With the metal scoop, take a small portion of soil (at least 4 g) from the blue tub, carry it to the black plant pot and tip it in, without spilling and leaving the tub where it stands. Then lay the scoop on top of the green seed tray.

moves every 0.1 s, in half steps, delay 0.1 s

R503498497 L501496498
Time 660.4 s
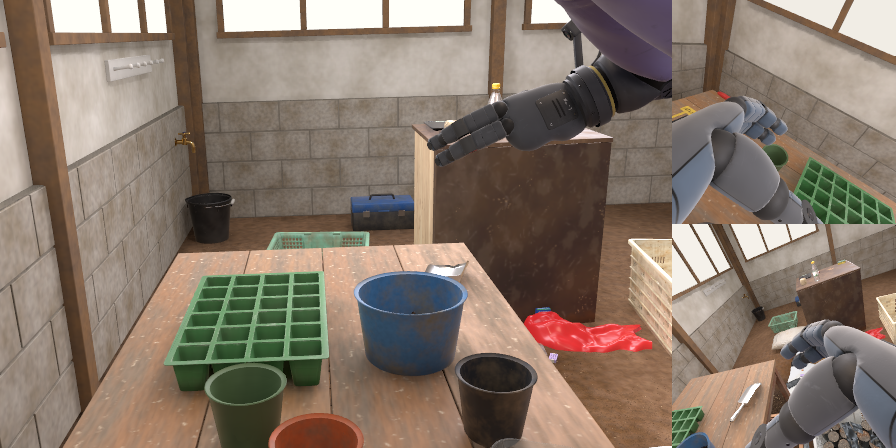C517 R644504454415550516521505598082t517489604i526592607m507592607e739514448 L537530431439551560568495573083t517511604i526408607m507408607e540478371

hold
L500496500504498499500
L497494503512496499500
L492490507518494499500
L486488508524492497500
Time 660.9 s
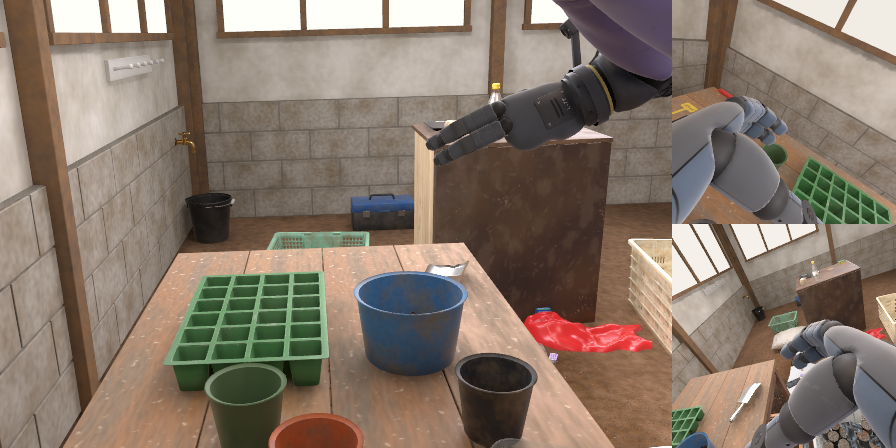C517 R644505453415550515521505598082t517489604i526592607m507592607e739514448 L536530432438549562567492574083t517511604i526408607m507408607e540479371

L482486511532490495500e483524492
L479482513540488493500e481532491
L473482514544484493500e479534492
L469480513550480492500e476538490
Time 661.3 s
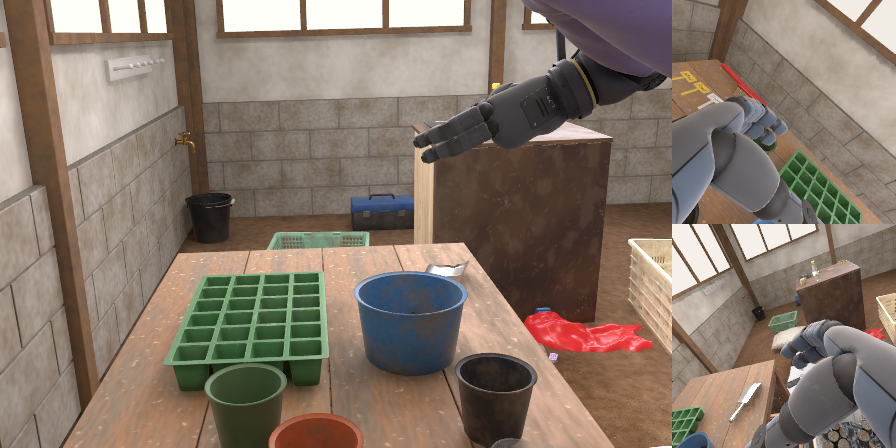C517 R644505454415550515521505598082t517489604i526592607m507592607e739514448 L532527435435536567560471574083t517511604i526408607m507408607e536483368

L464480513555478490500e478540490
L460480512562476490500e479546492
L455482511566474489500e477554494
L451486510569470486500e476560497
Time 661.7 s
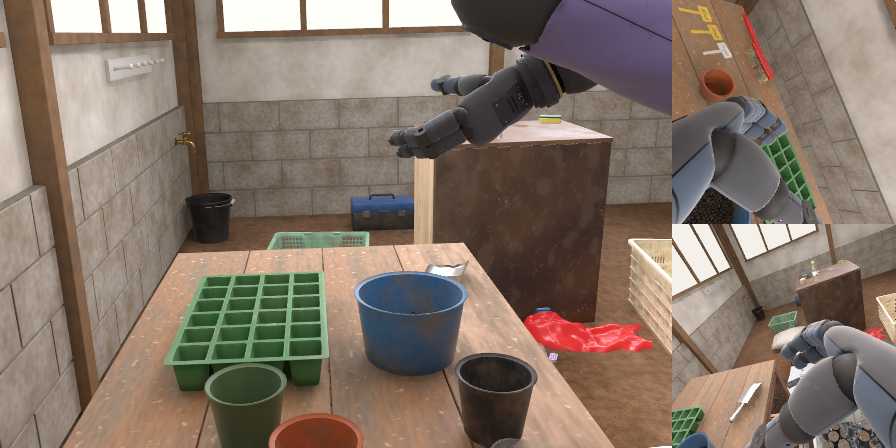C517 R644505453415550515521505598082t517489604i526592607m507592607e739514448 L523523439426513565545437564083t517511604i526408607m507408607e531493366

L448488507571466485500e480562504
L447496505573464485500e483566507
L445502504577462484500e486570508
L445508504578460483500e487578512
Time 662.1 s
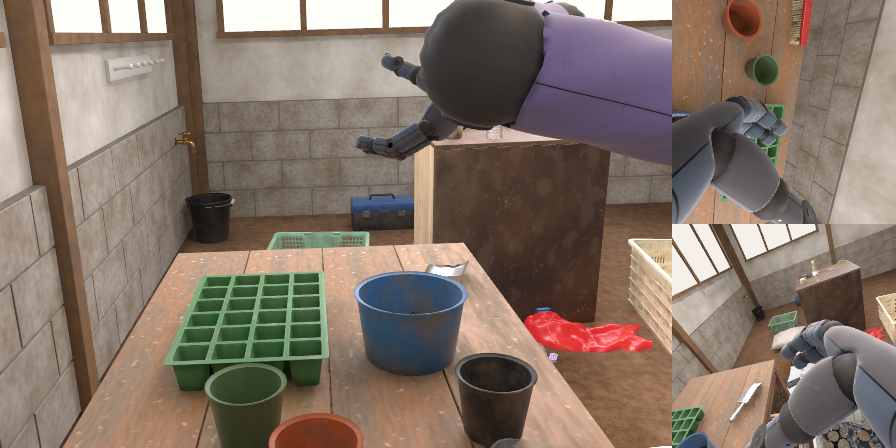C517 R644505454415550515521505598082t517489604i526592607m507592607e739515448 L511521441411492545523407529083t517511604i526408607m507408607e527507365

R501496498 L449516504578458483500e490580524
L452526508576454482500e496580528
L455534511576454482500e502582537
L461542516576452482500e508584541
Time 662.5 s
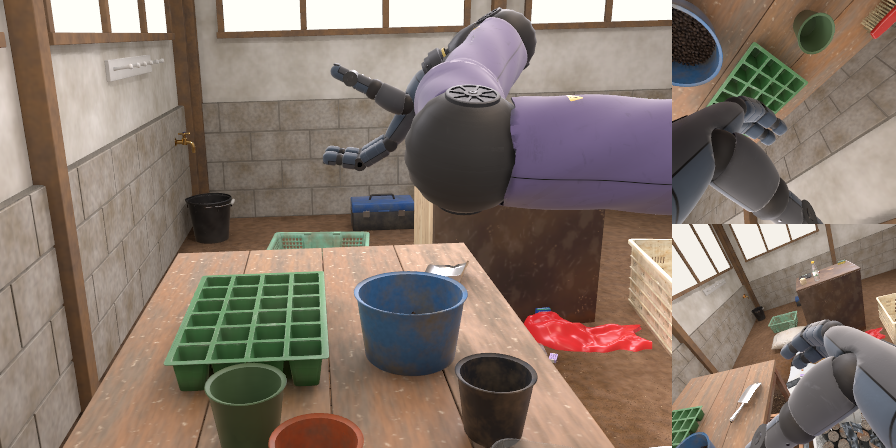C517 R644504454415550515521505598082t517489604i526592607m507592607e739514448 L499525442401489507509403476083t517511604i526408607m507408607e525523369

L467548522576452482500e515582550
L475550530574452482500e521576556
L485556536568450484500e529570562
L494556543564450485500
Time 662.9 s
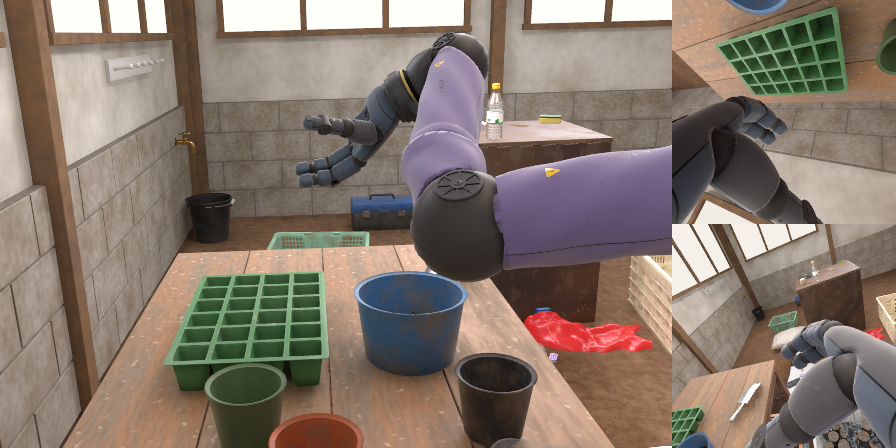C517 R644504454415550515521505598082t517489604i526592607m507592607e739514448 L491537447405511469515430430083t517511604i526408607m507408607e528541379

L503554551563452486500
L512556557559454489500
L522552560554456491500
L531548564550460492500
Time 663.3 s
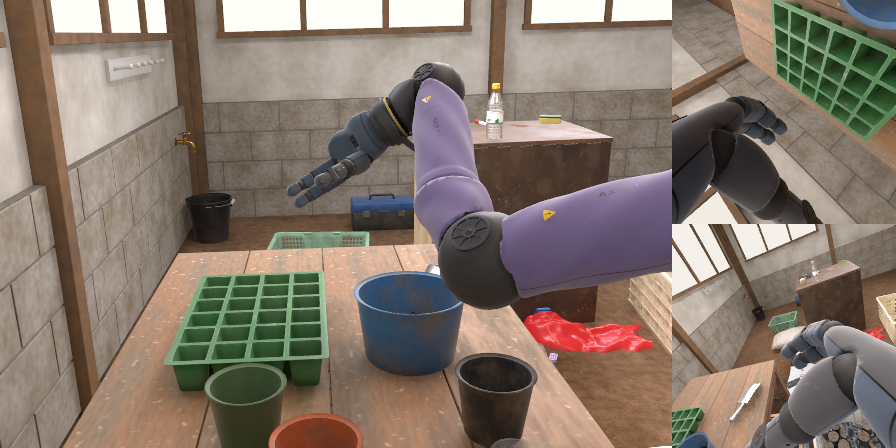C517 R644504454415550516521505598082t517489604i526592607m507592607e739514448 L491551458424541449539465415083t517511604i526408607m507408607e537553395

L541542567546462495500e559528574
L547536569543464498500e563522573
L554528572541466498500e564512569
L560520570538470501500e565504564
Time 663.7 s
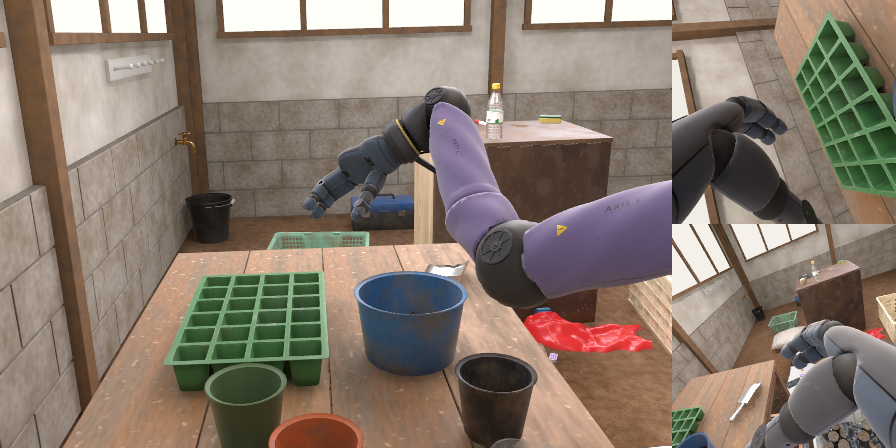C517 R644504454415550515521505598082t517489604i526592607m507592607e739514448 L500562473443563448563493423083t517511604i526408607m507408607e549559410

L566514568534474503500e566498560
L569508565532478503500e566494556
L568500561531482506500e565490550
L569494557529484506500e561486545
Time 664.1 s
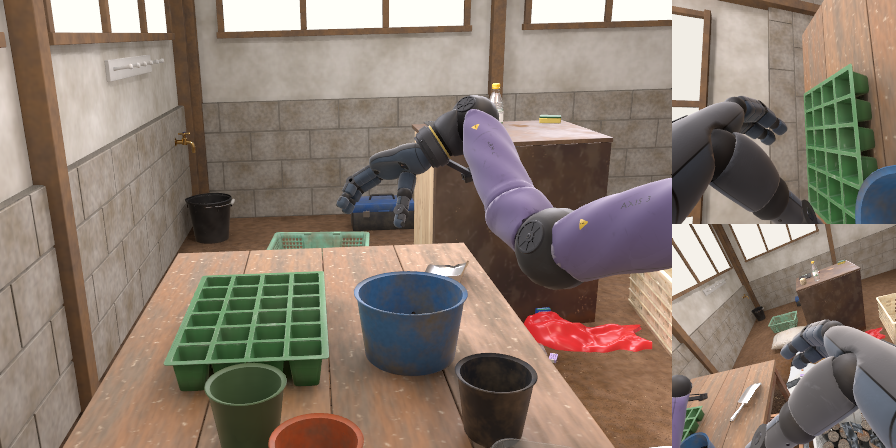C517 R644504454415550516521505598082t517489604i526592607m507592607e739514448 L514566489452576456577513438083t517511604i526408607m507408607e563559423

L568490553527486507500e557482539
L566486547525488507500e554482536
L562484542523490508500e551480531
L556484536521494506500e547482526
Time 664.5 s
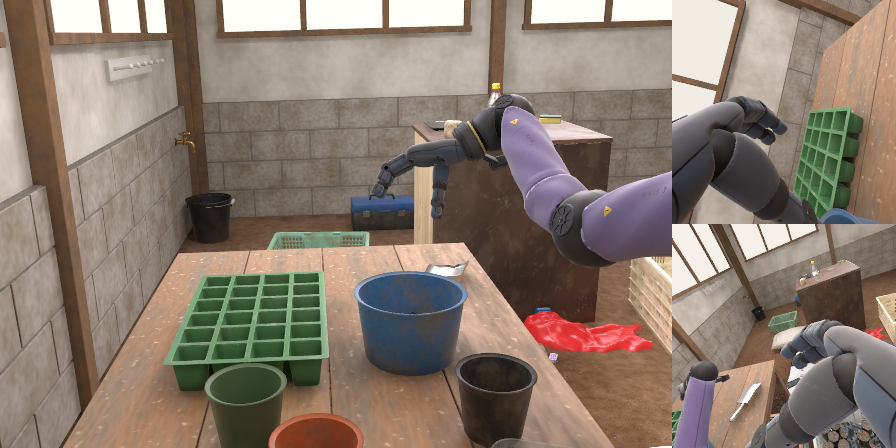C517 R644504454415550516521505598082t517489604i526592607m507592607e738514448 L529565501452582467583529451083t517511604i526408607m507408607e576556432

L550482529519496507500
L545482524514496506500
L539484520512496505500
L531486514511498503500
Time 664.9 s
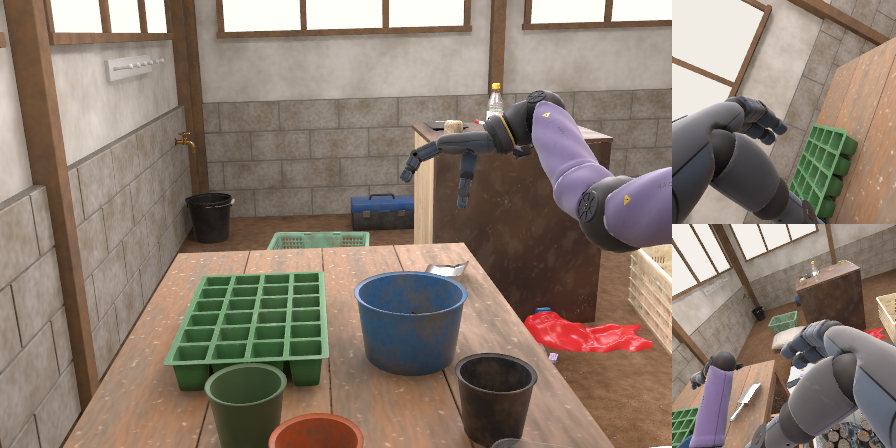C517 R644504454415550515521505598082t517489604i526592607m507592607e739514448 L540562509449583477583539460083t517511604i526408607m507408607e585553436

L521488508507498504500
L514492504505500503500
hold
hold
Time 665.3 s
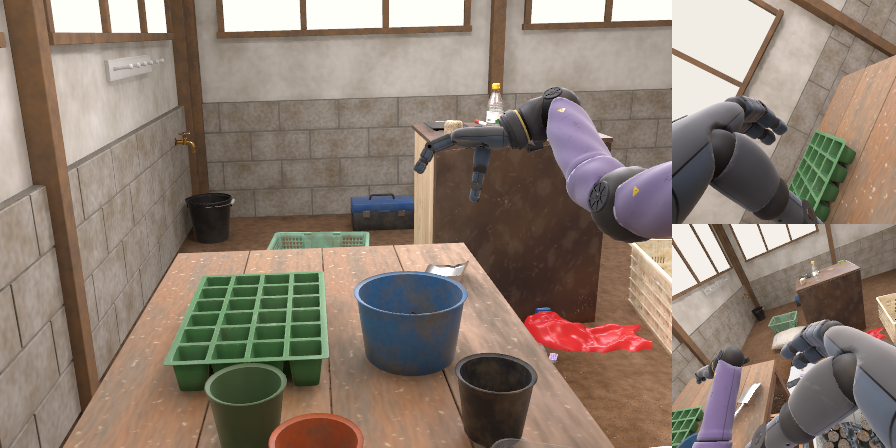C517 R644504454415550515521505598082t517489604i526592607m507592607e739514448 L545560512448583481582544463083t517511604i526408607m507408607e588552437

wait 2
L501496496
L502494493
L502494493
hold
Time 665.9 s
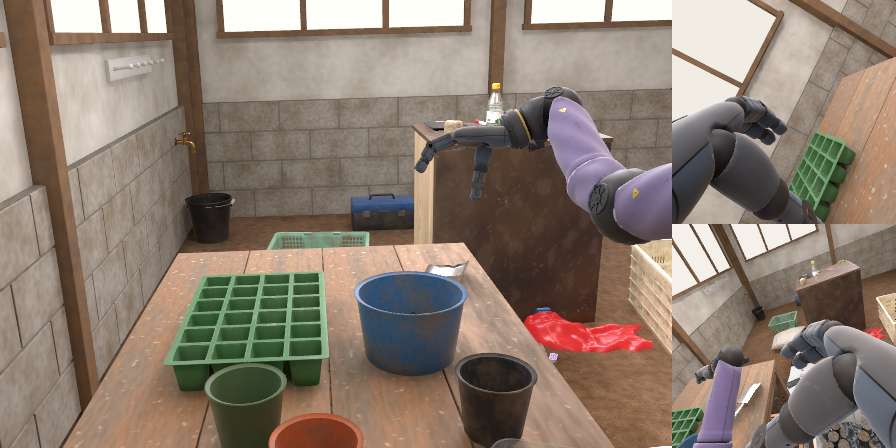C517 R644504454415550515521505598082t517489604i526592607m507592607e739514448 L545559512448583482582543463083t517511604i526408607m507408607e588552437

hold
R501498498
R501506498e492530507 L501504498e508504506
R502520499e477562513 L501520498e509524508
R501534502e470584517 L502536499498500501500e505544509
R501544502e468592518 L500546500e503554510
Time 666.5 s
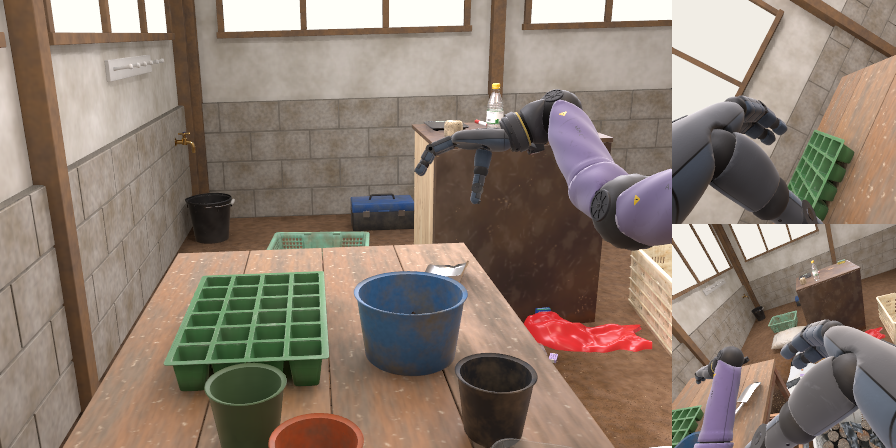C517 R644507454415550515520505598082t517489604i526592607m507592607e736520450 L545562512448583482582543463083t517511604i526408607m507408607e589555437

R500550500e469592515 L501550498e502558508
R501542496500500500500e472578512 L501542498e502554508
R501536496e475566514 L501536498e501550510
R501536498e477562513 L501534496e501552510
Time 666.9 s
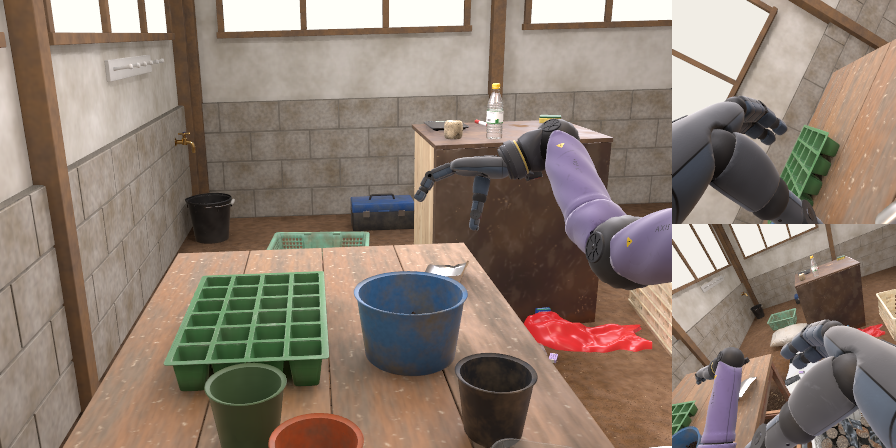C517 R644518455415550515521505598082t517489604i526592607m507592607e729539453 L545573512448583481582543463083t517511604i526408607m507408607e589568438

R501536498e477562513 L501534496e501552510
R501532498e474560512 L501532498e501550512
R501534496e472560512 L501532498e503550512
R501536496e470562511 L501534496e503552512
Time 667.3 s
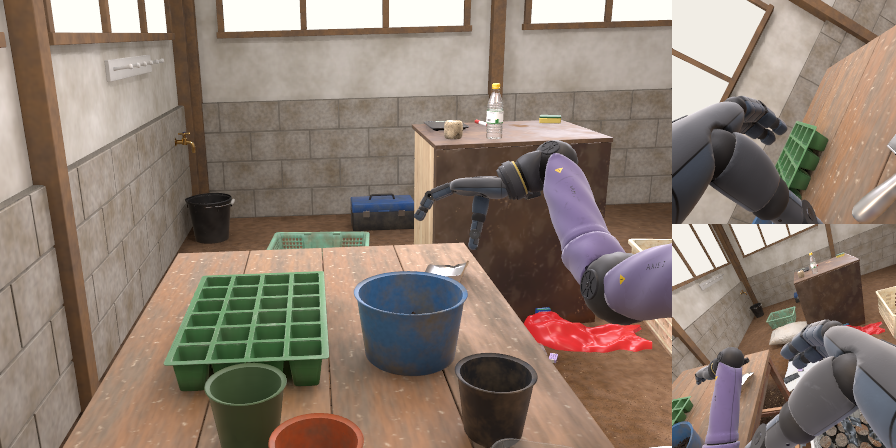C517 R644526455415550515521505598082t517489604i526592607m507592607e723552456 L545581512448583481582543463083t517511604i526408607m507408607e589581440

R501534496e479554513 L501532496e503554512
R500528494e491530517 L501524496e504550513
R502514493e499510517 L501510496e506538513
R502500493 L500498494e507516508
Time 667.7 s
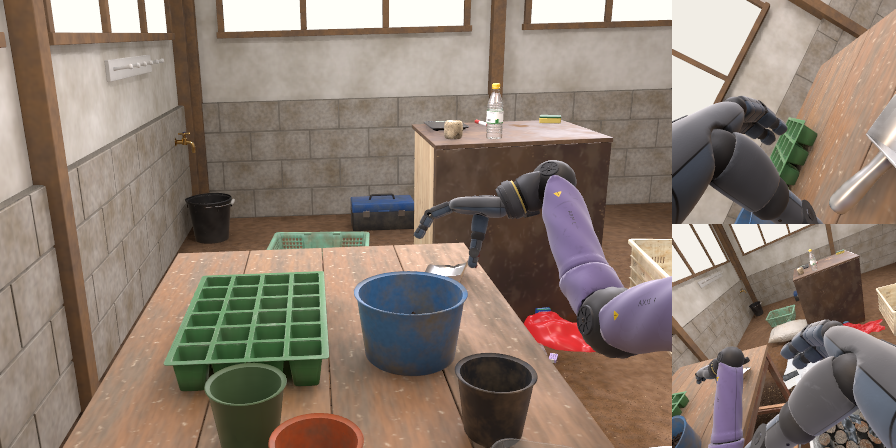C517 R644534454415550515521505598082t517489604i526592607m507592607e717562459 L545589512448583481582543463083t517511604i526408607m507408607e589594442

L503494495502500499500
hold
hold
hold
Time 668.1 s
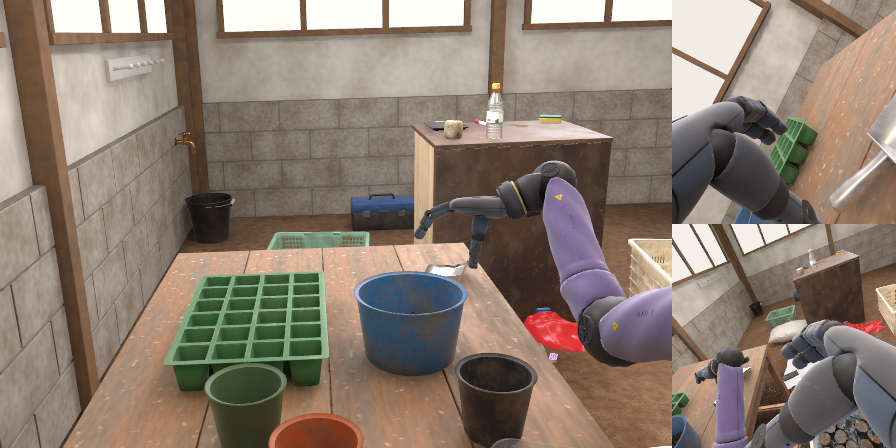C517 R644534453415550515521505598082t517489604i526592607m507592607e717561460 L545589512448584482582543463083t517511604i526408607m507408607e590596443

hold
hold
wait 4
L501502502498500501500t500491501i500509500m500509500
L499508504496500499500t500489501i500512500m500512500
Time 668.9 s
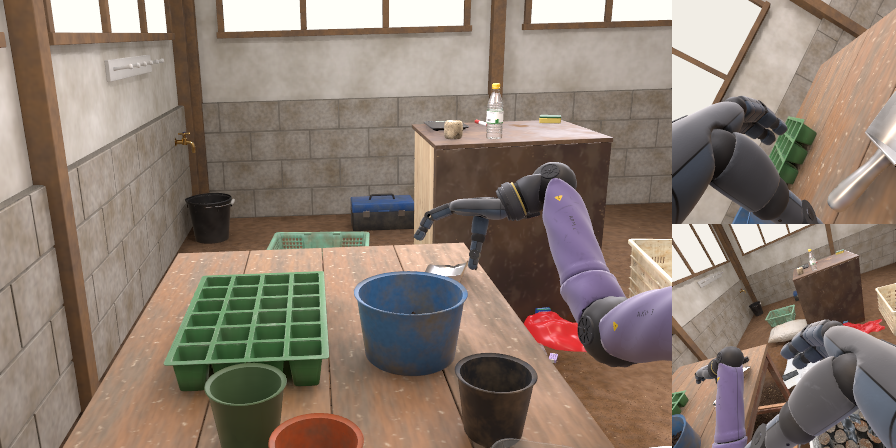C517 R644534454415550515521505598082t517489604i526592607m507592607e717561460 L545589512448583481582543463083t517511604i526408607m507408607e590596443

L499516511493500498500t500488501i500512500m500512500
L500524515491500498500t500488500i500511500m500511500
L499528517491500496500t500487500i500512500m500512500
L499528517491500496500t500487500i500512500m500512500
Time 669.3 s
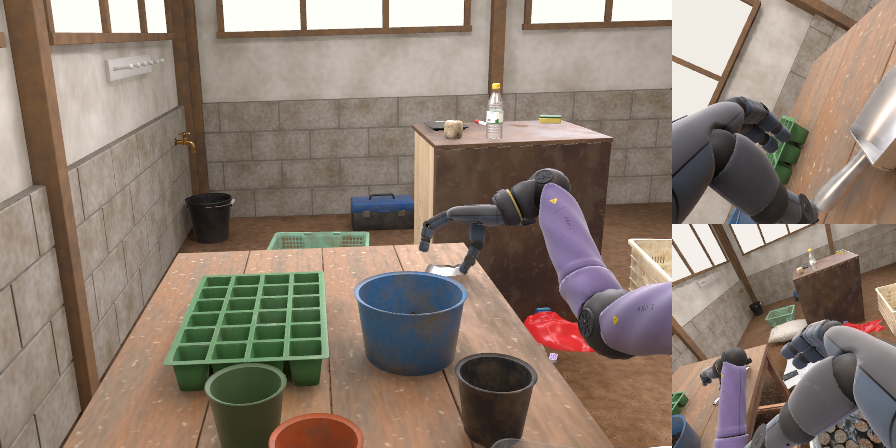C517 R644534454415550515521505598082t517489604i526592607m507592607e717561460 L545594515449583476583540461058t517496606i526423607m507423607e591594444

L499528517491500496500t500493500i500511500m500511500
L498528515491500496500t500493499i500504499m500502499
L499524511493500498500t500498500i500504500m500504500
L501522504t500497500
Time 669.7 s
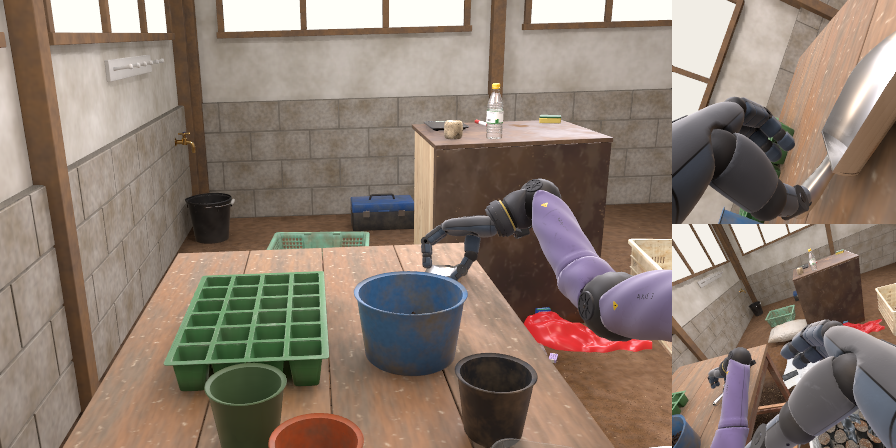C517 R644534454415550515521505598082t517489604i526592607m507592607e717561460 L544601519451582470584535458037t517486605i526433606m507433606e591589447

L502520499t500495500i500506499m500504500
L501520498t501484497i500513497m500507499
L501518498t500496499i500504499m500502499
L501516498t500503501i500498501m500498501
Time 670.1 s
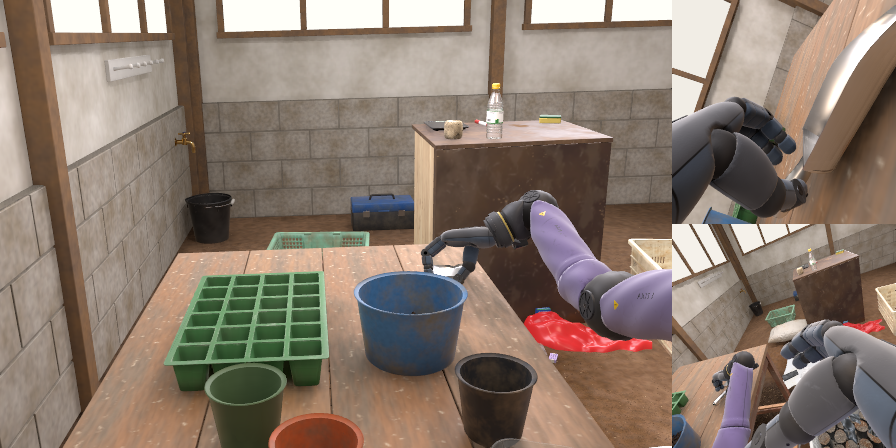C517 R644534454415550515521505598082t517489604i526592607m507592607e717561460 L544607519451582469584534458021t517477604i526440606m507440606e592589447

L501510498i500495501m500495501
L501506496
hold
Lt500501500
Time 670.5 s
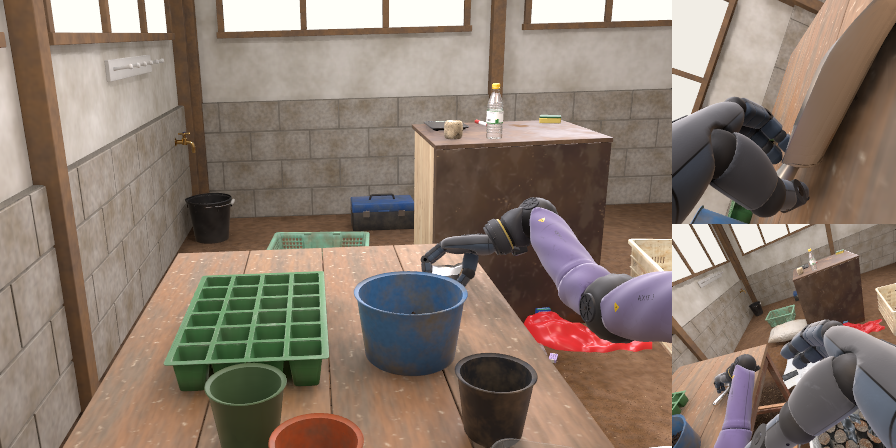C517 R644534454415550515521505598082t517489604i526592607m507592607e717561460 L544609519451582469584534458030t517483606i526437606m507437606e592589447

L501496498
hold
hold
hold
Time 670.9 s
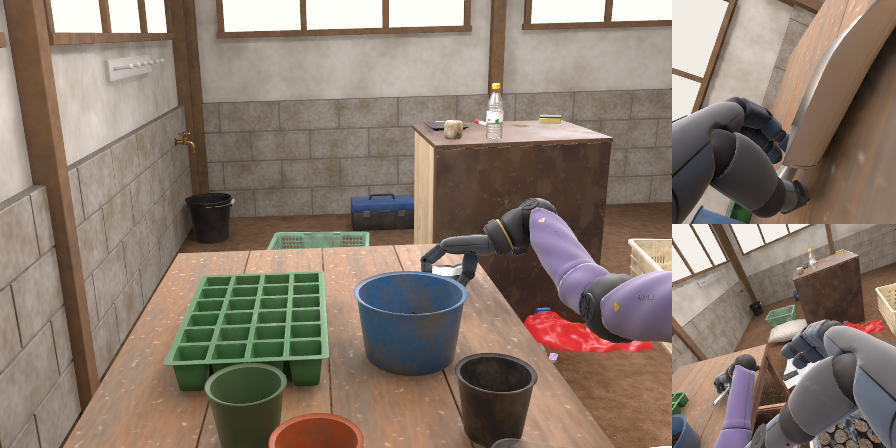C517 R644534454415550515521505598082t517489604i526592607m507592607e717561460 L544609520451582469584534458031t517483606i526436606m507436606e592589447

hold
hold
hold
hold
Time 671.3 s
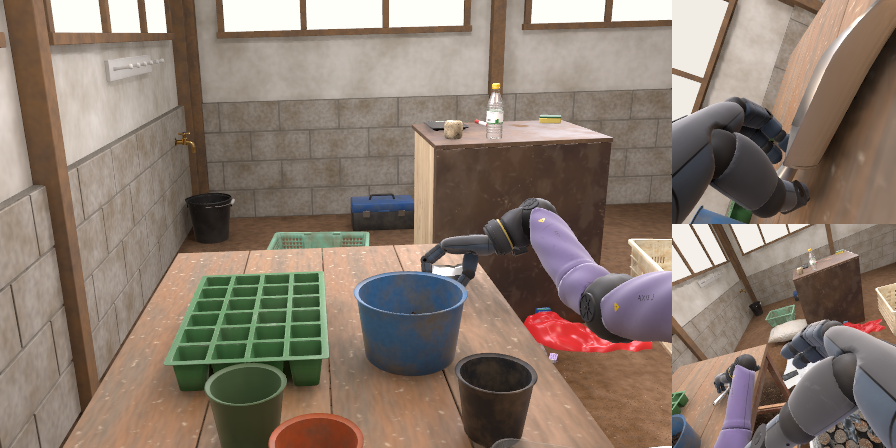C517 R644534454415550515521505598082t517489604i526592607m507592607e717561460 L544609520451582469584534458031t517483606i526436606m507436606e592589447

Lt500494500i500505500m500505500
hold
Lt500494500i500505500m500505500
Lt500495500i500505500m500505500
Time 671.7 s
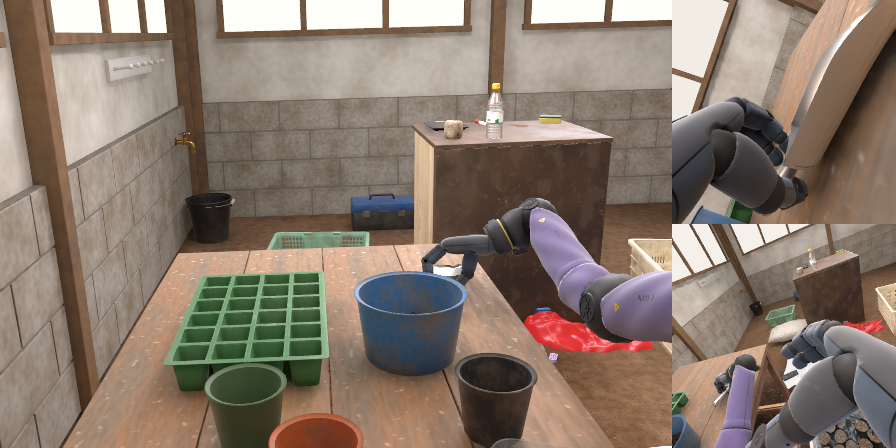C517 R644534454415550515521505598082t517489604i526592607m507592607e717561460 L544609520451582469584534458023t517479606i526440606m507440606e592589447

Lt500496500i500505500m500505500
Lt500495500i500505500m500505500
Lt500495500i500505500m500505500
Lt500500499i500499500m500505500
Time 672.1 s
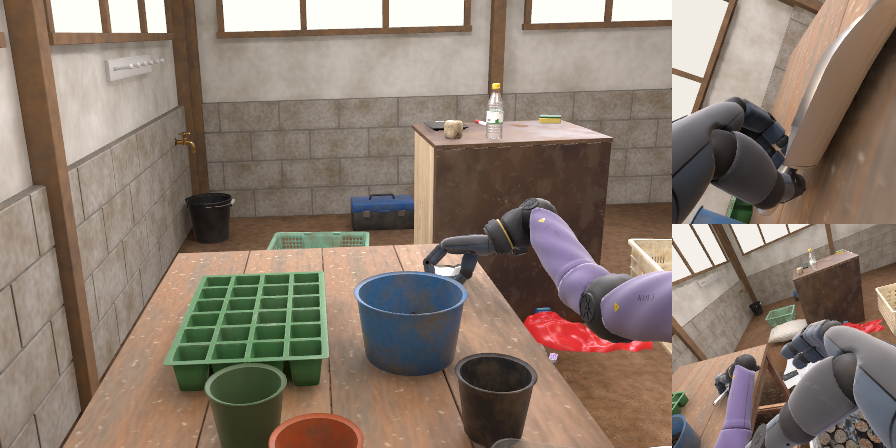C517 R644534454415550515521505598082t517489604i526592607m507592607e717561460 L544609520451582469584534458013t517474606i526446607m507446607e592589447

Lt500494498i500503499m500502499
Lt501483494i500510495m500505497
Lt502474489i500516492m500508496
Lt503473488i500517491m500509496
R501498498502500501500 L501494498t502474489
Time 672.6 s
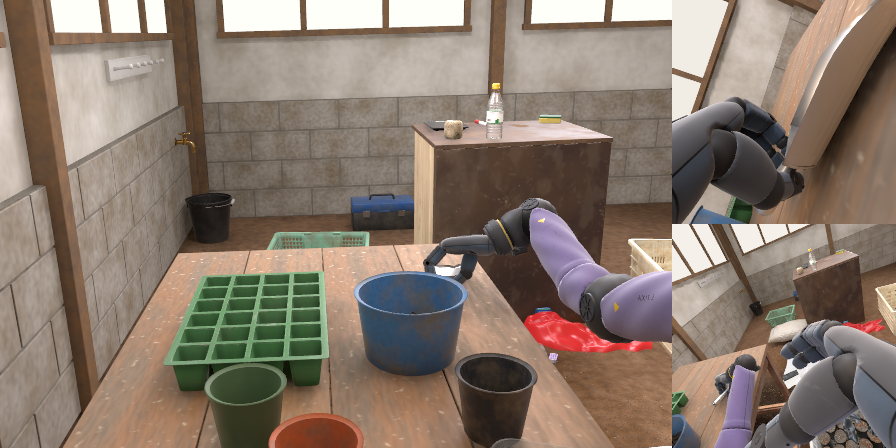C517 R644534454415551515521505598082t517489604i526592607m507592607e717561460 L544610520451582469584534458010t517472605i526447606m507447606e592589447

L501488498
R503498497500500500500 L503482497500500500500
L503468495
R501496498 L501454496
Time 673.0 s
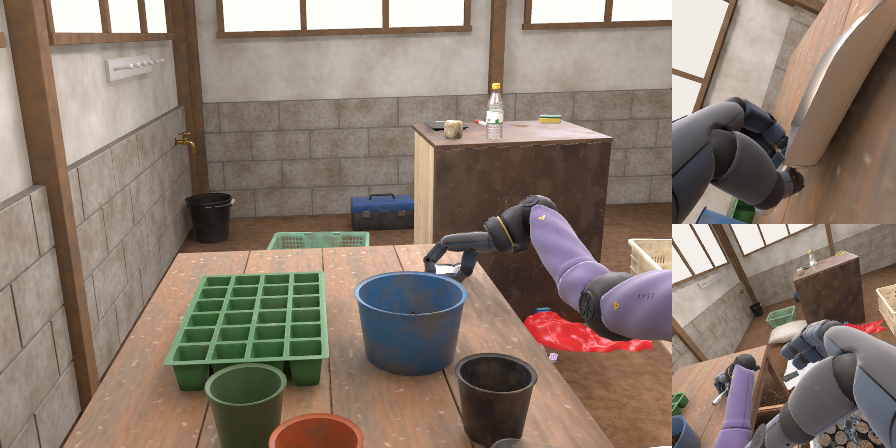C517 R644535454415550516521505598082t517489604i526592607m507592607e717562460 L544608520451582469584534458010t517472605i526447606m507447606e592589447

L497438490500502500500
L493428483500506500500
L488420472499510502500
L483416463499512504500
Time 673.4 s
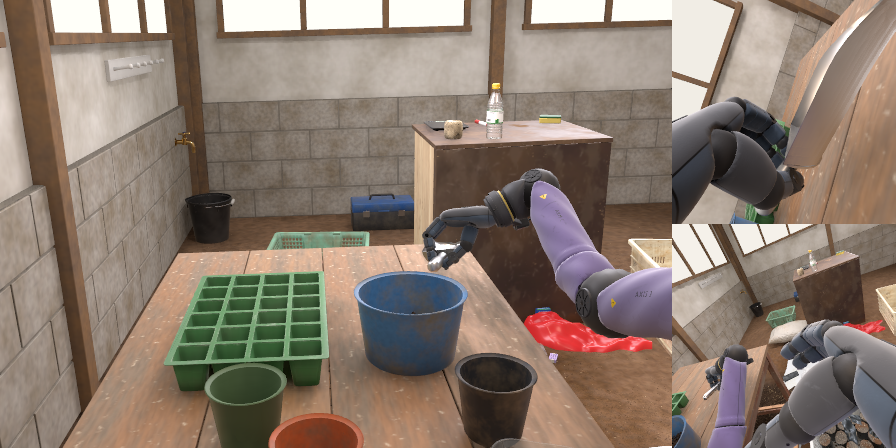C517 R644534454415550516521505598082t517489604i526592607m507592607e717562460 L543594517450582470583534455010t517472605i526447606m507447606e590588447

L481414456499516502500
L478414452499516502500
L478414452499516504500
L478414454499516504500
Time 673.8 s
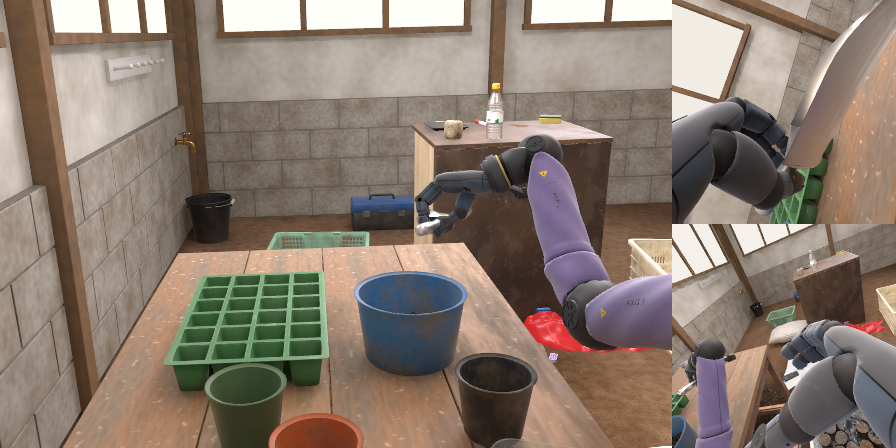C517 R644534454415550516521505598082t517489604i526592607m507592607e717562460 L538576508445580476576535445010t517472605i526447606m507447606e585591445

L479418456499516502500
L482424459499514502500
L487442469501510502500
L492462479501506502500
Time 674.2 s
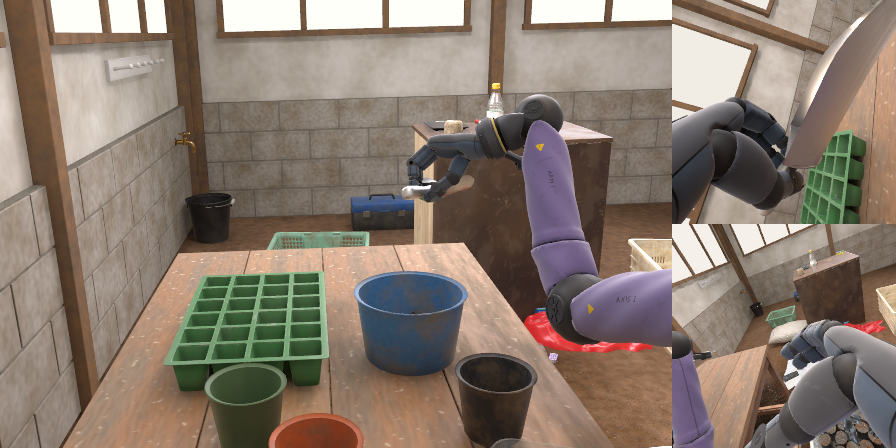C517 R644534454415550516521505598082t517489604i526592607m507592607e717562460 L533559500441579482568536436010t517472605i526447606m507447606e579588444

L497480488
hold
L502496499500500500500
hold
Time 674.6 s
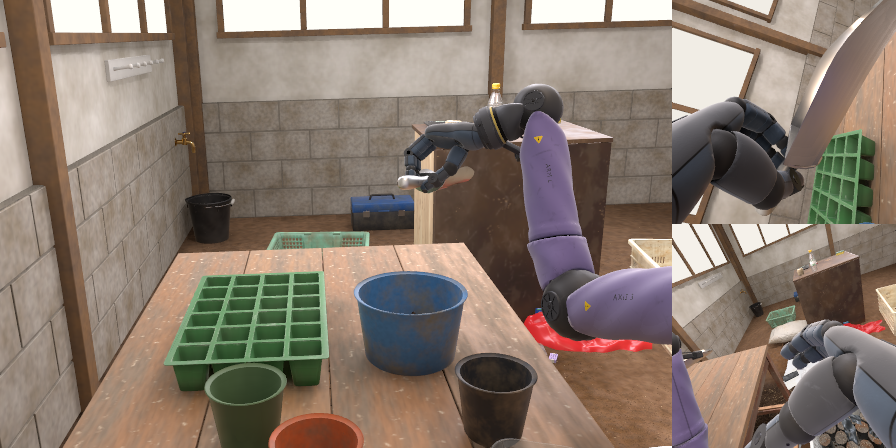C517 R644534454415550516521505598082t517489604i526592607m507592607e717562460 L532556498440578483567537435010t517472605i526447606m507447606e578587444

hold
R503496495 L503498497
R503492495
R501488498e505498496 Le500494494
R501484498e506496492 Le501490489
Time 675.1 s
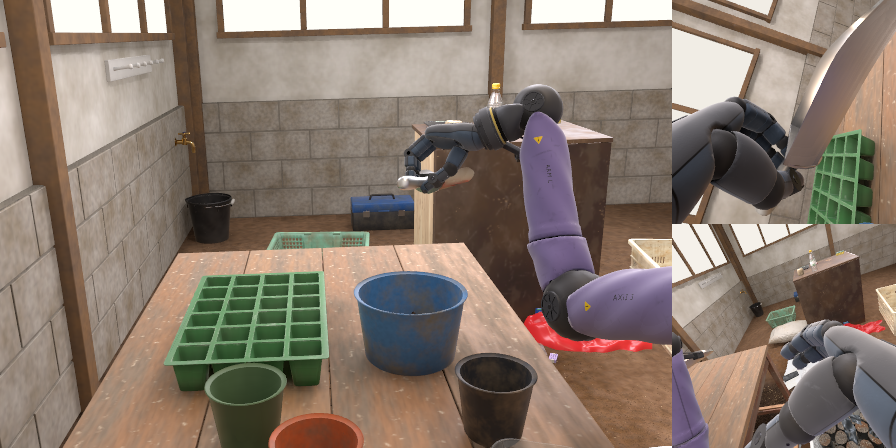C517 R644534453415550516521505598082t517489604i526592607m507592607e717561460 L532557498440578482567536435010t517472605i526447606m507447606e578587444

R503482495e505496490 L501496498e503490489
R503480497e504498491 Le505492488
R501476498e501494489 Le504488486
R501472498e500490487 Le504486484
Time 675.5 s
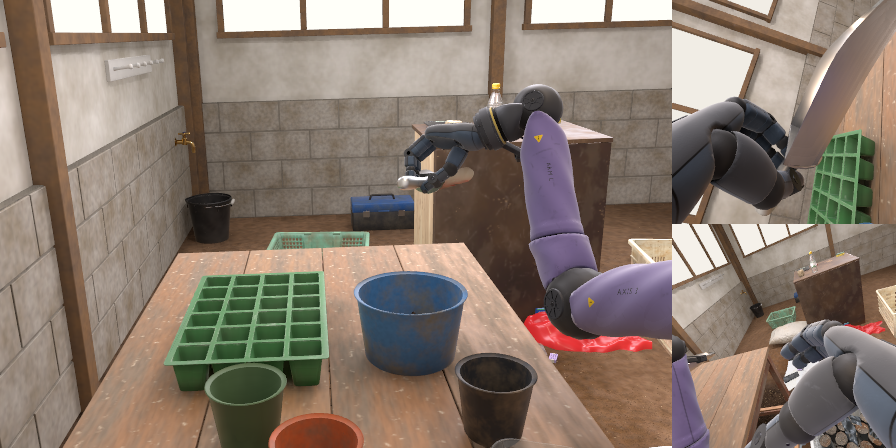C517 R644530453415550516521505598082t517489604i526592607m507592607e717559458 L532557498440578482567536435010t517472605i526447606m507447606e578585442

R501470496e502488487 Le506484484
R503468497e504486486 Le507482481
R503464497e504482484 Le507480481
R501462498e504480484 Le506478479
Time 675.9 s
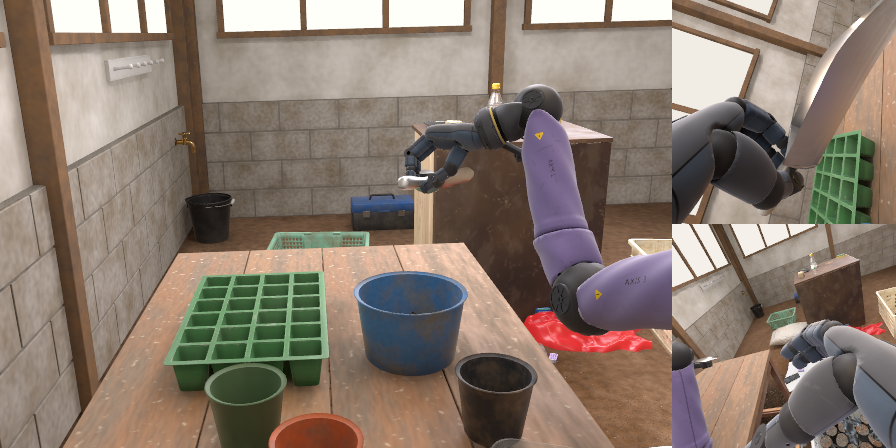C517 R644524453415550516521505598082t517489604i526592607m507592607e716555455 L532557498440578483567536435010t517472605i526447606m507447606e579582438

R501460498e505478482 L501498498e506476479
R503458497e505476482 Le506474477
R503458497e505474482 Le506472477
R501456498e503474482 Le506470479
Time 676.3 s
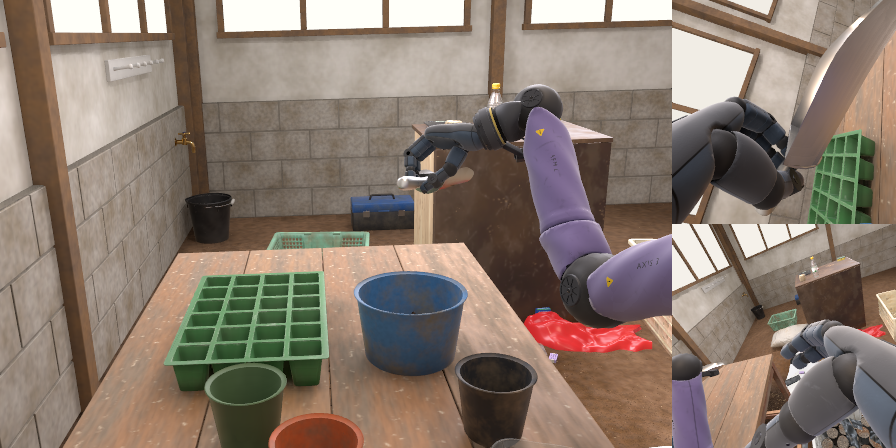C517 R644515453415550516521505598082t517489604i526592607m507592607e716549451 L532557498440578482567537435010t517472605i526447606m507447606e580577433

R502454499e503472482 Le507470481
R502454499e502470485 Le507470481
R503454497e502470485 Le506468484
R503454497e499470484 Le506468484
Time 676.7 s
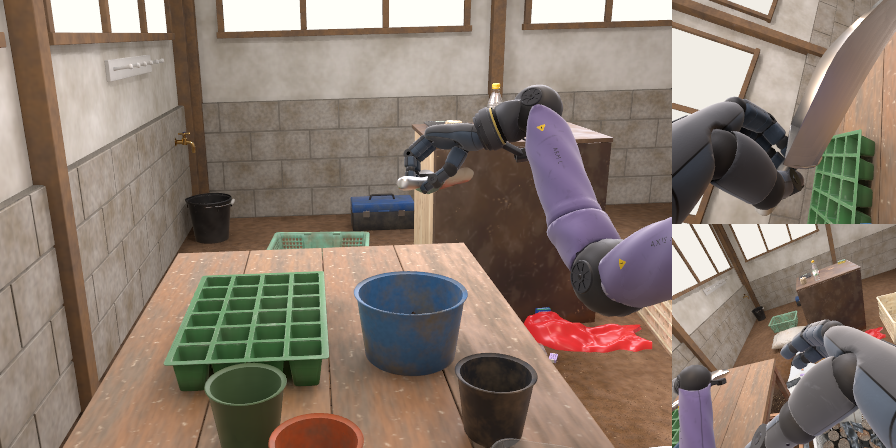C517 R644506453415550515521505598082t517489604i526592607m507592607e716542448 L532557498440578482567536435010t517472605i526447606m507447606e581570428

R501452498e499468484 Le506466484
R501454498e502468485 Le506464484
R501456498e502470485 Le506462484
R502456499e502472485 Le504462486
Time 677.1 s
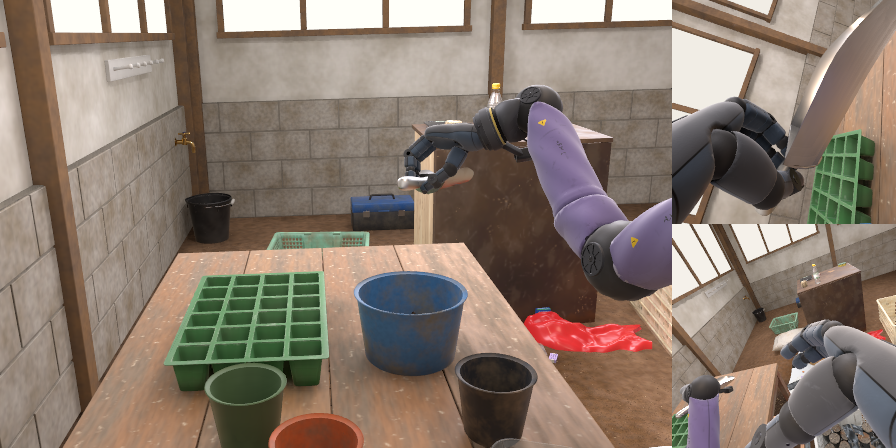C517 R644496453415550516521505598082t517489604i526592607m507592607e715534444 L532557498440578482567536435010t517472605i526447606m507447606e582563423

R502456499e500470485 Le504462486
R503456497e500470485 Le505462488
R503458497e500470485 L503494497e505460490
R504460499e502472487 Le505458490
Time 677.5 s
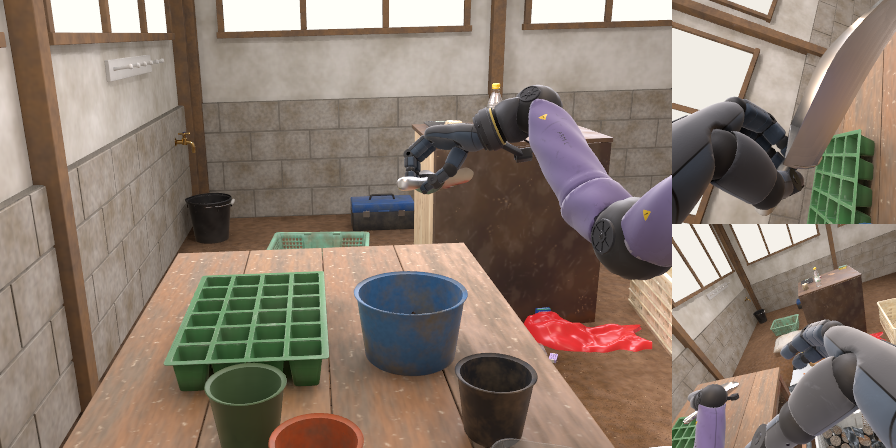C517 R644487453415550515520505598082t517489604i526592607m507592607e714526441 L532557498440578483567537435010t517472605i526447606m507447606e583556420

R502462499e502474485 Le504456491
R501464498e502474485 Le504456493
R503466497e500476487 Le505458494
R503468497e499480490 Le503464497
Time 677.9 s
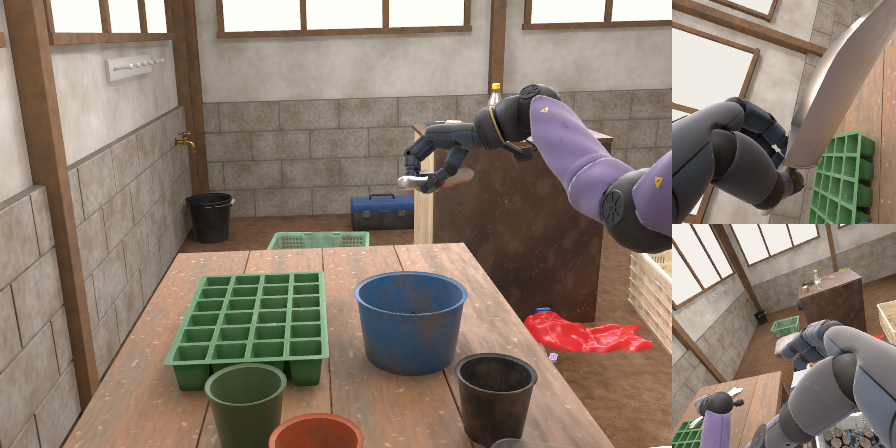C517 R644479453415550515521505598082t517489604i526592607m507592607e714520438 L532557498440578483567537435010t517472605i526447606m507447606e584547417

R501472498e495482491 Le502470499
R502474499e496486493 L501494498e502474499
R504476499e496488493 L501492498e502476501
R503480497e496490493 Le501478502
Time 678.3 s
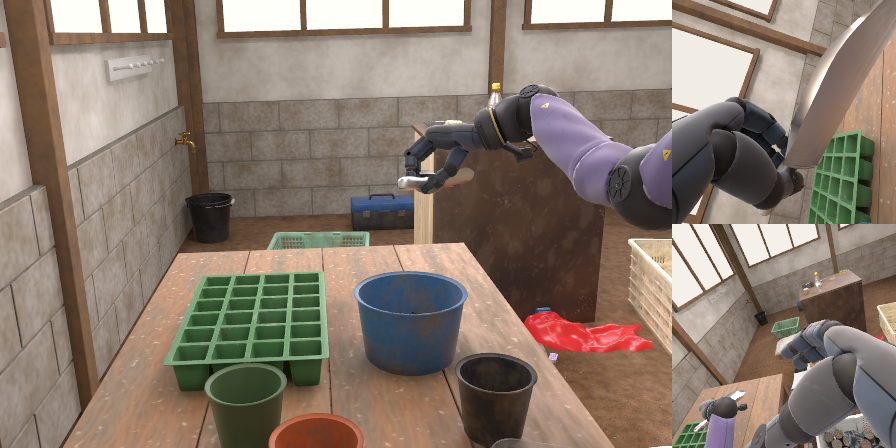C517 R644473454415550515521505598082t517489604i526592607m507592607e713515435 L532557498440578483566536435010t517472605i526447606m507447606e584540416

R501484498e494494493
R501486498e494498493
R503490497e492502494
R503494497e494504495
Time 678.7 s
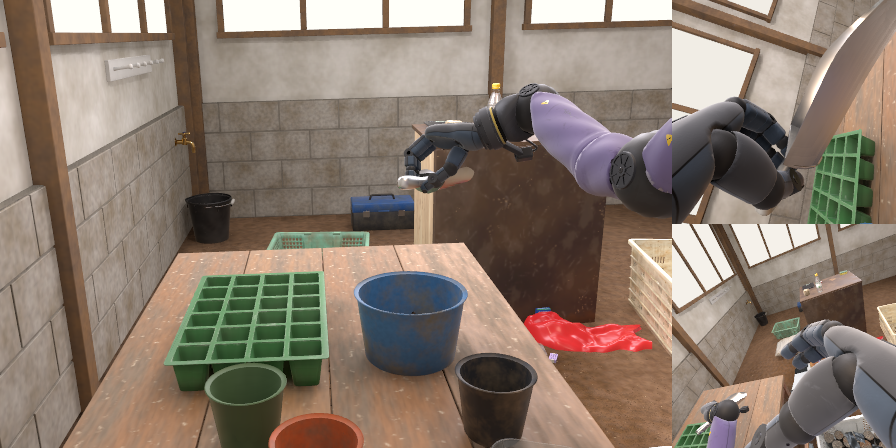C517 R644470454415550515521505598082t517489604i526592607m507592607e711513434 L532556498440578483566537435010t517472605i526447606m507447606e584537415

Re498504499
hold
hold
hold
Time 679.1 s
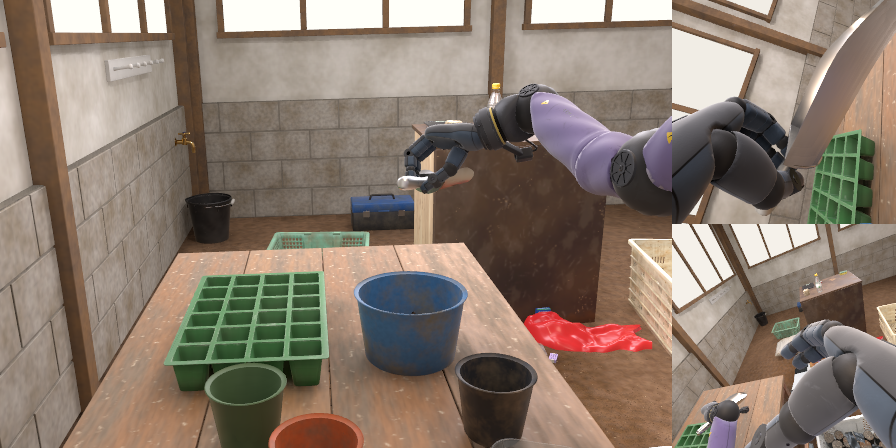C517 R644470454415550515521505598082t517489604i526592607m507592607e710514433 L532557498440578483566537435010t517472605i526447606m507447606e584537415

L494494481497502503500
L484494461493504506500
L471494438488506508500
L462492420482510511500
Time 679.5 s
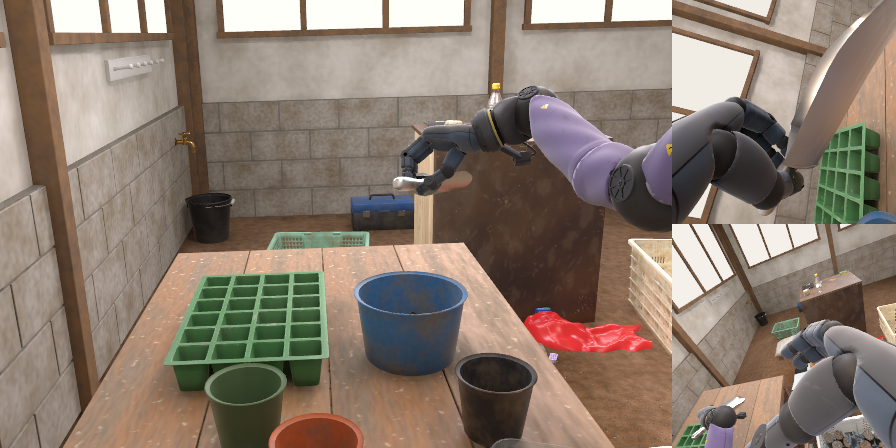C517 R644470454415550515521505598082t517489604i526592607m507592607e710514433 L530556493437576481564536432010t517472605i526447606m507447606e583540412

L459492410481512514500
L458492408482510516500
L458494408482510516500
L458494408481510514500
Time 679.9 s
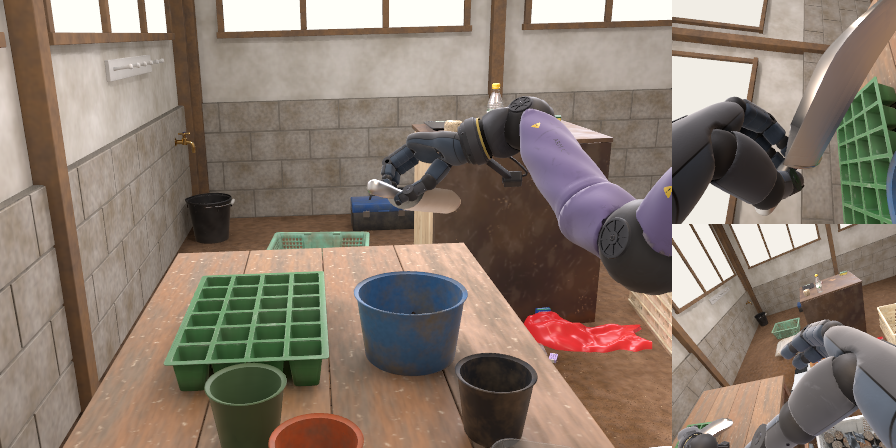C517 R644469454415550515521505598082t517489604i526592607m507592607e710514433 L520555473428565477554532422010t517472605i526447606m507447606e575550395

L459494410481510514500
L460494414481510514500
L470494432484508511500
L480494454492504507500
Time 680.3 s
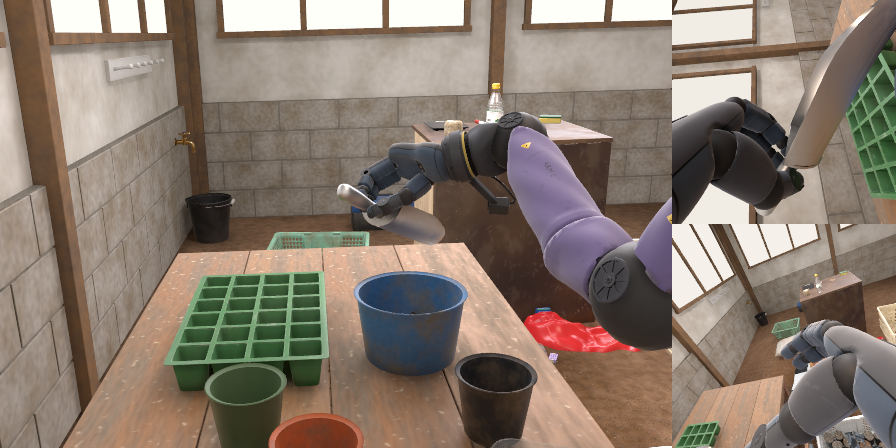C517 R644469454415550515521505598082t517489604i526592607m507592607e710514433 L510555455420554474544525414010t517472605i526447606m507447606e565554376

L491494478497502503500e486494479
L500496492498500501500t501475490m500509496
hold
hold
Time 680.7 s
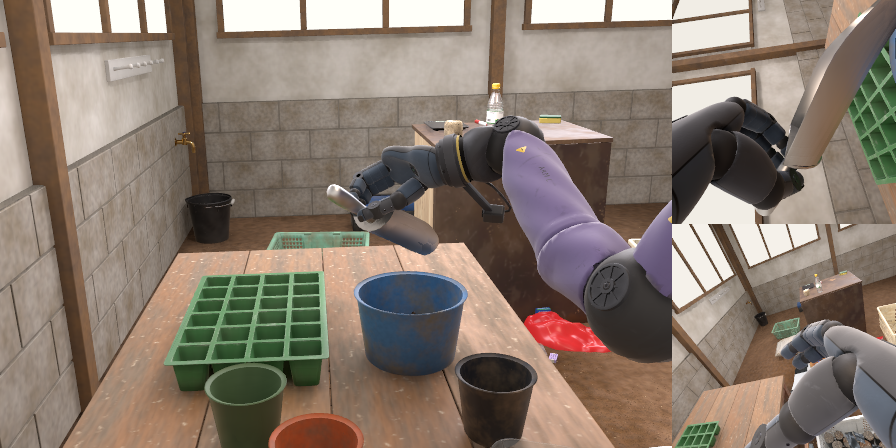C517 R644470454415550515521505598082t517489604i526592607m507592607e710514433 L508555450418551474543523412010t517472605i526447606m507447606e562554369

hold
hold
hold
L502496499
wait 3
L506494500495500506500
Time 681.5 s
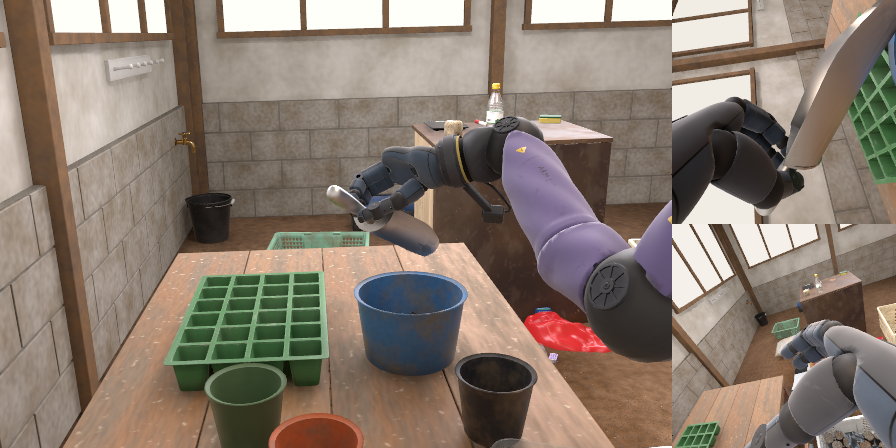C517 R644469454415550516521505598082t517489604i526592607m507592607e710514433 L508555451418551474543523413010t517472605i526447606m507447606e562554369

L509494504489500512500
L512494505481500520500
L514494504476500524500
L514492506474500526500
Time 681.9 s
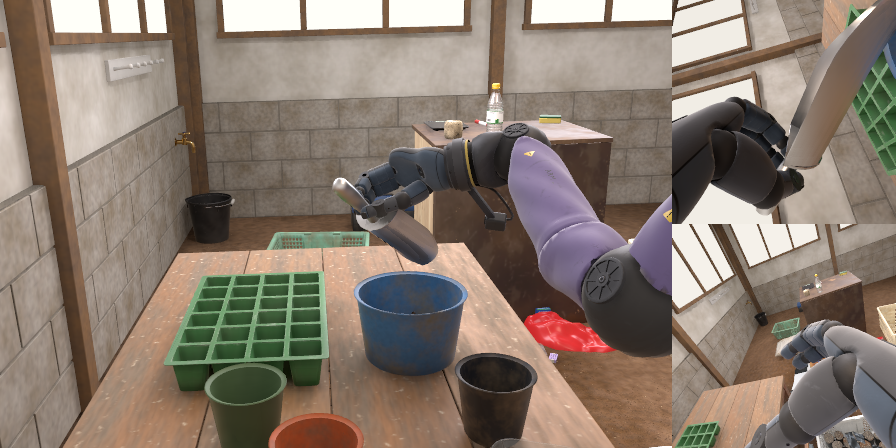C517 R644469454415550516521505598082t517489604i526592607m507592607e710514433 L509554452413539469540518410010t517472605i526447606m507447606e562553371

L514492506474500526500
L517496508474500526500
L517504509472500527500
L521518515472500527500
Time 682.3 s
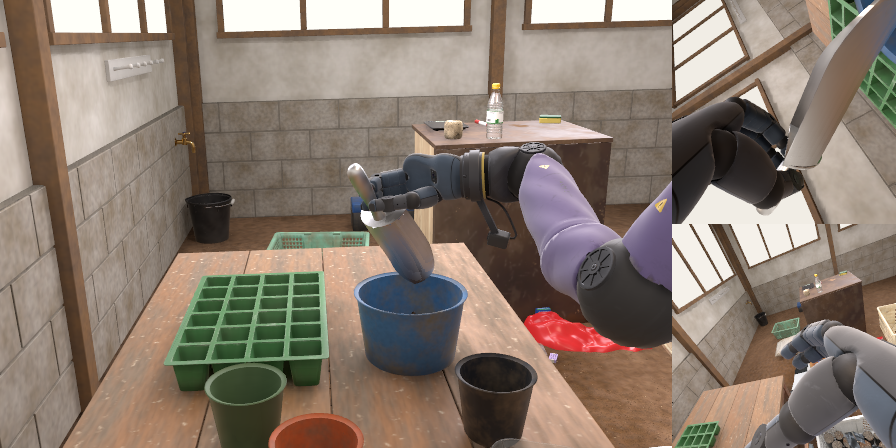C517 R644469454415550516521505598082t517489604i526592607m507592607e710514433 L512553453408513464538508408010t517472605i526447606m507447606e562553373

L527532519474500526500
L530538523474500526500
L528540523476500526500
L525540520480500523500
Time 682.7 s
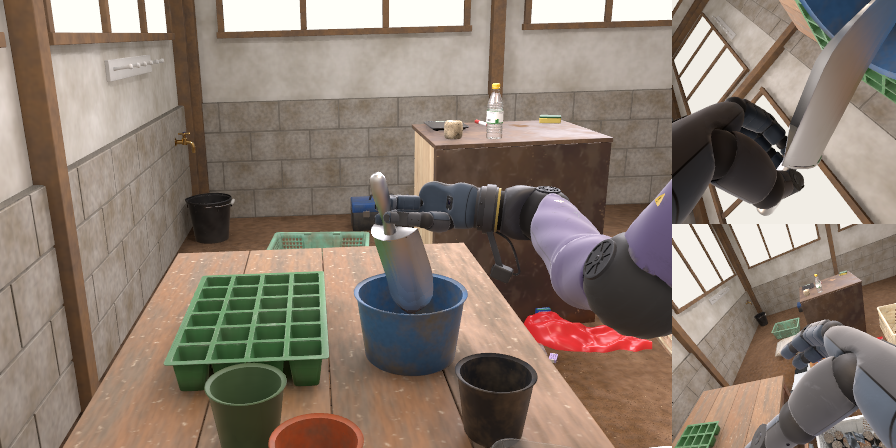C517 R644469454415550516521505598082t517489604i526592607m507592607e710514433 L518560458408486463537497407010t517472605i526447606m507447606e565553378

L521538515482500518500
L512534507490500509500
L507530502
L510522505501502498500
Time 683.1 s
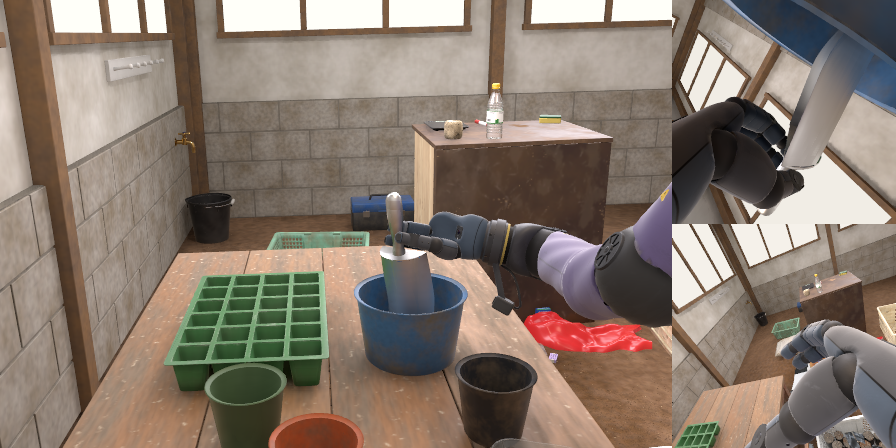C517 R644469454415550516521505598082t517489604i526592607m507592607e710514433 L521569461410472465538492408010t517472605i526447606m507447606e570553384

L516514512505502494500
L518508511511500486500
L512504507517500480500
L504502499520500477500
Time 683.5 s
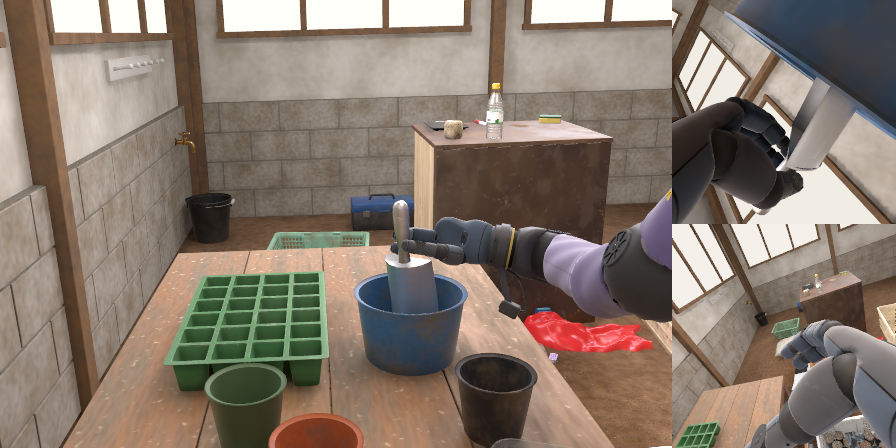C517 R644469454415550516521505598082t517489604i526592607m507592607e710514433 L523571464409480464537494407010t516473605i526447606m507447606e573554387

L495504489522500477500
L489506482524500474500
L486508481524500474500
L486508481524500474500t505474489
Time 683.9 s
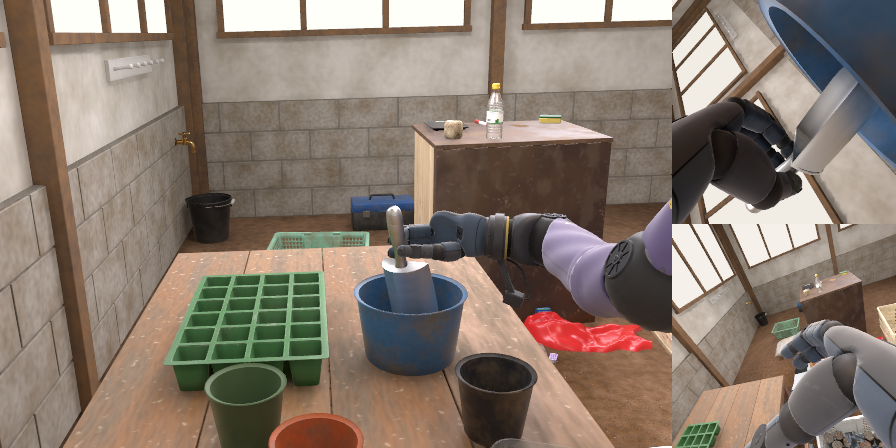C517 R644469454415550515521505598082t517489604i526592607m507592607e710514433 L521573462407502463537503407010t515473606i526447606m507447606e572555384

L484504480524500474500
L484496480524500474500
L484488480524500474500
L484486482526500474500
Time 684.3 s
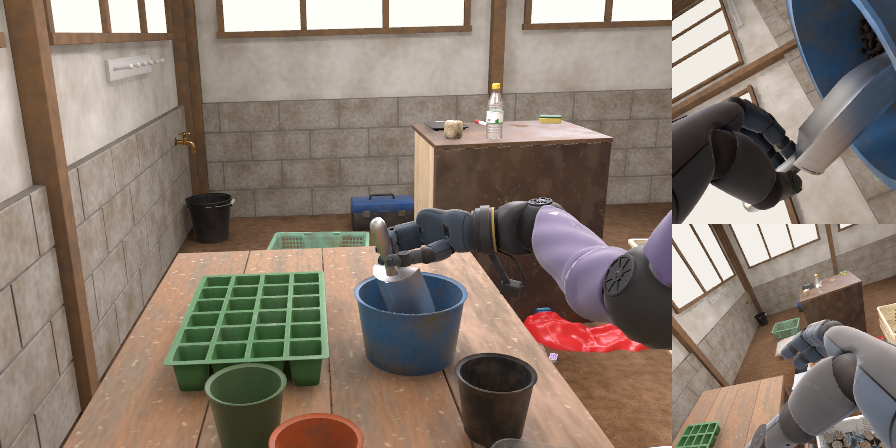C517 R644470454415550515521505598082t517489604i526592607m507592607e710514433 L517574458410526465539512409010t515473606i526447606m507447606e570556378

L484486482526500474500
L484494480524500474500e483500472
L483502478526500476500e485498471
L481506478526500476500e492500471
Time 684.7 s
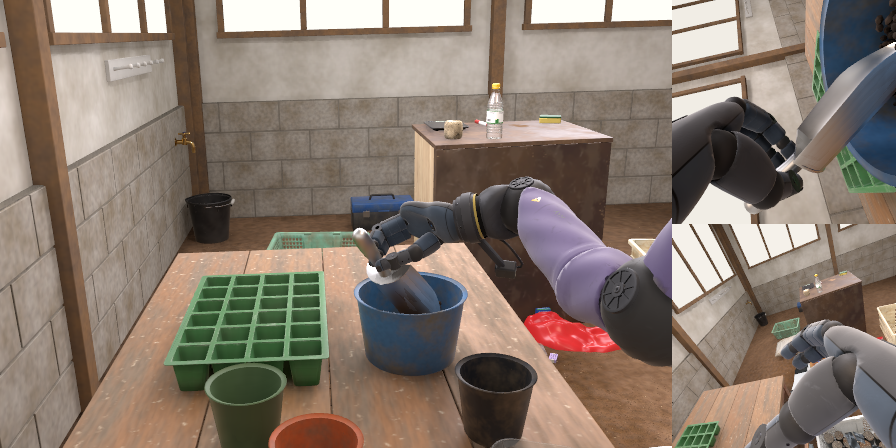C517 R644470454415550516521505598082t517489604i526592607m507592607e710514433 L513574454417549472542520411010t516473606i526447606m507447606e566556372

L482504480526500474500t505474489e492500473
L484504482524500474500
L487502483524500476500
L489502484526500476500
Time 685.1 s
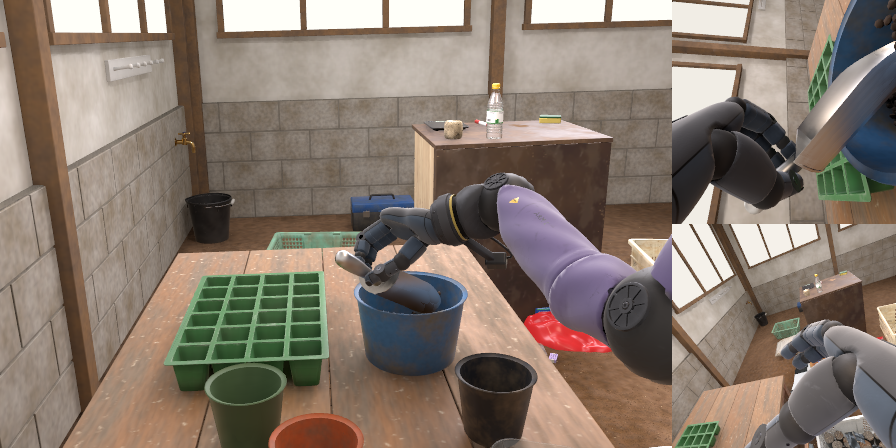C517 R644469454415550515521505598082t517489604i526592607m507592607e710514433 L509577451429569483547527416010t516473606i526447606m507447606e565556365

L490502486526500474500
L490502486524500474500
L490500486524500474500
L490502486526500474500
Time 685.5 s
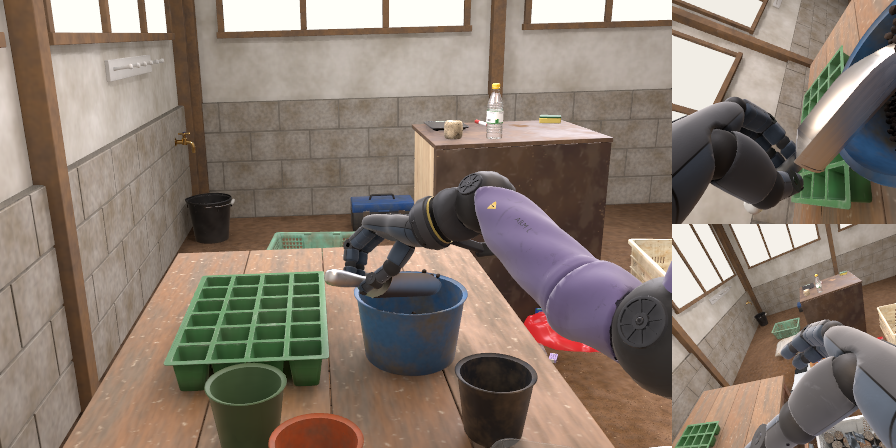C517 R644469454415550515521505598082t517489604i526592607m507592607e710514433 L507579448445583497553533422010t516473606i526447606m507447606e564556360

L490502486524500476500
L492502488519500480500t506474488i500516492
L493498492514500485500
L498496494508500493500
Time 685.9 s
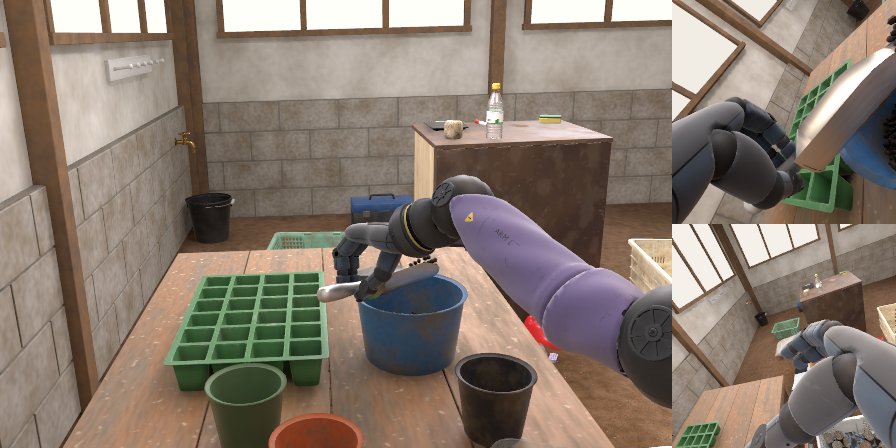C517 R644469454415550516521505598082t517489604i526592607m507592607e710514433 L505580446460591511559535427010t516473606i526447606m507447606e563556355

hold
hold
L502496499
hold
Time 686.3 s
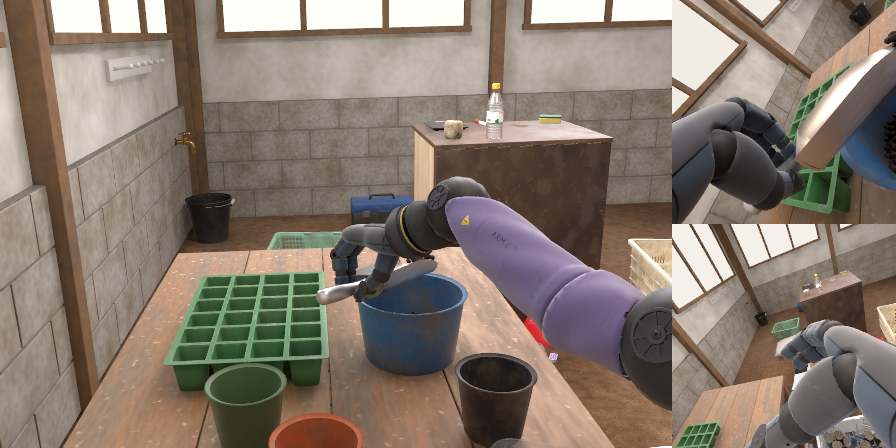C517 R644469454415550516521505598082t517489604i526592607m507592607e710514433 L505580446461591513559536428010t517473605i526447606m507447606e563556354

hold
hold
hold
hold
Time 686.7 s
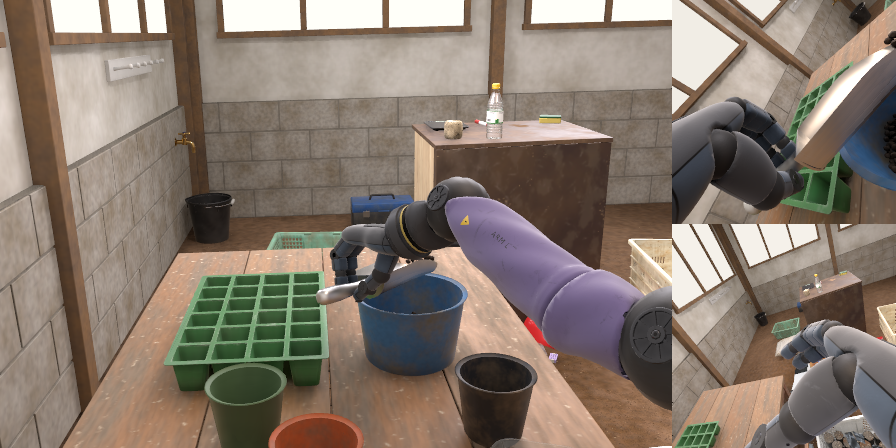C517 R644469454415550516521505598082t517489604i526592607m507592607e710514433 L505580446461591513559536428010t517473605i526447606m507447606e563556354

L504490499495500504500
L507482502490500509500
L510474505484500517500
L512468505478500525500
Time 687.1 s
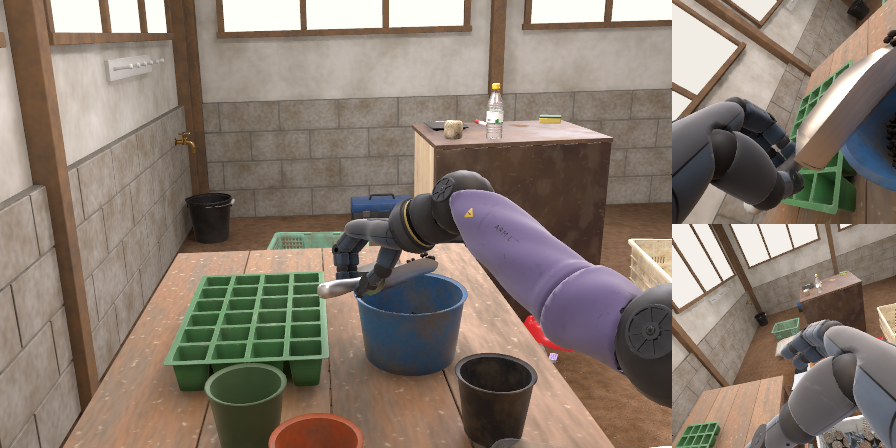C517 R644469454415550516521505598082t517489604i526592607m507592607e710514433 L505578447457590508558534426010t517473605i526447606m507447606e563556355

L514462506477500528500
L512462507474500526500
L512464507474500526500
L512464507474500526500
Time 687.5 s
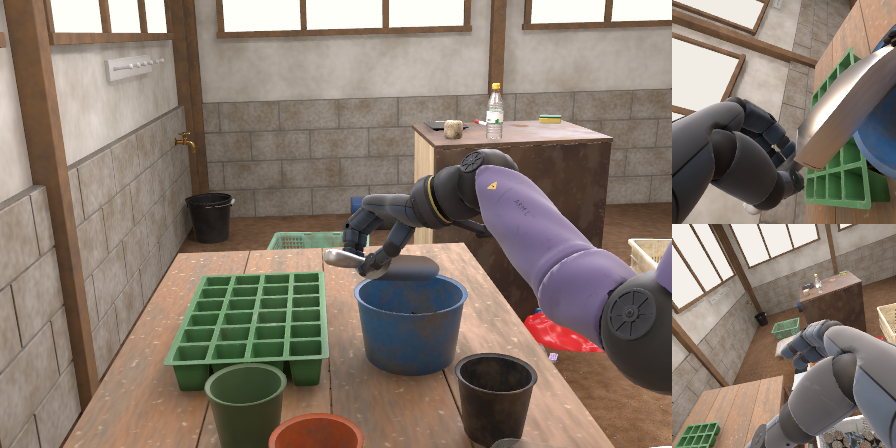C517 R644469454415550516521505598082t517489604i526592607m507592607e710514433 L507571448439579492551531420010t517473605i526447606m507447606e562555359

L515468508474500526500
L517472509476500526500
L520478513476500526500
L521480515474500526500
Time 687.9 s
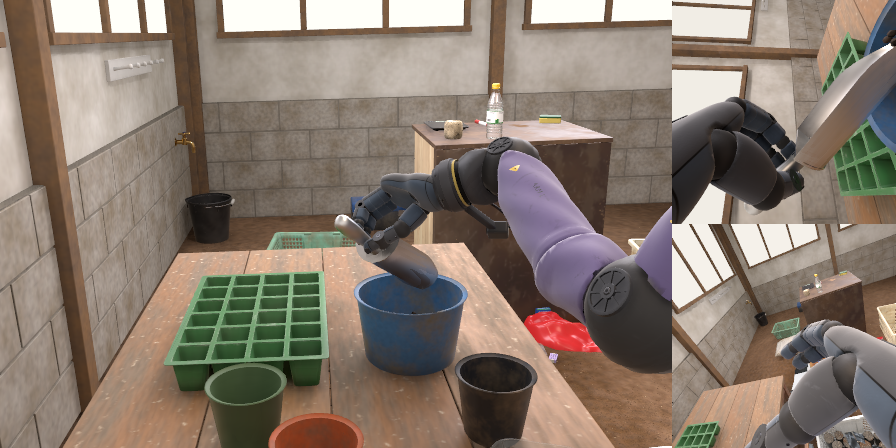C517 R644469454415550516521505598082t517489604i526592607m507592607e710514433 L510564450424562479545525414010t517473605i526447606m507447606e560554365

L519482515474500526500
L519484515474500526500
L521484515474500526500
L521484515476500526500
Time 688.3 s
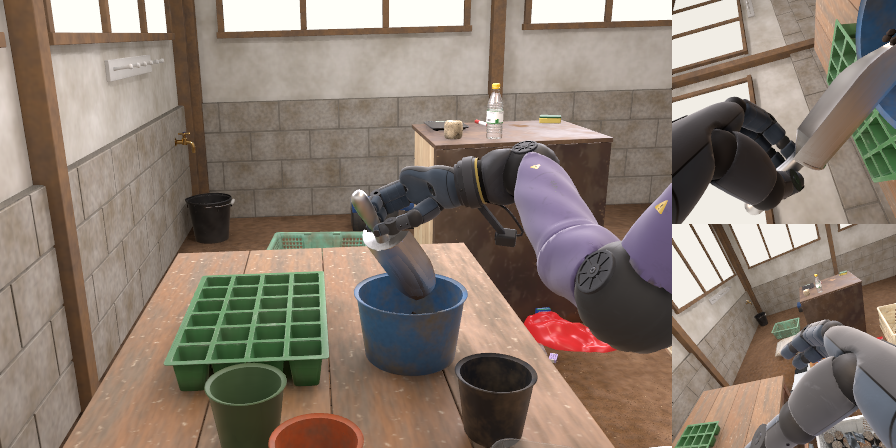C517 R644469454415550516521505598082t517489604i526592607m507592607e710514433 L513561454414539469540516410010t517473605i526447606m507447606e561553371

L522486517476500526500
L522490517475500528500
L522500517475500528500
L523508516474500526500
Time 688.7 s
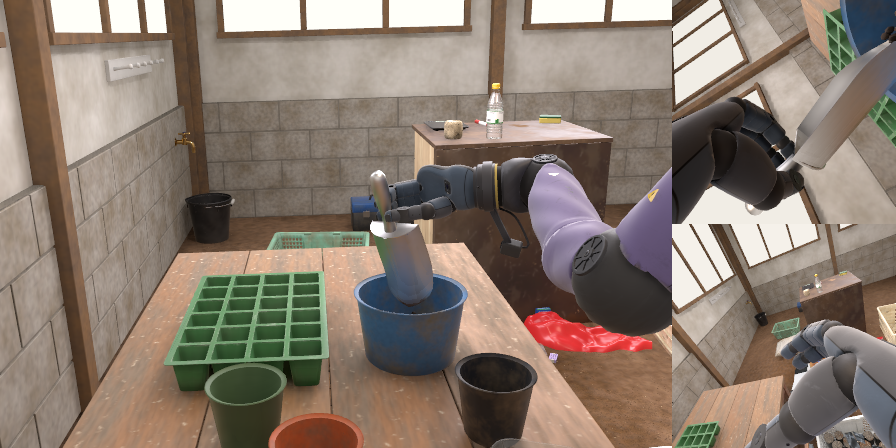C517 R644469454415550516521505598082t517489604i526592607m507592607e710514433 L517558458408514464538508408010t517473605i526447606m507447606e562552377

L524510518474500526500
L524510518476500526500
L524512518476500526500
L522510517476500524500
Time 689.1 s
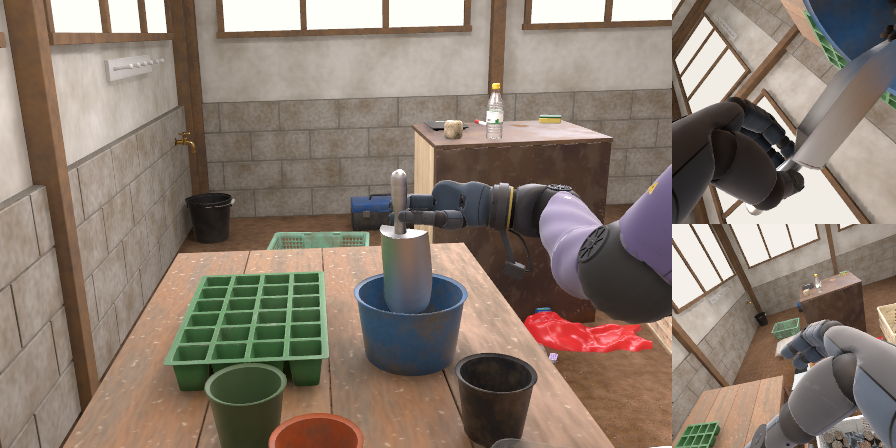C517 R644469454415550516521505598082t517489604i526592607m507592607e710514433 L522560462408488463537498407010t517473605i526447606m507447606e565552383

L516506512481500520500
L512504507487502514500
hold
L504496499498500501500
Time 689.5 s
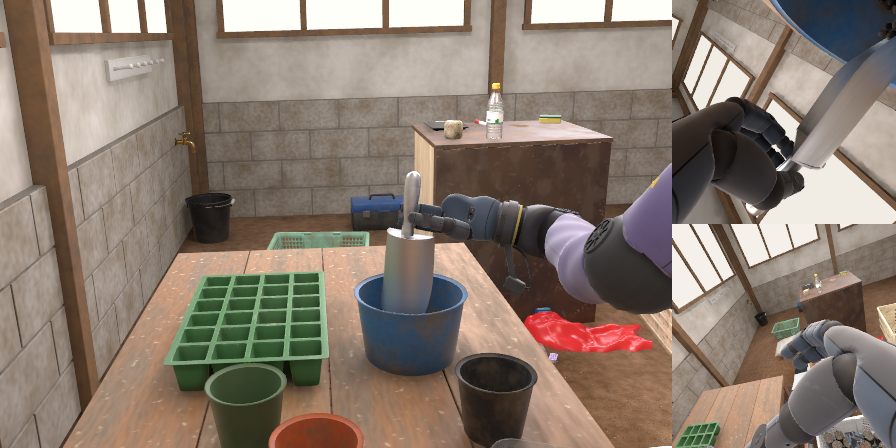C517 R644469454415550516521505598082t517489604i526592607m507592607e710514433 L526562465410471467537491408010t517473605i526447606m507447606e568551387

hold
hold
hold
hold
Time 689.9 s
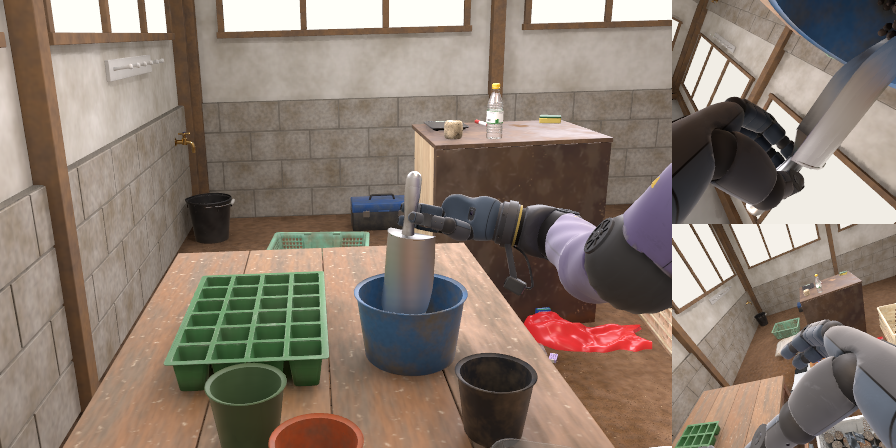C517 R644469454415550516521505598082t517489604i526592607m507592607e710514433 L526562465410471467538490408010t517473605i526447606m507447606e568551387

L496498495505502496500
L493502490509506489500
L487504485516510483500
L485506484519512480500e476498469
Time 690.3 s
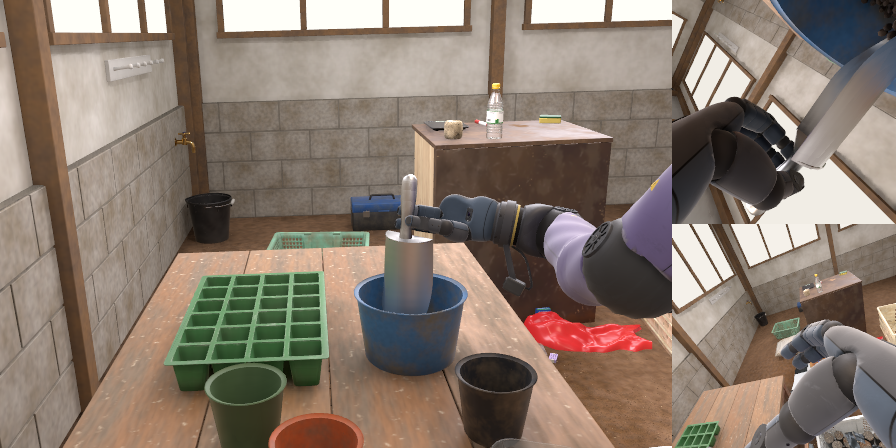C517 R644469454415550515521505598082t517489604i526592607m507592607e710514433 L524563464408478468534493406010t517473605i526447606m507447606e567552385

L487512485516508483500e481498477
L493518490511506486500
L498522494508502491500
L502520499507500494500
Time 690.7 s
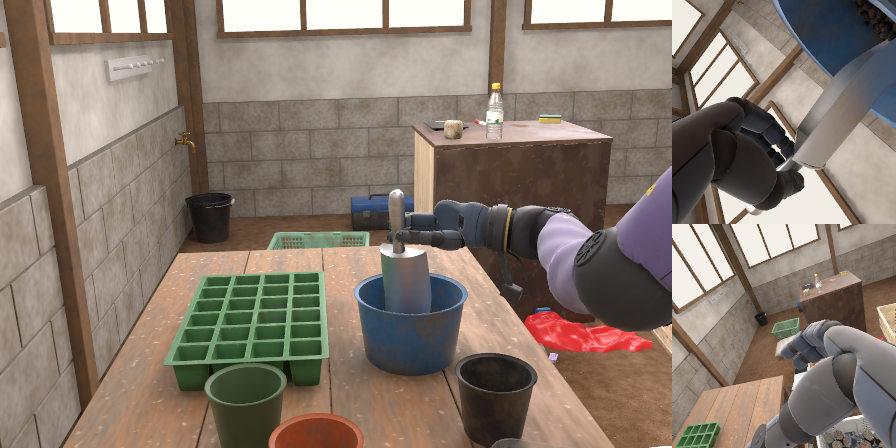C517 R644470454415550516521505598082t517489604i526592607m507592607e710514433 L521568462404493472528499404010t517473605i526447606m507447606e563552379

L510512507507500494500
L519504513508500491500
L518500511509500489500
L510500505509500489500
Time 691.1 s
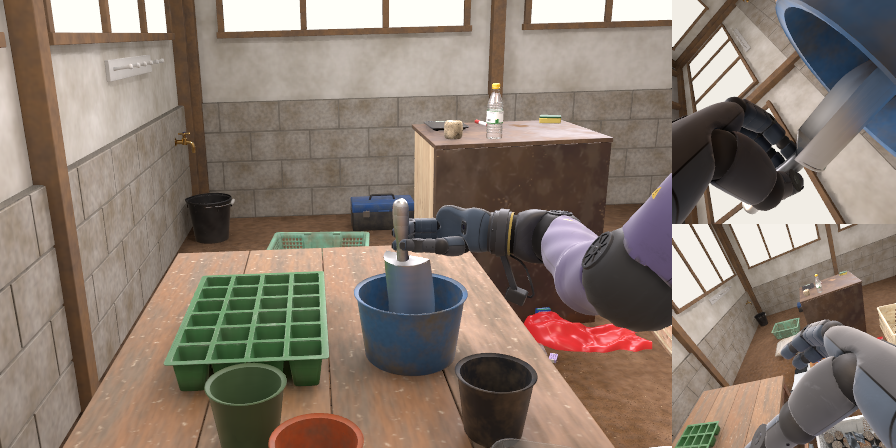C517 R644469454415550516521505598082t517489604i526592607m507592607e710514433 L523571464404500472528502404010t517473605i526447606m507447606e566553381

L504498501507500494500
L504498499
hold
hold
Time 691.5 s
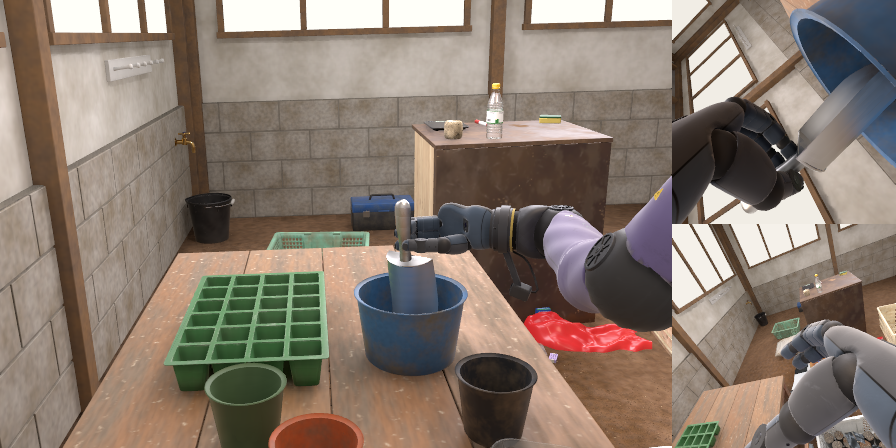C517 R644469454415550516521505598082t517489604i526592607m507592607e710514433 L524571464404504472529504404010t517473605i526447606m507447606e566553381

hold
hold
hold
hold
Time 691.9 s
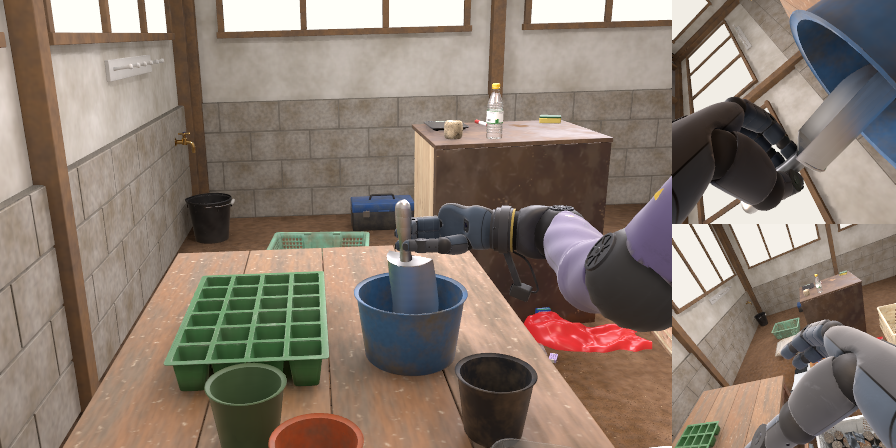C517 R644469454415550516521505598082t517489604i526592607m507592607e710514433 L524571464404504472529504404010t517473605i526447606m507447606e566553381

hold
hold
hold
hold
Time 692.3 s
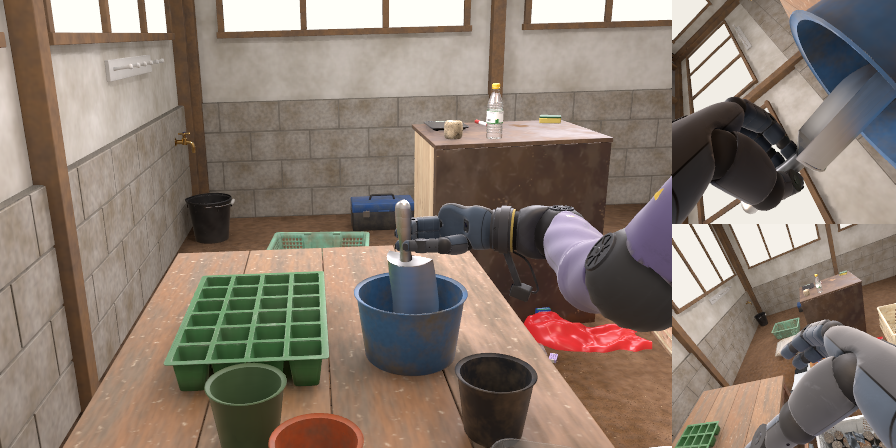C517 R644469454415550516521505598082t517489604i526592607m507592607e710514433 L524571464404504472529504404010t517473605i526447606m507447606e566553381

hold
hold
hold
hold
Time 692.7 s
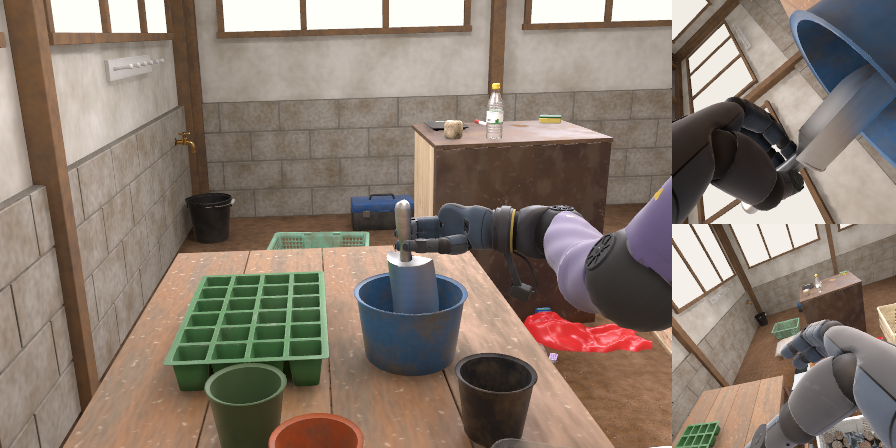C517 R644469454415550516521505598082t517489604i526592607m507592607e710514433 L524571464404504472529504404010t517473605i526447606m507447606e566553381

hold
hold
hold
hold
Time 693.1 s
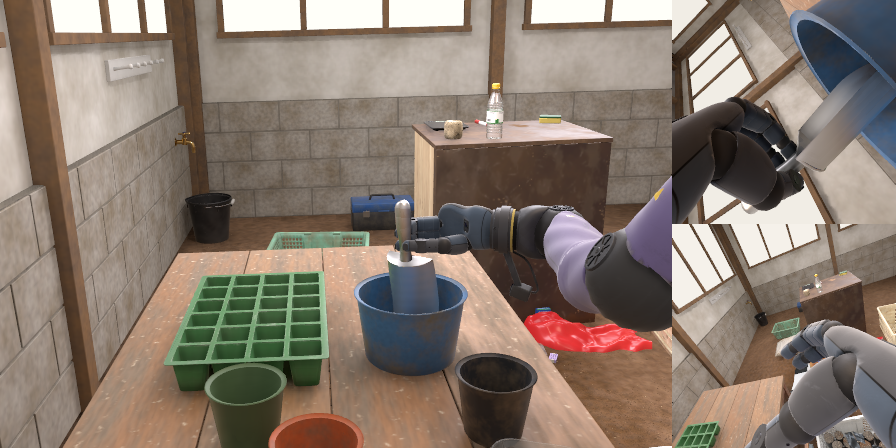C517 R644469454415550516521505598082t517489604i526592607m507592607e710514433 L524571464404504472529504404010t517473605i526447606m507447606e566553381

hold
hold
hold
hold
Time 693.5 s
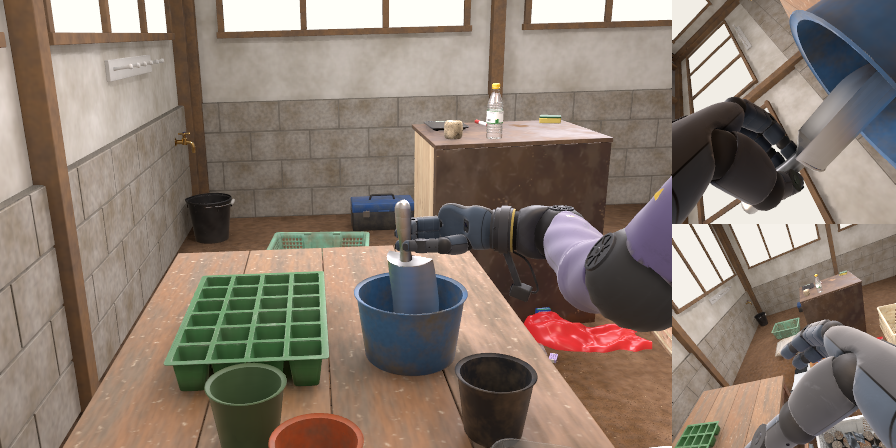C517 R644469454415550516521505598082t517489604i526592607m507592607e710514433 L524571464404504472529504404010t517473605i526447606m507447606e566553381

hold
hold
hold
hold
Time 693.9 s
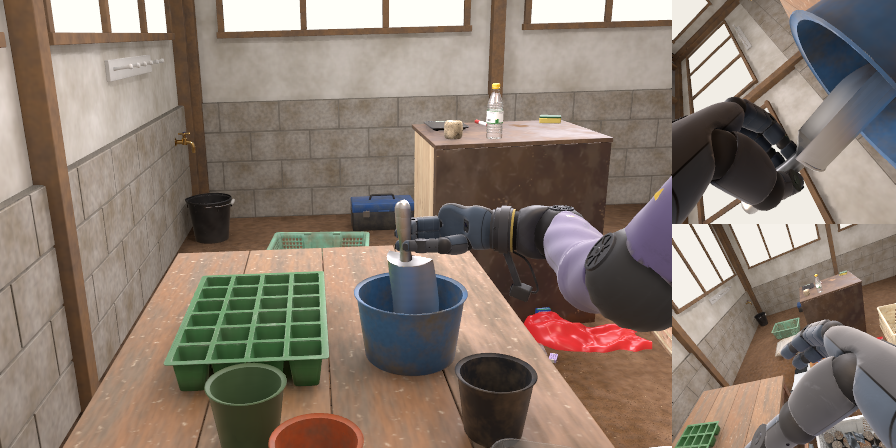C517 R644469454415550516521505598082t517489604i526592607m507592607e710514433 L524571464404504472529504404010t517473605i526447606m507447606e566553381

hold
hold
hold
hold
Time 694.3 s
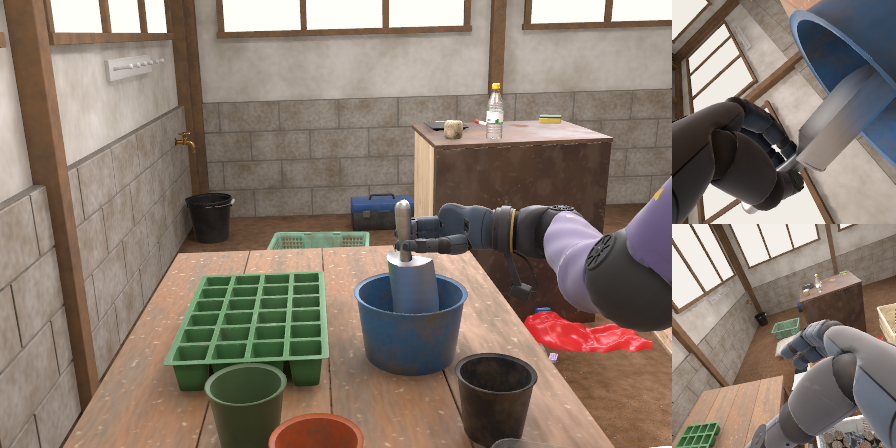C517 R644469454415550516521505598082t517489604i526592607m507592607e710514433 L524571464404504472529504404010t517473605i526447606m507447606e566553381

hold
L496498493502502499500
L490498486501502498500
L481500478501502496500
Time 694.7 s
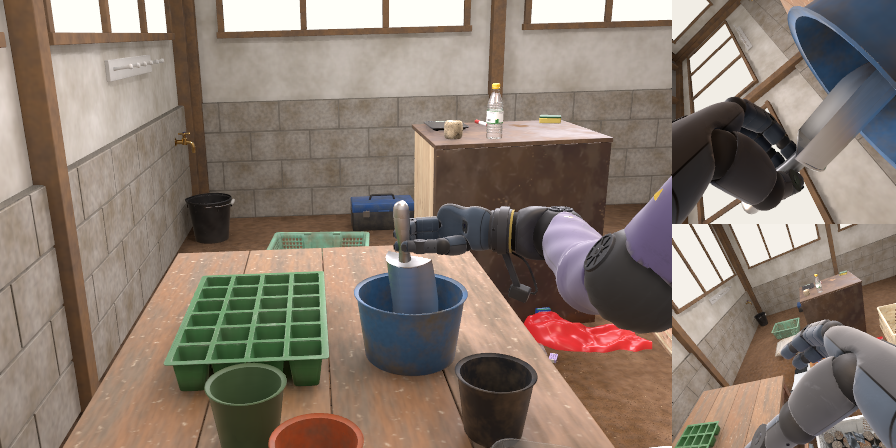C517 R644469454415550516521505598082t517489604i526592607m507592607e710514433 L523571463404505472528505404010t517473605i526447606m507447606e566553381

L476502474501502496500
L473506472501500496500
L474506474501500498500
L481504478501500498500
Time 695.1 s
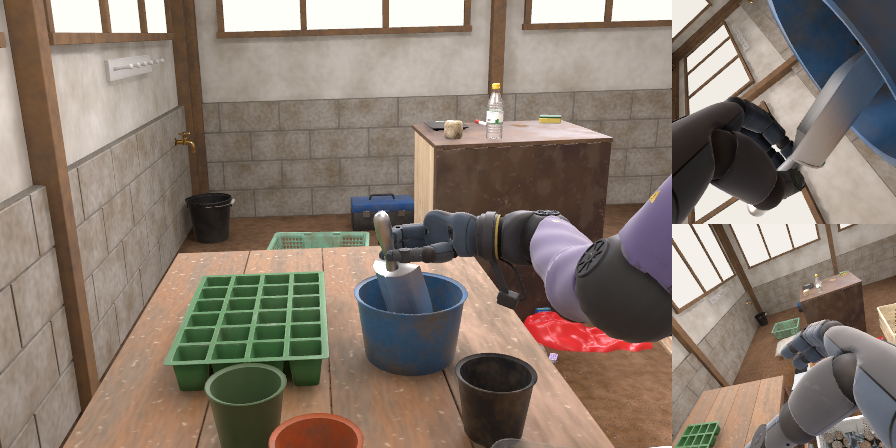C517 R644469454415550516521505598082t517489604i526592607m507592607e710514433 L517573458404508473527504404010t518473605i526447606m507447606e562553375

L487502483
L493500490
L498498494500500500500
hold
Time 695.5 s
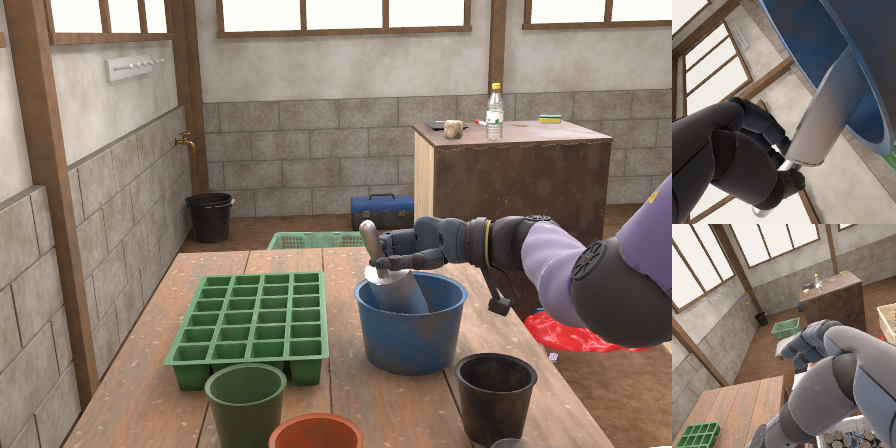C517 R644469454415550515521505598082t517489604i526592607m507592607e710514433 L514574456404510473527505404010t518473605i526447606m507447606e560552372

hold
hold
hold
hold
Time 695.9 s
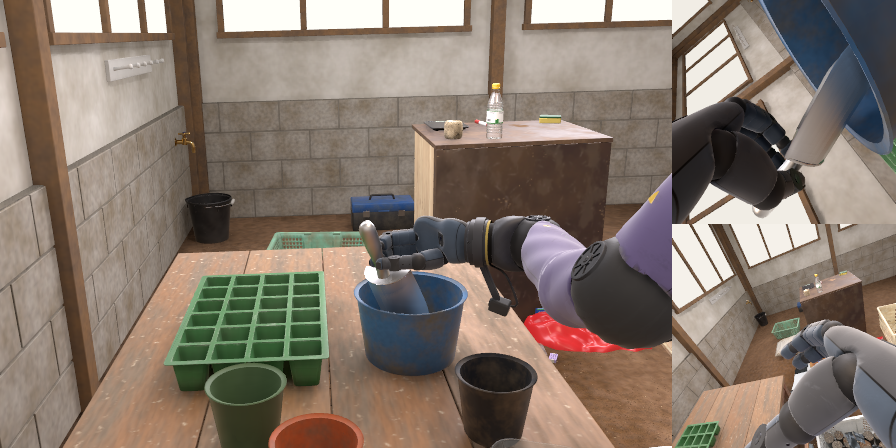C517 R644469454415550515521505598082t517489604i526592607m507592607e710514433 L514574456404510473527505404010t518473605i526447606m507447606e560552372

hold
hold
hold
Lt503475490i500517492
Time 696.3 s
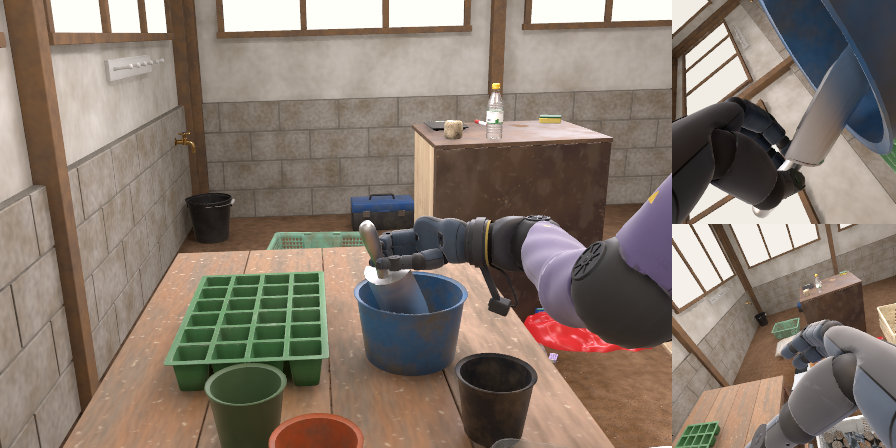C517 R644469454415550516521505598082t517489604i526592607m507592607e710514433 L514574456404510473527505404010t518473605i526447606m507447606e560552372

hold
hold
hold
hold
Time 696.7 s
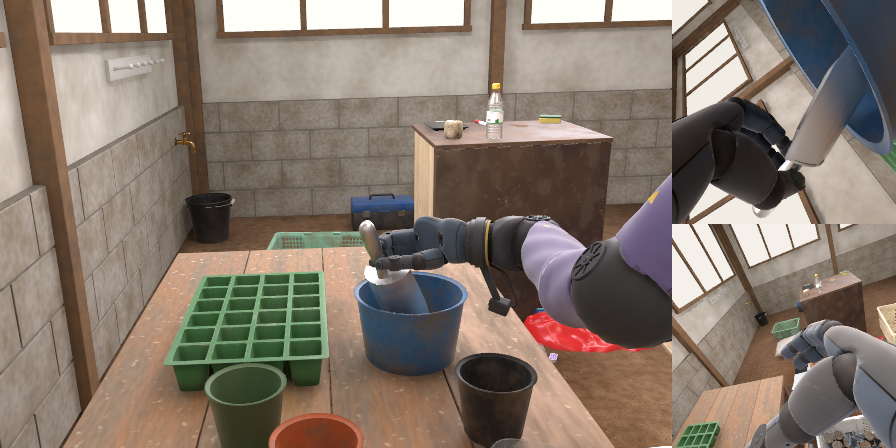C517 R644469454415550516521505598082t517489604i526592607m507592607e710514433 L514574456404510473527505404010t518473605i526447606m507447606e560552372

hold
hold
hold
hold
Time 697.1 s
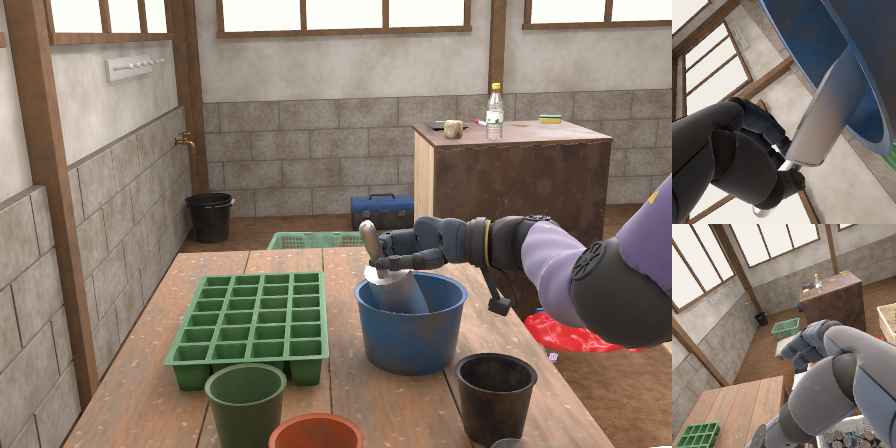C517 R644469454415550516521505598082t517489604i526592607m507592607e710514433 L514574456404510473527505404010t518473605i526447606m507447606e560552372

hold
hold
hold
hold
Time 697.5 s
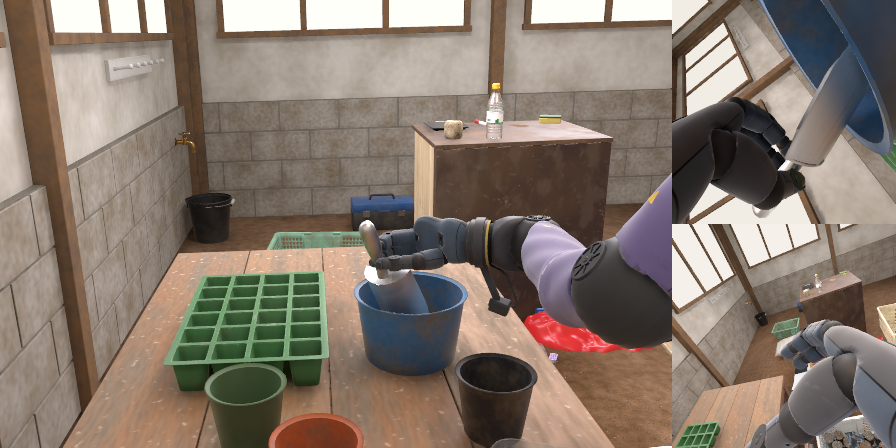C517 R644469454415550515521505598082t517489604i526592607m507592607e710514433 L514574456404510473527505404010t518473605i526447606m507447606e560552372

Lt502474489
hold
hold
hold
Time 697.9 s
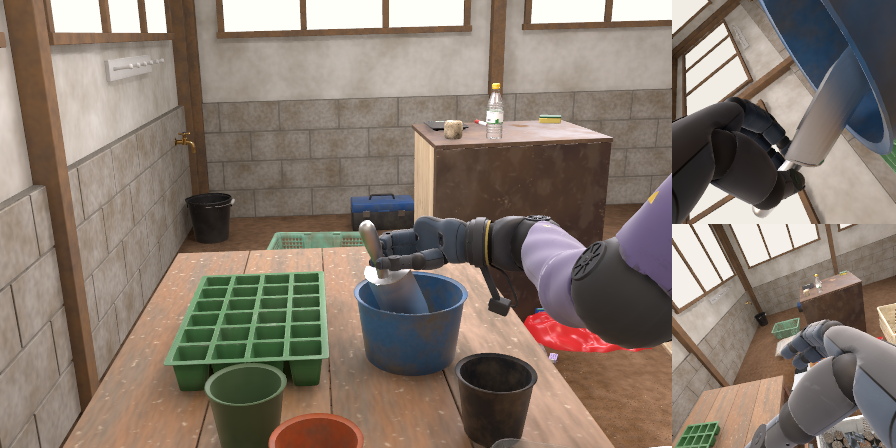C517 R644469454415550515521505598082t517489604i526592607m507592607e710514433 L514574456404510473527505404010t518473605i526447606m507447606e560552372

hold
hold
hold
hold
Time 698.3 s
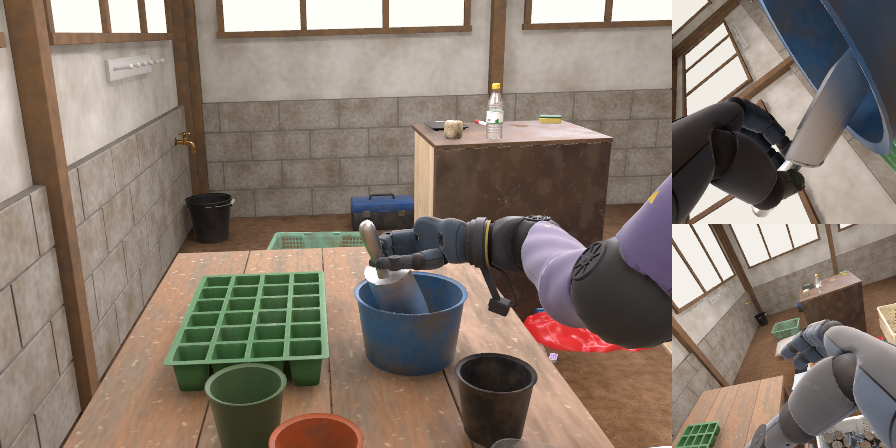C517 R644469454415550515521505598082t517489604i526592607m507592607e710514433 L514574456404510473527505404010t518473605i526447606m507447606e560552372

hold
L504498499504502499500
L504498499508504498500
L504498499511504495500
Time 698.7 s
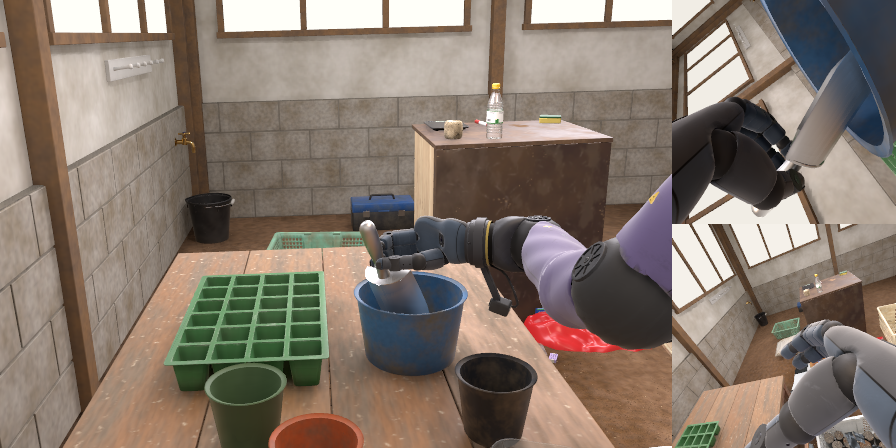C517 R644469454415550515521505598082t517489604i526592607m507592607e710514433 L515574456404511474527506404010t517473605i526447606m507447606e560552372

L504500499514506492500
L504502499516504489500
L504504499515502487500
L504504499513502486500
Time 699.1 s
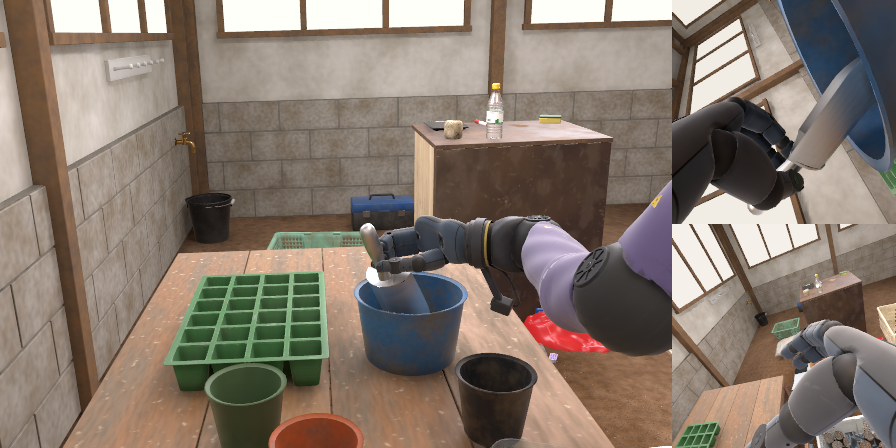C517 R644469453415550516521505598082t517489604i526592607m507592607e710514433 L515575456404520479524515404010t517473605i526447606m507447606e560552369

L504504499513500486500
L504504501511500488500
L504502501508500491500
hold
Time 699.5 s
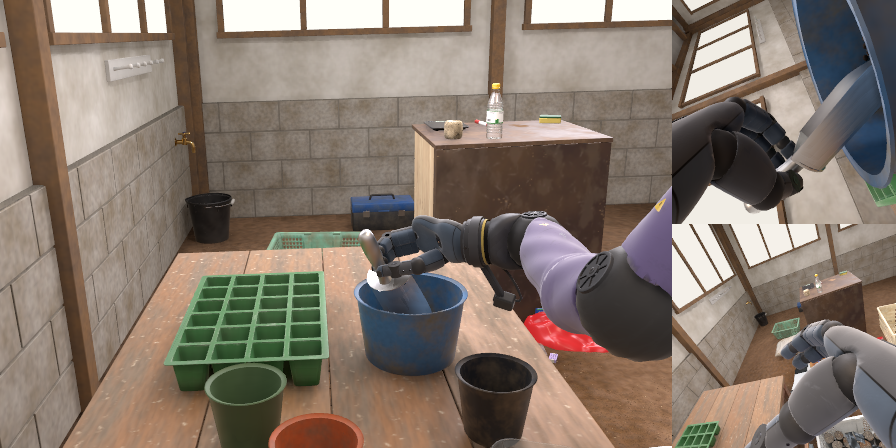C517 R644469454415550516521505598082t517489604i526592607m507592607e710514433 L515577456407531481526520406010t516473605i526447606m507447606e560553368

hold
hold
hold
hold
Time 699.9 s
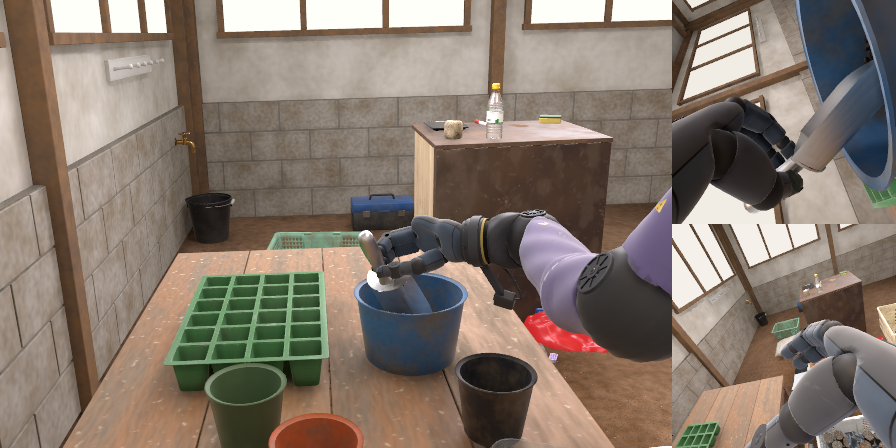C517 R644469454415550516521505598082t517489604i526592607m507592607e710514433 L515577456407532481526521406010t516473605i526447606m507447606e560553368

hold
hold
hold
hold
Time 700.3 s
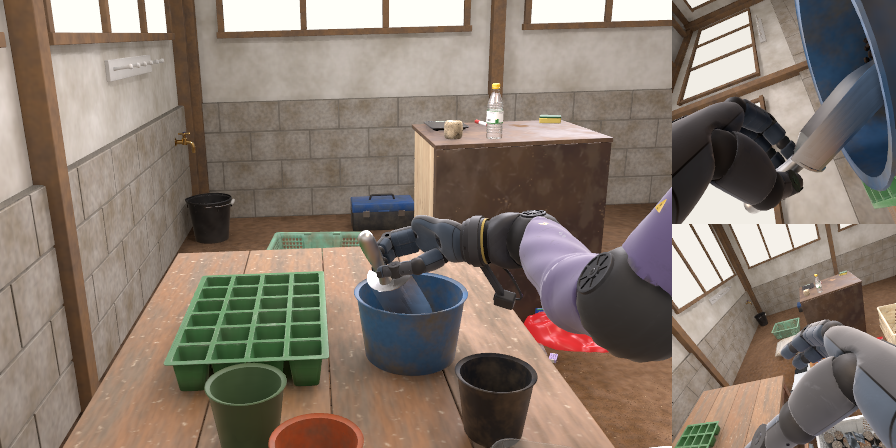C517 R644469454415550516521505598082t517489604i526592607m507592607e710514433 L515577456407532481526521406010t516473605i526447606m507447606e560553368

hold
hold
hold
Lt506474489
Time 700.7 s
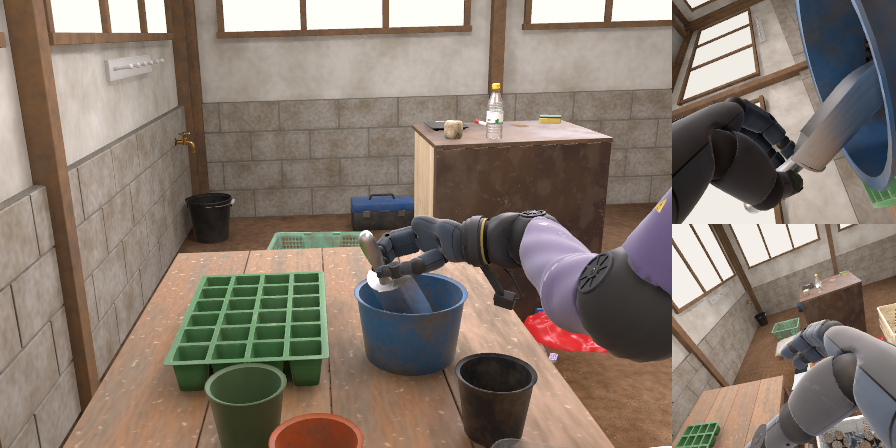C517 R644469454415550516521505598082t517489604i526592607m507592607e710514433 L515577456407532481526521406010t516473605i526447606m507447606e560553368

hold
hold
hold
hold
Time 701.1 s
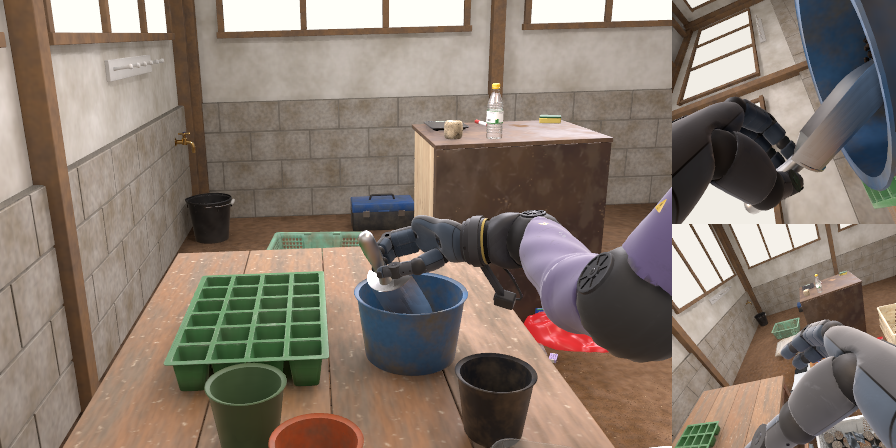C517 R644469454415550516521505598082t517489604i526592607m507592607e710514433 L515577456407532481526521406010t516473605i526447606m507447606e560553368

hold
hold
hold
hold
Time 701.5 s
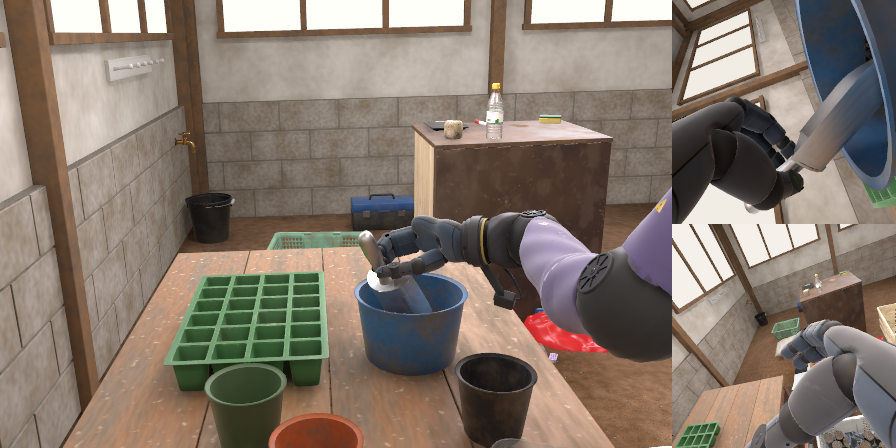C517 R644469454415550516521505598082t517489604i526592607m507592607e710514433 L515577456407532481526521406010t516473605i526447606m507447606e560553368

hold
hold
hold
hold
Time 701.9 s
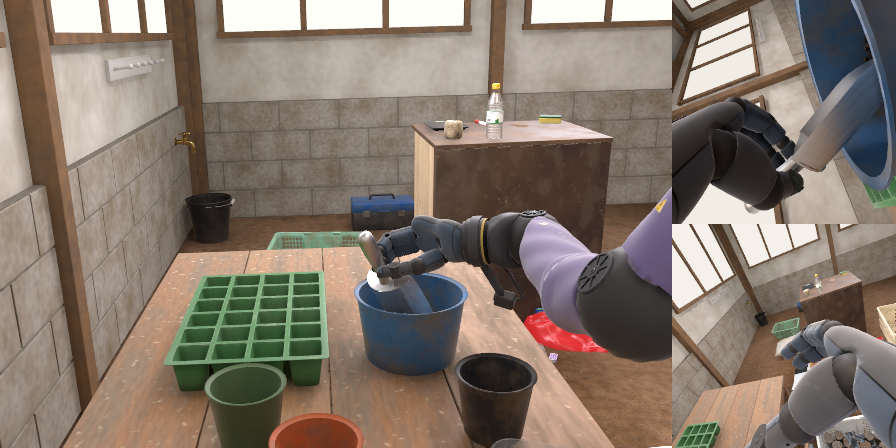C517 R644469454415550516521505598082t517489604i526592607m507592607e710514433 L515577456407532481526521406010t516473605i526447606m507447606e560553368

hold
hold
hold
hold
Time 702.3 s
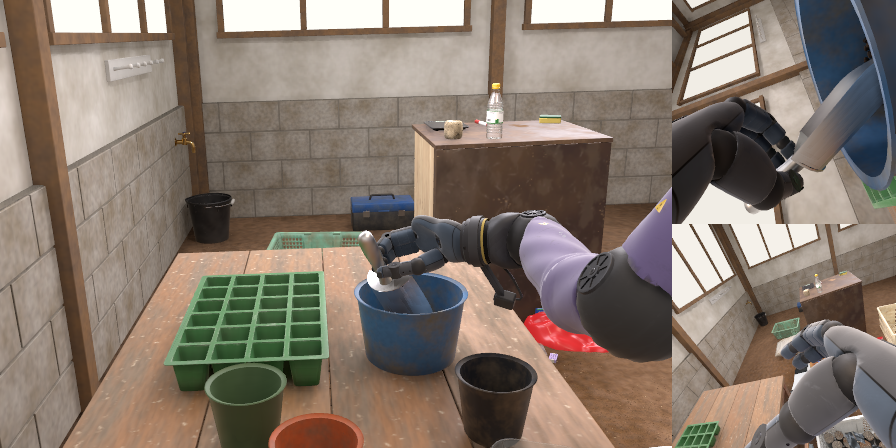C517 R644469454415550516521505598082t517489604i526592607m507592607e710514433 L515577456407532481526521406010t516473605i526447606m507447606e560553368

hold
hold
L504500499492500509500
L504502499483500520500
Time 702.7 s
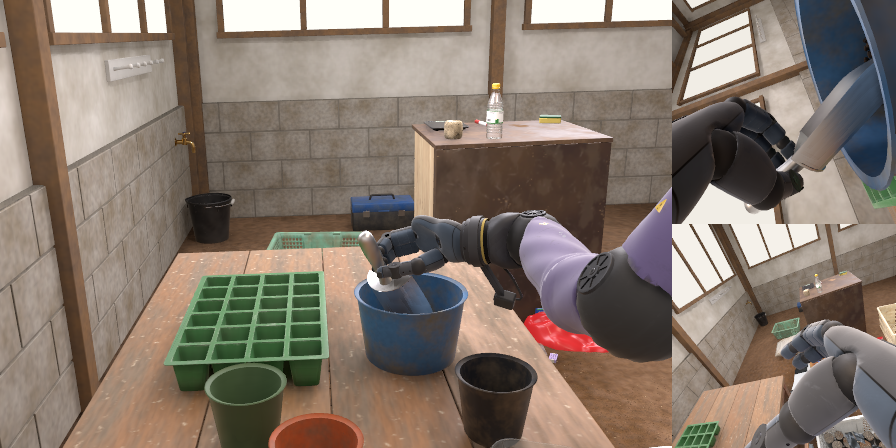C517 R644469454415550516521505598082t517489604i526592607m507592607e710514433 L515577456407531481526520406010t516473605i526447606m507447606e560553368

L504502501480500523500
L504500501480500518500
L504496499492500509500
L503494495502502499500
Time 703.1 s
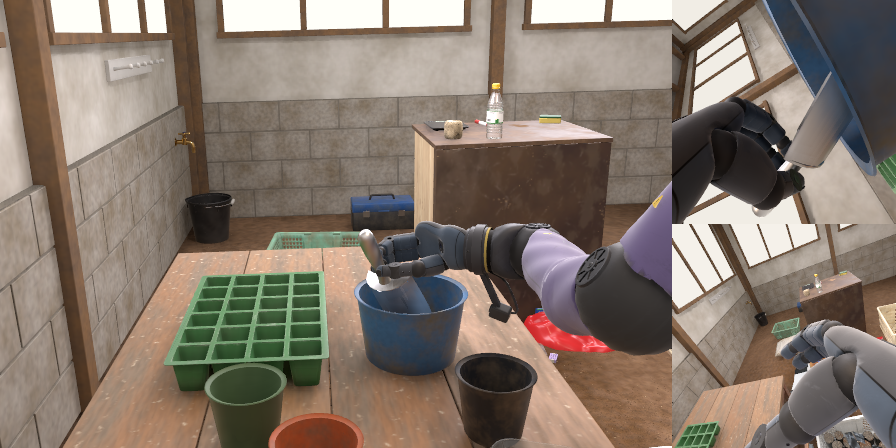C517 R644469454415550516521505598082t517489604i526592607m507592607e710514433 L515577456404515478524511403010t518473605i526447606m507447606e560553370

L502492493508502491500
L500492494513500486500
L499492496514500485500
L499494496513500488500
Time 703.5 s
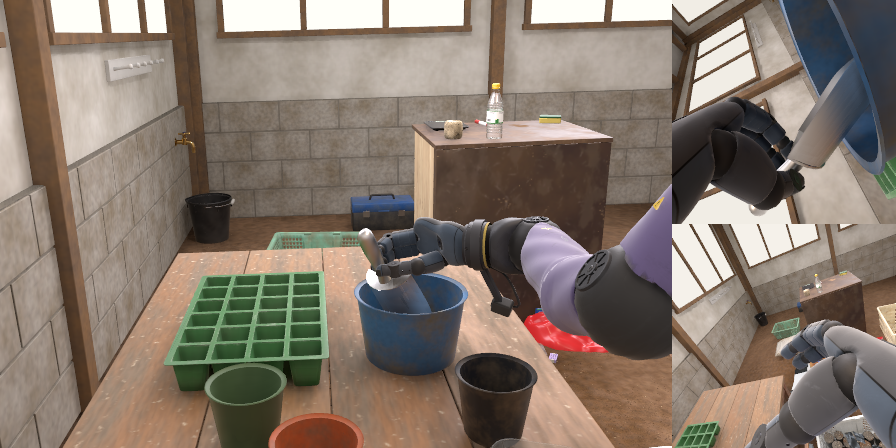C517 R644469454415550516521505598082t517489604i526592607m507592607e710514433 L514576455405524480524517404010t517473605i526447606m507447606e560553368

L498496494513500488500
L499498496514500485500e493496492
L501498498514500485500
L501496498514500485500
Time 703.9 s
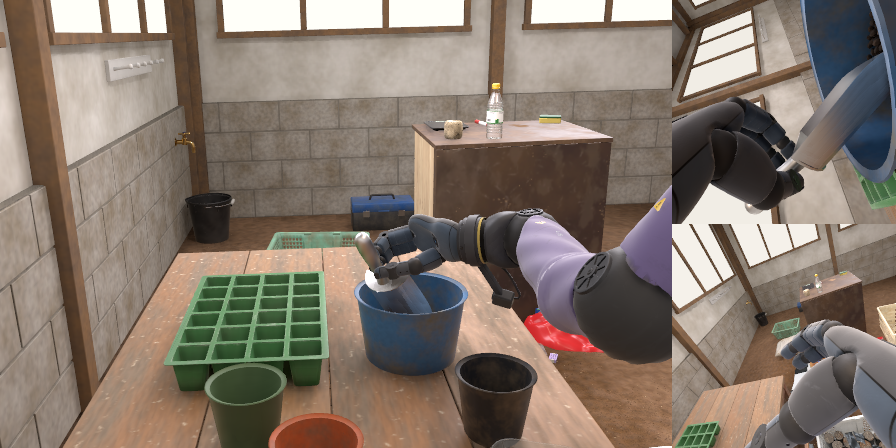C517 R644469454415550515521505598082t517489604i526592607m507592607e710514433 L514576455408536483526523406010t517473605i526447606m507447606e558552366

L501496498513500488500
L501496498510500491500
hold
hold
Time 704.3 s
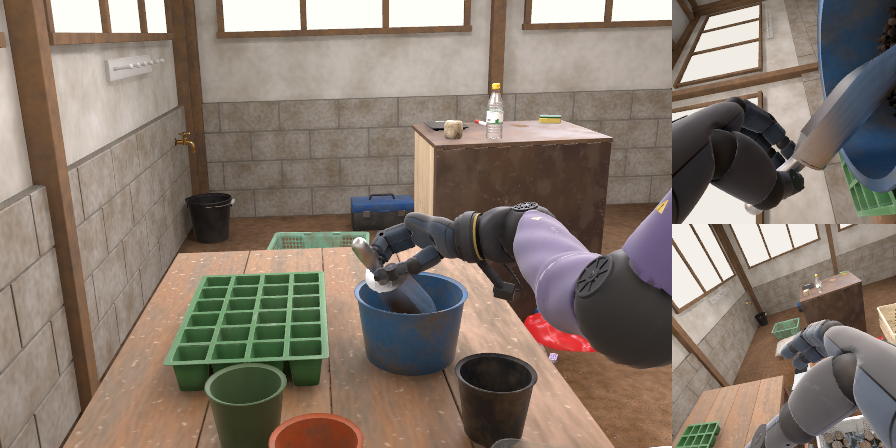C517 R644469454415550516521505598082t517489604i526592607m507592607e710514433 L514577455411544486528528408010t517473605i526447606m507447606e558552364

hold
hold
hold
hold
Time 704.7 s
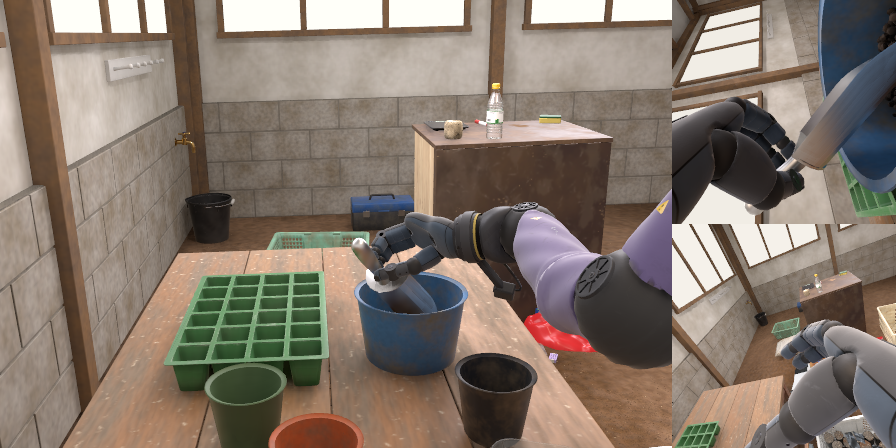C517 R644469454415550516521505598082t517489604i526592607m507592607e710514433 L514577455411544486528528408010t517473605i526447606m507447606e558552364

hold
hold
hold
hold
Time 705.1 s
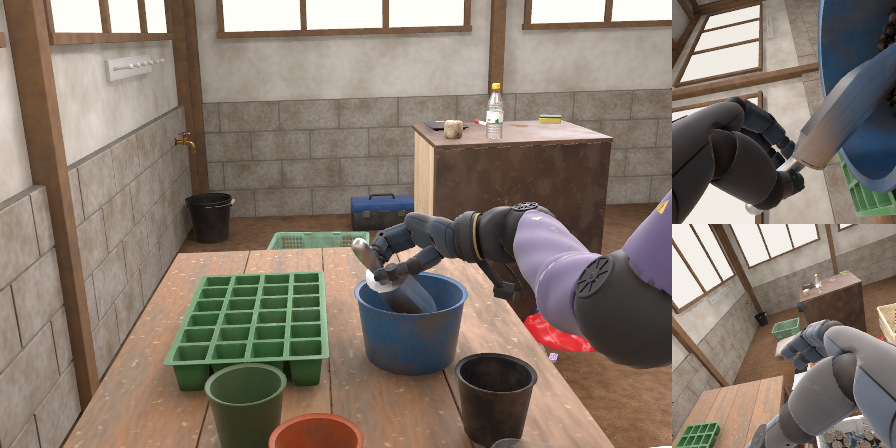C517 R644469454415550516521505598082t517489604i526592607m507592607e710514433 L514577455411544486528528408010t517473605i526447606m507447606e558552364

hold
hold
hold
hold
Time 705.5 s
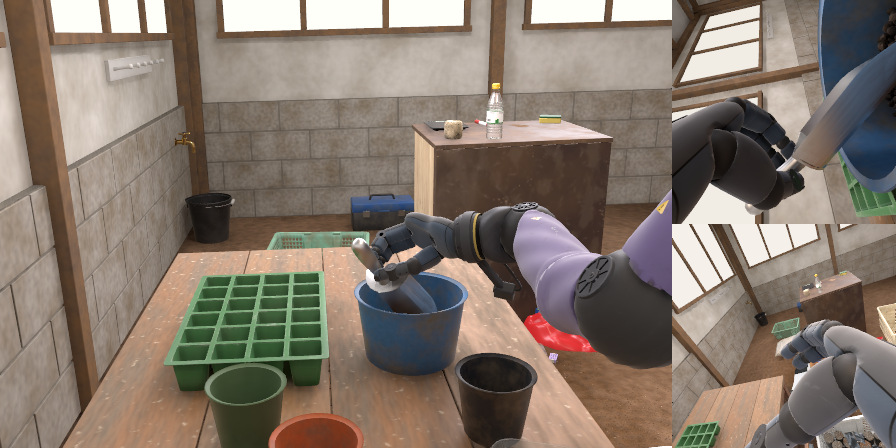C517 R644469454415550516521505598082t517489604i526592607m507592607e710514433 L514577455411544486528528408010t517473605i526447606m507447606e558552364

hold
hold
hold
hold
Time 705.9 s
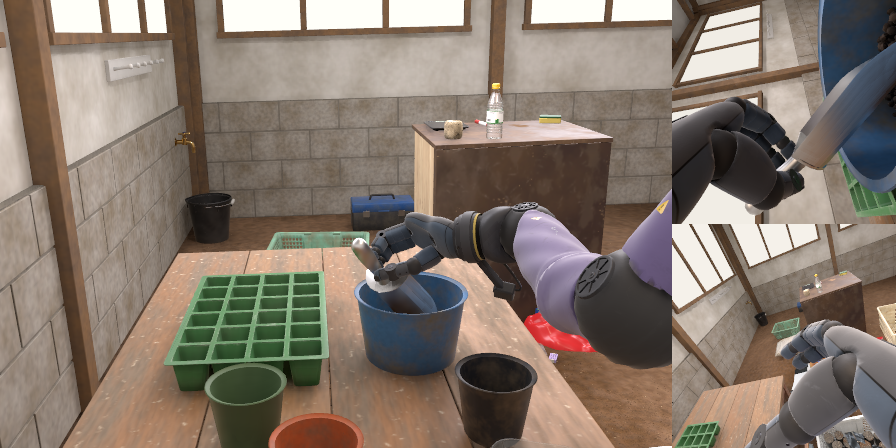C517 R644469454415550516521505598082t517489604i526592607m507592607e710514433 L514577455411544486528528408010t517473605i526447606m507447606e558552364

hold
hold
hold
hold
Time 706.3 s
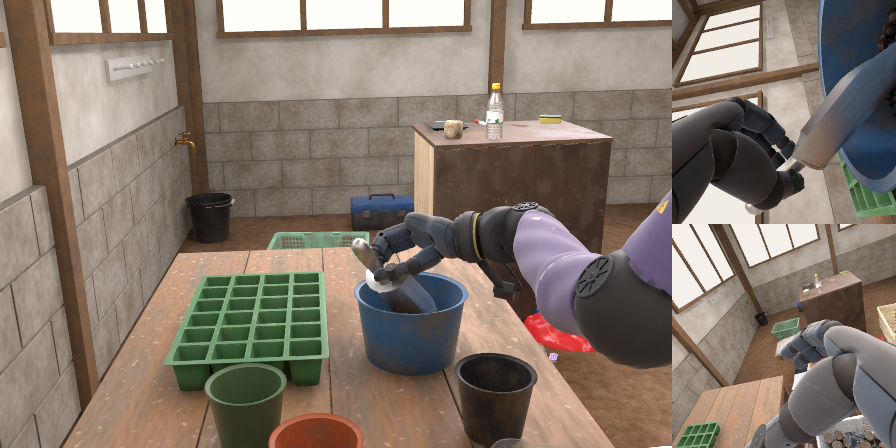C517 R644469454415550516521505598082t517489604i526592607m507592607e710514433 L514577455411544486528528408010t517473605i526447606m507447606e558552364

hold
hold
hold
hold
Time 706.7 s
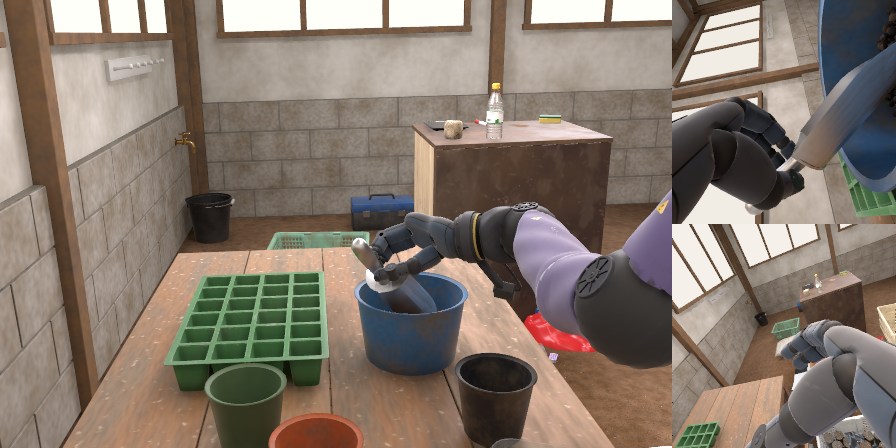C517 R644469454415550516521505598082t517489604i526592607m507592607e710514433 L514577455411544486528528408010t517473605i526447606m507447606e558552364

hold
hold
hold
hold
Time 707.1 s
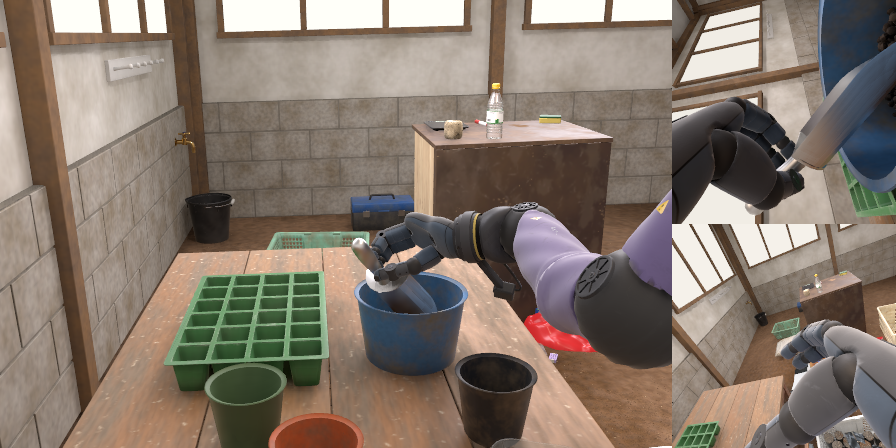C517 R644469454415550516521505598082t517489604i526592607m507592607e710514433 L514577455411544486528528408010t517473605i526447606m507447606e558552364

hold
L502498499492500509500
L504500499484500517500
L504500499482500518500
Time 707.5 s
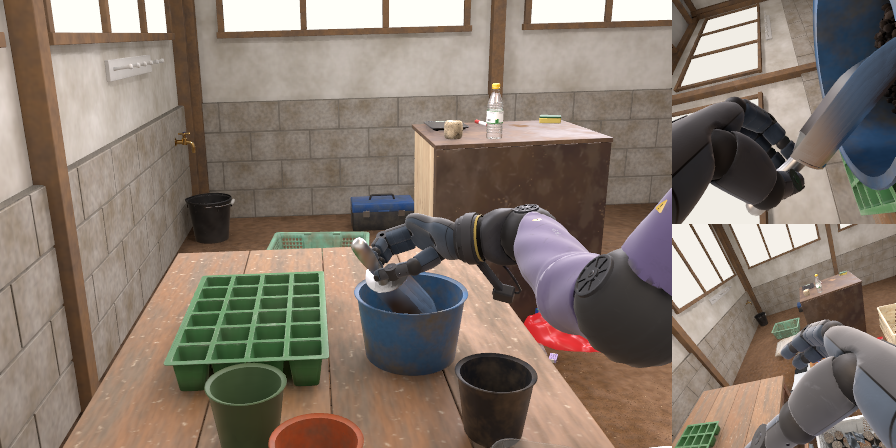C517 R644469454415550516521505598082t517489604i526592607m507592607e710514433 L513577455409540485527526407010t517473605i526447606m507447606e558552365

L504500499486500515500
L504500499495500506500
L504498499503502497500
L501498498507504490500
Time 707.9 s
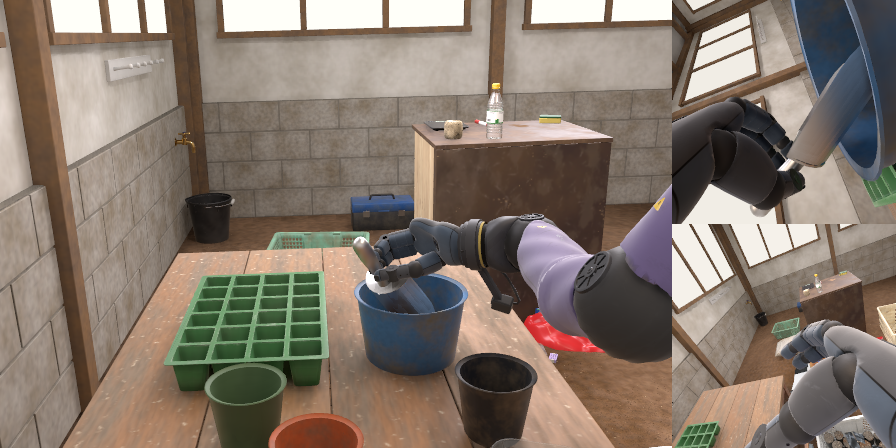C517 R644469454415550516521505598082t517489604i526592607m507592607e710514433 L514577455407532482525521406010t518473605i526447606m507447606e559552367

L501498498511504486500
L501498498514502485500
L501498498514502485500
L498498494514500483500
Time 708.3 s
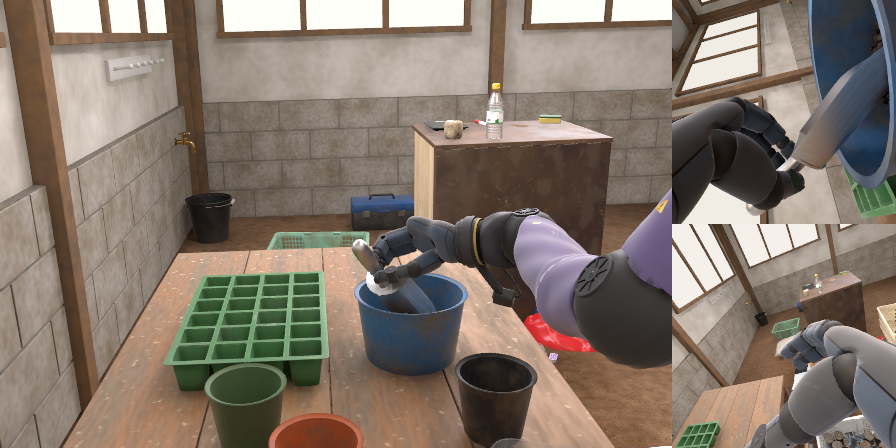C517 R644469454415550516521505598082t517489604i526592607m507592607e710514433 L514578455410542488525527407010t517473605i526447606m507447606e558552364

L498496492516500483500
L496494493516500485500
L493494490516500485500
L490492488518500482500
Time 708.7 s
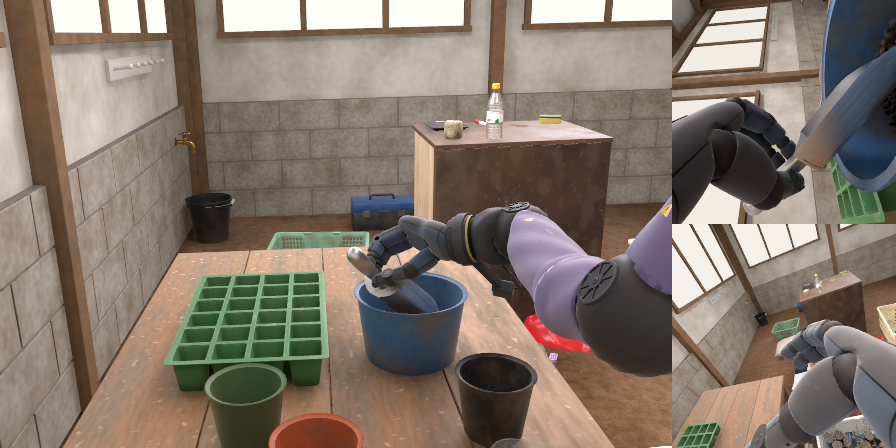C517 R644469454415550515521505598082t517489604i526592607m507592607e710514433 L512578454416554493529533410010t517473605i526447606m507447606e557552361

L487492485519500480500
L487494485521500479500e487490477
L487494485521500479500e489490476
L487494485521500479500
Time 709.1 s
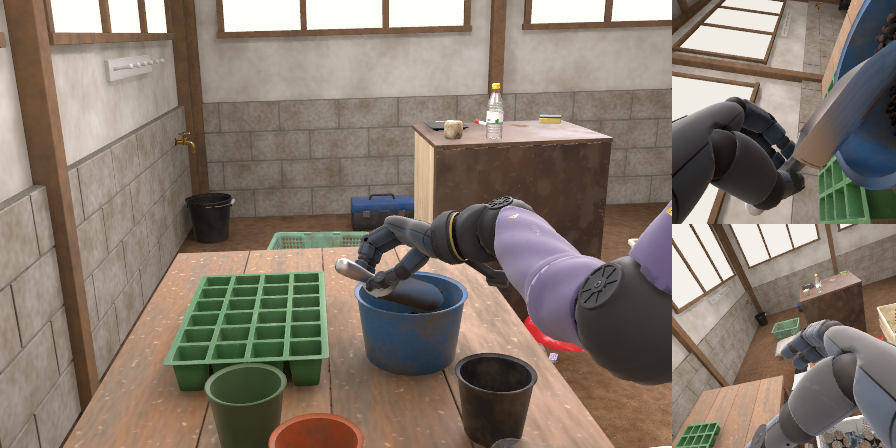C517 R644469454415550516521505598082t517489604i526592607m507592607e710514433 L510578451426567502535541416010t518473605i526447606m507447606e555551356

L489496484520500477500
L487496485522500477500
L487496485522500477500
L490500486522500477500
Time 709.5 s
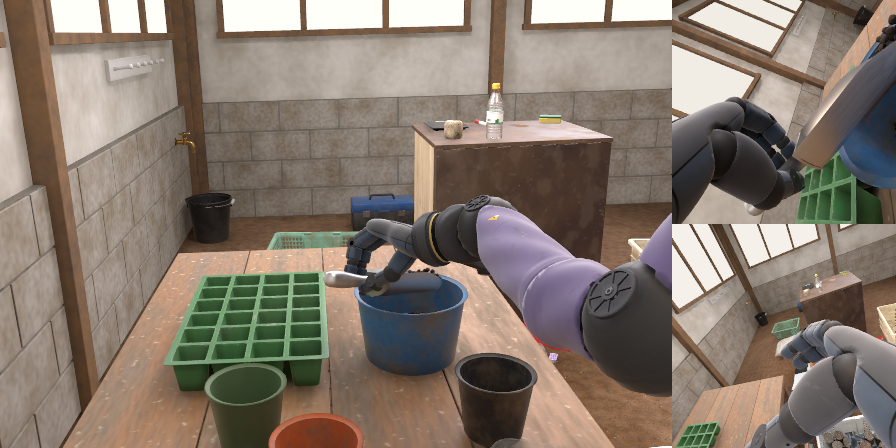C517 R644469454415550515521505598082t517489604i526592607m507592607e710514433 L507579449439578514543547423010t518473605i526447606m507447606e554549350

L493502490523500479500
L495504491522500477500
L496504493522500477500
L496506493522500477500
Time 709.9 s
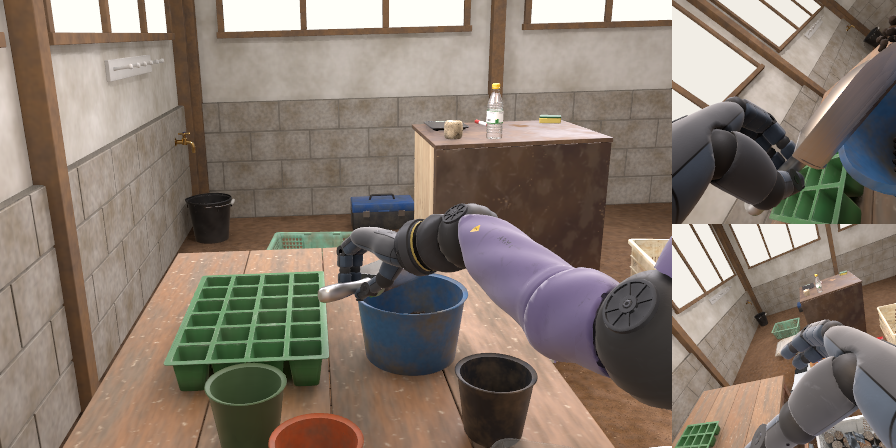C517 R644469454415550515521505598082t517489604i526592607m507592607e710514433 L505580447454585527552550431010t517473605i526447606m507447606e555549346

L498506492522500477500
L498504494520500482500
L499502496513500488500
L501498496507500494500
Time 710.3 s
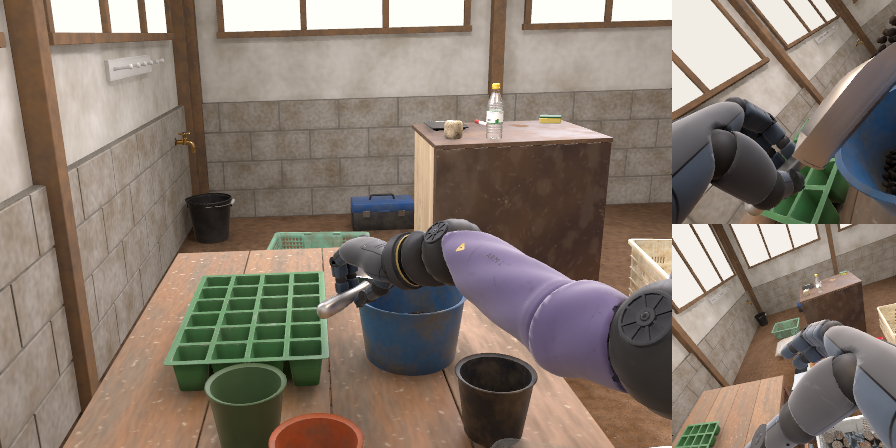C517 R644469454415550516521505598082t517489604i526592607m507592607e710514433 L505582447467586540560551439010t517473605i526447606m507447606e557550344

L501496498
hold
hold
hold
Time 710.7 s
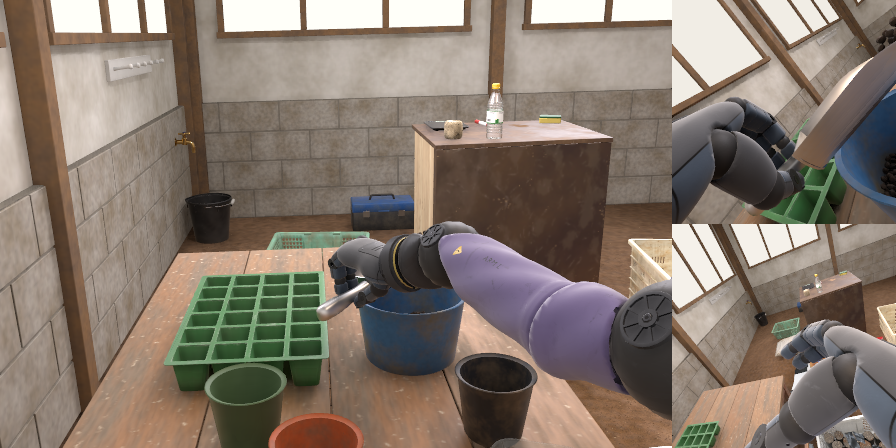C517 R644469454415550516521505598082t517489604i526592607m507592607e710514433 L505583447469586541561551439010t517473605i526447606m507447606e557550343

hold
hold
hold
hold
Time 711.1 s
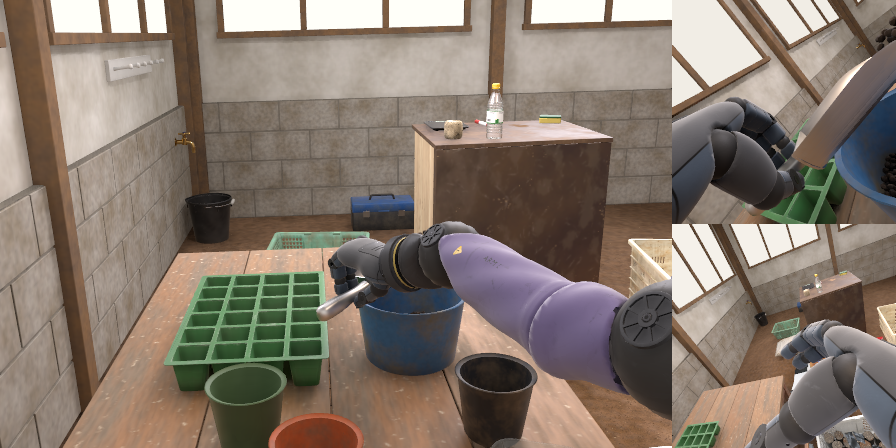C517 R644469454415550516521505598082t517489604i526592607m507592607e710514433 L505583447469586541561551439010t517473605i526447606m507447606e557550343

hold
hold
hold
hold
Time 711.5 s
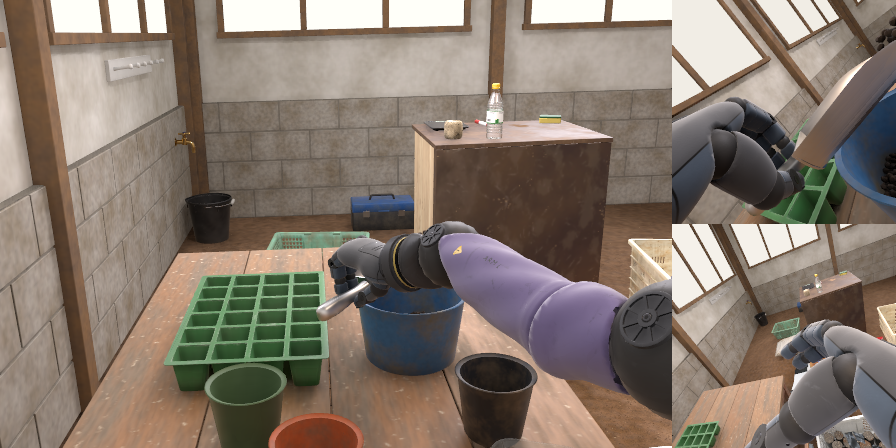C517 R644469454415550516521505598082t517489604i526592607m507592607e710514433 L505583447469586541561551439010t517473605i526447606m507447606e557550343

hold
hold
hold
hold
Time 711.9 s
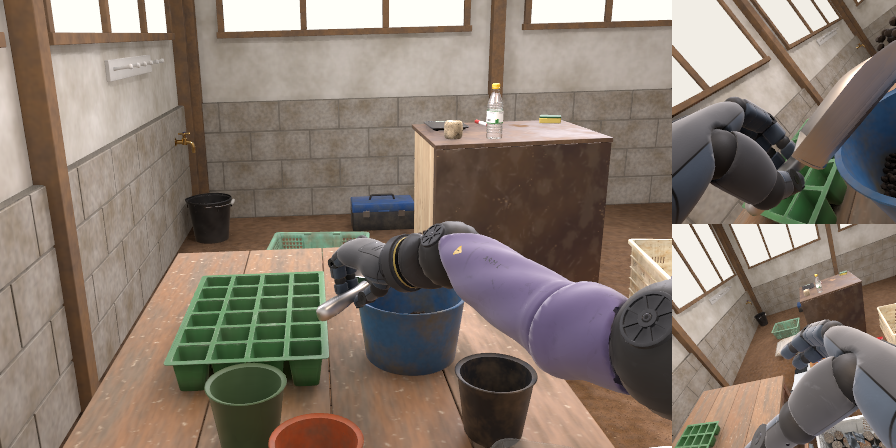C517 R644469454415550516521505598082t517489604i526592607m507592607e710514433 L505583447469586541561551439010t517473605i526447606m507447606e557550343

hold
hold
hold
hold
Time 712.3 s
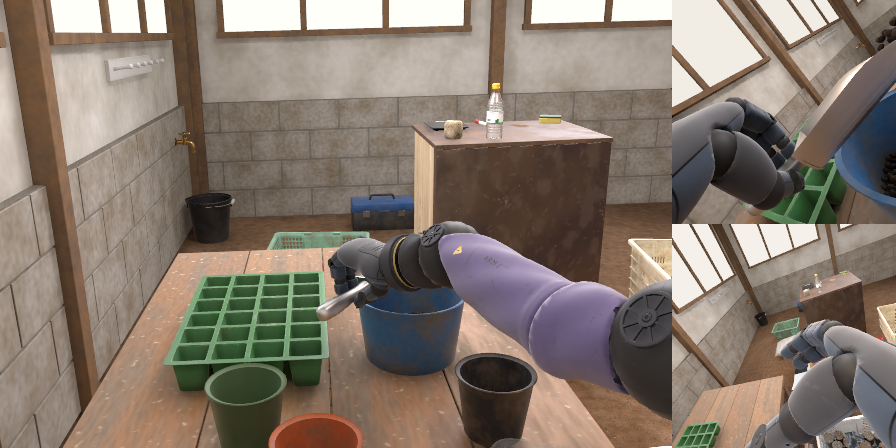C517 R644469454415550516521505598082t517489604i526592607m507592607e710514433 L505583447469586541561551439010t517473605i526447606m507447606e557550343

hold
hold
hold
hold
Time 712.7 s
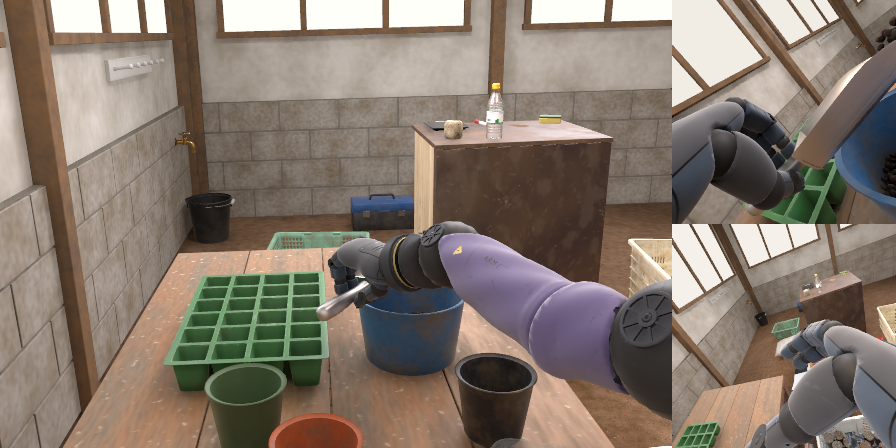C517 R644469454415550516521505598082t517489604i526592607m507592607e710514433 L505583447469586541561551439010t517473605i526447606m507447606e557550343

hold
hold
hold
hold
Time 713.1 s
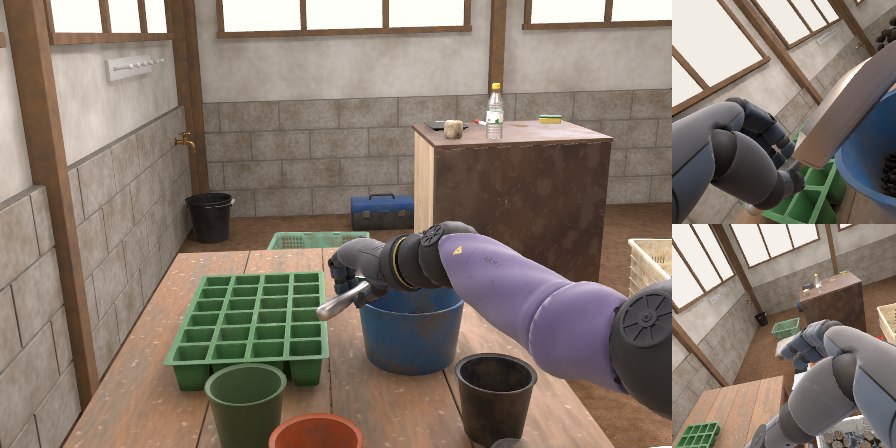C517 R644469454415550516521505598082t517489604i526592607m507592607e710514433 L505583447469586541561551439010t517473605i526447606m507447606e557550343

hold
hold
hold
hold
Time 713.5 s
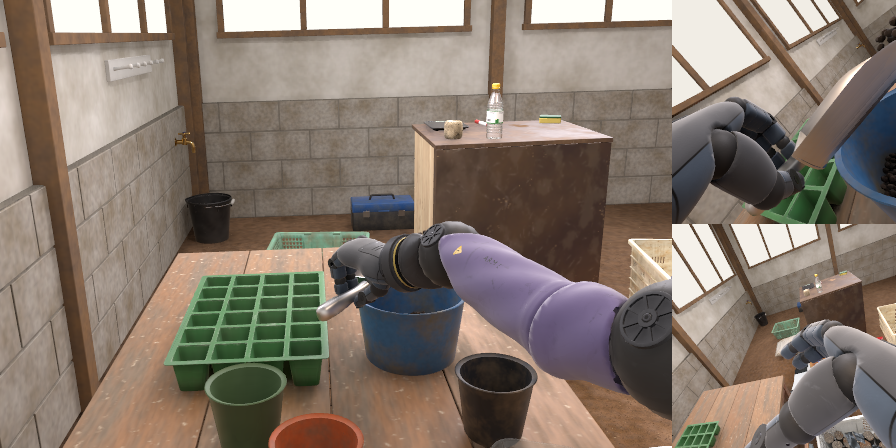C517 R644469454415550516521505598082t517489604i526592607m507592607e710514433 L505583447469586541561551439010t517473605i526447606m507447606e557550343

hold
hold
hold
hold
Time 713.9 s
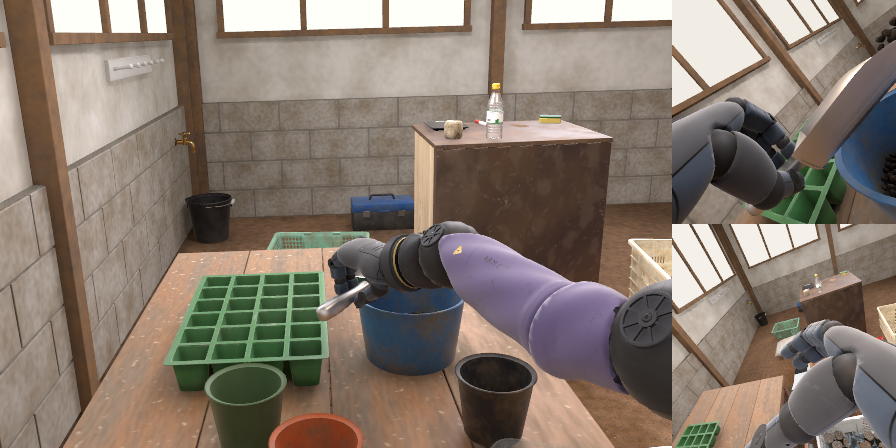C517 R644469454415550516521505598082t517489604i526592607m507592607e710514433 L505583447469586541561551439010t517473605i526447606m507447606e557550343

Lt503474489i500516492
hold
hold
hold
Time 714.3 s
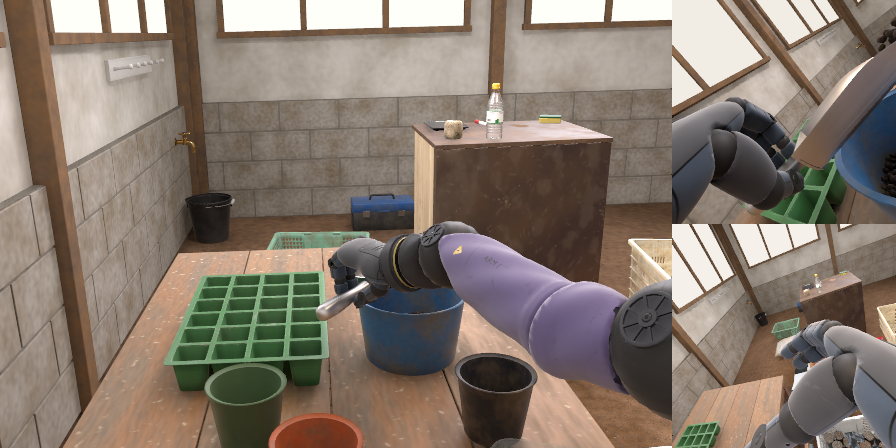C517 R644469454415550516521505598082t517489604i526592607m507592607e710514433 L505583447469586541561551439010t517473605i526447606m507447606e557550343

hold
hold
hold
hold
hold
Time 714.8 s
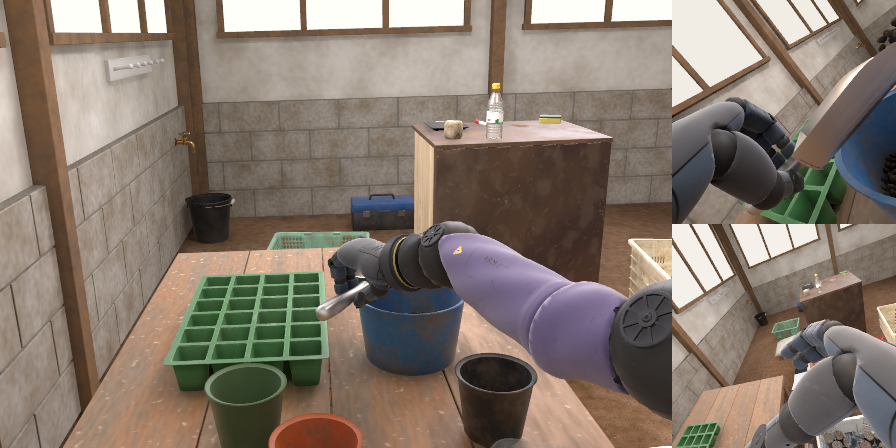C517 R644469454415550516521505598082t517489604i526592607m507592607e710514433 L505583447469586541561551439010t517473605i526447606m507447606e557550343

hold
hold
L503492495505500496500
L503488495513498494500
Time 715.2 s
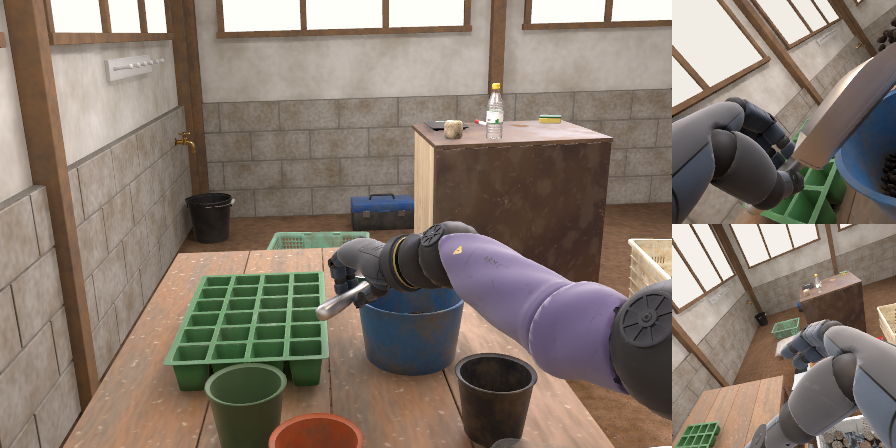C517 R644469454415550516521505598082t517489604i526592607m507592607e710514433 L505582447469586541561551440010t517473605i526447606m507447606e557550343

L502484493518498491500
L500480494524498489500
L500478492526498488500
L502480491524496489500
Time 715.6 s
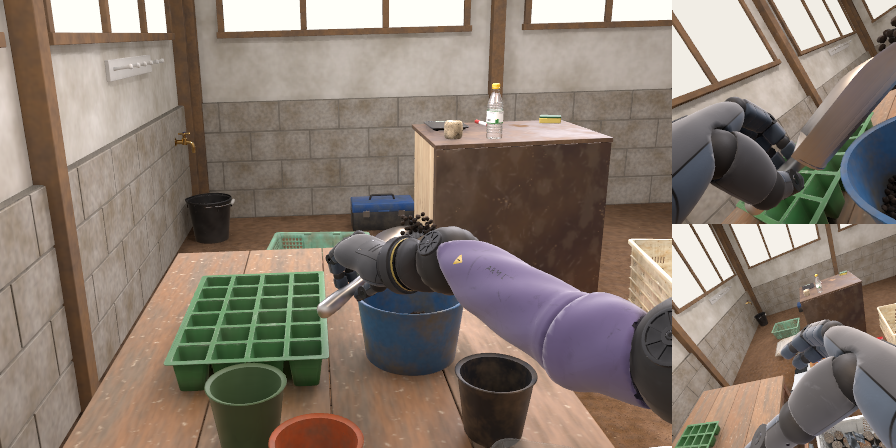C517 R644469454415550516521505598082t517489604i526592607m507592607e710514433 L505579446475581553566555448010t517473605i526447606m507447606e559552342

L502482493521496492500
L503486495515498494500
L501492498507500496500
L501496498504500499500
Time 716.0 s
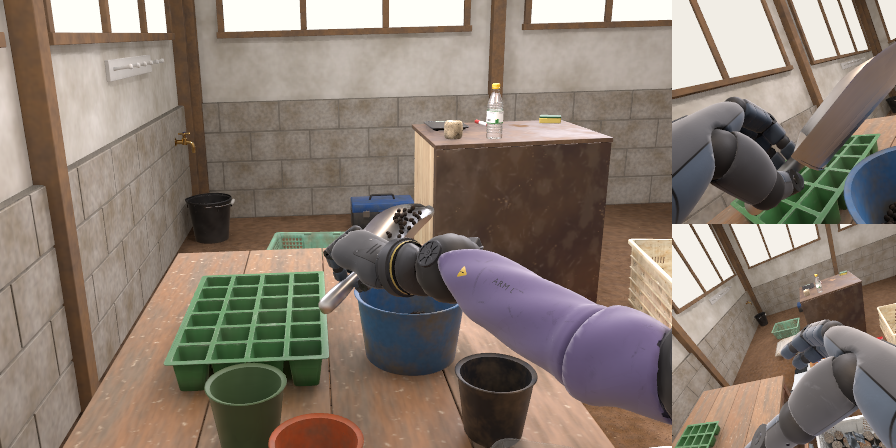C517 R644469454415550516521505598082t517489604i526592607m507592607e710514433 L505577445478575563570557457010t517473605i526447606m507447606e563554341

hold
hold
hold
hold
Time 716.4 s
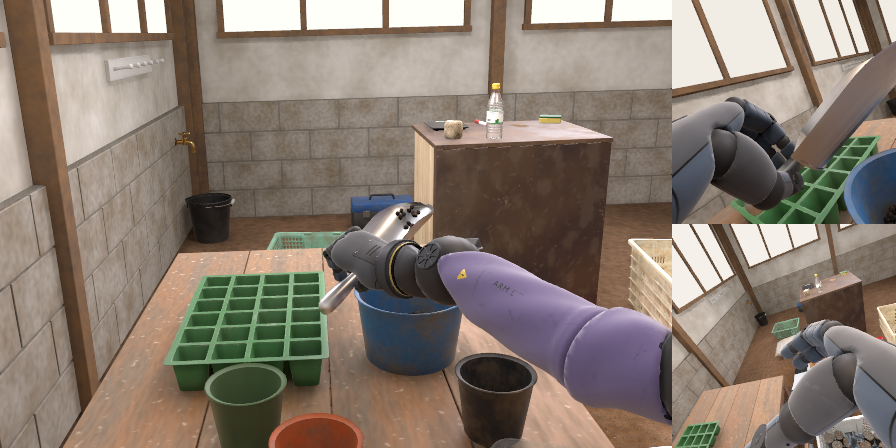C517 R644469454415550516521505598082t517489604i526592607m507592607e710514433 L505577445478574564570557457010t517473605i526447606m507447606e564554341

hold
hold
hold
hold
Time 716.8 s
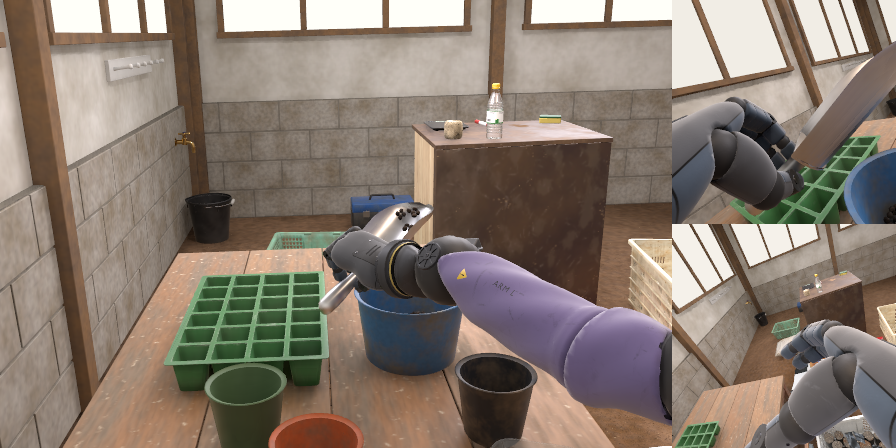C517 R644469454415550516521505598082t517489604i526592607m507592607e710514433 L505577445478574564570557457010t517473605i526447606m507447606e564554341

hold
hold
hold
hold
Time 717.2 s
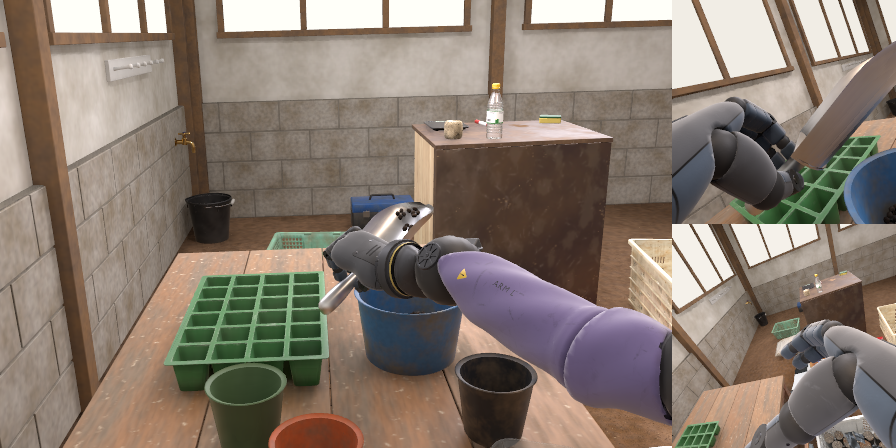C517 R644469454415550516521505598082t517489604i526592607m507592607e710514433 L505577445478574564570557457010t517473605i526447606m507447606e564554341

hold
hold
hold
hold
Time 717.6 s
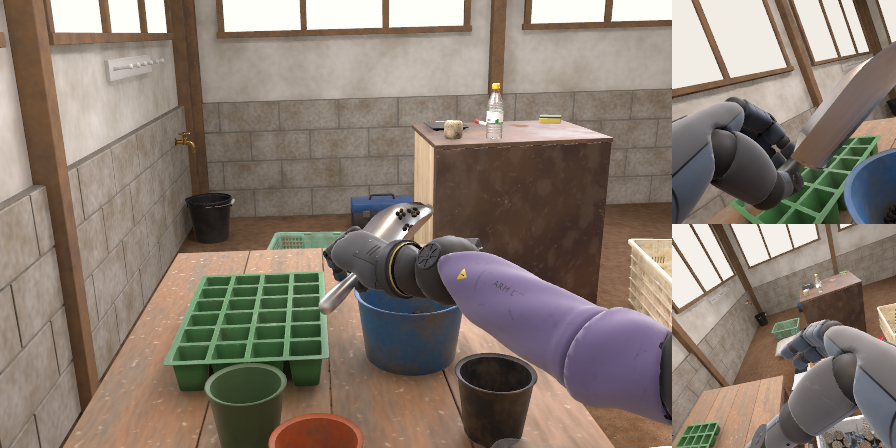C517 R644469454415550516521505598082t517489604i526592607m507592607e710514433 L505577445478574564570557457010t517473605i526447606m507447606e564554341

hold
hold
hold
hold
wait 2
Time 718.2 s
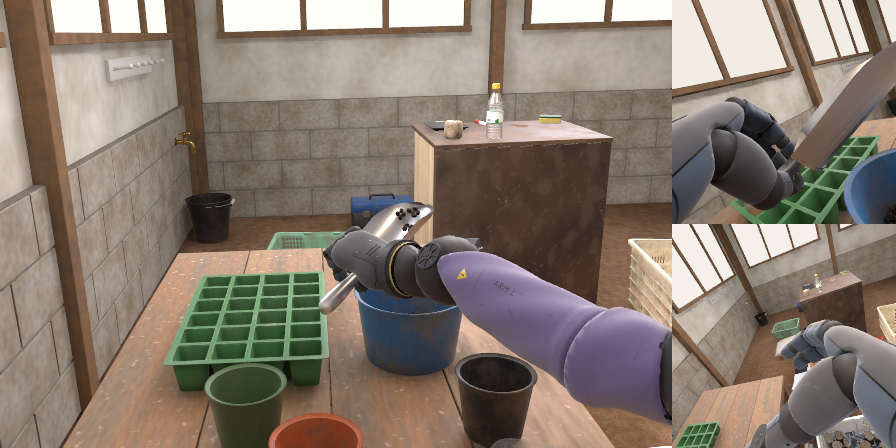C517 R644469454415550516521505598082t517489604i526592607m507592607e710514433 L505577445478574564570557457010t517473605i526447606m507447606e564554341

hold
hold
hold
hold
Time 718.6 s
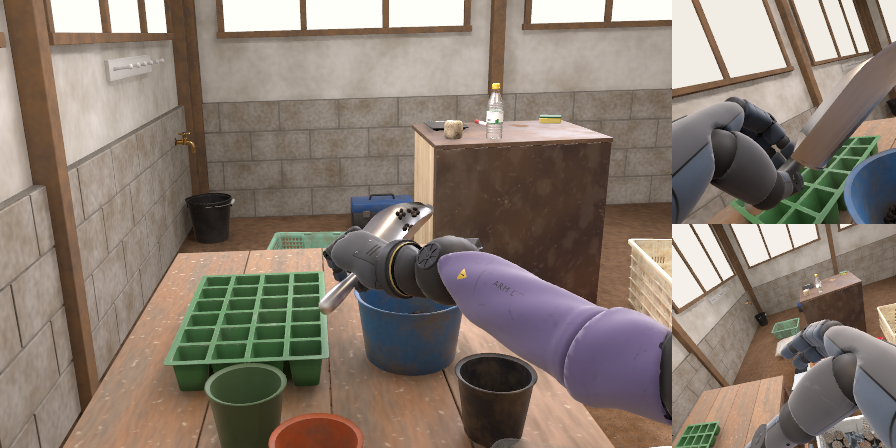C517 R644469454415550516521505598082t517489604i526592607m507592607e710514433 L505577445478574564570557457010t517473605i526447606m507447606e564554341

hold
hold
hold
hold
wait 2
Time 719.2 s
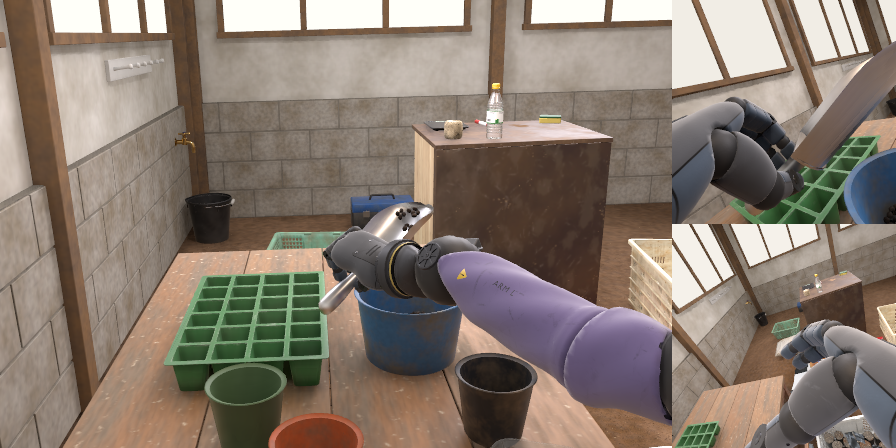C517 R644469454415550516521505598082t517489604i526592607m507592607e710514433 L505577445478574564570557457010t517473605i526447606m507447606e564554341

L504496491498500501500
L505496482497502503500
L504498472493502506500
L505500461492502507500
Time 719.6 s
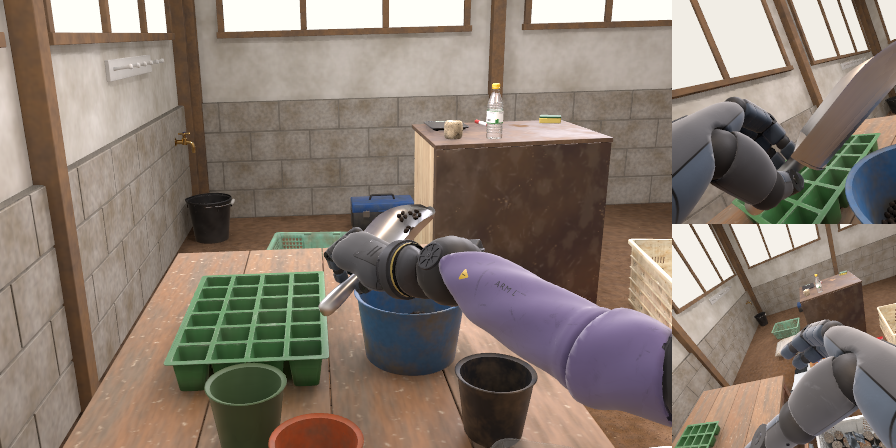C517 R644469454415550515521505598082t517489604i526592607m507592607e710514433 L505577444478575563569557456010t517473605i526447606m507447606e563554339

L510500447488504508500e494480452
L511502436484504511500e495474441
L510502428483504513500e500472437
L510504422482506516500e508470435
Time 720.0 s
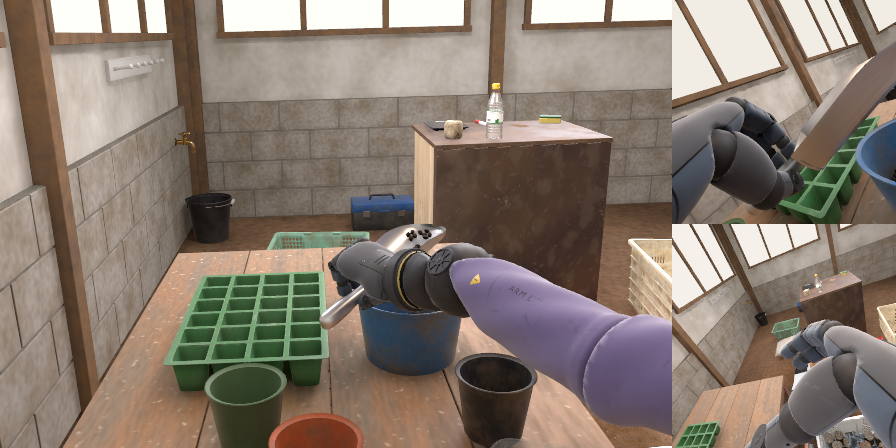C517 R644469454415550516521505598082t517489604i526592607m507592607e710514433 L506578432474579556564557449010t517473605i526447606m507447606e563550328

L512504419482506516500e512466436
L514504419481506514500
L511504418481506514500
L512506419482504516500
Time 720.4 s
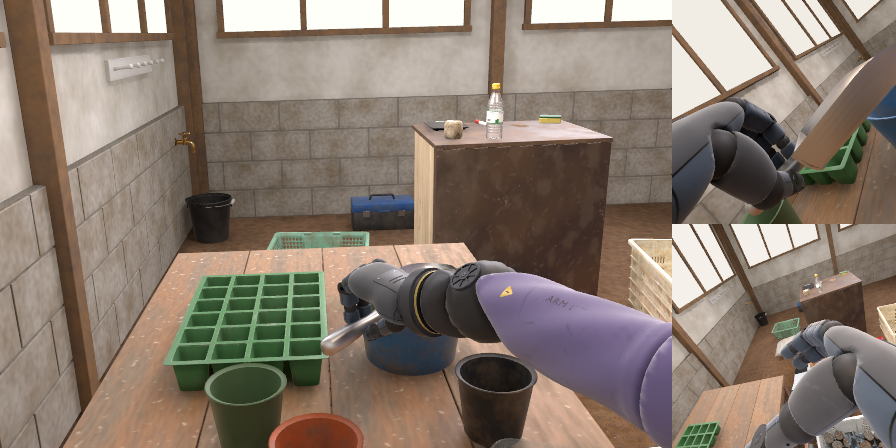C517 R644469454415550515521505598082t517489604i526592607m507592607e710514433 L508580415467583545555556438010t517473605i526447606m507447606e565542314

L512506426483504513500
L510504435484504511500
L507502446486504510500
L508502456490504509500
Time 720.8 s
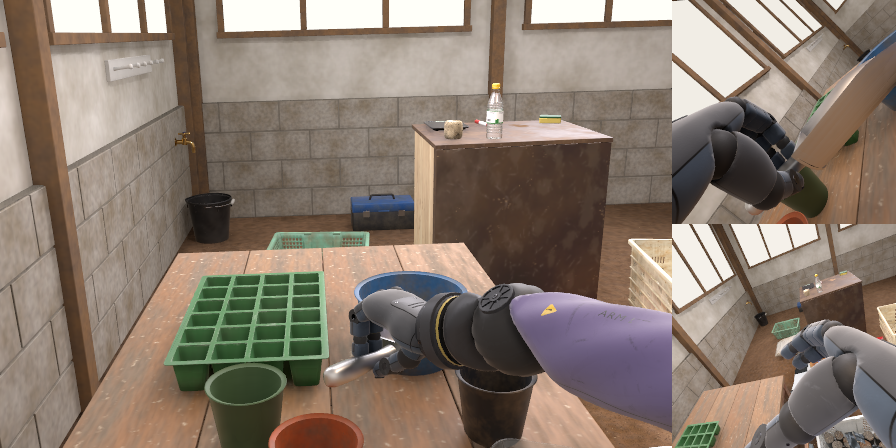C517 R644469454415550515521505598082t517489604i526592607m507592607e710514433 L509582398460584535547552429010t517473605i526447606m507447606e571536303

L505500467493502506500
L504498478495500504500t505474489
L503498489
hold
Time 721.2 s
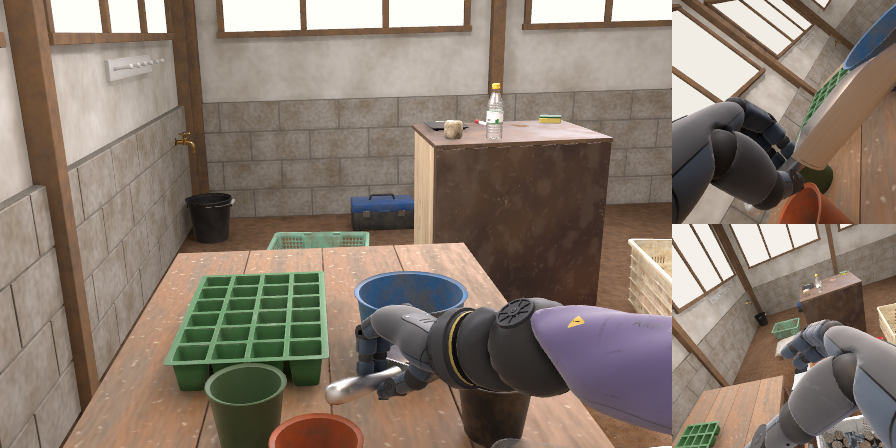C517 R644469454415550516521505598082t517489604i526592607m507592607e710514433 L510582391456584531543550425010t517473605i526447606m507447606e574533299

hold
hold
hold
hold
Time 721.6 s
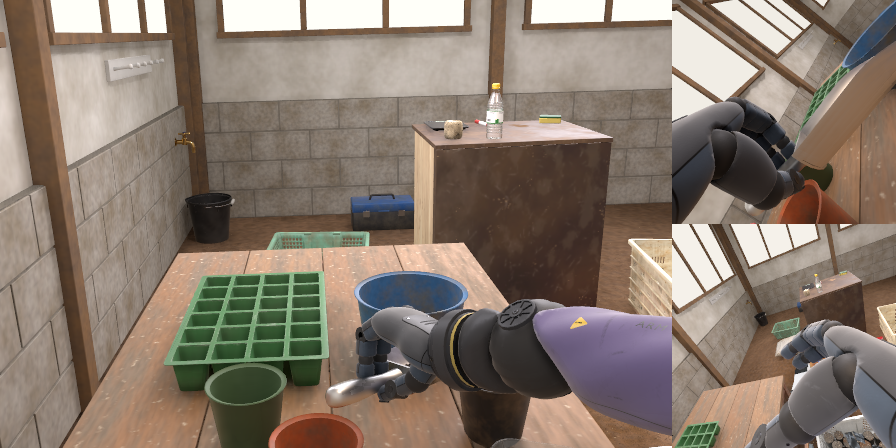C517 R644469454415550516521505598082t517489604i526592607m507592607e710514433 L510582390456584531543550425010t517473605i526447606m507447606e574533298

hold
hold
hold
hold
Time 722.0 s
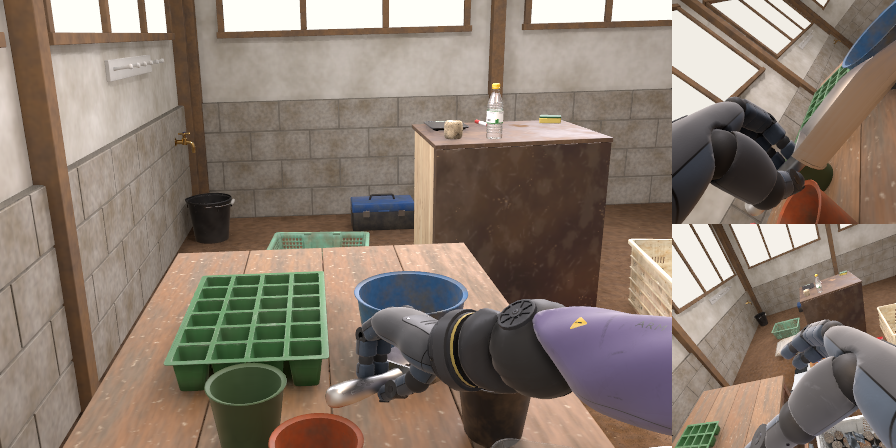C517 R644469454415550516521505598082t517489604i526592607m507592607e710514433 L510582390456584531543550425010t517473605i526447606m507447606e574533298

hold
hold
hold
hold
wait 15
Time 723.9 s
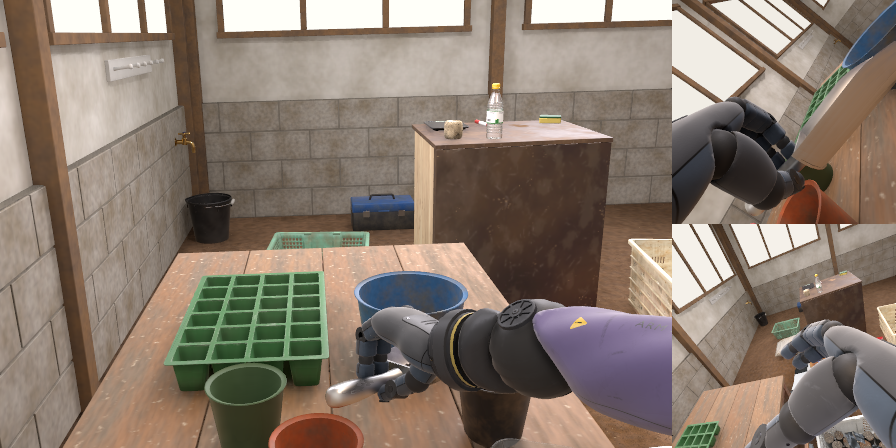C517 R644469454415550516521505598082t517489604i526592607m507592607e710514433 L510582390456584531543550425010t517473605i526447606m507447606e574533298

hold
hold
hold
hold
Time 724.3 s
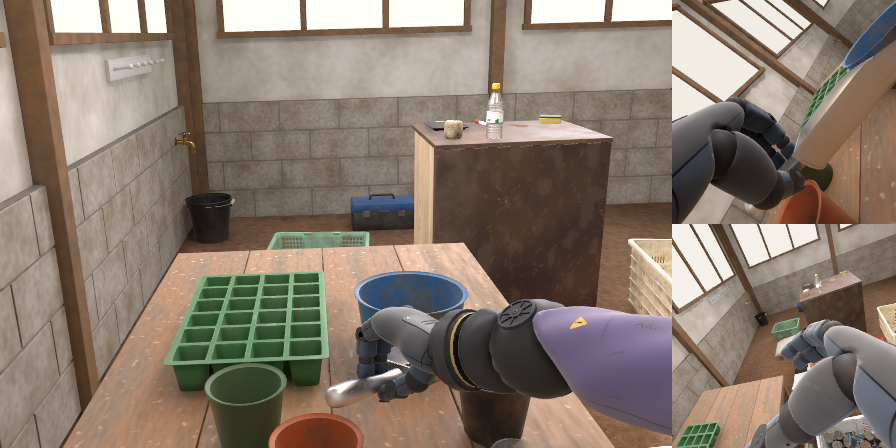C517 R644469454415550516521505598082t517489604i526592607m507592607e710514433 L510582390456584531543550425010t517473605i526447606m507447606e574533298

L506490500495500506500
L512484505491500511500
L517478509487502519500
L520472513482502524500
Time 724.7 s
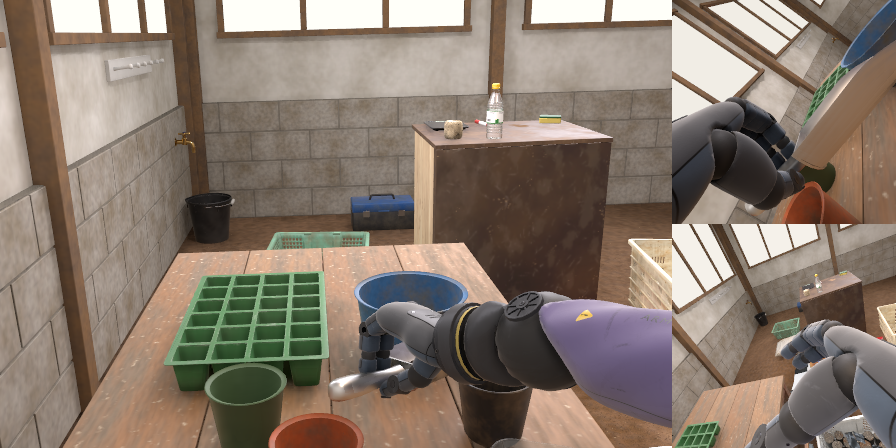C517 R644469454415550516521505598082t517489604i526592607m507592607e710514433 L511581391452583528541549423010t517473605i526447606m507447606e574533298

L520468513479500527500e494500502
L522468512479500527500e490498503
L523470514479500527500
L523470514477500528500
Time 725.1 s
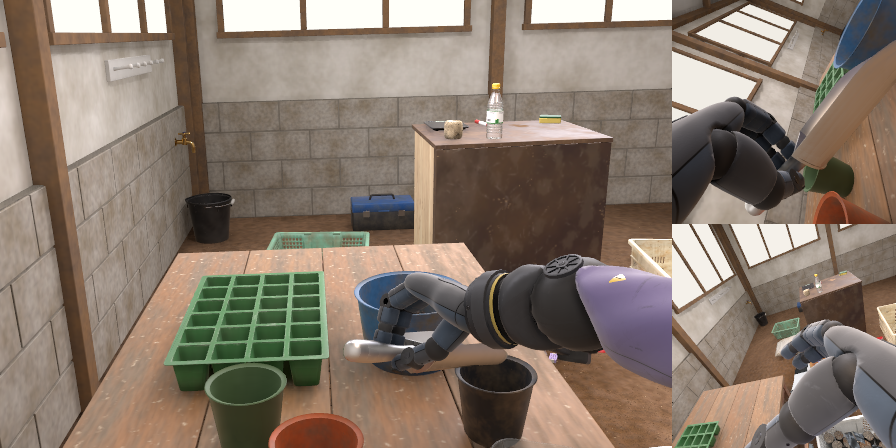C517 R644470454415550516521505598082t517489604i526592607m507592607e710514433 L515575394436576516531544416010t518473605i526447606m507447606e574533299

L523470514477500528500
L525470515479500527500
L528472519479500527500t503474489
L531474522479502527500
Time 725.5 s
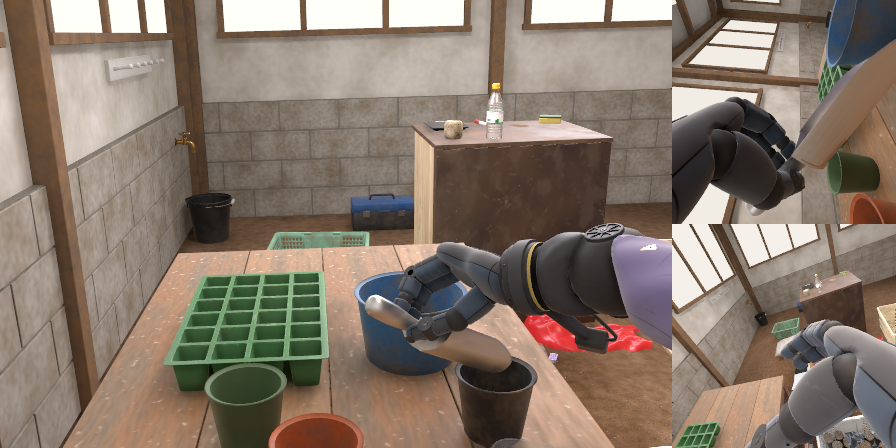C517 R644469454415550516521505598082t517489604i526592607m507592607e710514433 L519569397421562504522535409010t518473605i526447606m507447606e572535301

L534474523479500527500
L533474521479500527500
L533474521479500527500
L533476521479500527500
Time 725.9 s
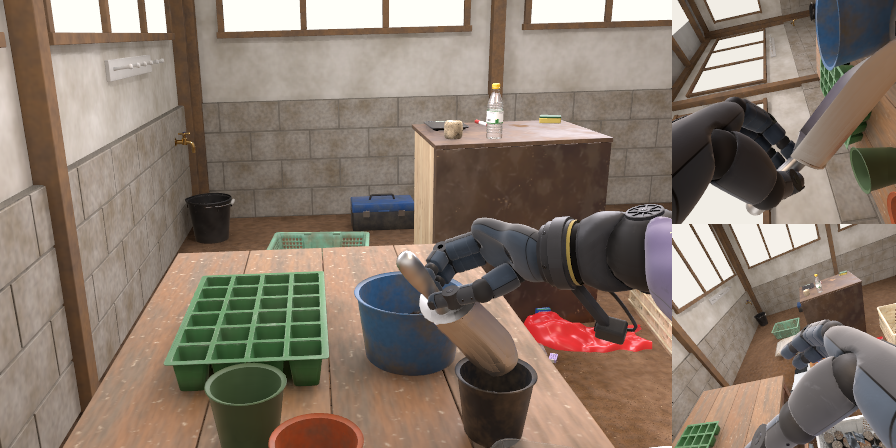C517 R644469454415550516521505598082t517489604i526592607m507592607e710514433 L526563402410544496516523404010t517473605i526447606m507447606e570540307

L534480523479500527500e488524537
L532486524479500527500
L531490522479500527500
L533492521479500527500
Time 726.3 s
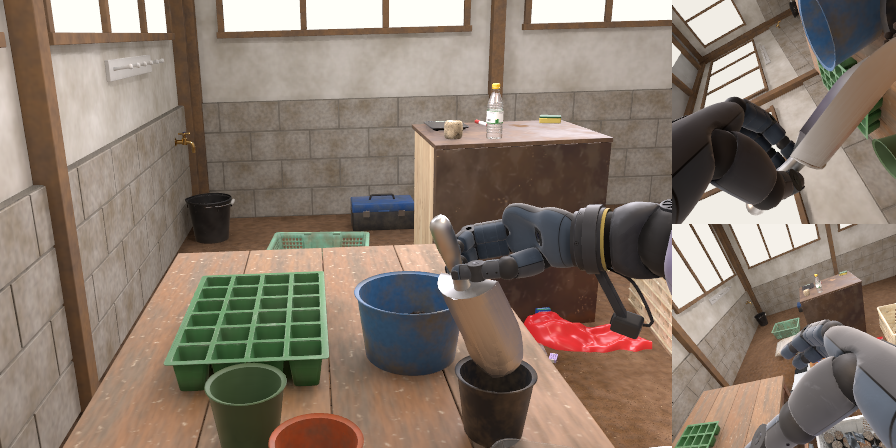C517 R644469454415550516521505598082t517489604i526592607m507592607e710514433 L532559407403522490512510401010t517473605i526447606m507447606e569545315

L534494523481500527500
L534496523481500527500
L533496521478500525500
L533494521478500525500
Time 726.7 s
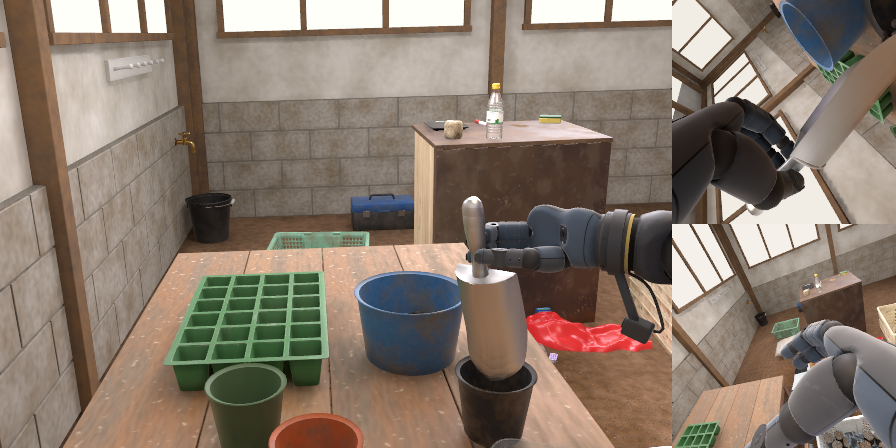C517 R644469454415550516521505598082t517489604i526592607m507592607e710514433 L539557413401500489511497401010t517473605i526447606m507447606e570551323

L532494524481500527500
L531496522481500527500
L531500520479500527500
L531504520479500527500
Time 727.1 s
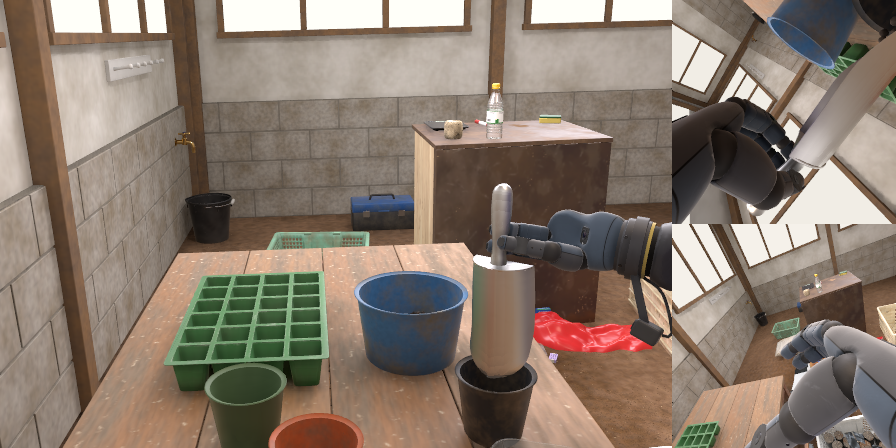C517 R644469454415550516521505598082t517489604i526592607m507592607e710514433 L546556418403478490513484402010t517473605i526447606m507447606e572556330

L529508521480500525500
L528512519478500525500
L528512519479500527500
L528512519481500527500e502508527
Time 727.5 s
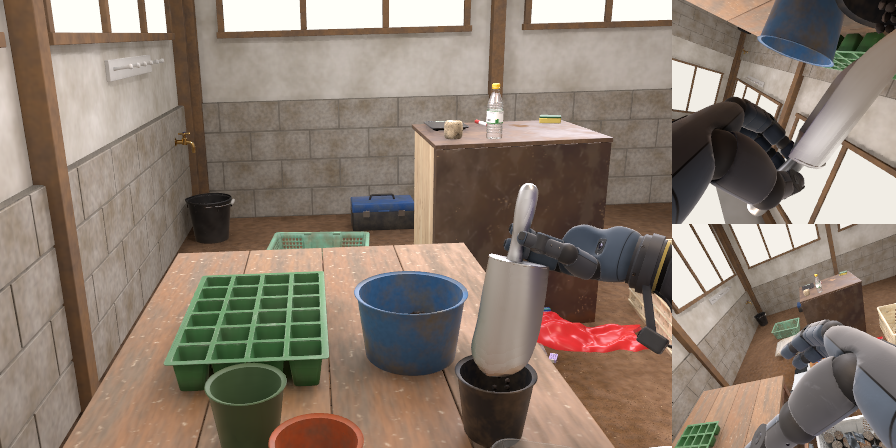C517 R644469454415550516521505598082t517489604i526592607m507592607e710514433 L553558423410457496518471406010t517473605i526447606m507447606e575559335

L526514517479500527500
L526512517479500527500
L527512519480500525500
L526512517480500525500
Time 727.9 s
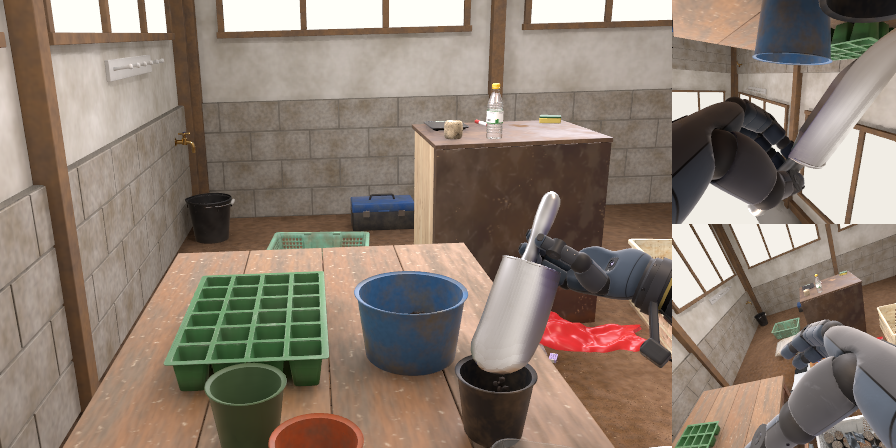C517 R644469454415550516521505598082t517489604i526592607m507592607e710514433 L559561428421439504525461411010t517473605i526447606m507447606e576560340

L520508513485500519500
L515504508489500514500
hold
hold
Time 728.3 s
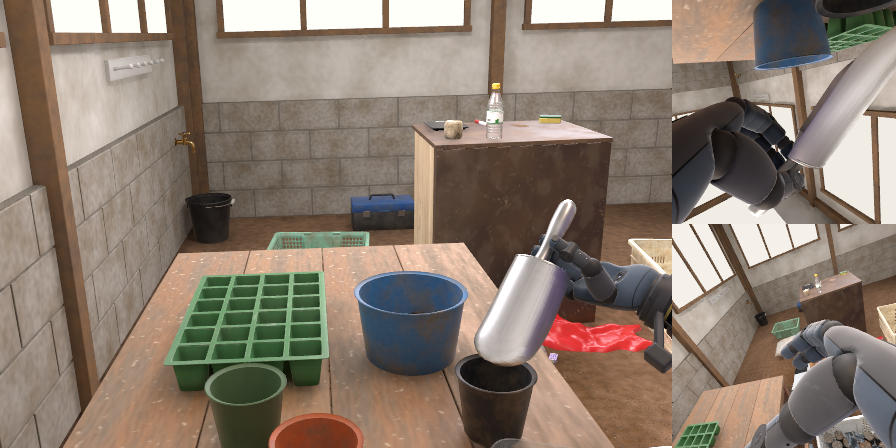C517 R644469454415550516521505598082t517489604i526592607m507592607e710514433 L564563431430429512531456416010t517473605i526447606m507447606e578562343

hold
L496490495503500497500
L491480492506500492500
L485466486512502484500
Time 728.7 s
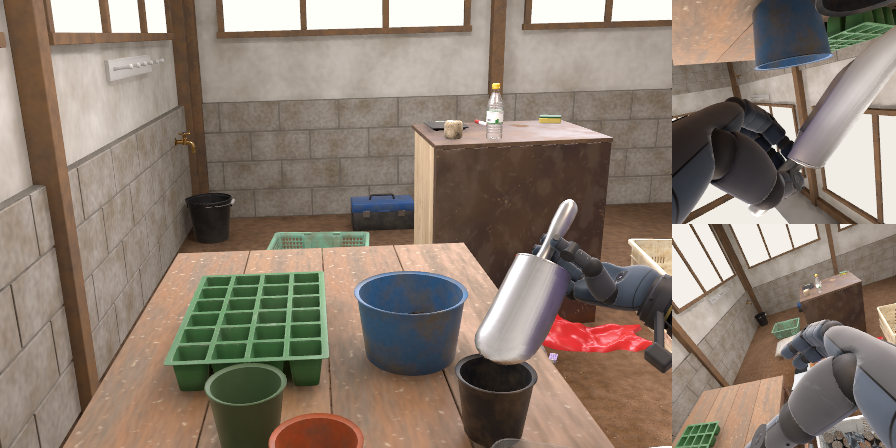C517 R644469454415550516521505598082t517489604i526592607m507592607e710514433 L564563431430429511531456416010t517473605i526447606m507447606e577561343

L477454480519502478500
L474446476522500475500
L470444477523500472500
L463448482523500472500
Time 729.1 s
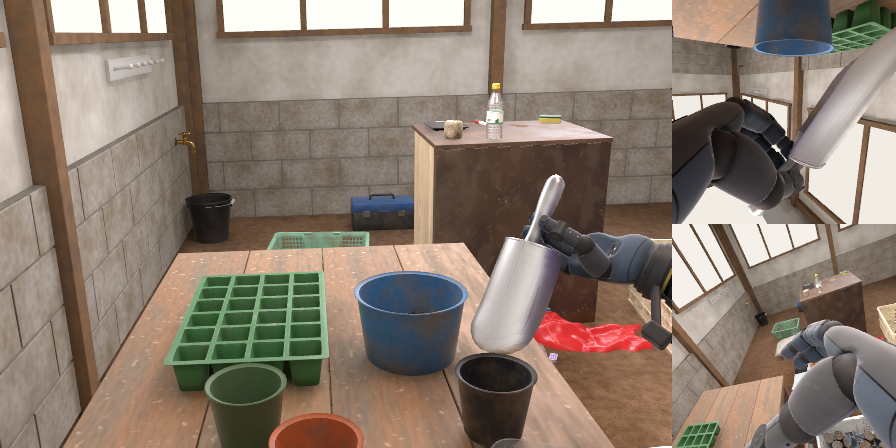C517 R644469454415550516521505598082t517489604i526592607m507592607e710514433 L558554428420440504524462411010t517473605i526447606m507447606e575560339

L453456489526500474500
L438466503526498474500
L425476514526496474500e472492519
L416482520526496476500
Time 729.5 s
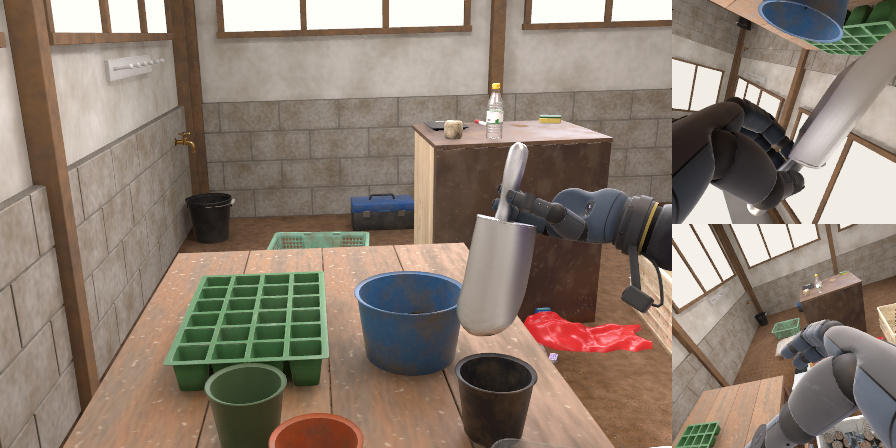C517 R644469454415550515521505598082t517489604i526592607m507592607e710514433 L547546426409460494517475405010t517473605i526447606m507447606e571557337

L413486523526496476500
L411486522526496476500
L411486522526496476500
L411484522526496474500
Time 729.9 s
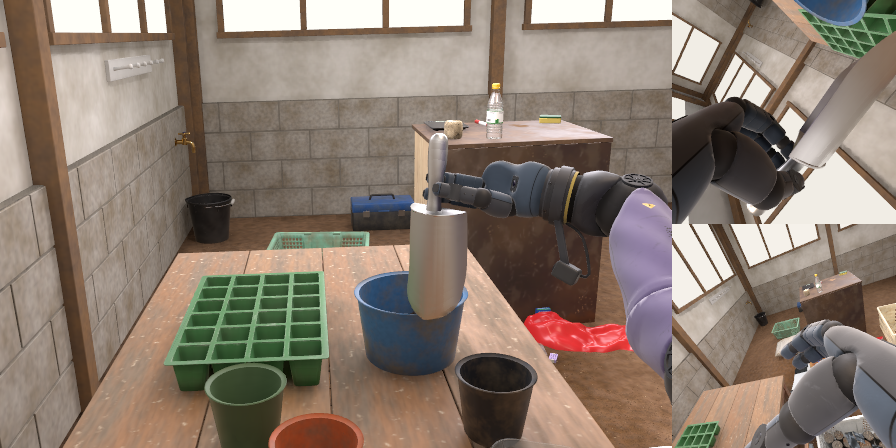C517 R644470454415550515521505598082t517489604i526592607m507592607e710514433 L527544431403480485518491402010t517473605i526447606m507447606e565556343

L411484522526496474500e471488536
L411486524528498475500e469486536
L411486522528498475500e472484539
L413484522526496476500
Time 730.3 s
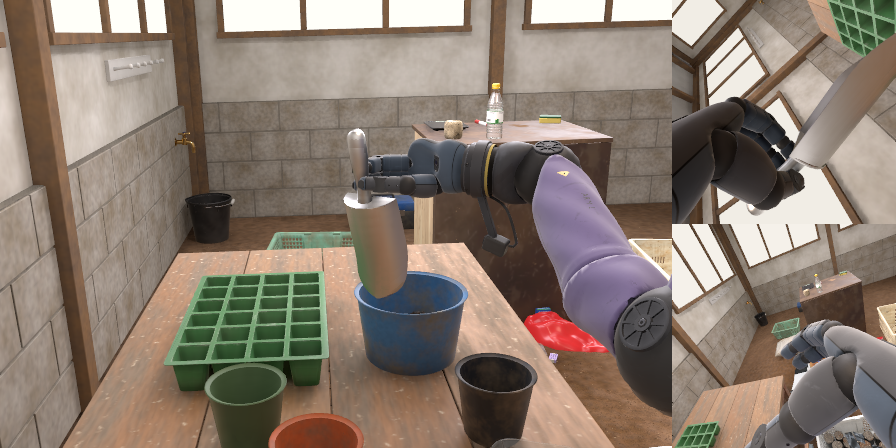C517 R644470454415550516521505598082t517489604i526592607m507592607e710514433 L506542437402503480520507402010t517473605i526447606m507447606e559553350

L411484522526496476500
L411486522526496474500
L410484520526496474500
L410484520526498476500
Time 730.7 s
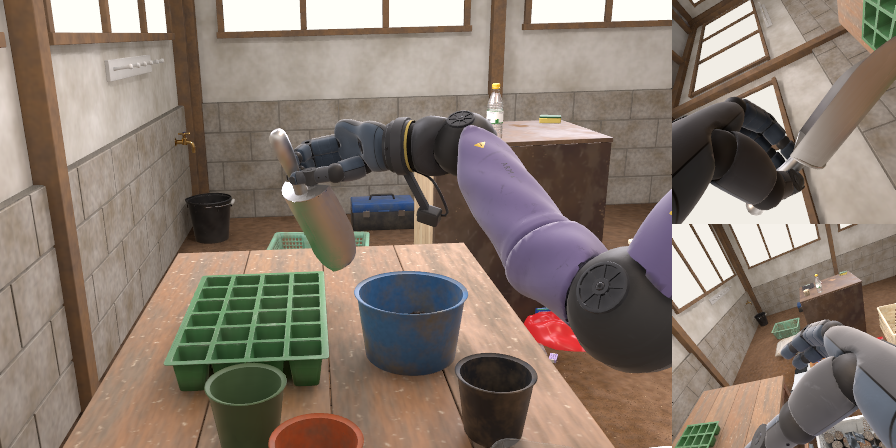C517 R644469454415550516521505598082t517489604i526592607m507592607e710514433 L486541442406527479527521406010t517473605i526447606m507447606e554549360

L411486522526498476500
L416486520526496476500
L424486518523498479500
L443488512516498485500
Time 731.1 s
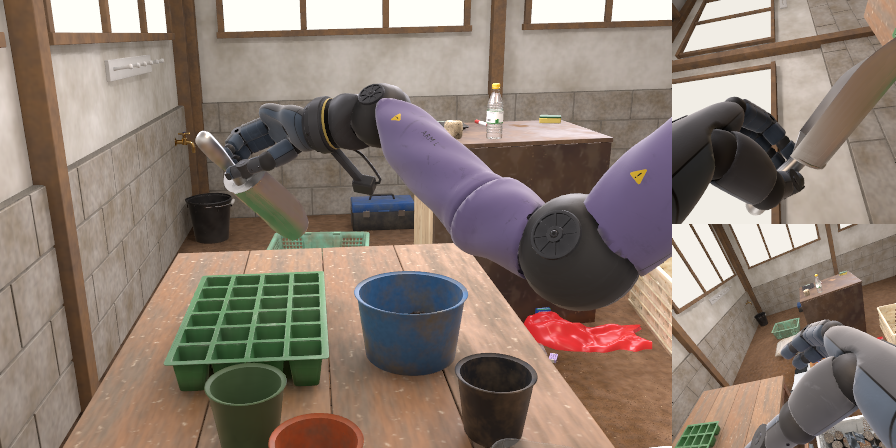C517 R644469454415550516521505598082t517489604i526592607m507592607e710514433 L466539448414548484535533413010t517473605i526447606m507447606e548541372

L467492508510498491500
L487496504505500496500
hold
L503494497
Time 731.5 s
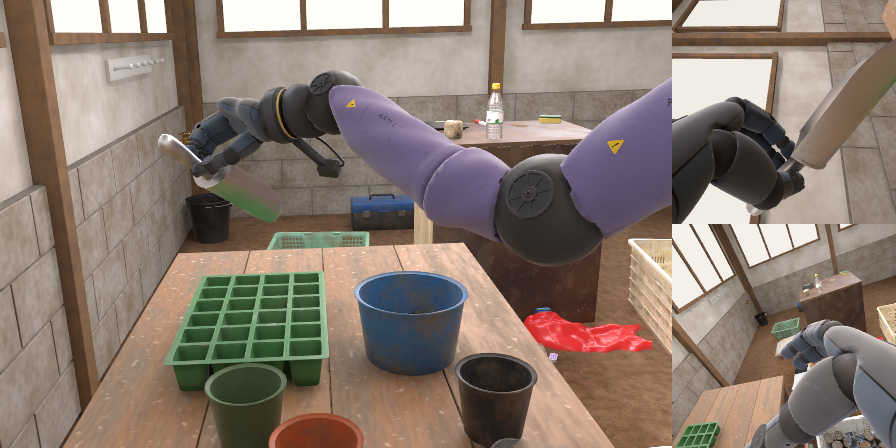C517 R644469454415550516521505598082t517489604i526592607m507592607e710514433 L456538450419557487539538416010t517473605i526447606m507447606e544536377

hold
hold
R503500497
R503506497e488516495 Le494500500
R504512499e481526493 L503494497e492506500
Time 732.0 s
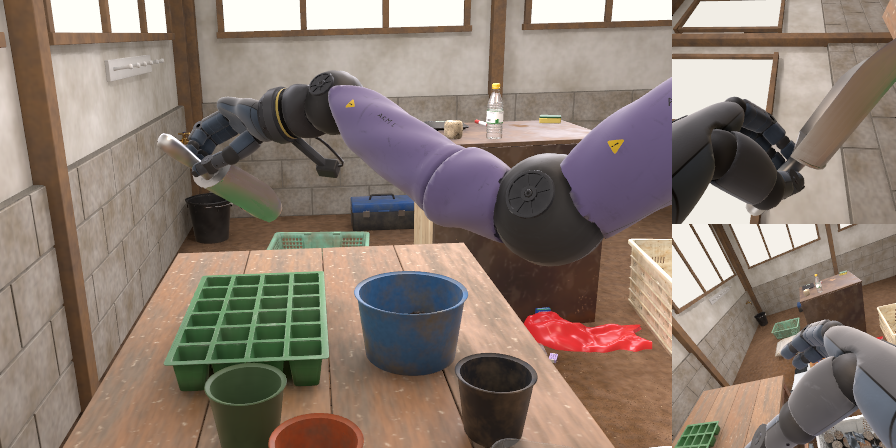C517 R644470454415550516521505598082t517489604i526592607m507592607e710514433 L456538450419557487539538416010t517473605i526447606m507447606e544536377

R502516499e482528495 Le492512502
R502520499e484530496 Le493514504
R503524497e484536496 Le491518505
R503528497e483538499 L501492498502500499500e489520505
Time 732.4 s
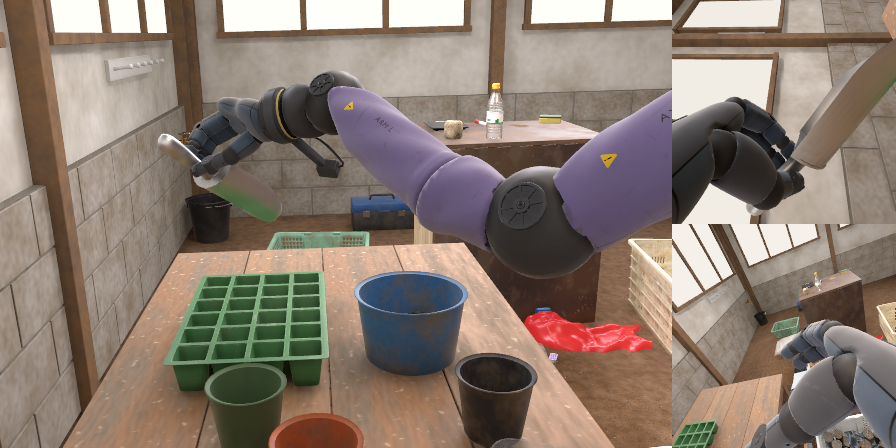C517 R644475454415550515521505598082t517489604i526592607m507592607e706520432 L456538450418557487539538416010t517473605i526447606m507447606e543538377

R503532497e483542499 Le489522505
R503534497e483544499 Le489524505
R503536497e483546499 L503492497e487524506
R504538499e486546502 Le488524508
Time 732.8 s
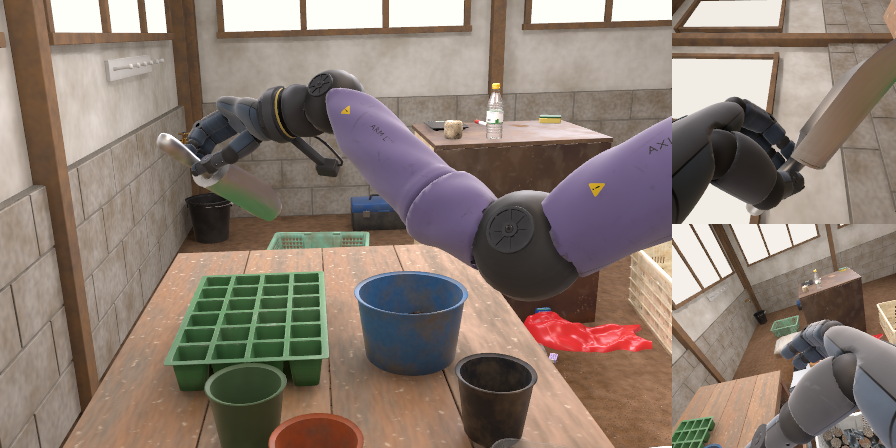C517 R644483454415550515521505598082t517489604i526592607m507592607e703529432 L456538450419557488539538416010t517473605i526447606m507447606e540543377

R501540498e496542509 Le488524508
R501540498e512536519 Le488524508
R503538497e520530525 Le488524508
R503538497e521528527 L503494497e488524510
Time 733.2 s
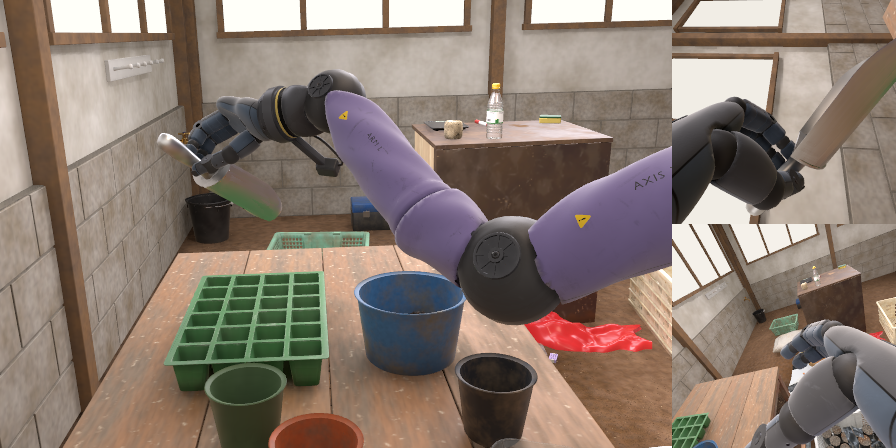C517 R644492454415550516521505598082t517489604i526592607m507592607e702539434 L456538450419557488539538416010t517473605i526447606m507447606e538549378

R503536497e521526527 Le488524510
R503534497e517524524 Le488522510
R503530497e515522523 L503496497e490518509
R503526497e514518519 Le492516509
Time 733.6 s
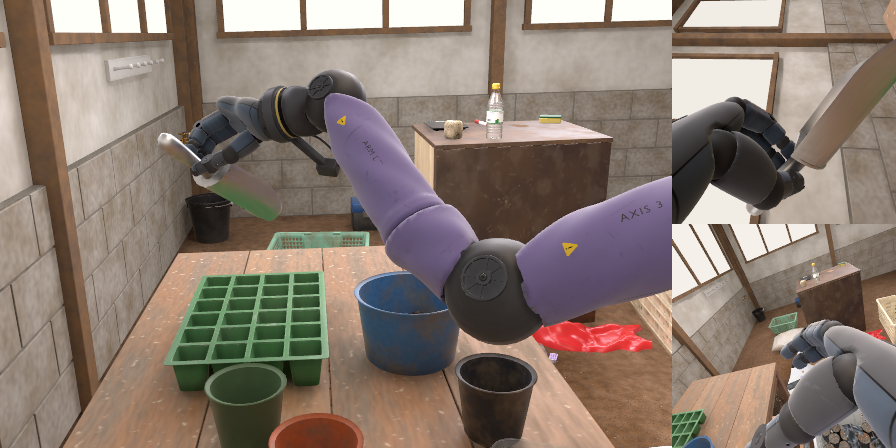C517 R644501454415550516521505598082t517489604i526592607m507592607e706545440 L456538450419557488539538416010t517473605i526447606m507447606e535554380

R503522495e513516517 Le494512508
R503518495e512512513 L503496497e493510506
R503514497e509510510 Le495508506
R503508497e506508507 L504498499500502500500
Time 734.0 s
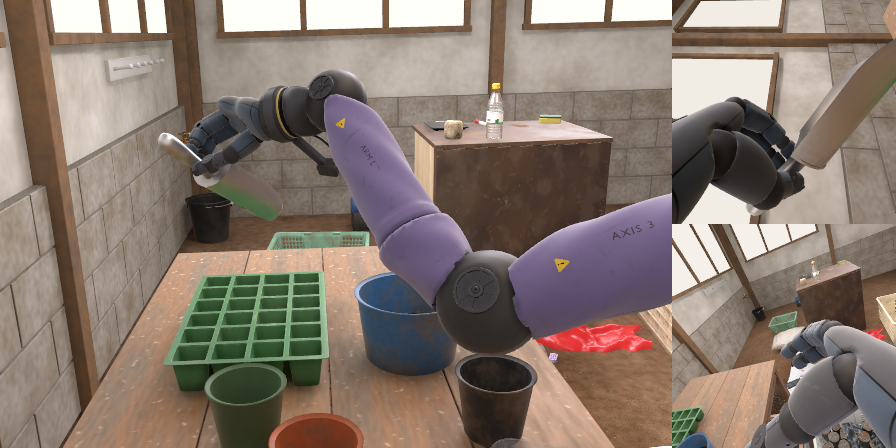C517 R644506454415550516521505598082t517489604i526592607m507592607e709548444 L456538450419557487540538416010t517473605i526447606m507447606e533557381

Re506504505
L503496497500500500500
hold
hold
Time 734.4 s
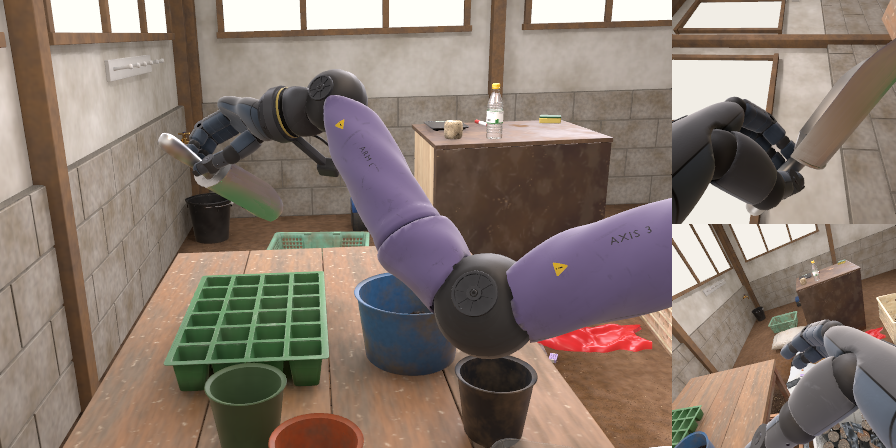C517 R644507454415550516521505598082t517489604i526592607m507592607e710548445 L456538450419557488539538416010t517473605i526447606m507447606e533558381

L501500498
L500510500503498497500
L499524504508496493500
L496546509518494489500
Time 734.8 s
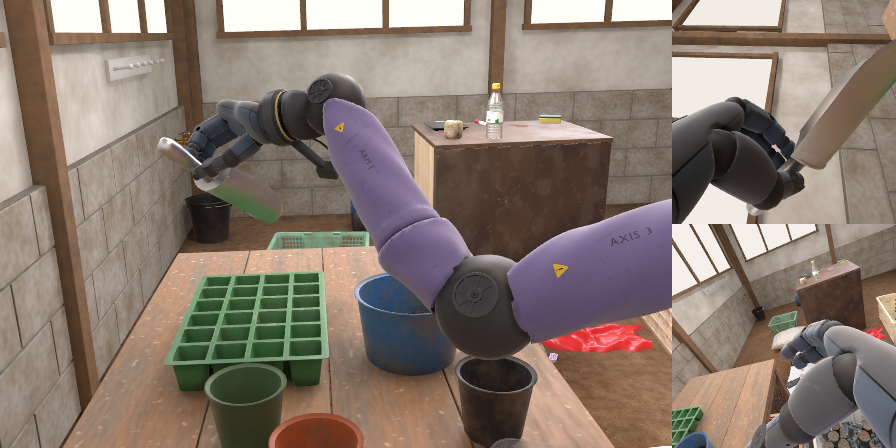C517 R644507454415550516521505598082t517489604i526592607m507592607e710548445 L456540451420559488541539417010t517473605i526447606m507447606e533559381

L491564513523492485500
L490576515526490482500
L490582515527488479500
L491584517527488479500
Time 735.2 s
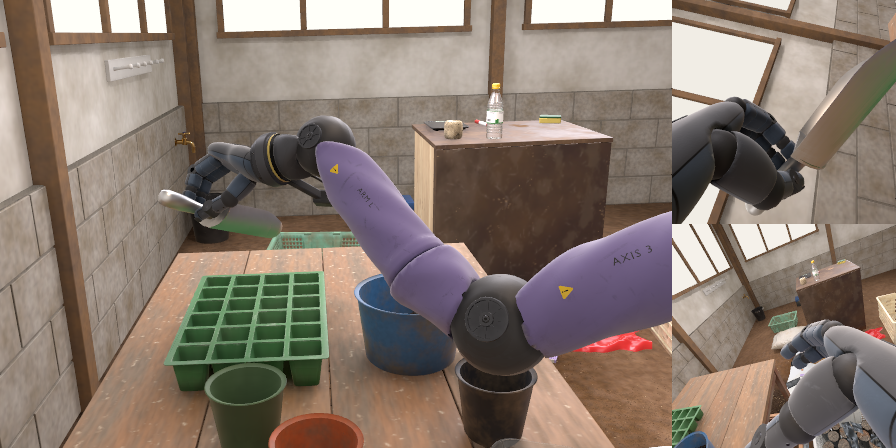C517 R644507454415550516521505598082t517489604i526592607m507592607e710548445 L454556454429570494551546428010t517473605i526447606m507447606e538565385

L491582517527490479500
L490584515525490480500
L492584515526488482500
L493580512523490485500
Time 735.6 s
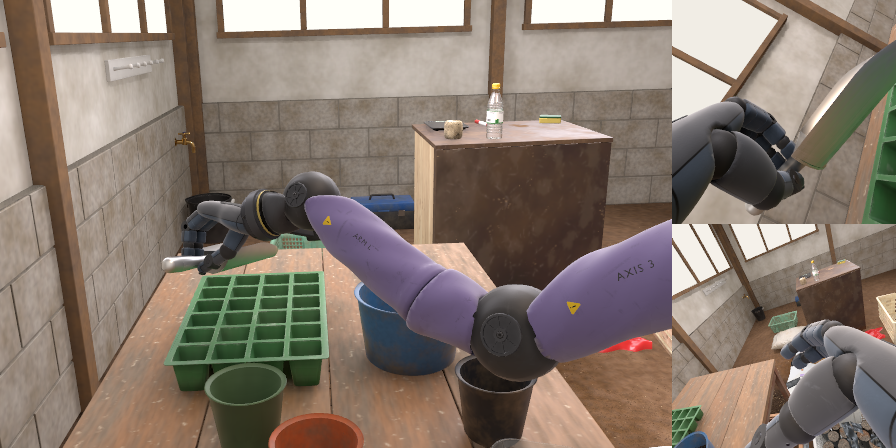C517 R644507454415550516521505598082t517489604i526592607m507592607e710548445 L452576459441580503565550442010t517473605i526447606m507447606e543570392

L496570509516494489500
L499558502510496493500
L502546499
L501532498
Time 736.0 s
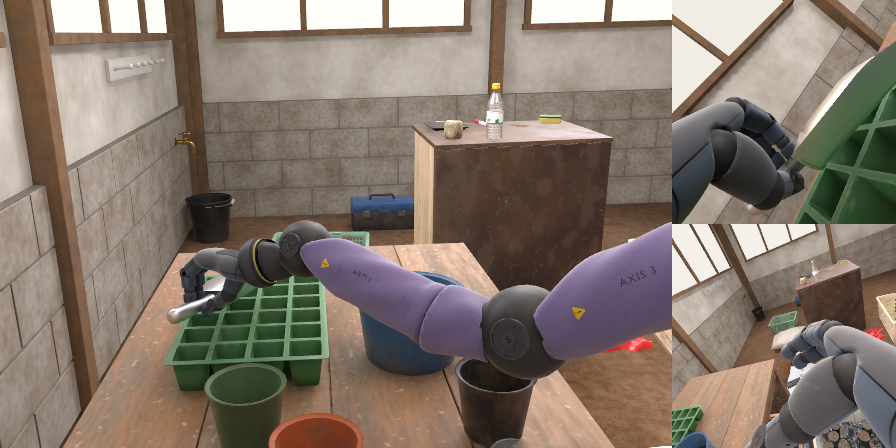C517 R644507454415550516521505598082t517489604i526592607m507592607e710548445 L451592461447584510571551451010t517473605i526447606m507447606e546572396

L501520498
L503510497
L503504497
hold
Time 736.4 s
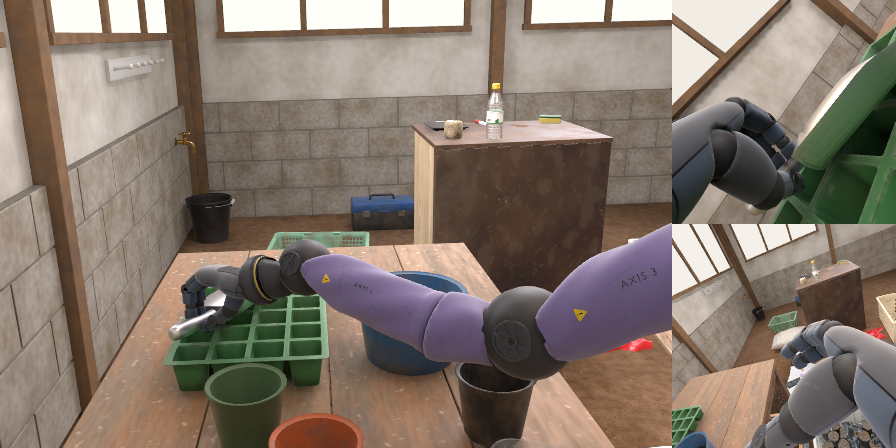C517 R644507454415550516521505598082t517489604i526592607m507592607e710548445 L451597461447584510571551451010t517473605i526447606m507447606e547573396

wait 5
L503494497
hold
hold
Lt502480493i500512495m500506498
Lt500493498i500504498m500502499
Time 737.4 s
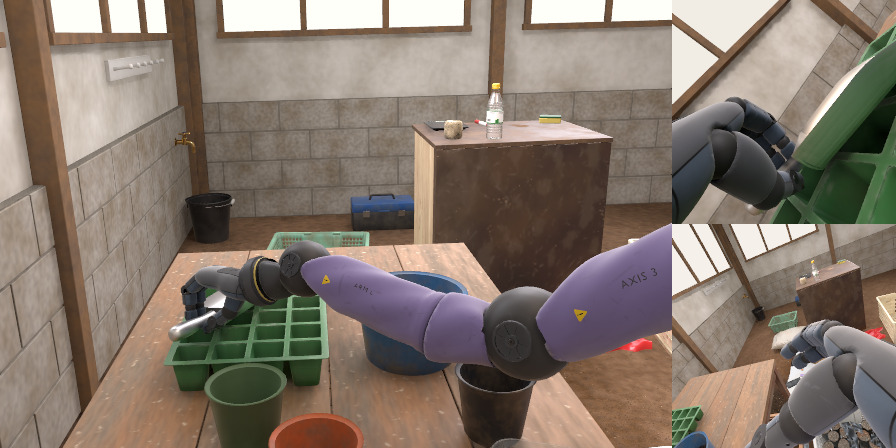C517 R644507454415550516521505598082t517489604i526592607m507592607e710548445 L451597461447584510571551451010t517473605i526447606m507447606e547573396

Lt500501500i500499500m500499500
Lt500503500i500497500m500497500
Lt501504500i500495500m500495500
Lt500510499i500490500m500489500
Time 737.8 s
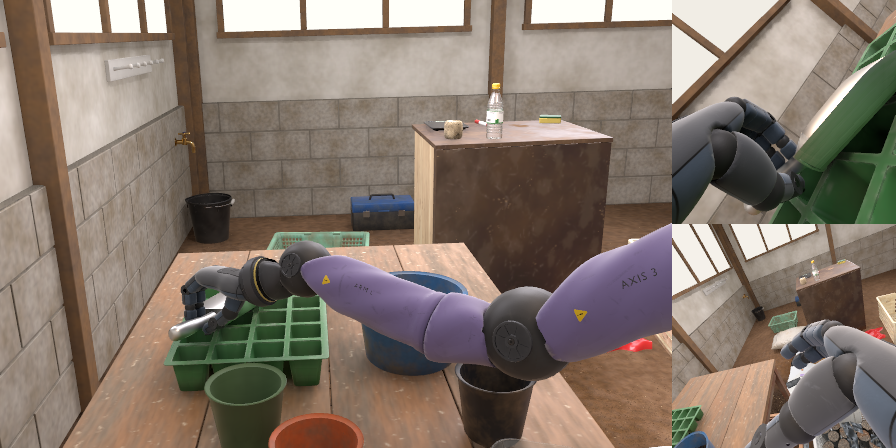C517 R644507454415550516521505598082t517489604i526592607m507592607e710548445 L451597461447584510571551451014t517476606i526445606m507445606e547573396

Lt500508499i500493500m500492500
Lt500505500
hold
hold
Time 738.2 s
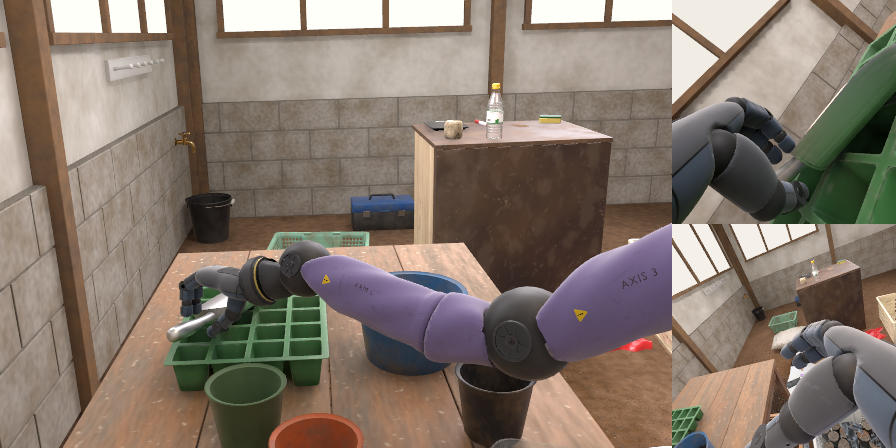C517 R644507454415550516521505598082t517489604i526592607m507592607e710548445 L451597461447584510571551451031t517484605i526437606m507437606e547573396

hold
L504488499
L506480498t500506500i500494500m500494500
L507470496t500512500i500488500m500488500
L511462495t500511500
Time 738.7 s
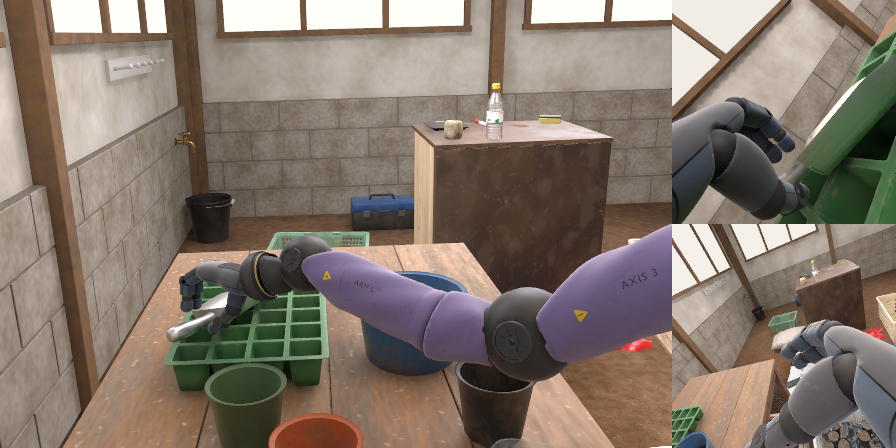C517 R644507454415550516521505598082t517489604i526592607m507592607e710548445 L451594461447584510571551451036t517486606i526434606m507434606e547573396

L515454494
L521448492
L528442488
L533436484
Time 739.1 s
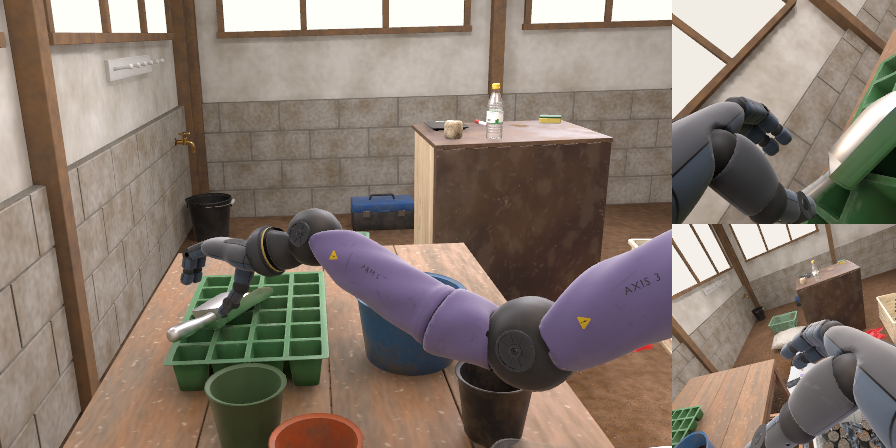C517 R644507454415550516521505598082t517489604i526592607m507592607e710548445 L454585460447584510571551451054t517495606i526425606m507425606e547574394

L535436484
L533438484
L525452486
L518468491
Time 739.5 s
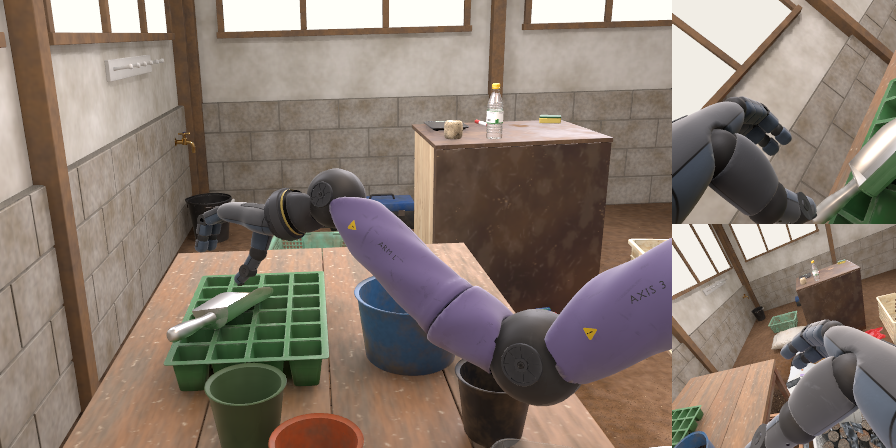C517 R644507454415550516521505598082t517489604i526592607m507592607e710548445 L461572457447584510571551451054t517495606i526425606m507425606e548577391

L511482495
hold
hold
hold
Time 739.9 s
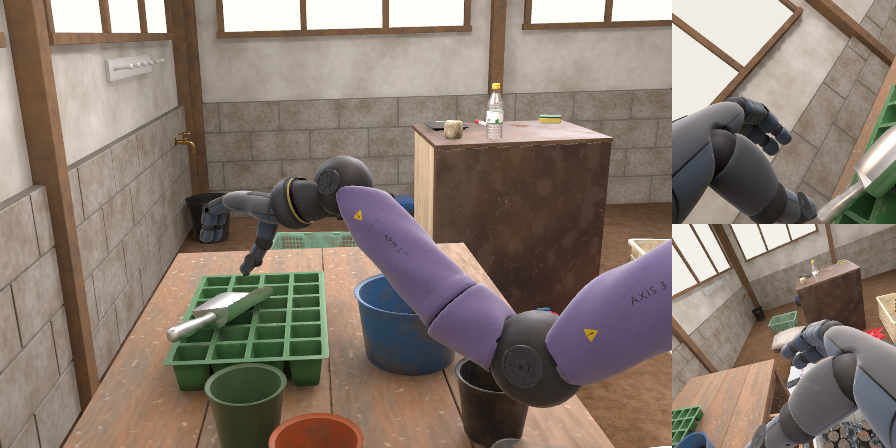C517 R644507454415550516521505598082t517489604i526592607m507592607e710548445 L463569456447584510571551451054t517495606i526425606m507425606e548577391

hold
hold
hold
hold
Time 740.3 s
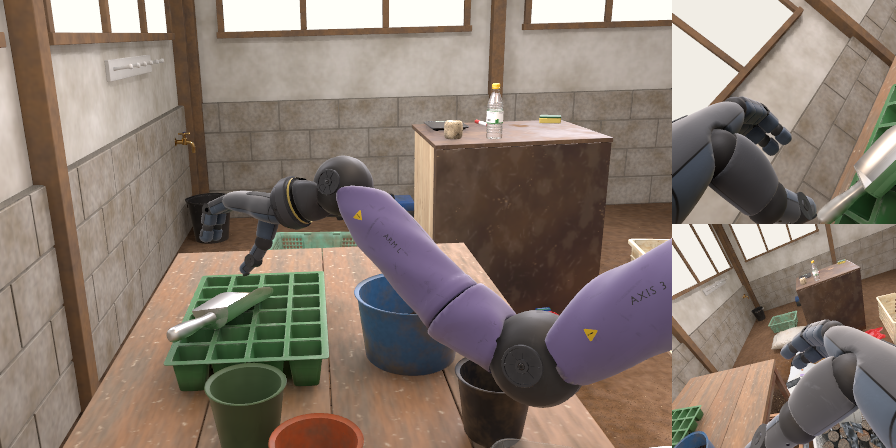C517 R644507454415550516521505598082t517489604i526592607m507592607e710548445 L463569456447584510571551451054t517495606i526425606m507425606e548577391

hold
hold
hold
hold
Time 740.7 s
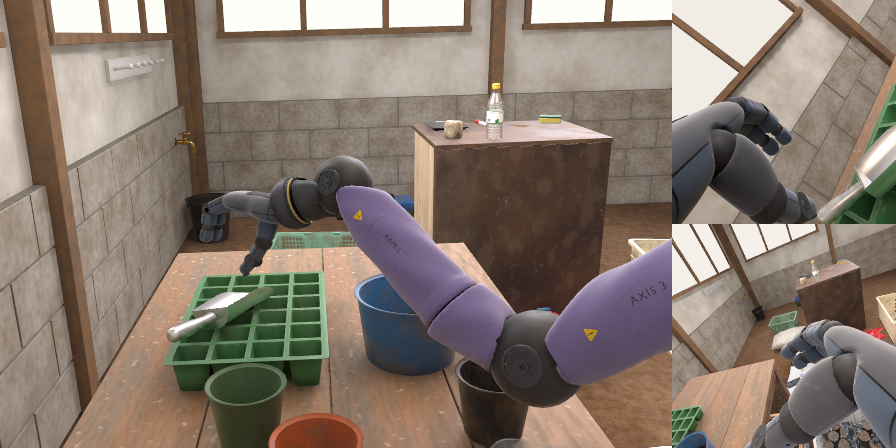C517 R644507454415550516521505598082t517489604i526592607m507592607e710548445 L463569456447584510571551451054t517495606i526425606m507425606e548577391

done
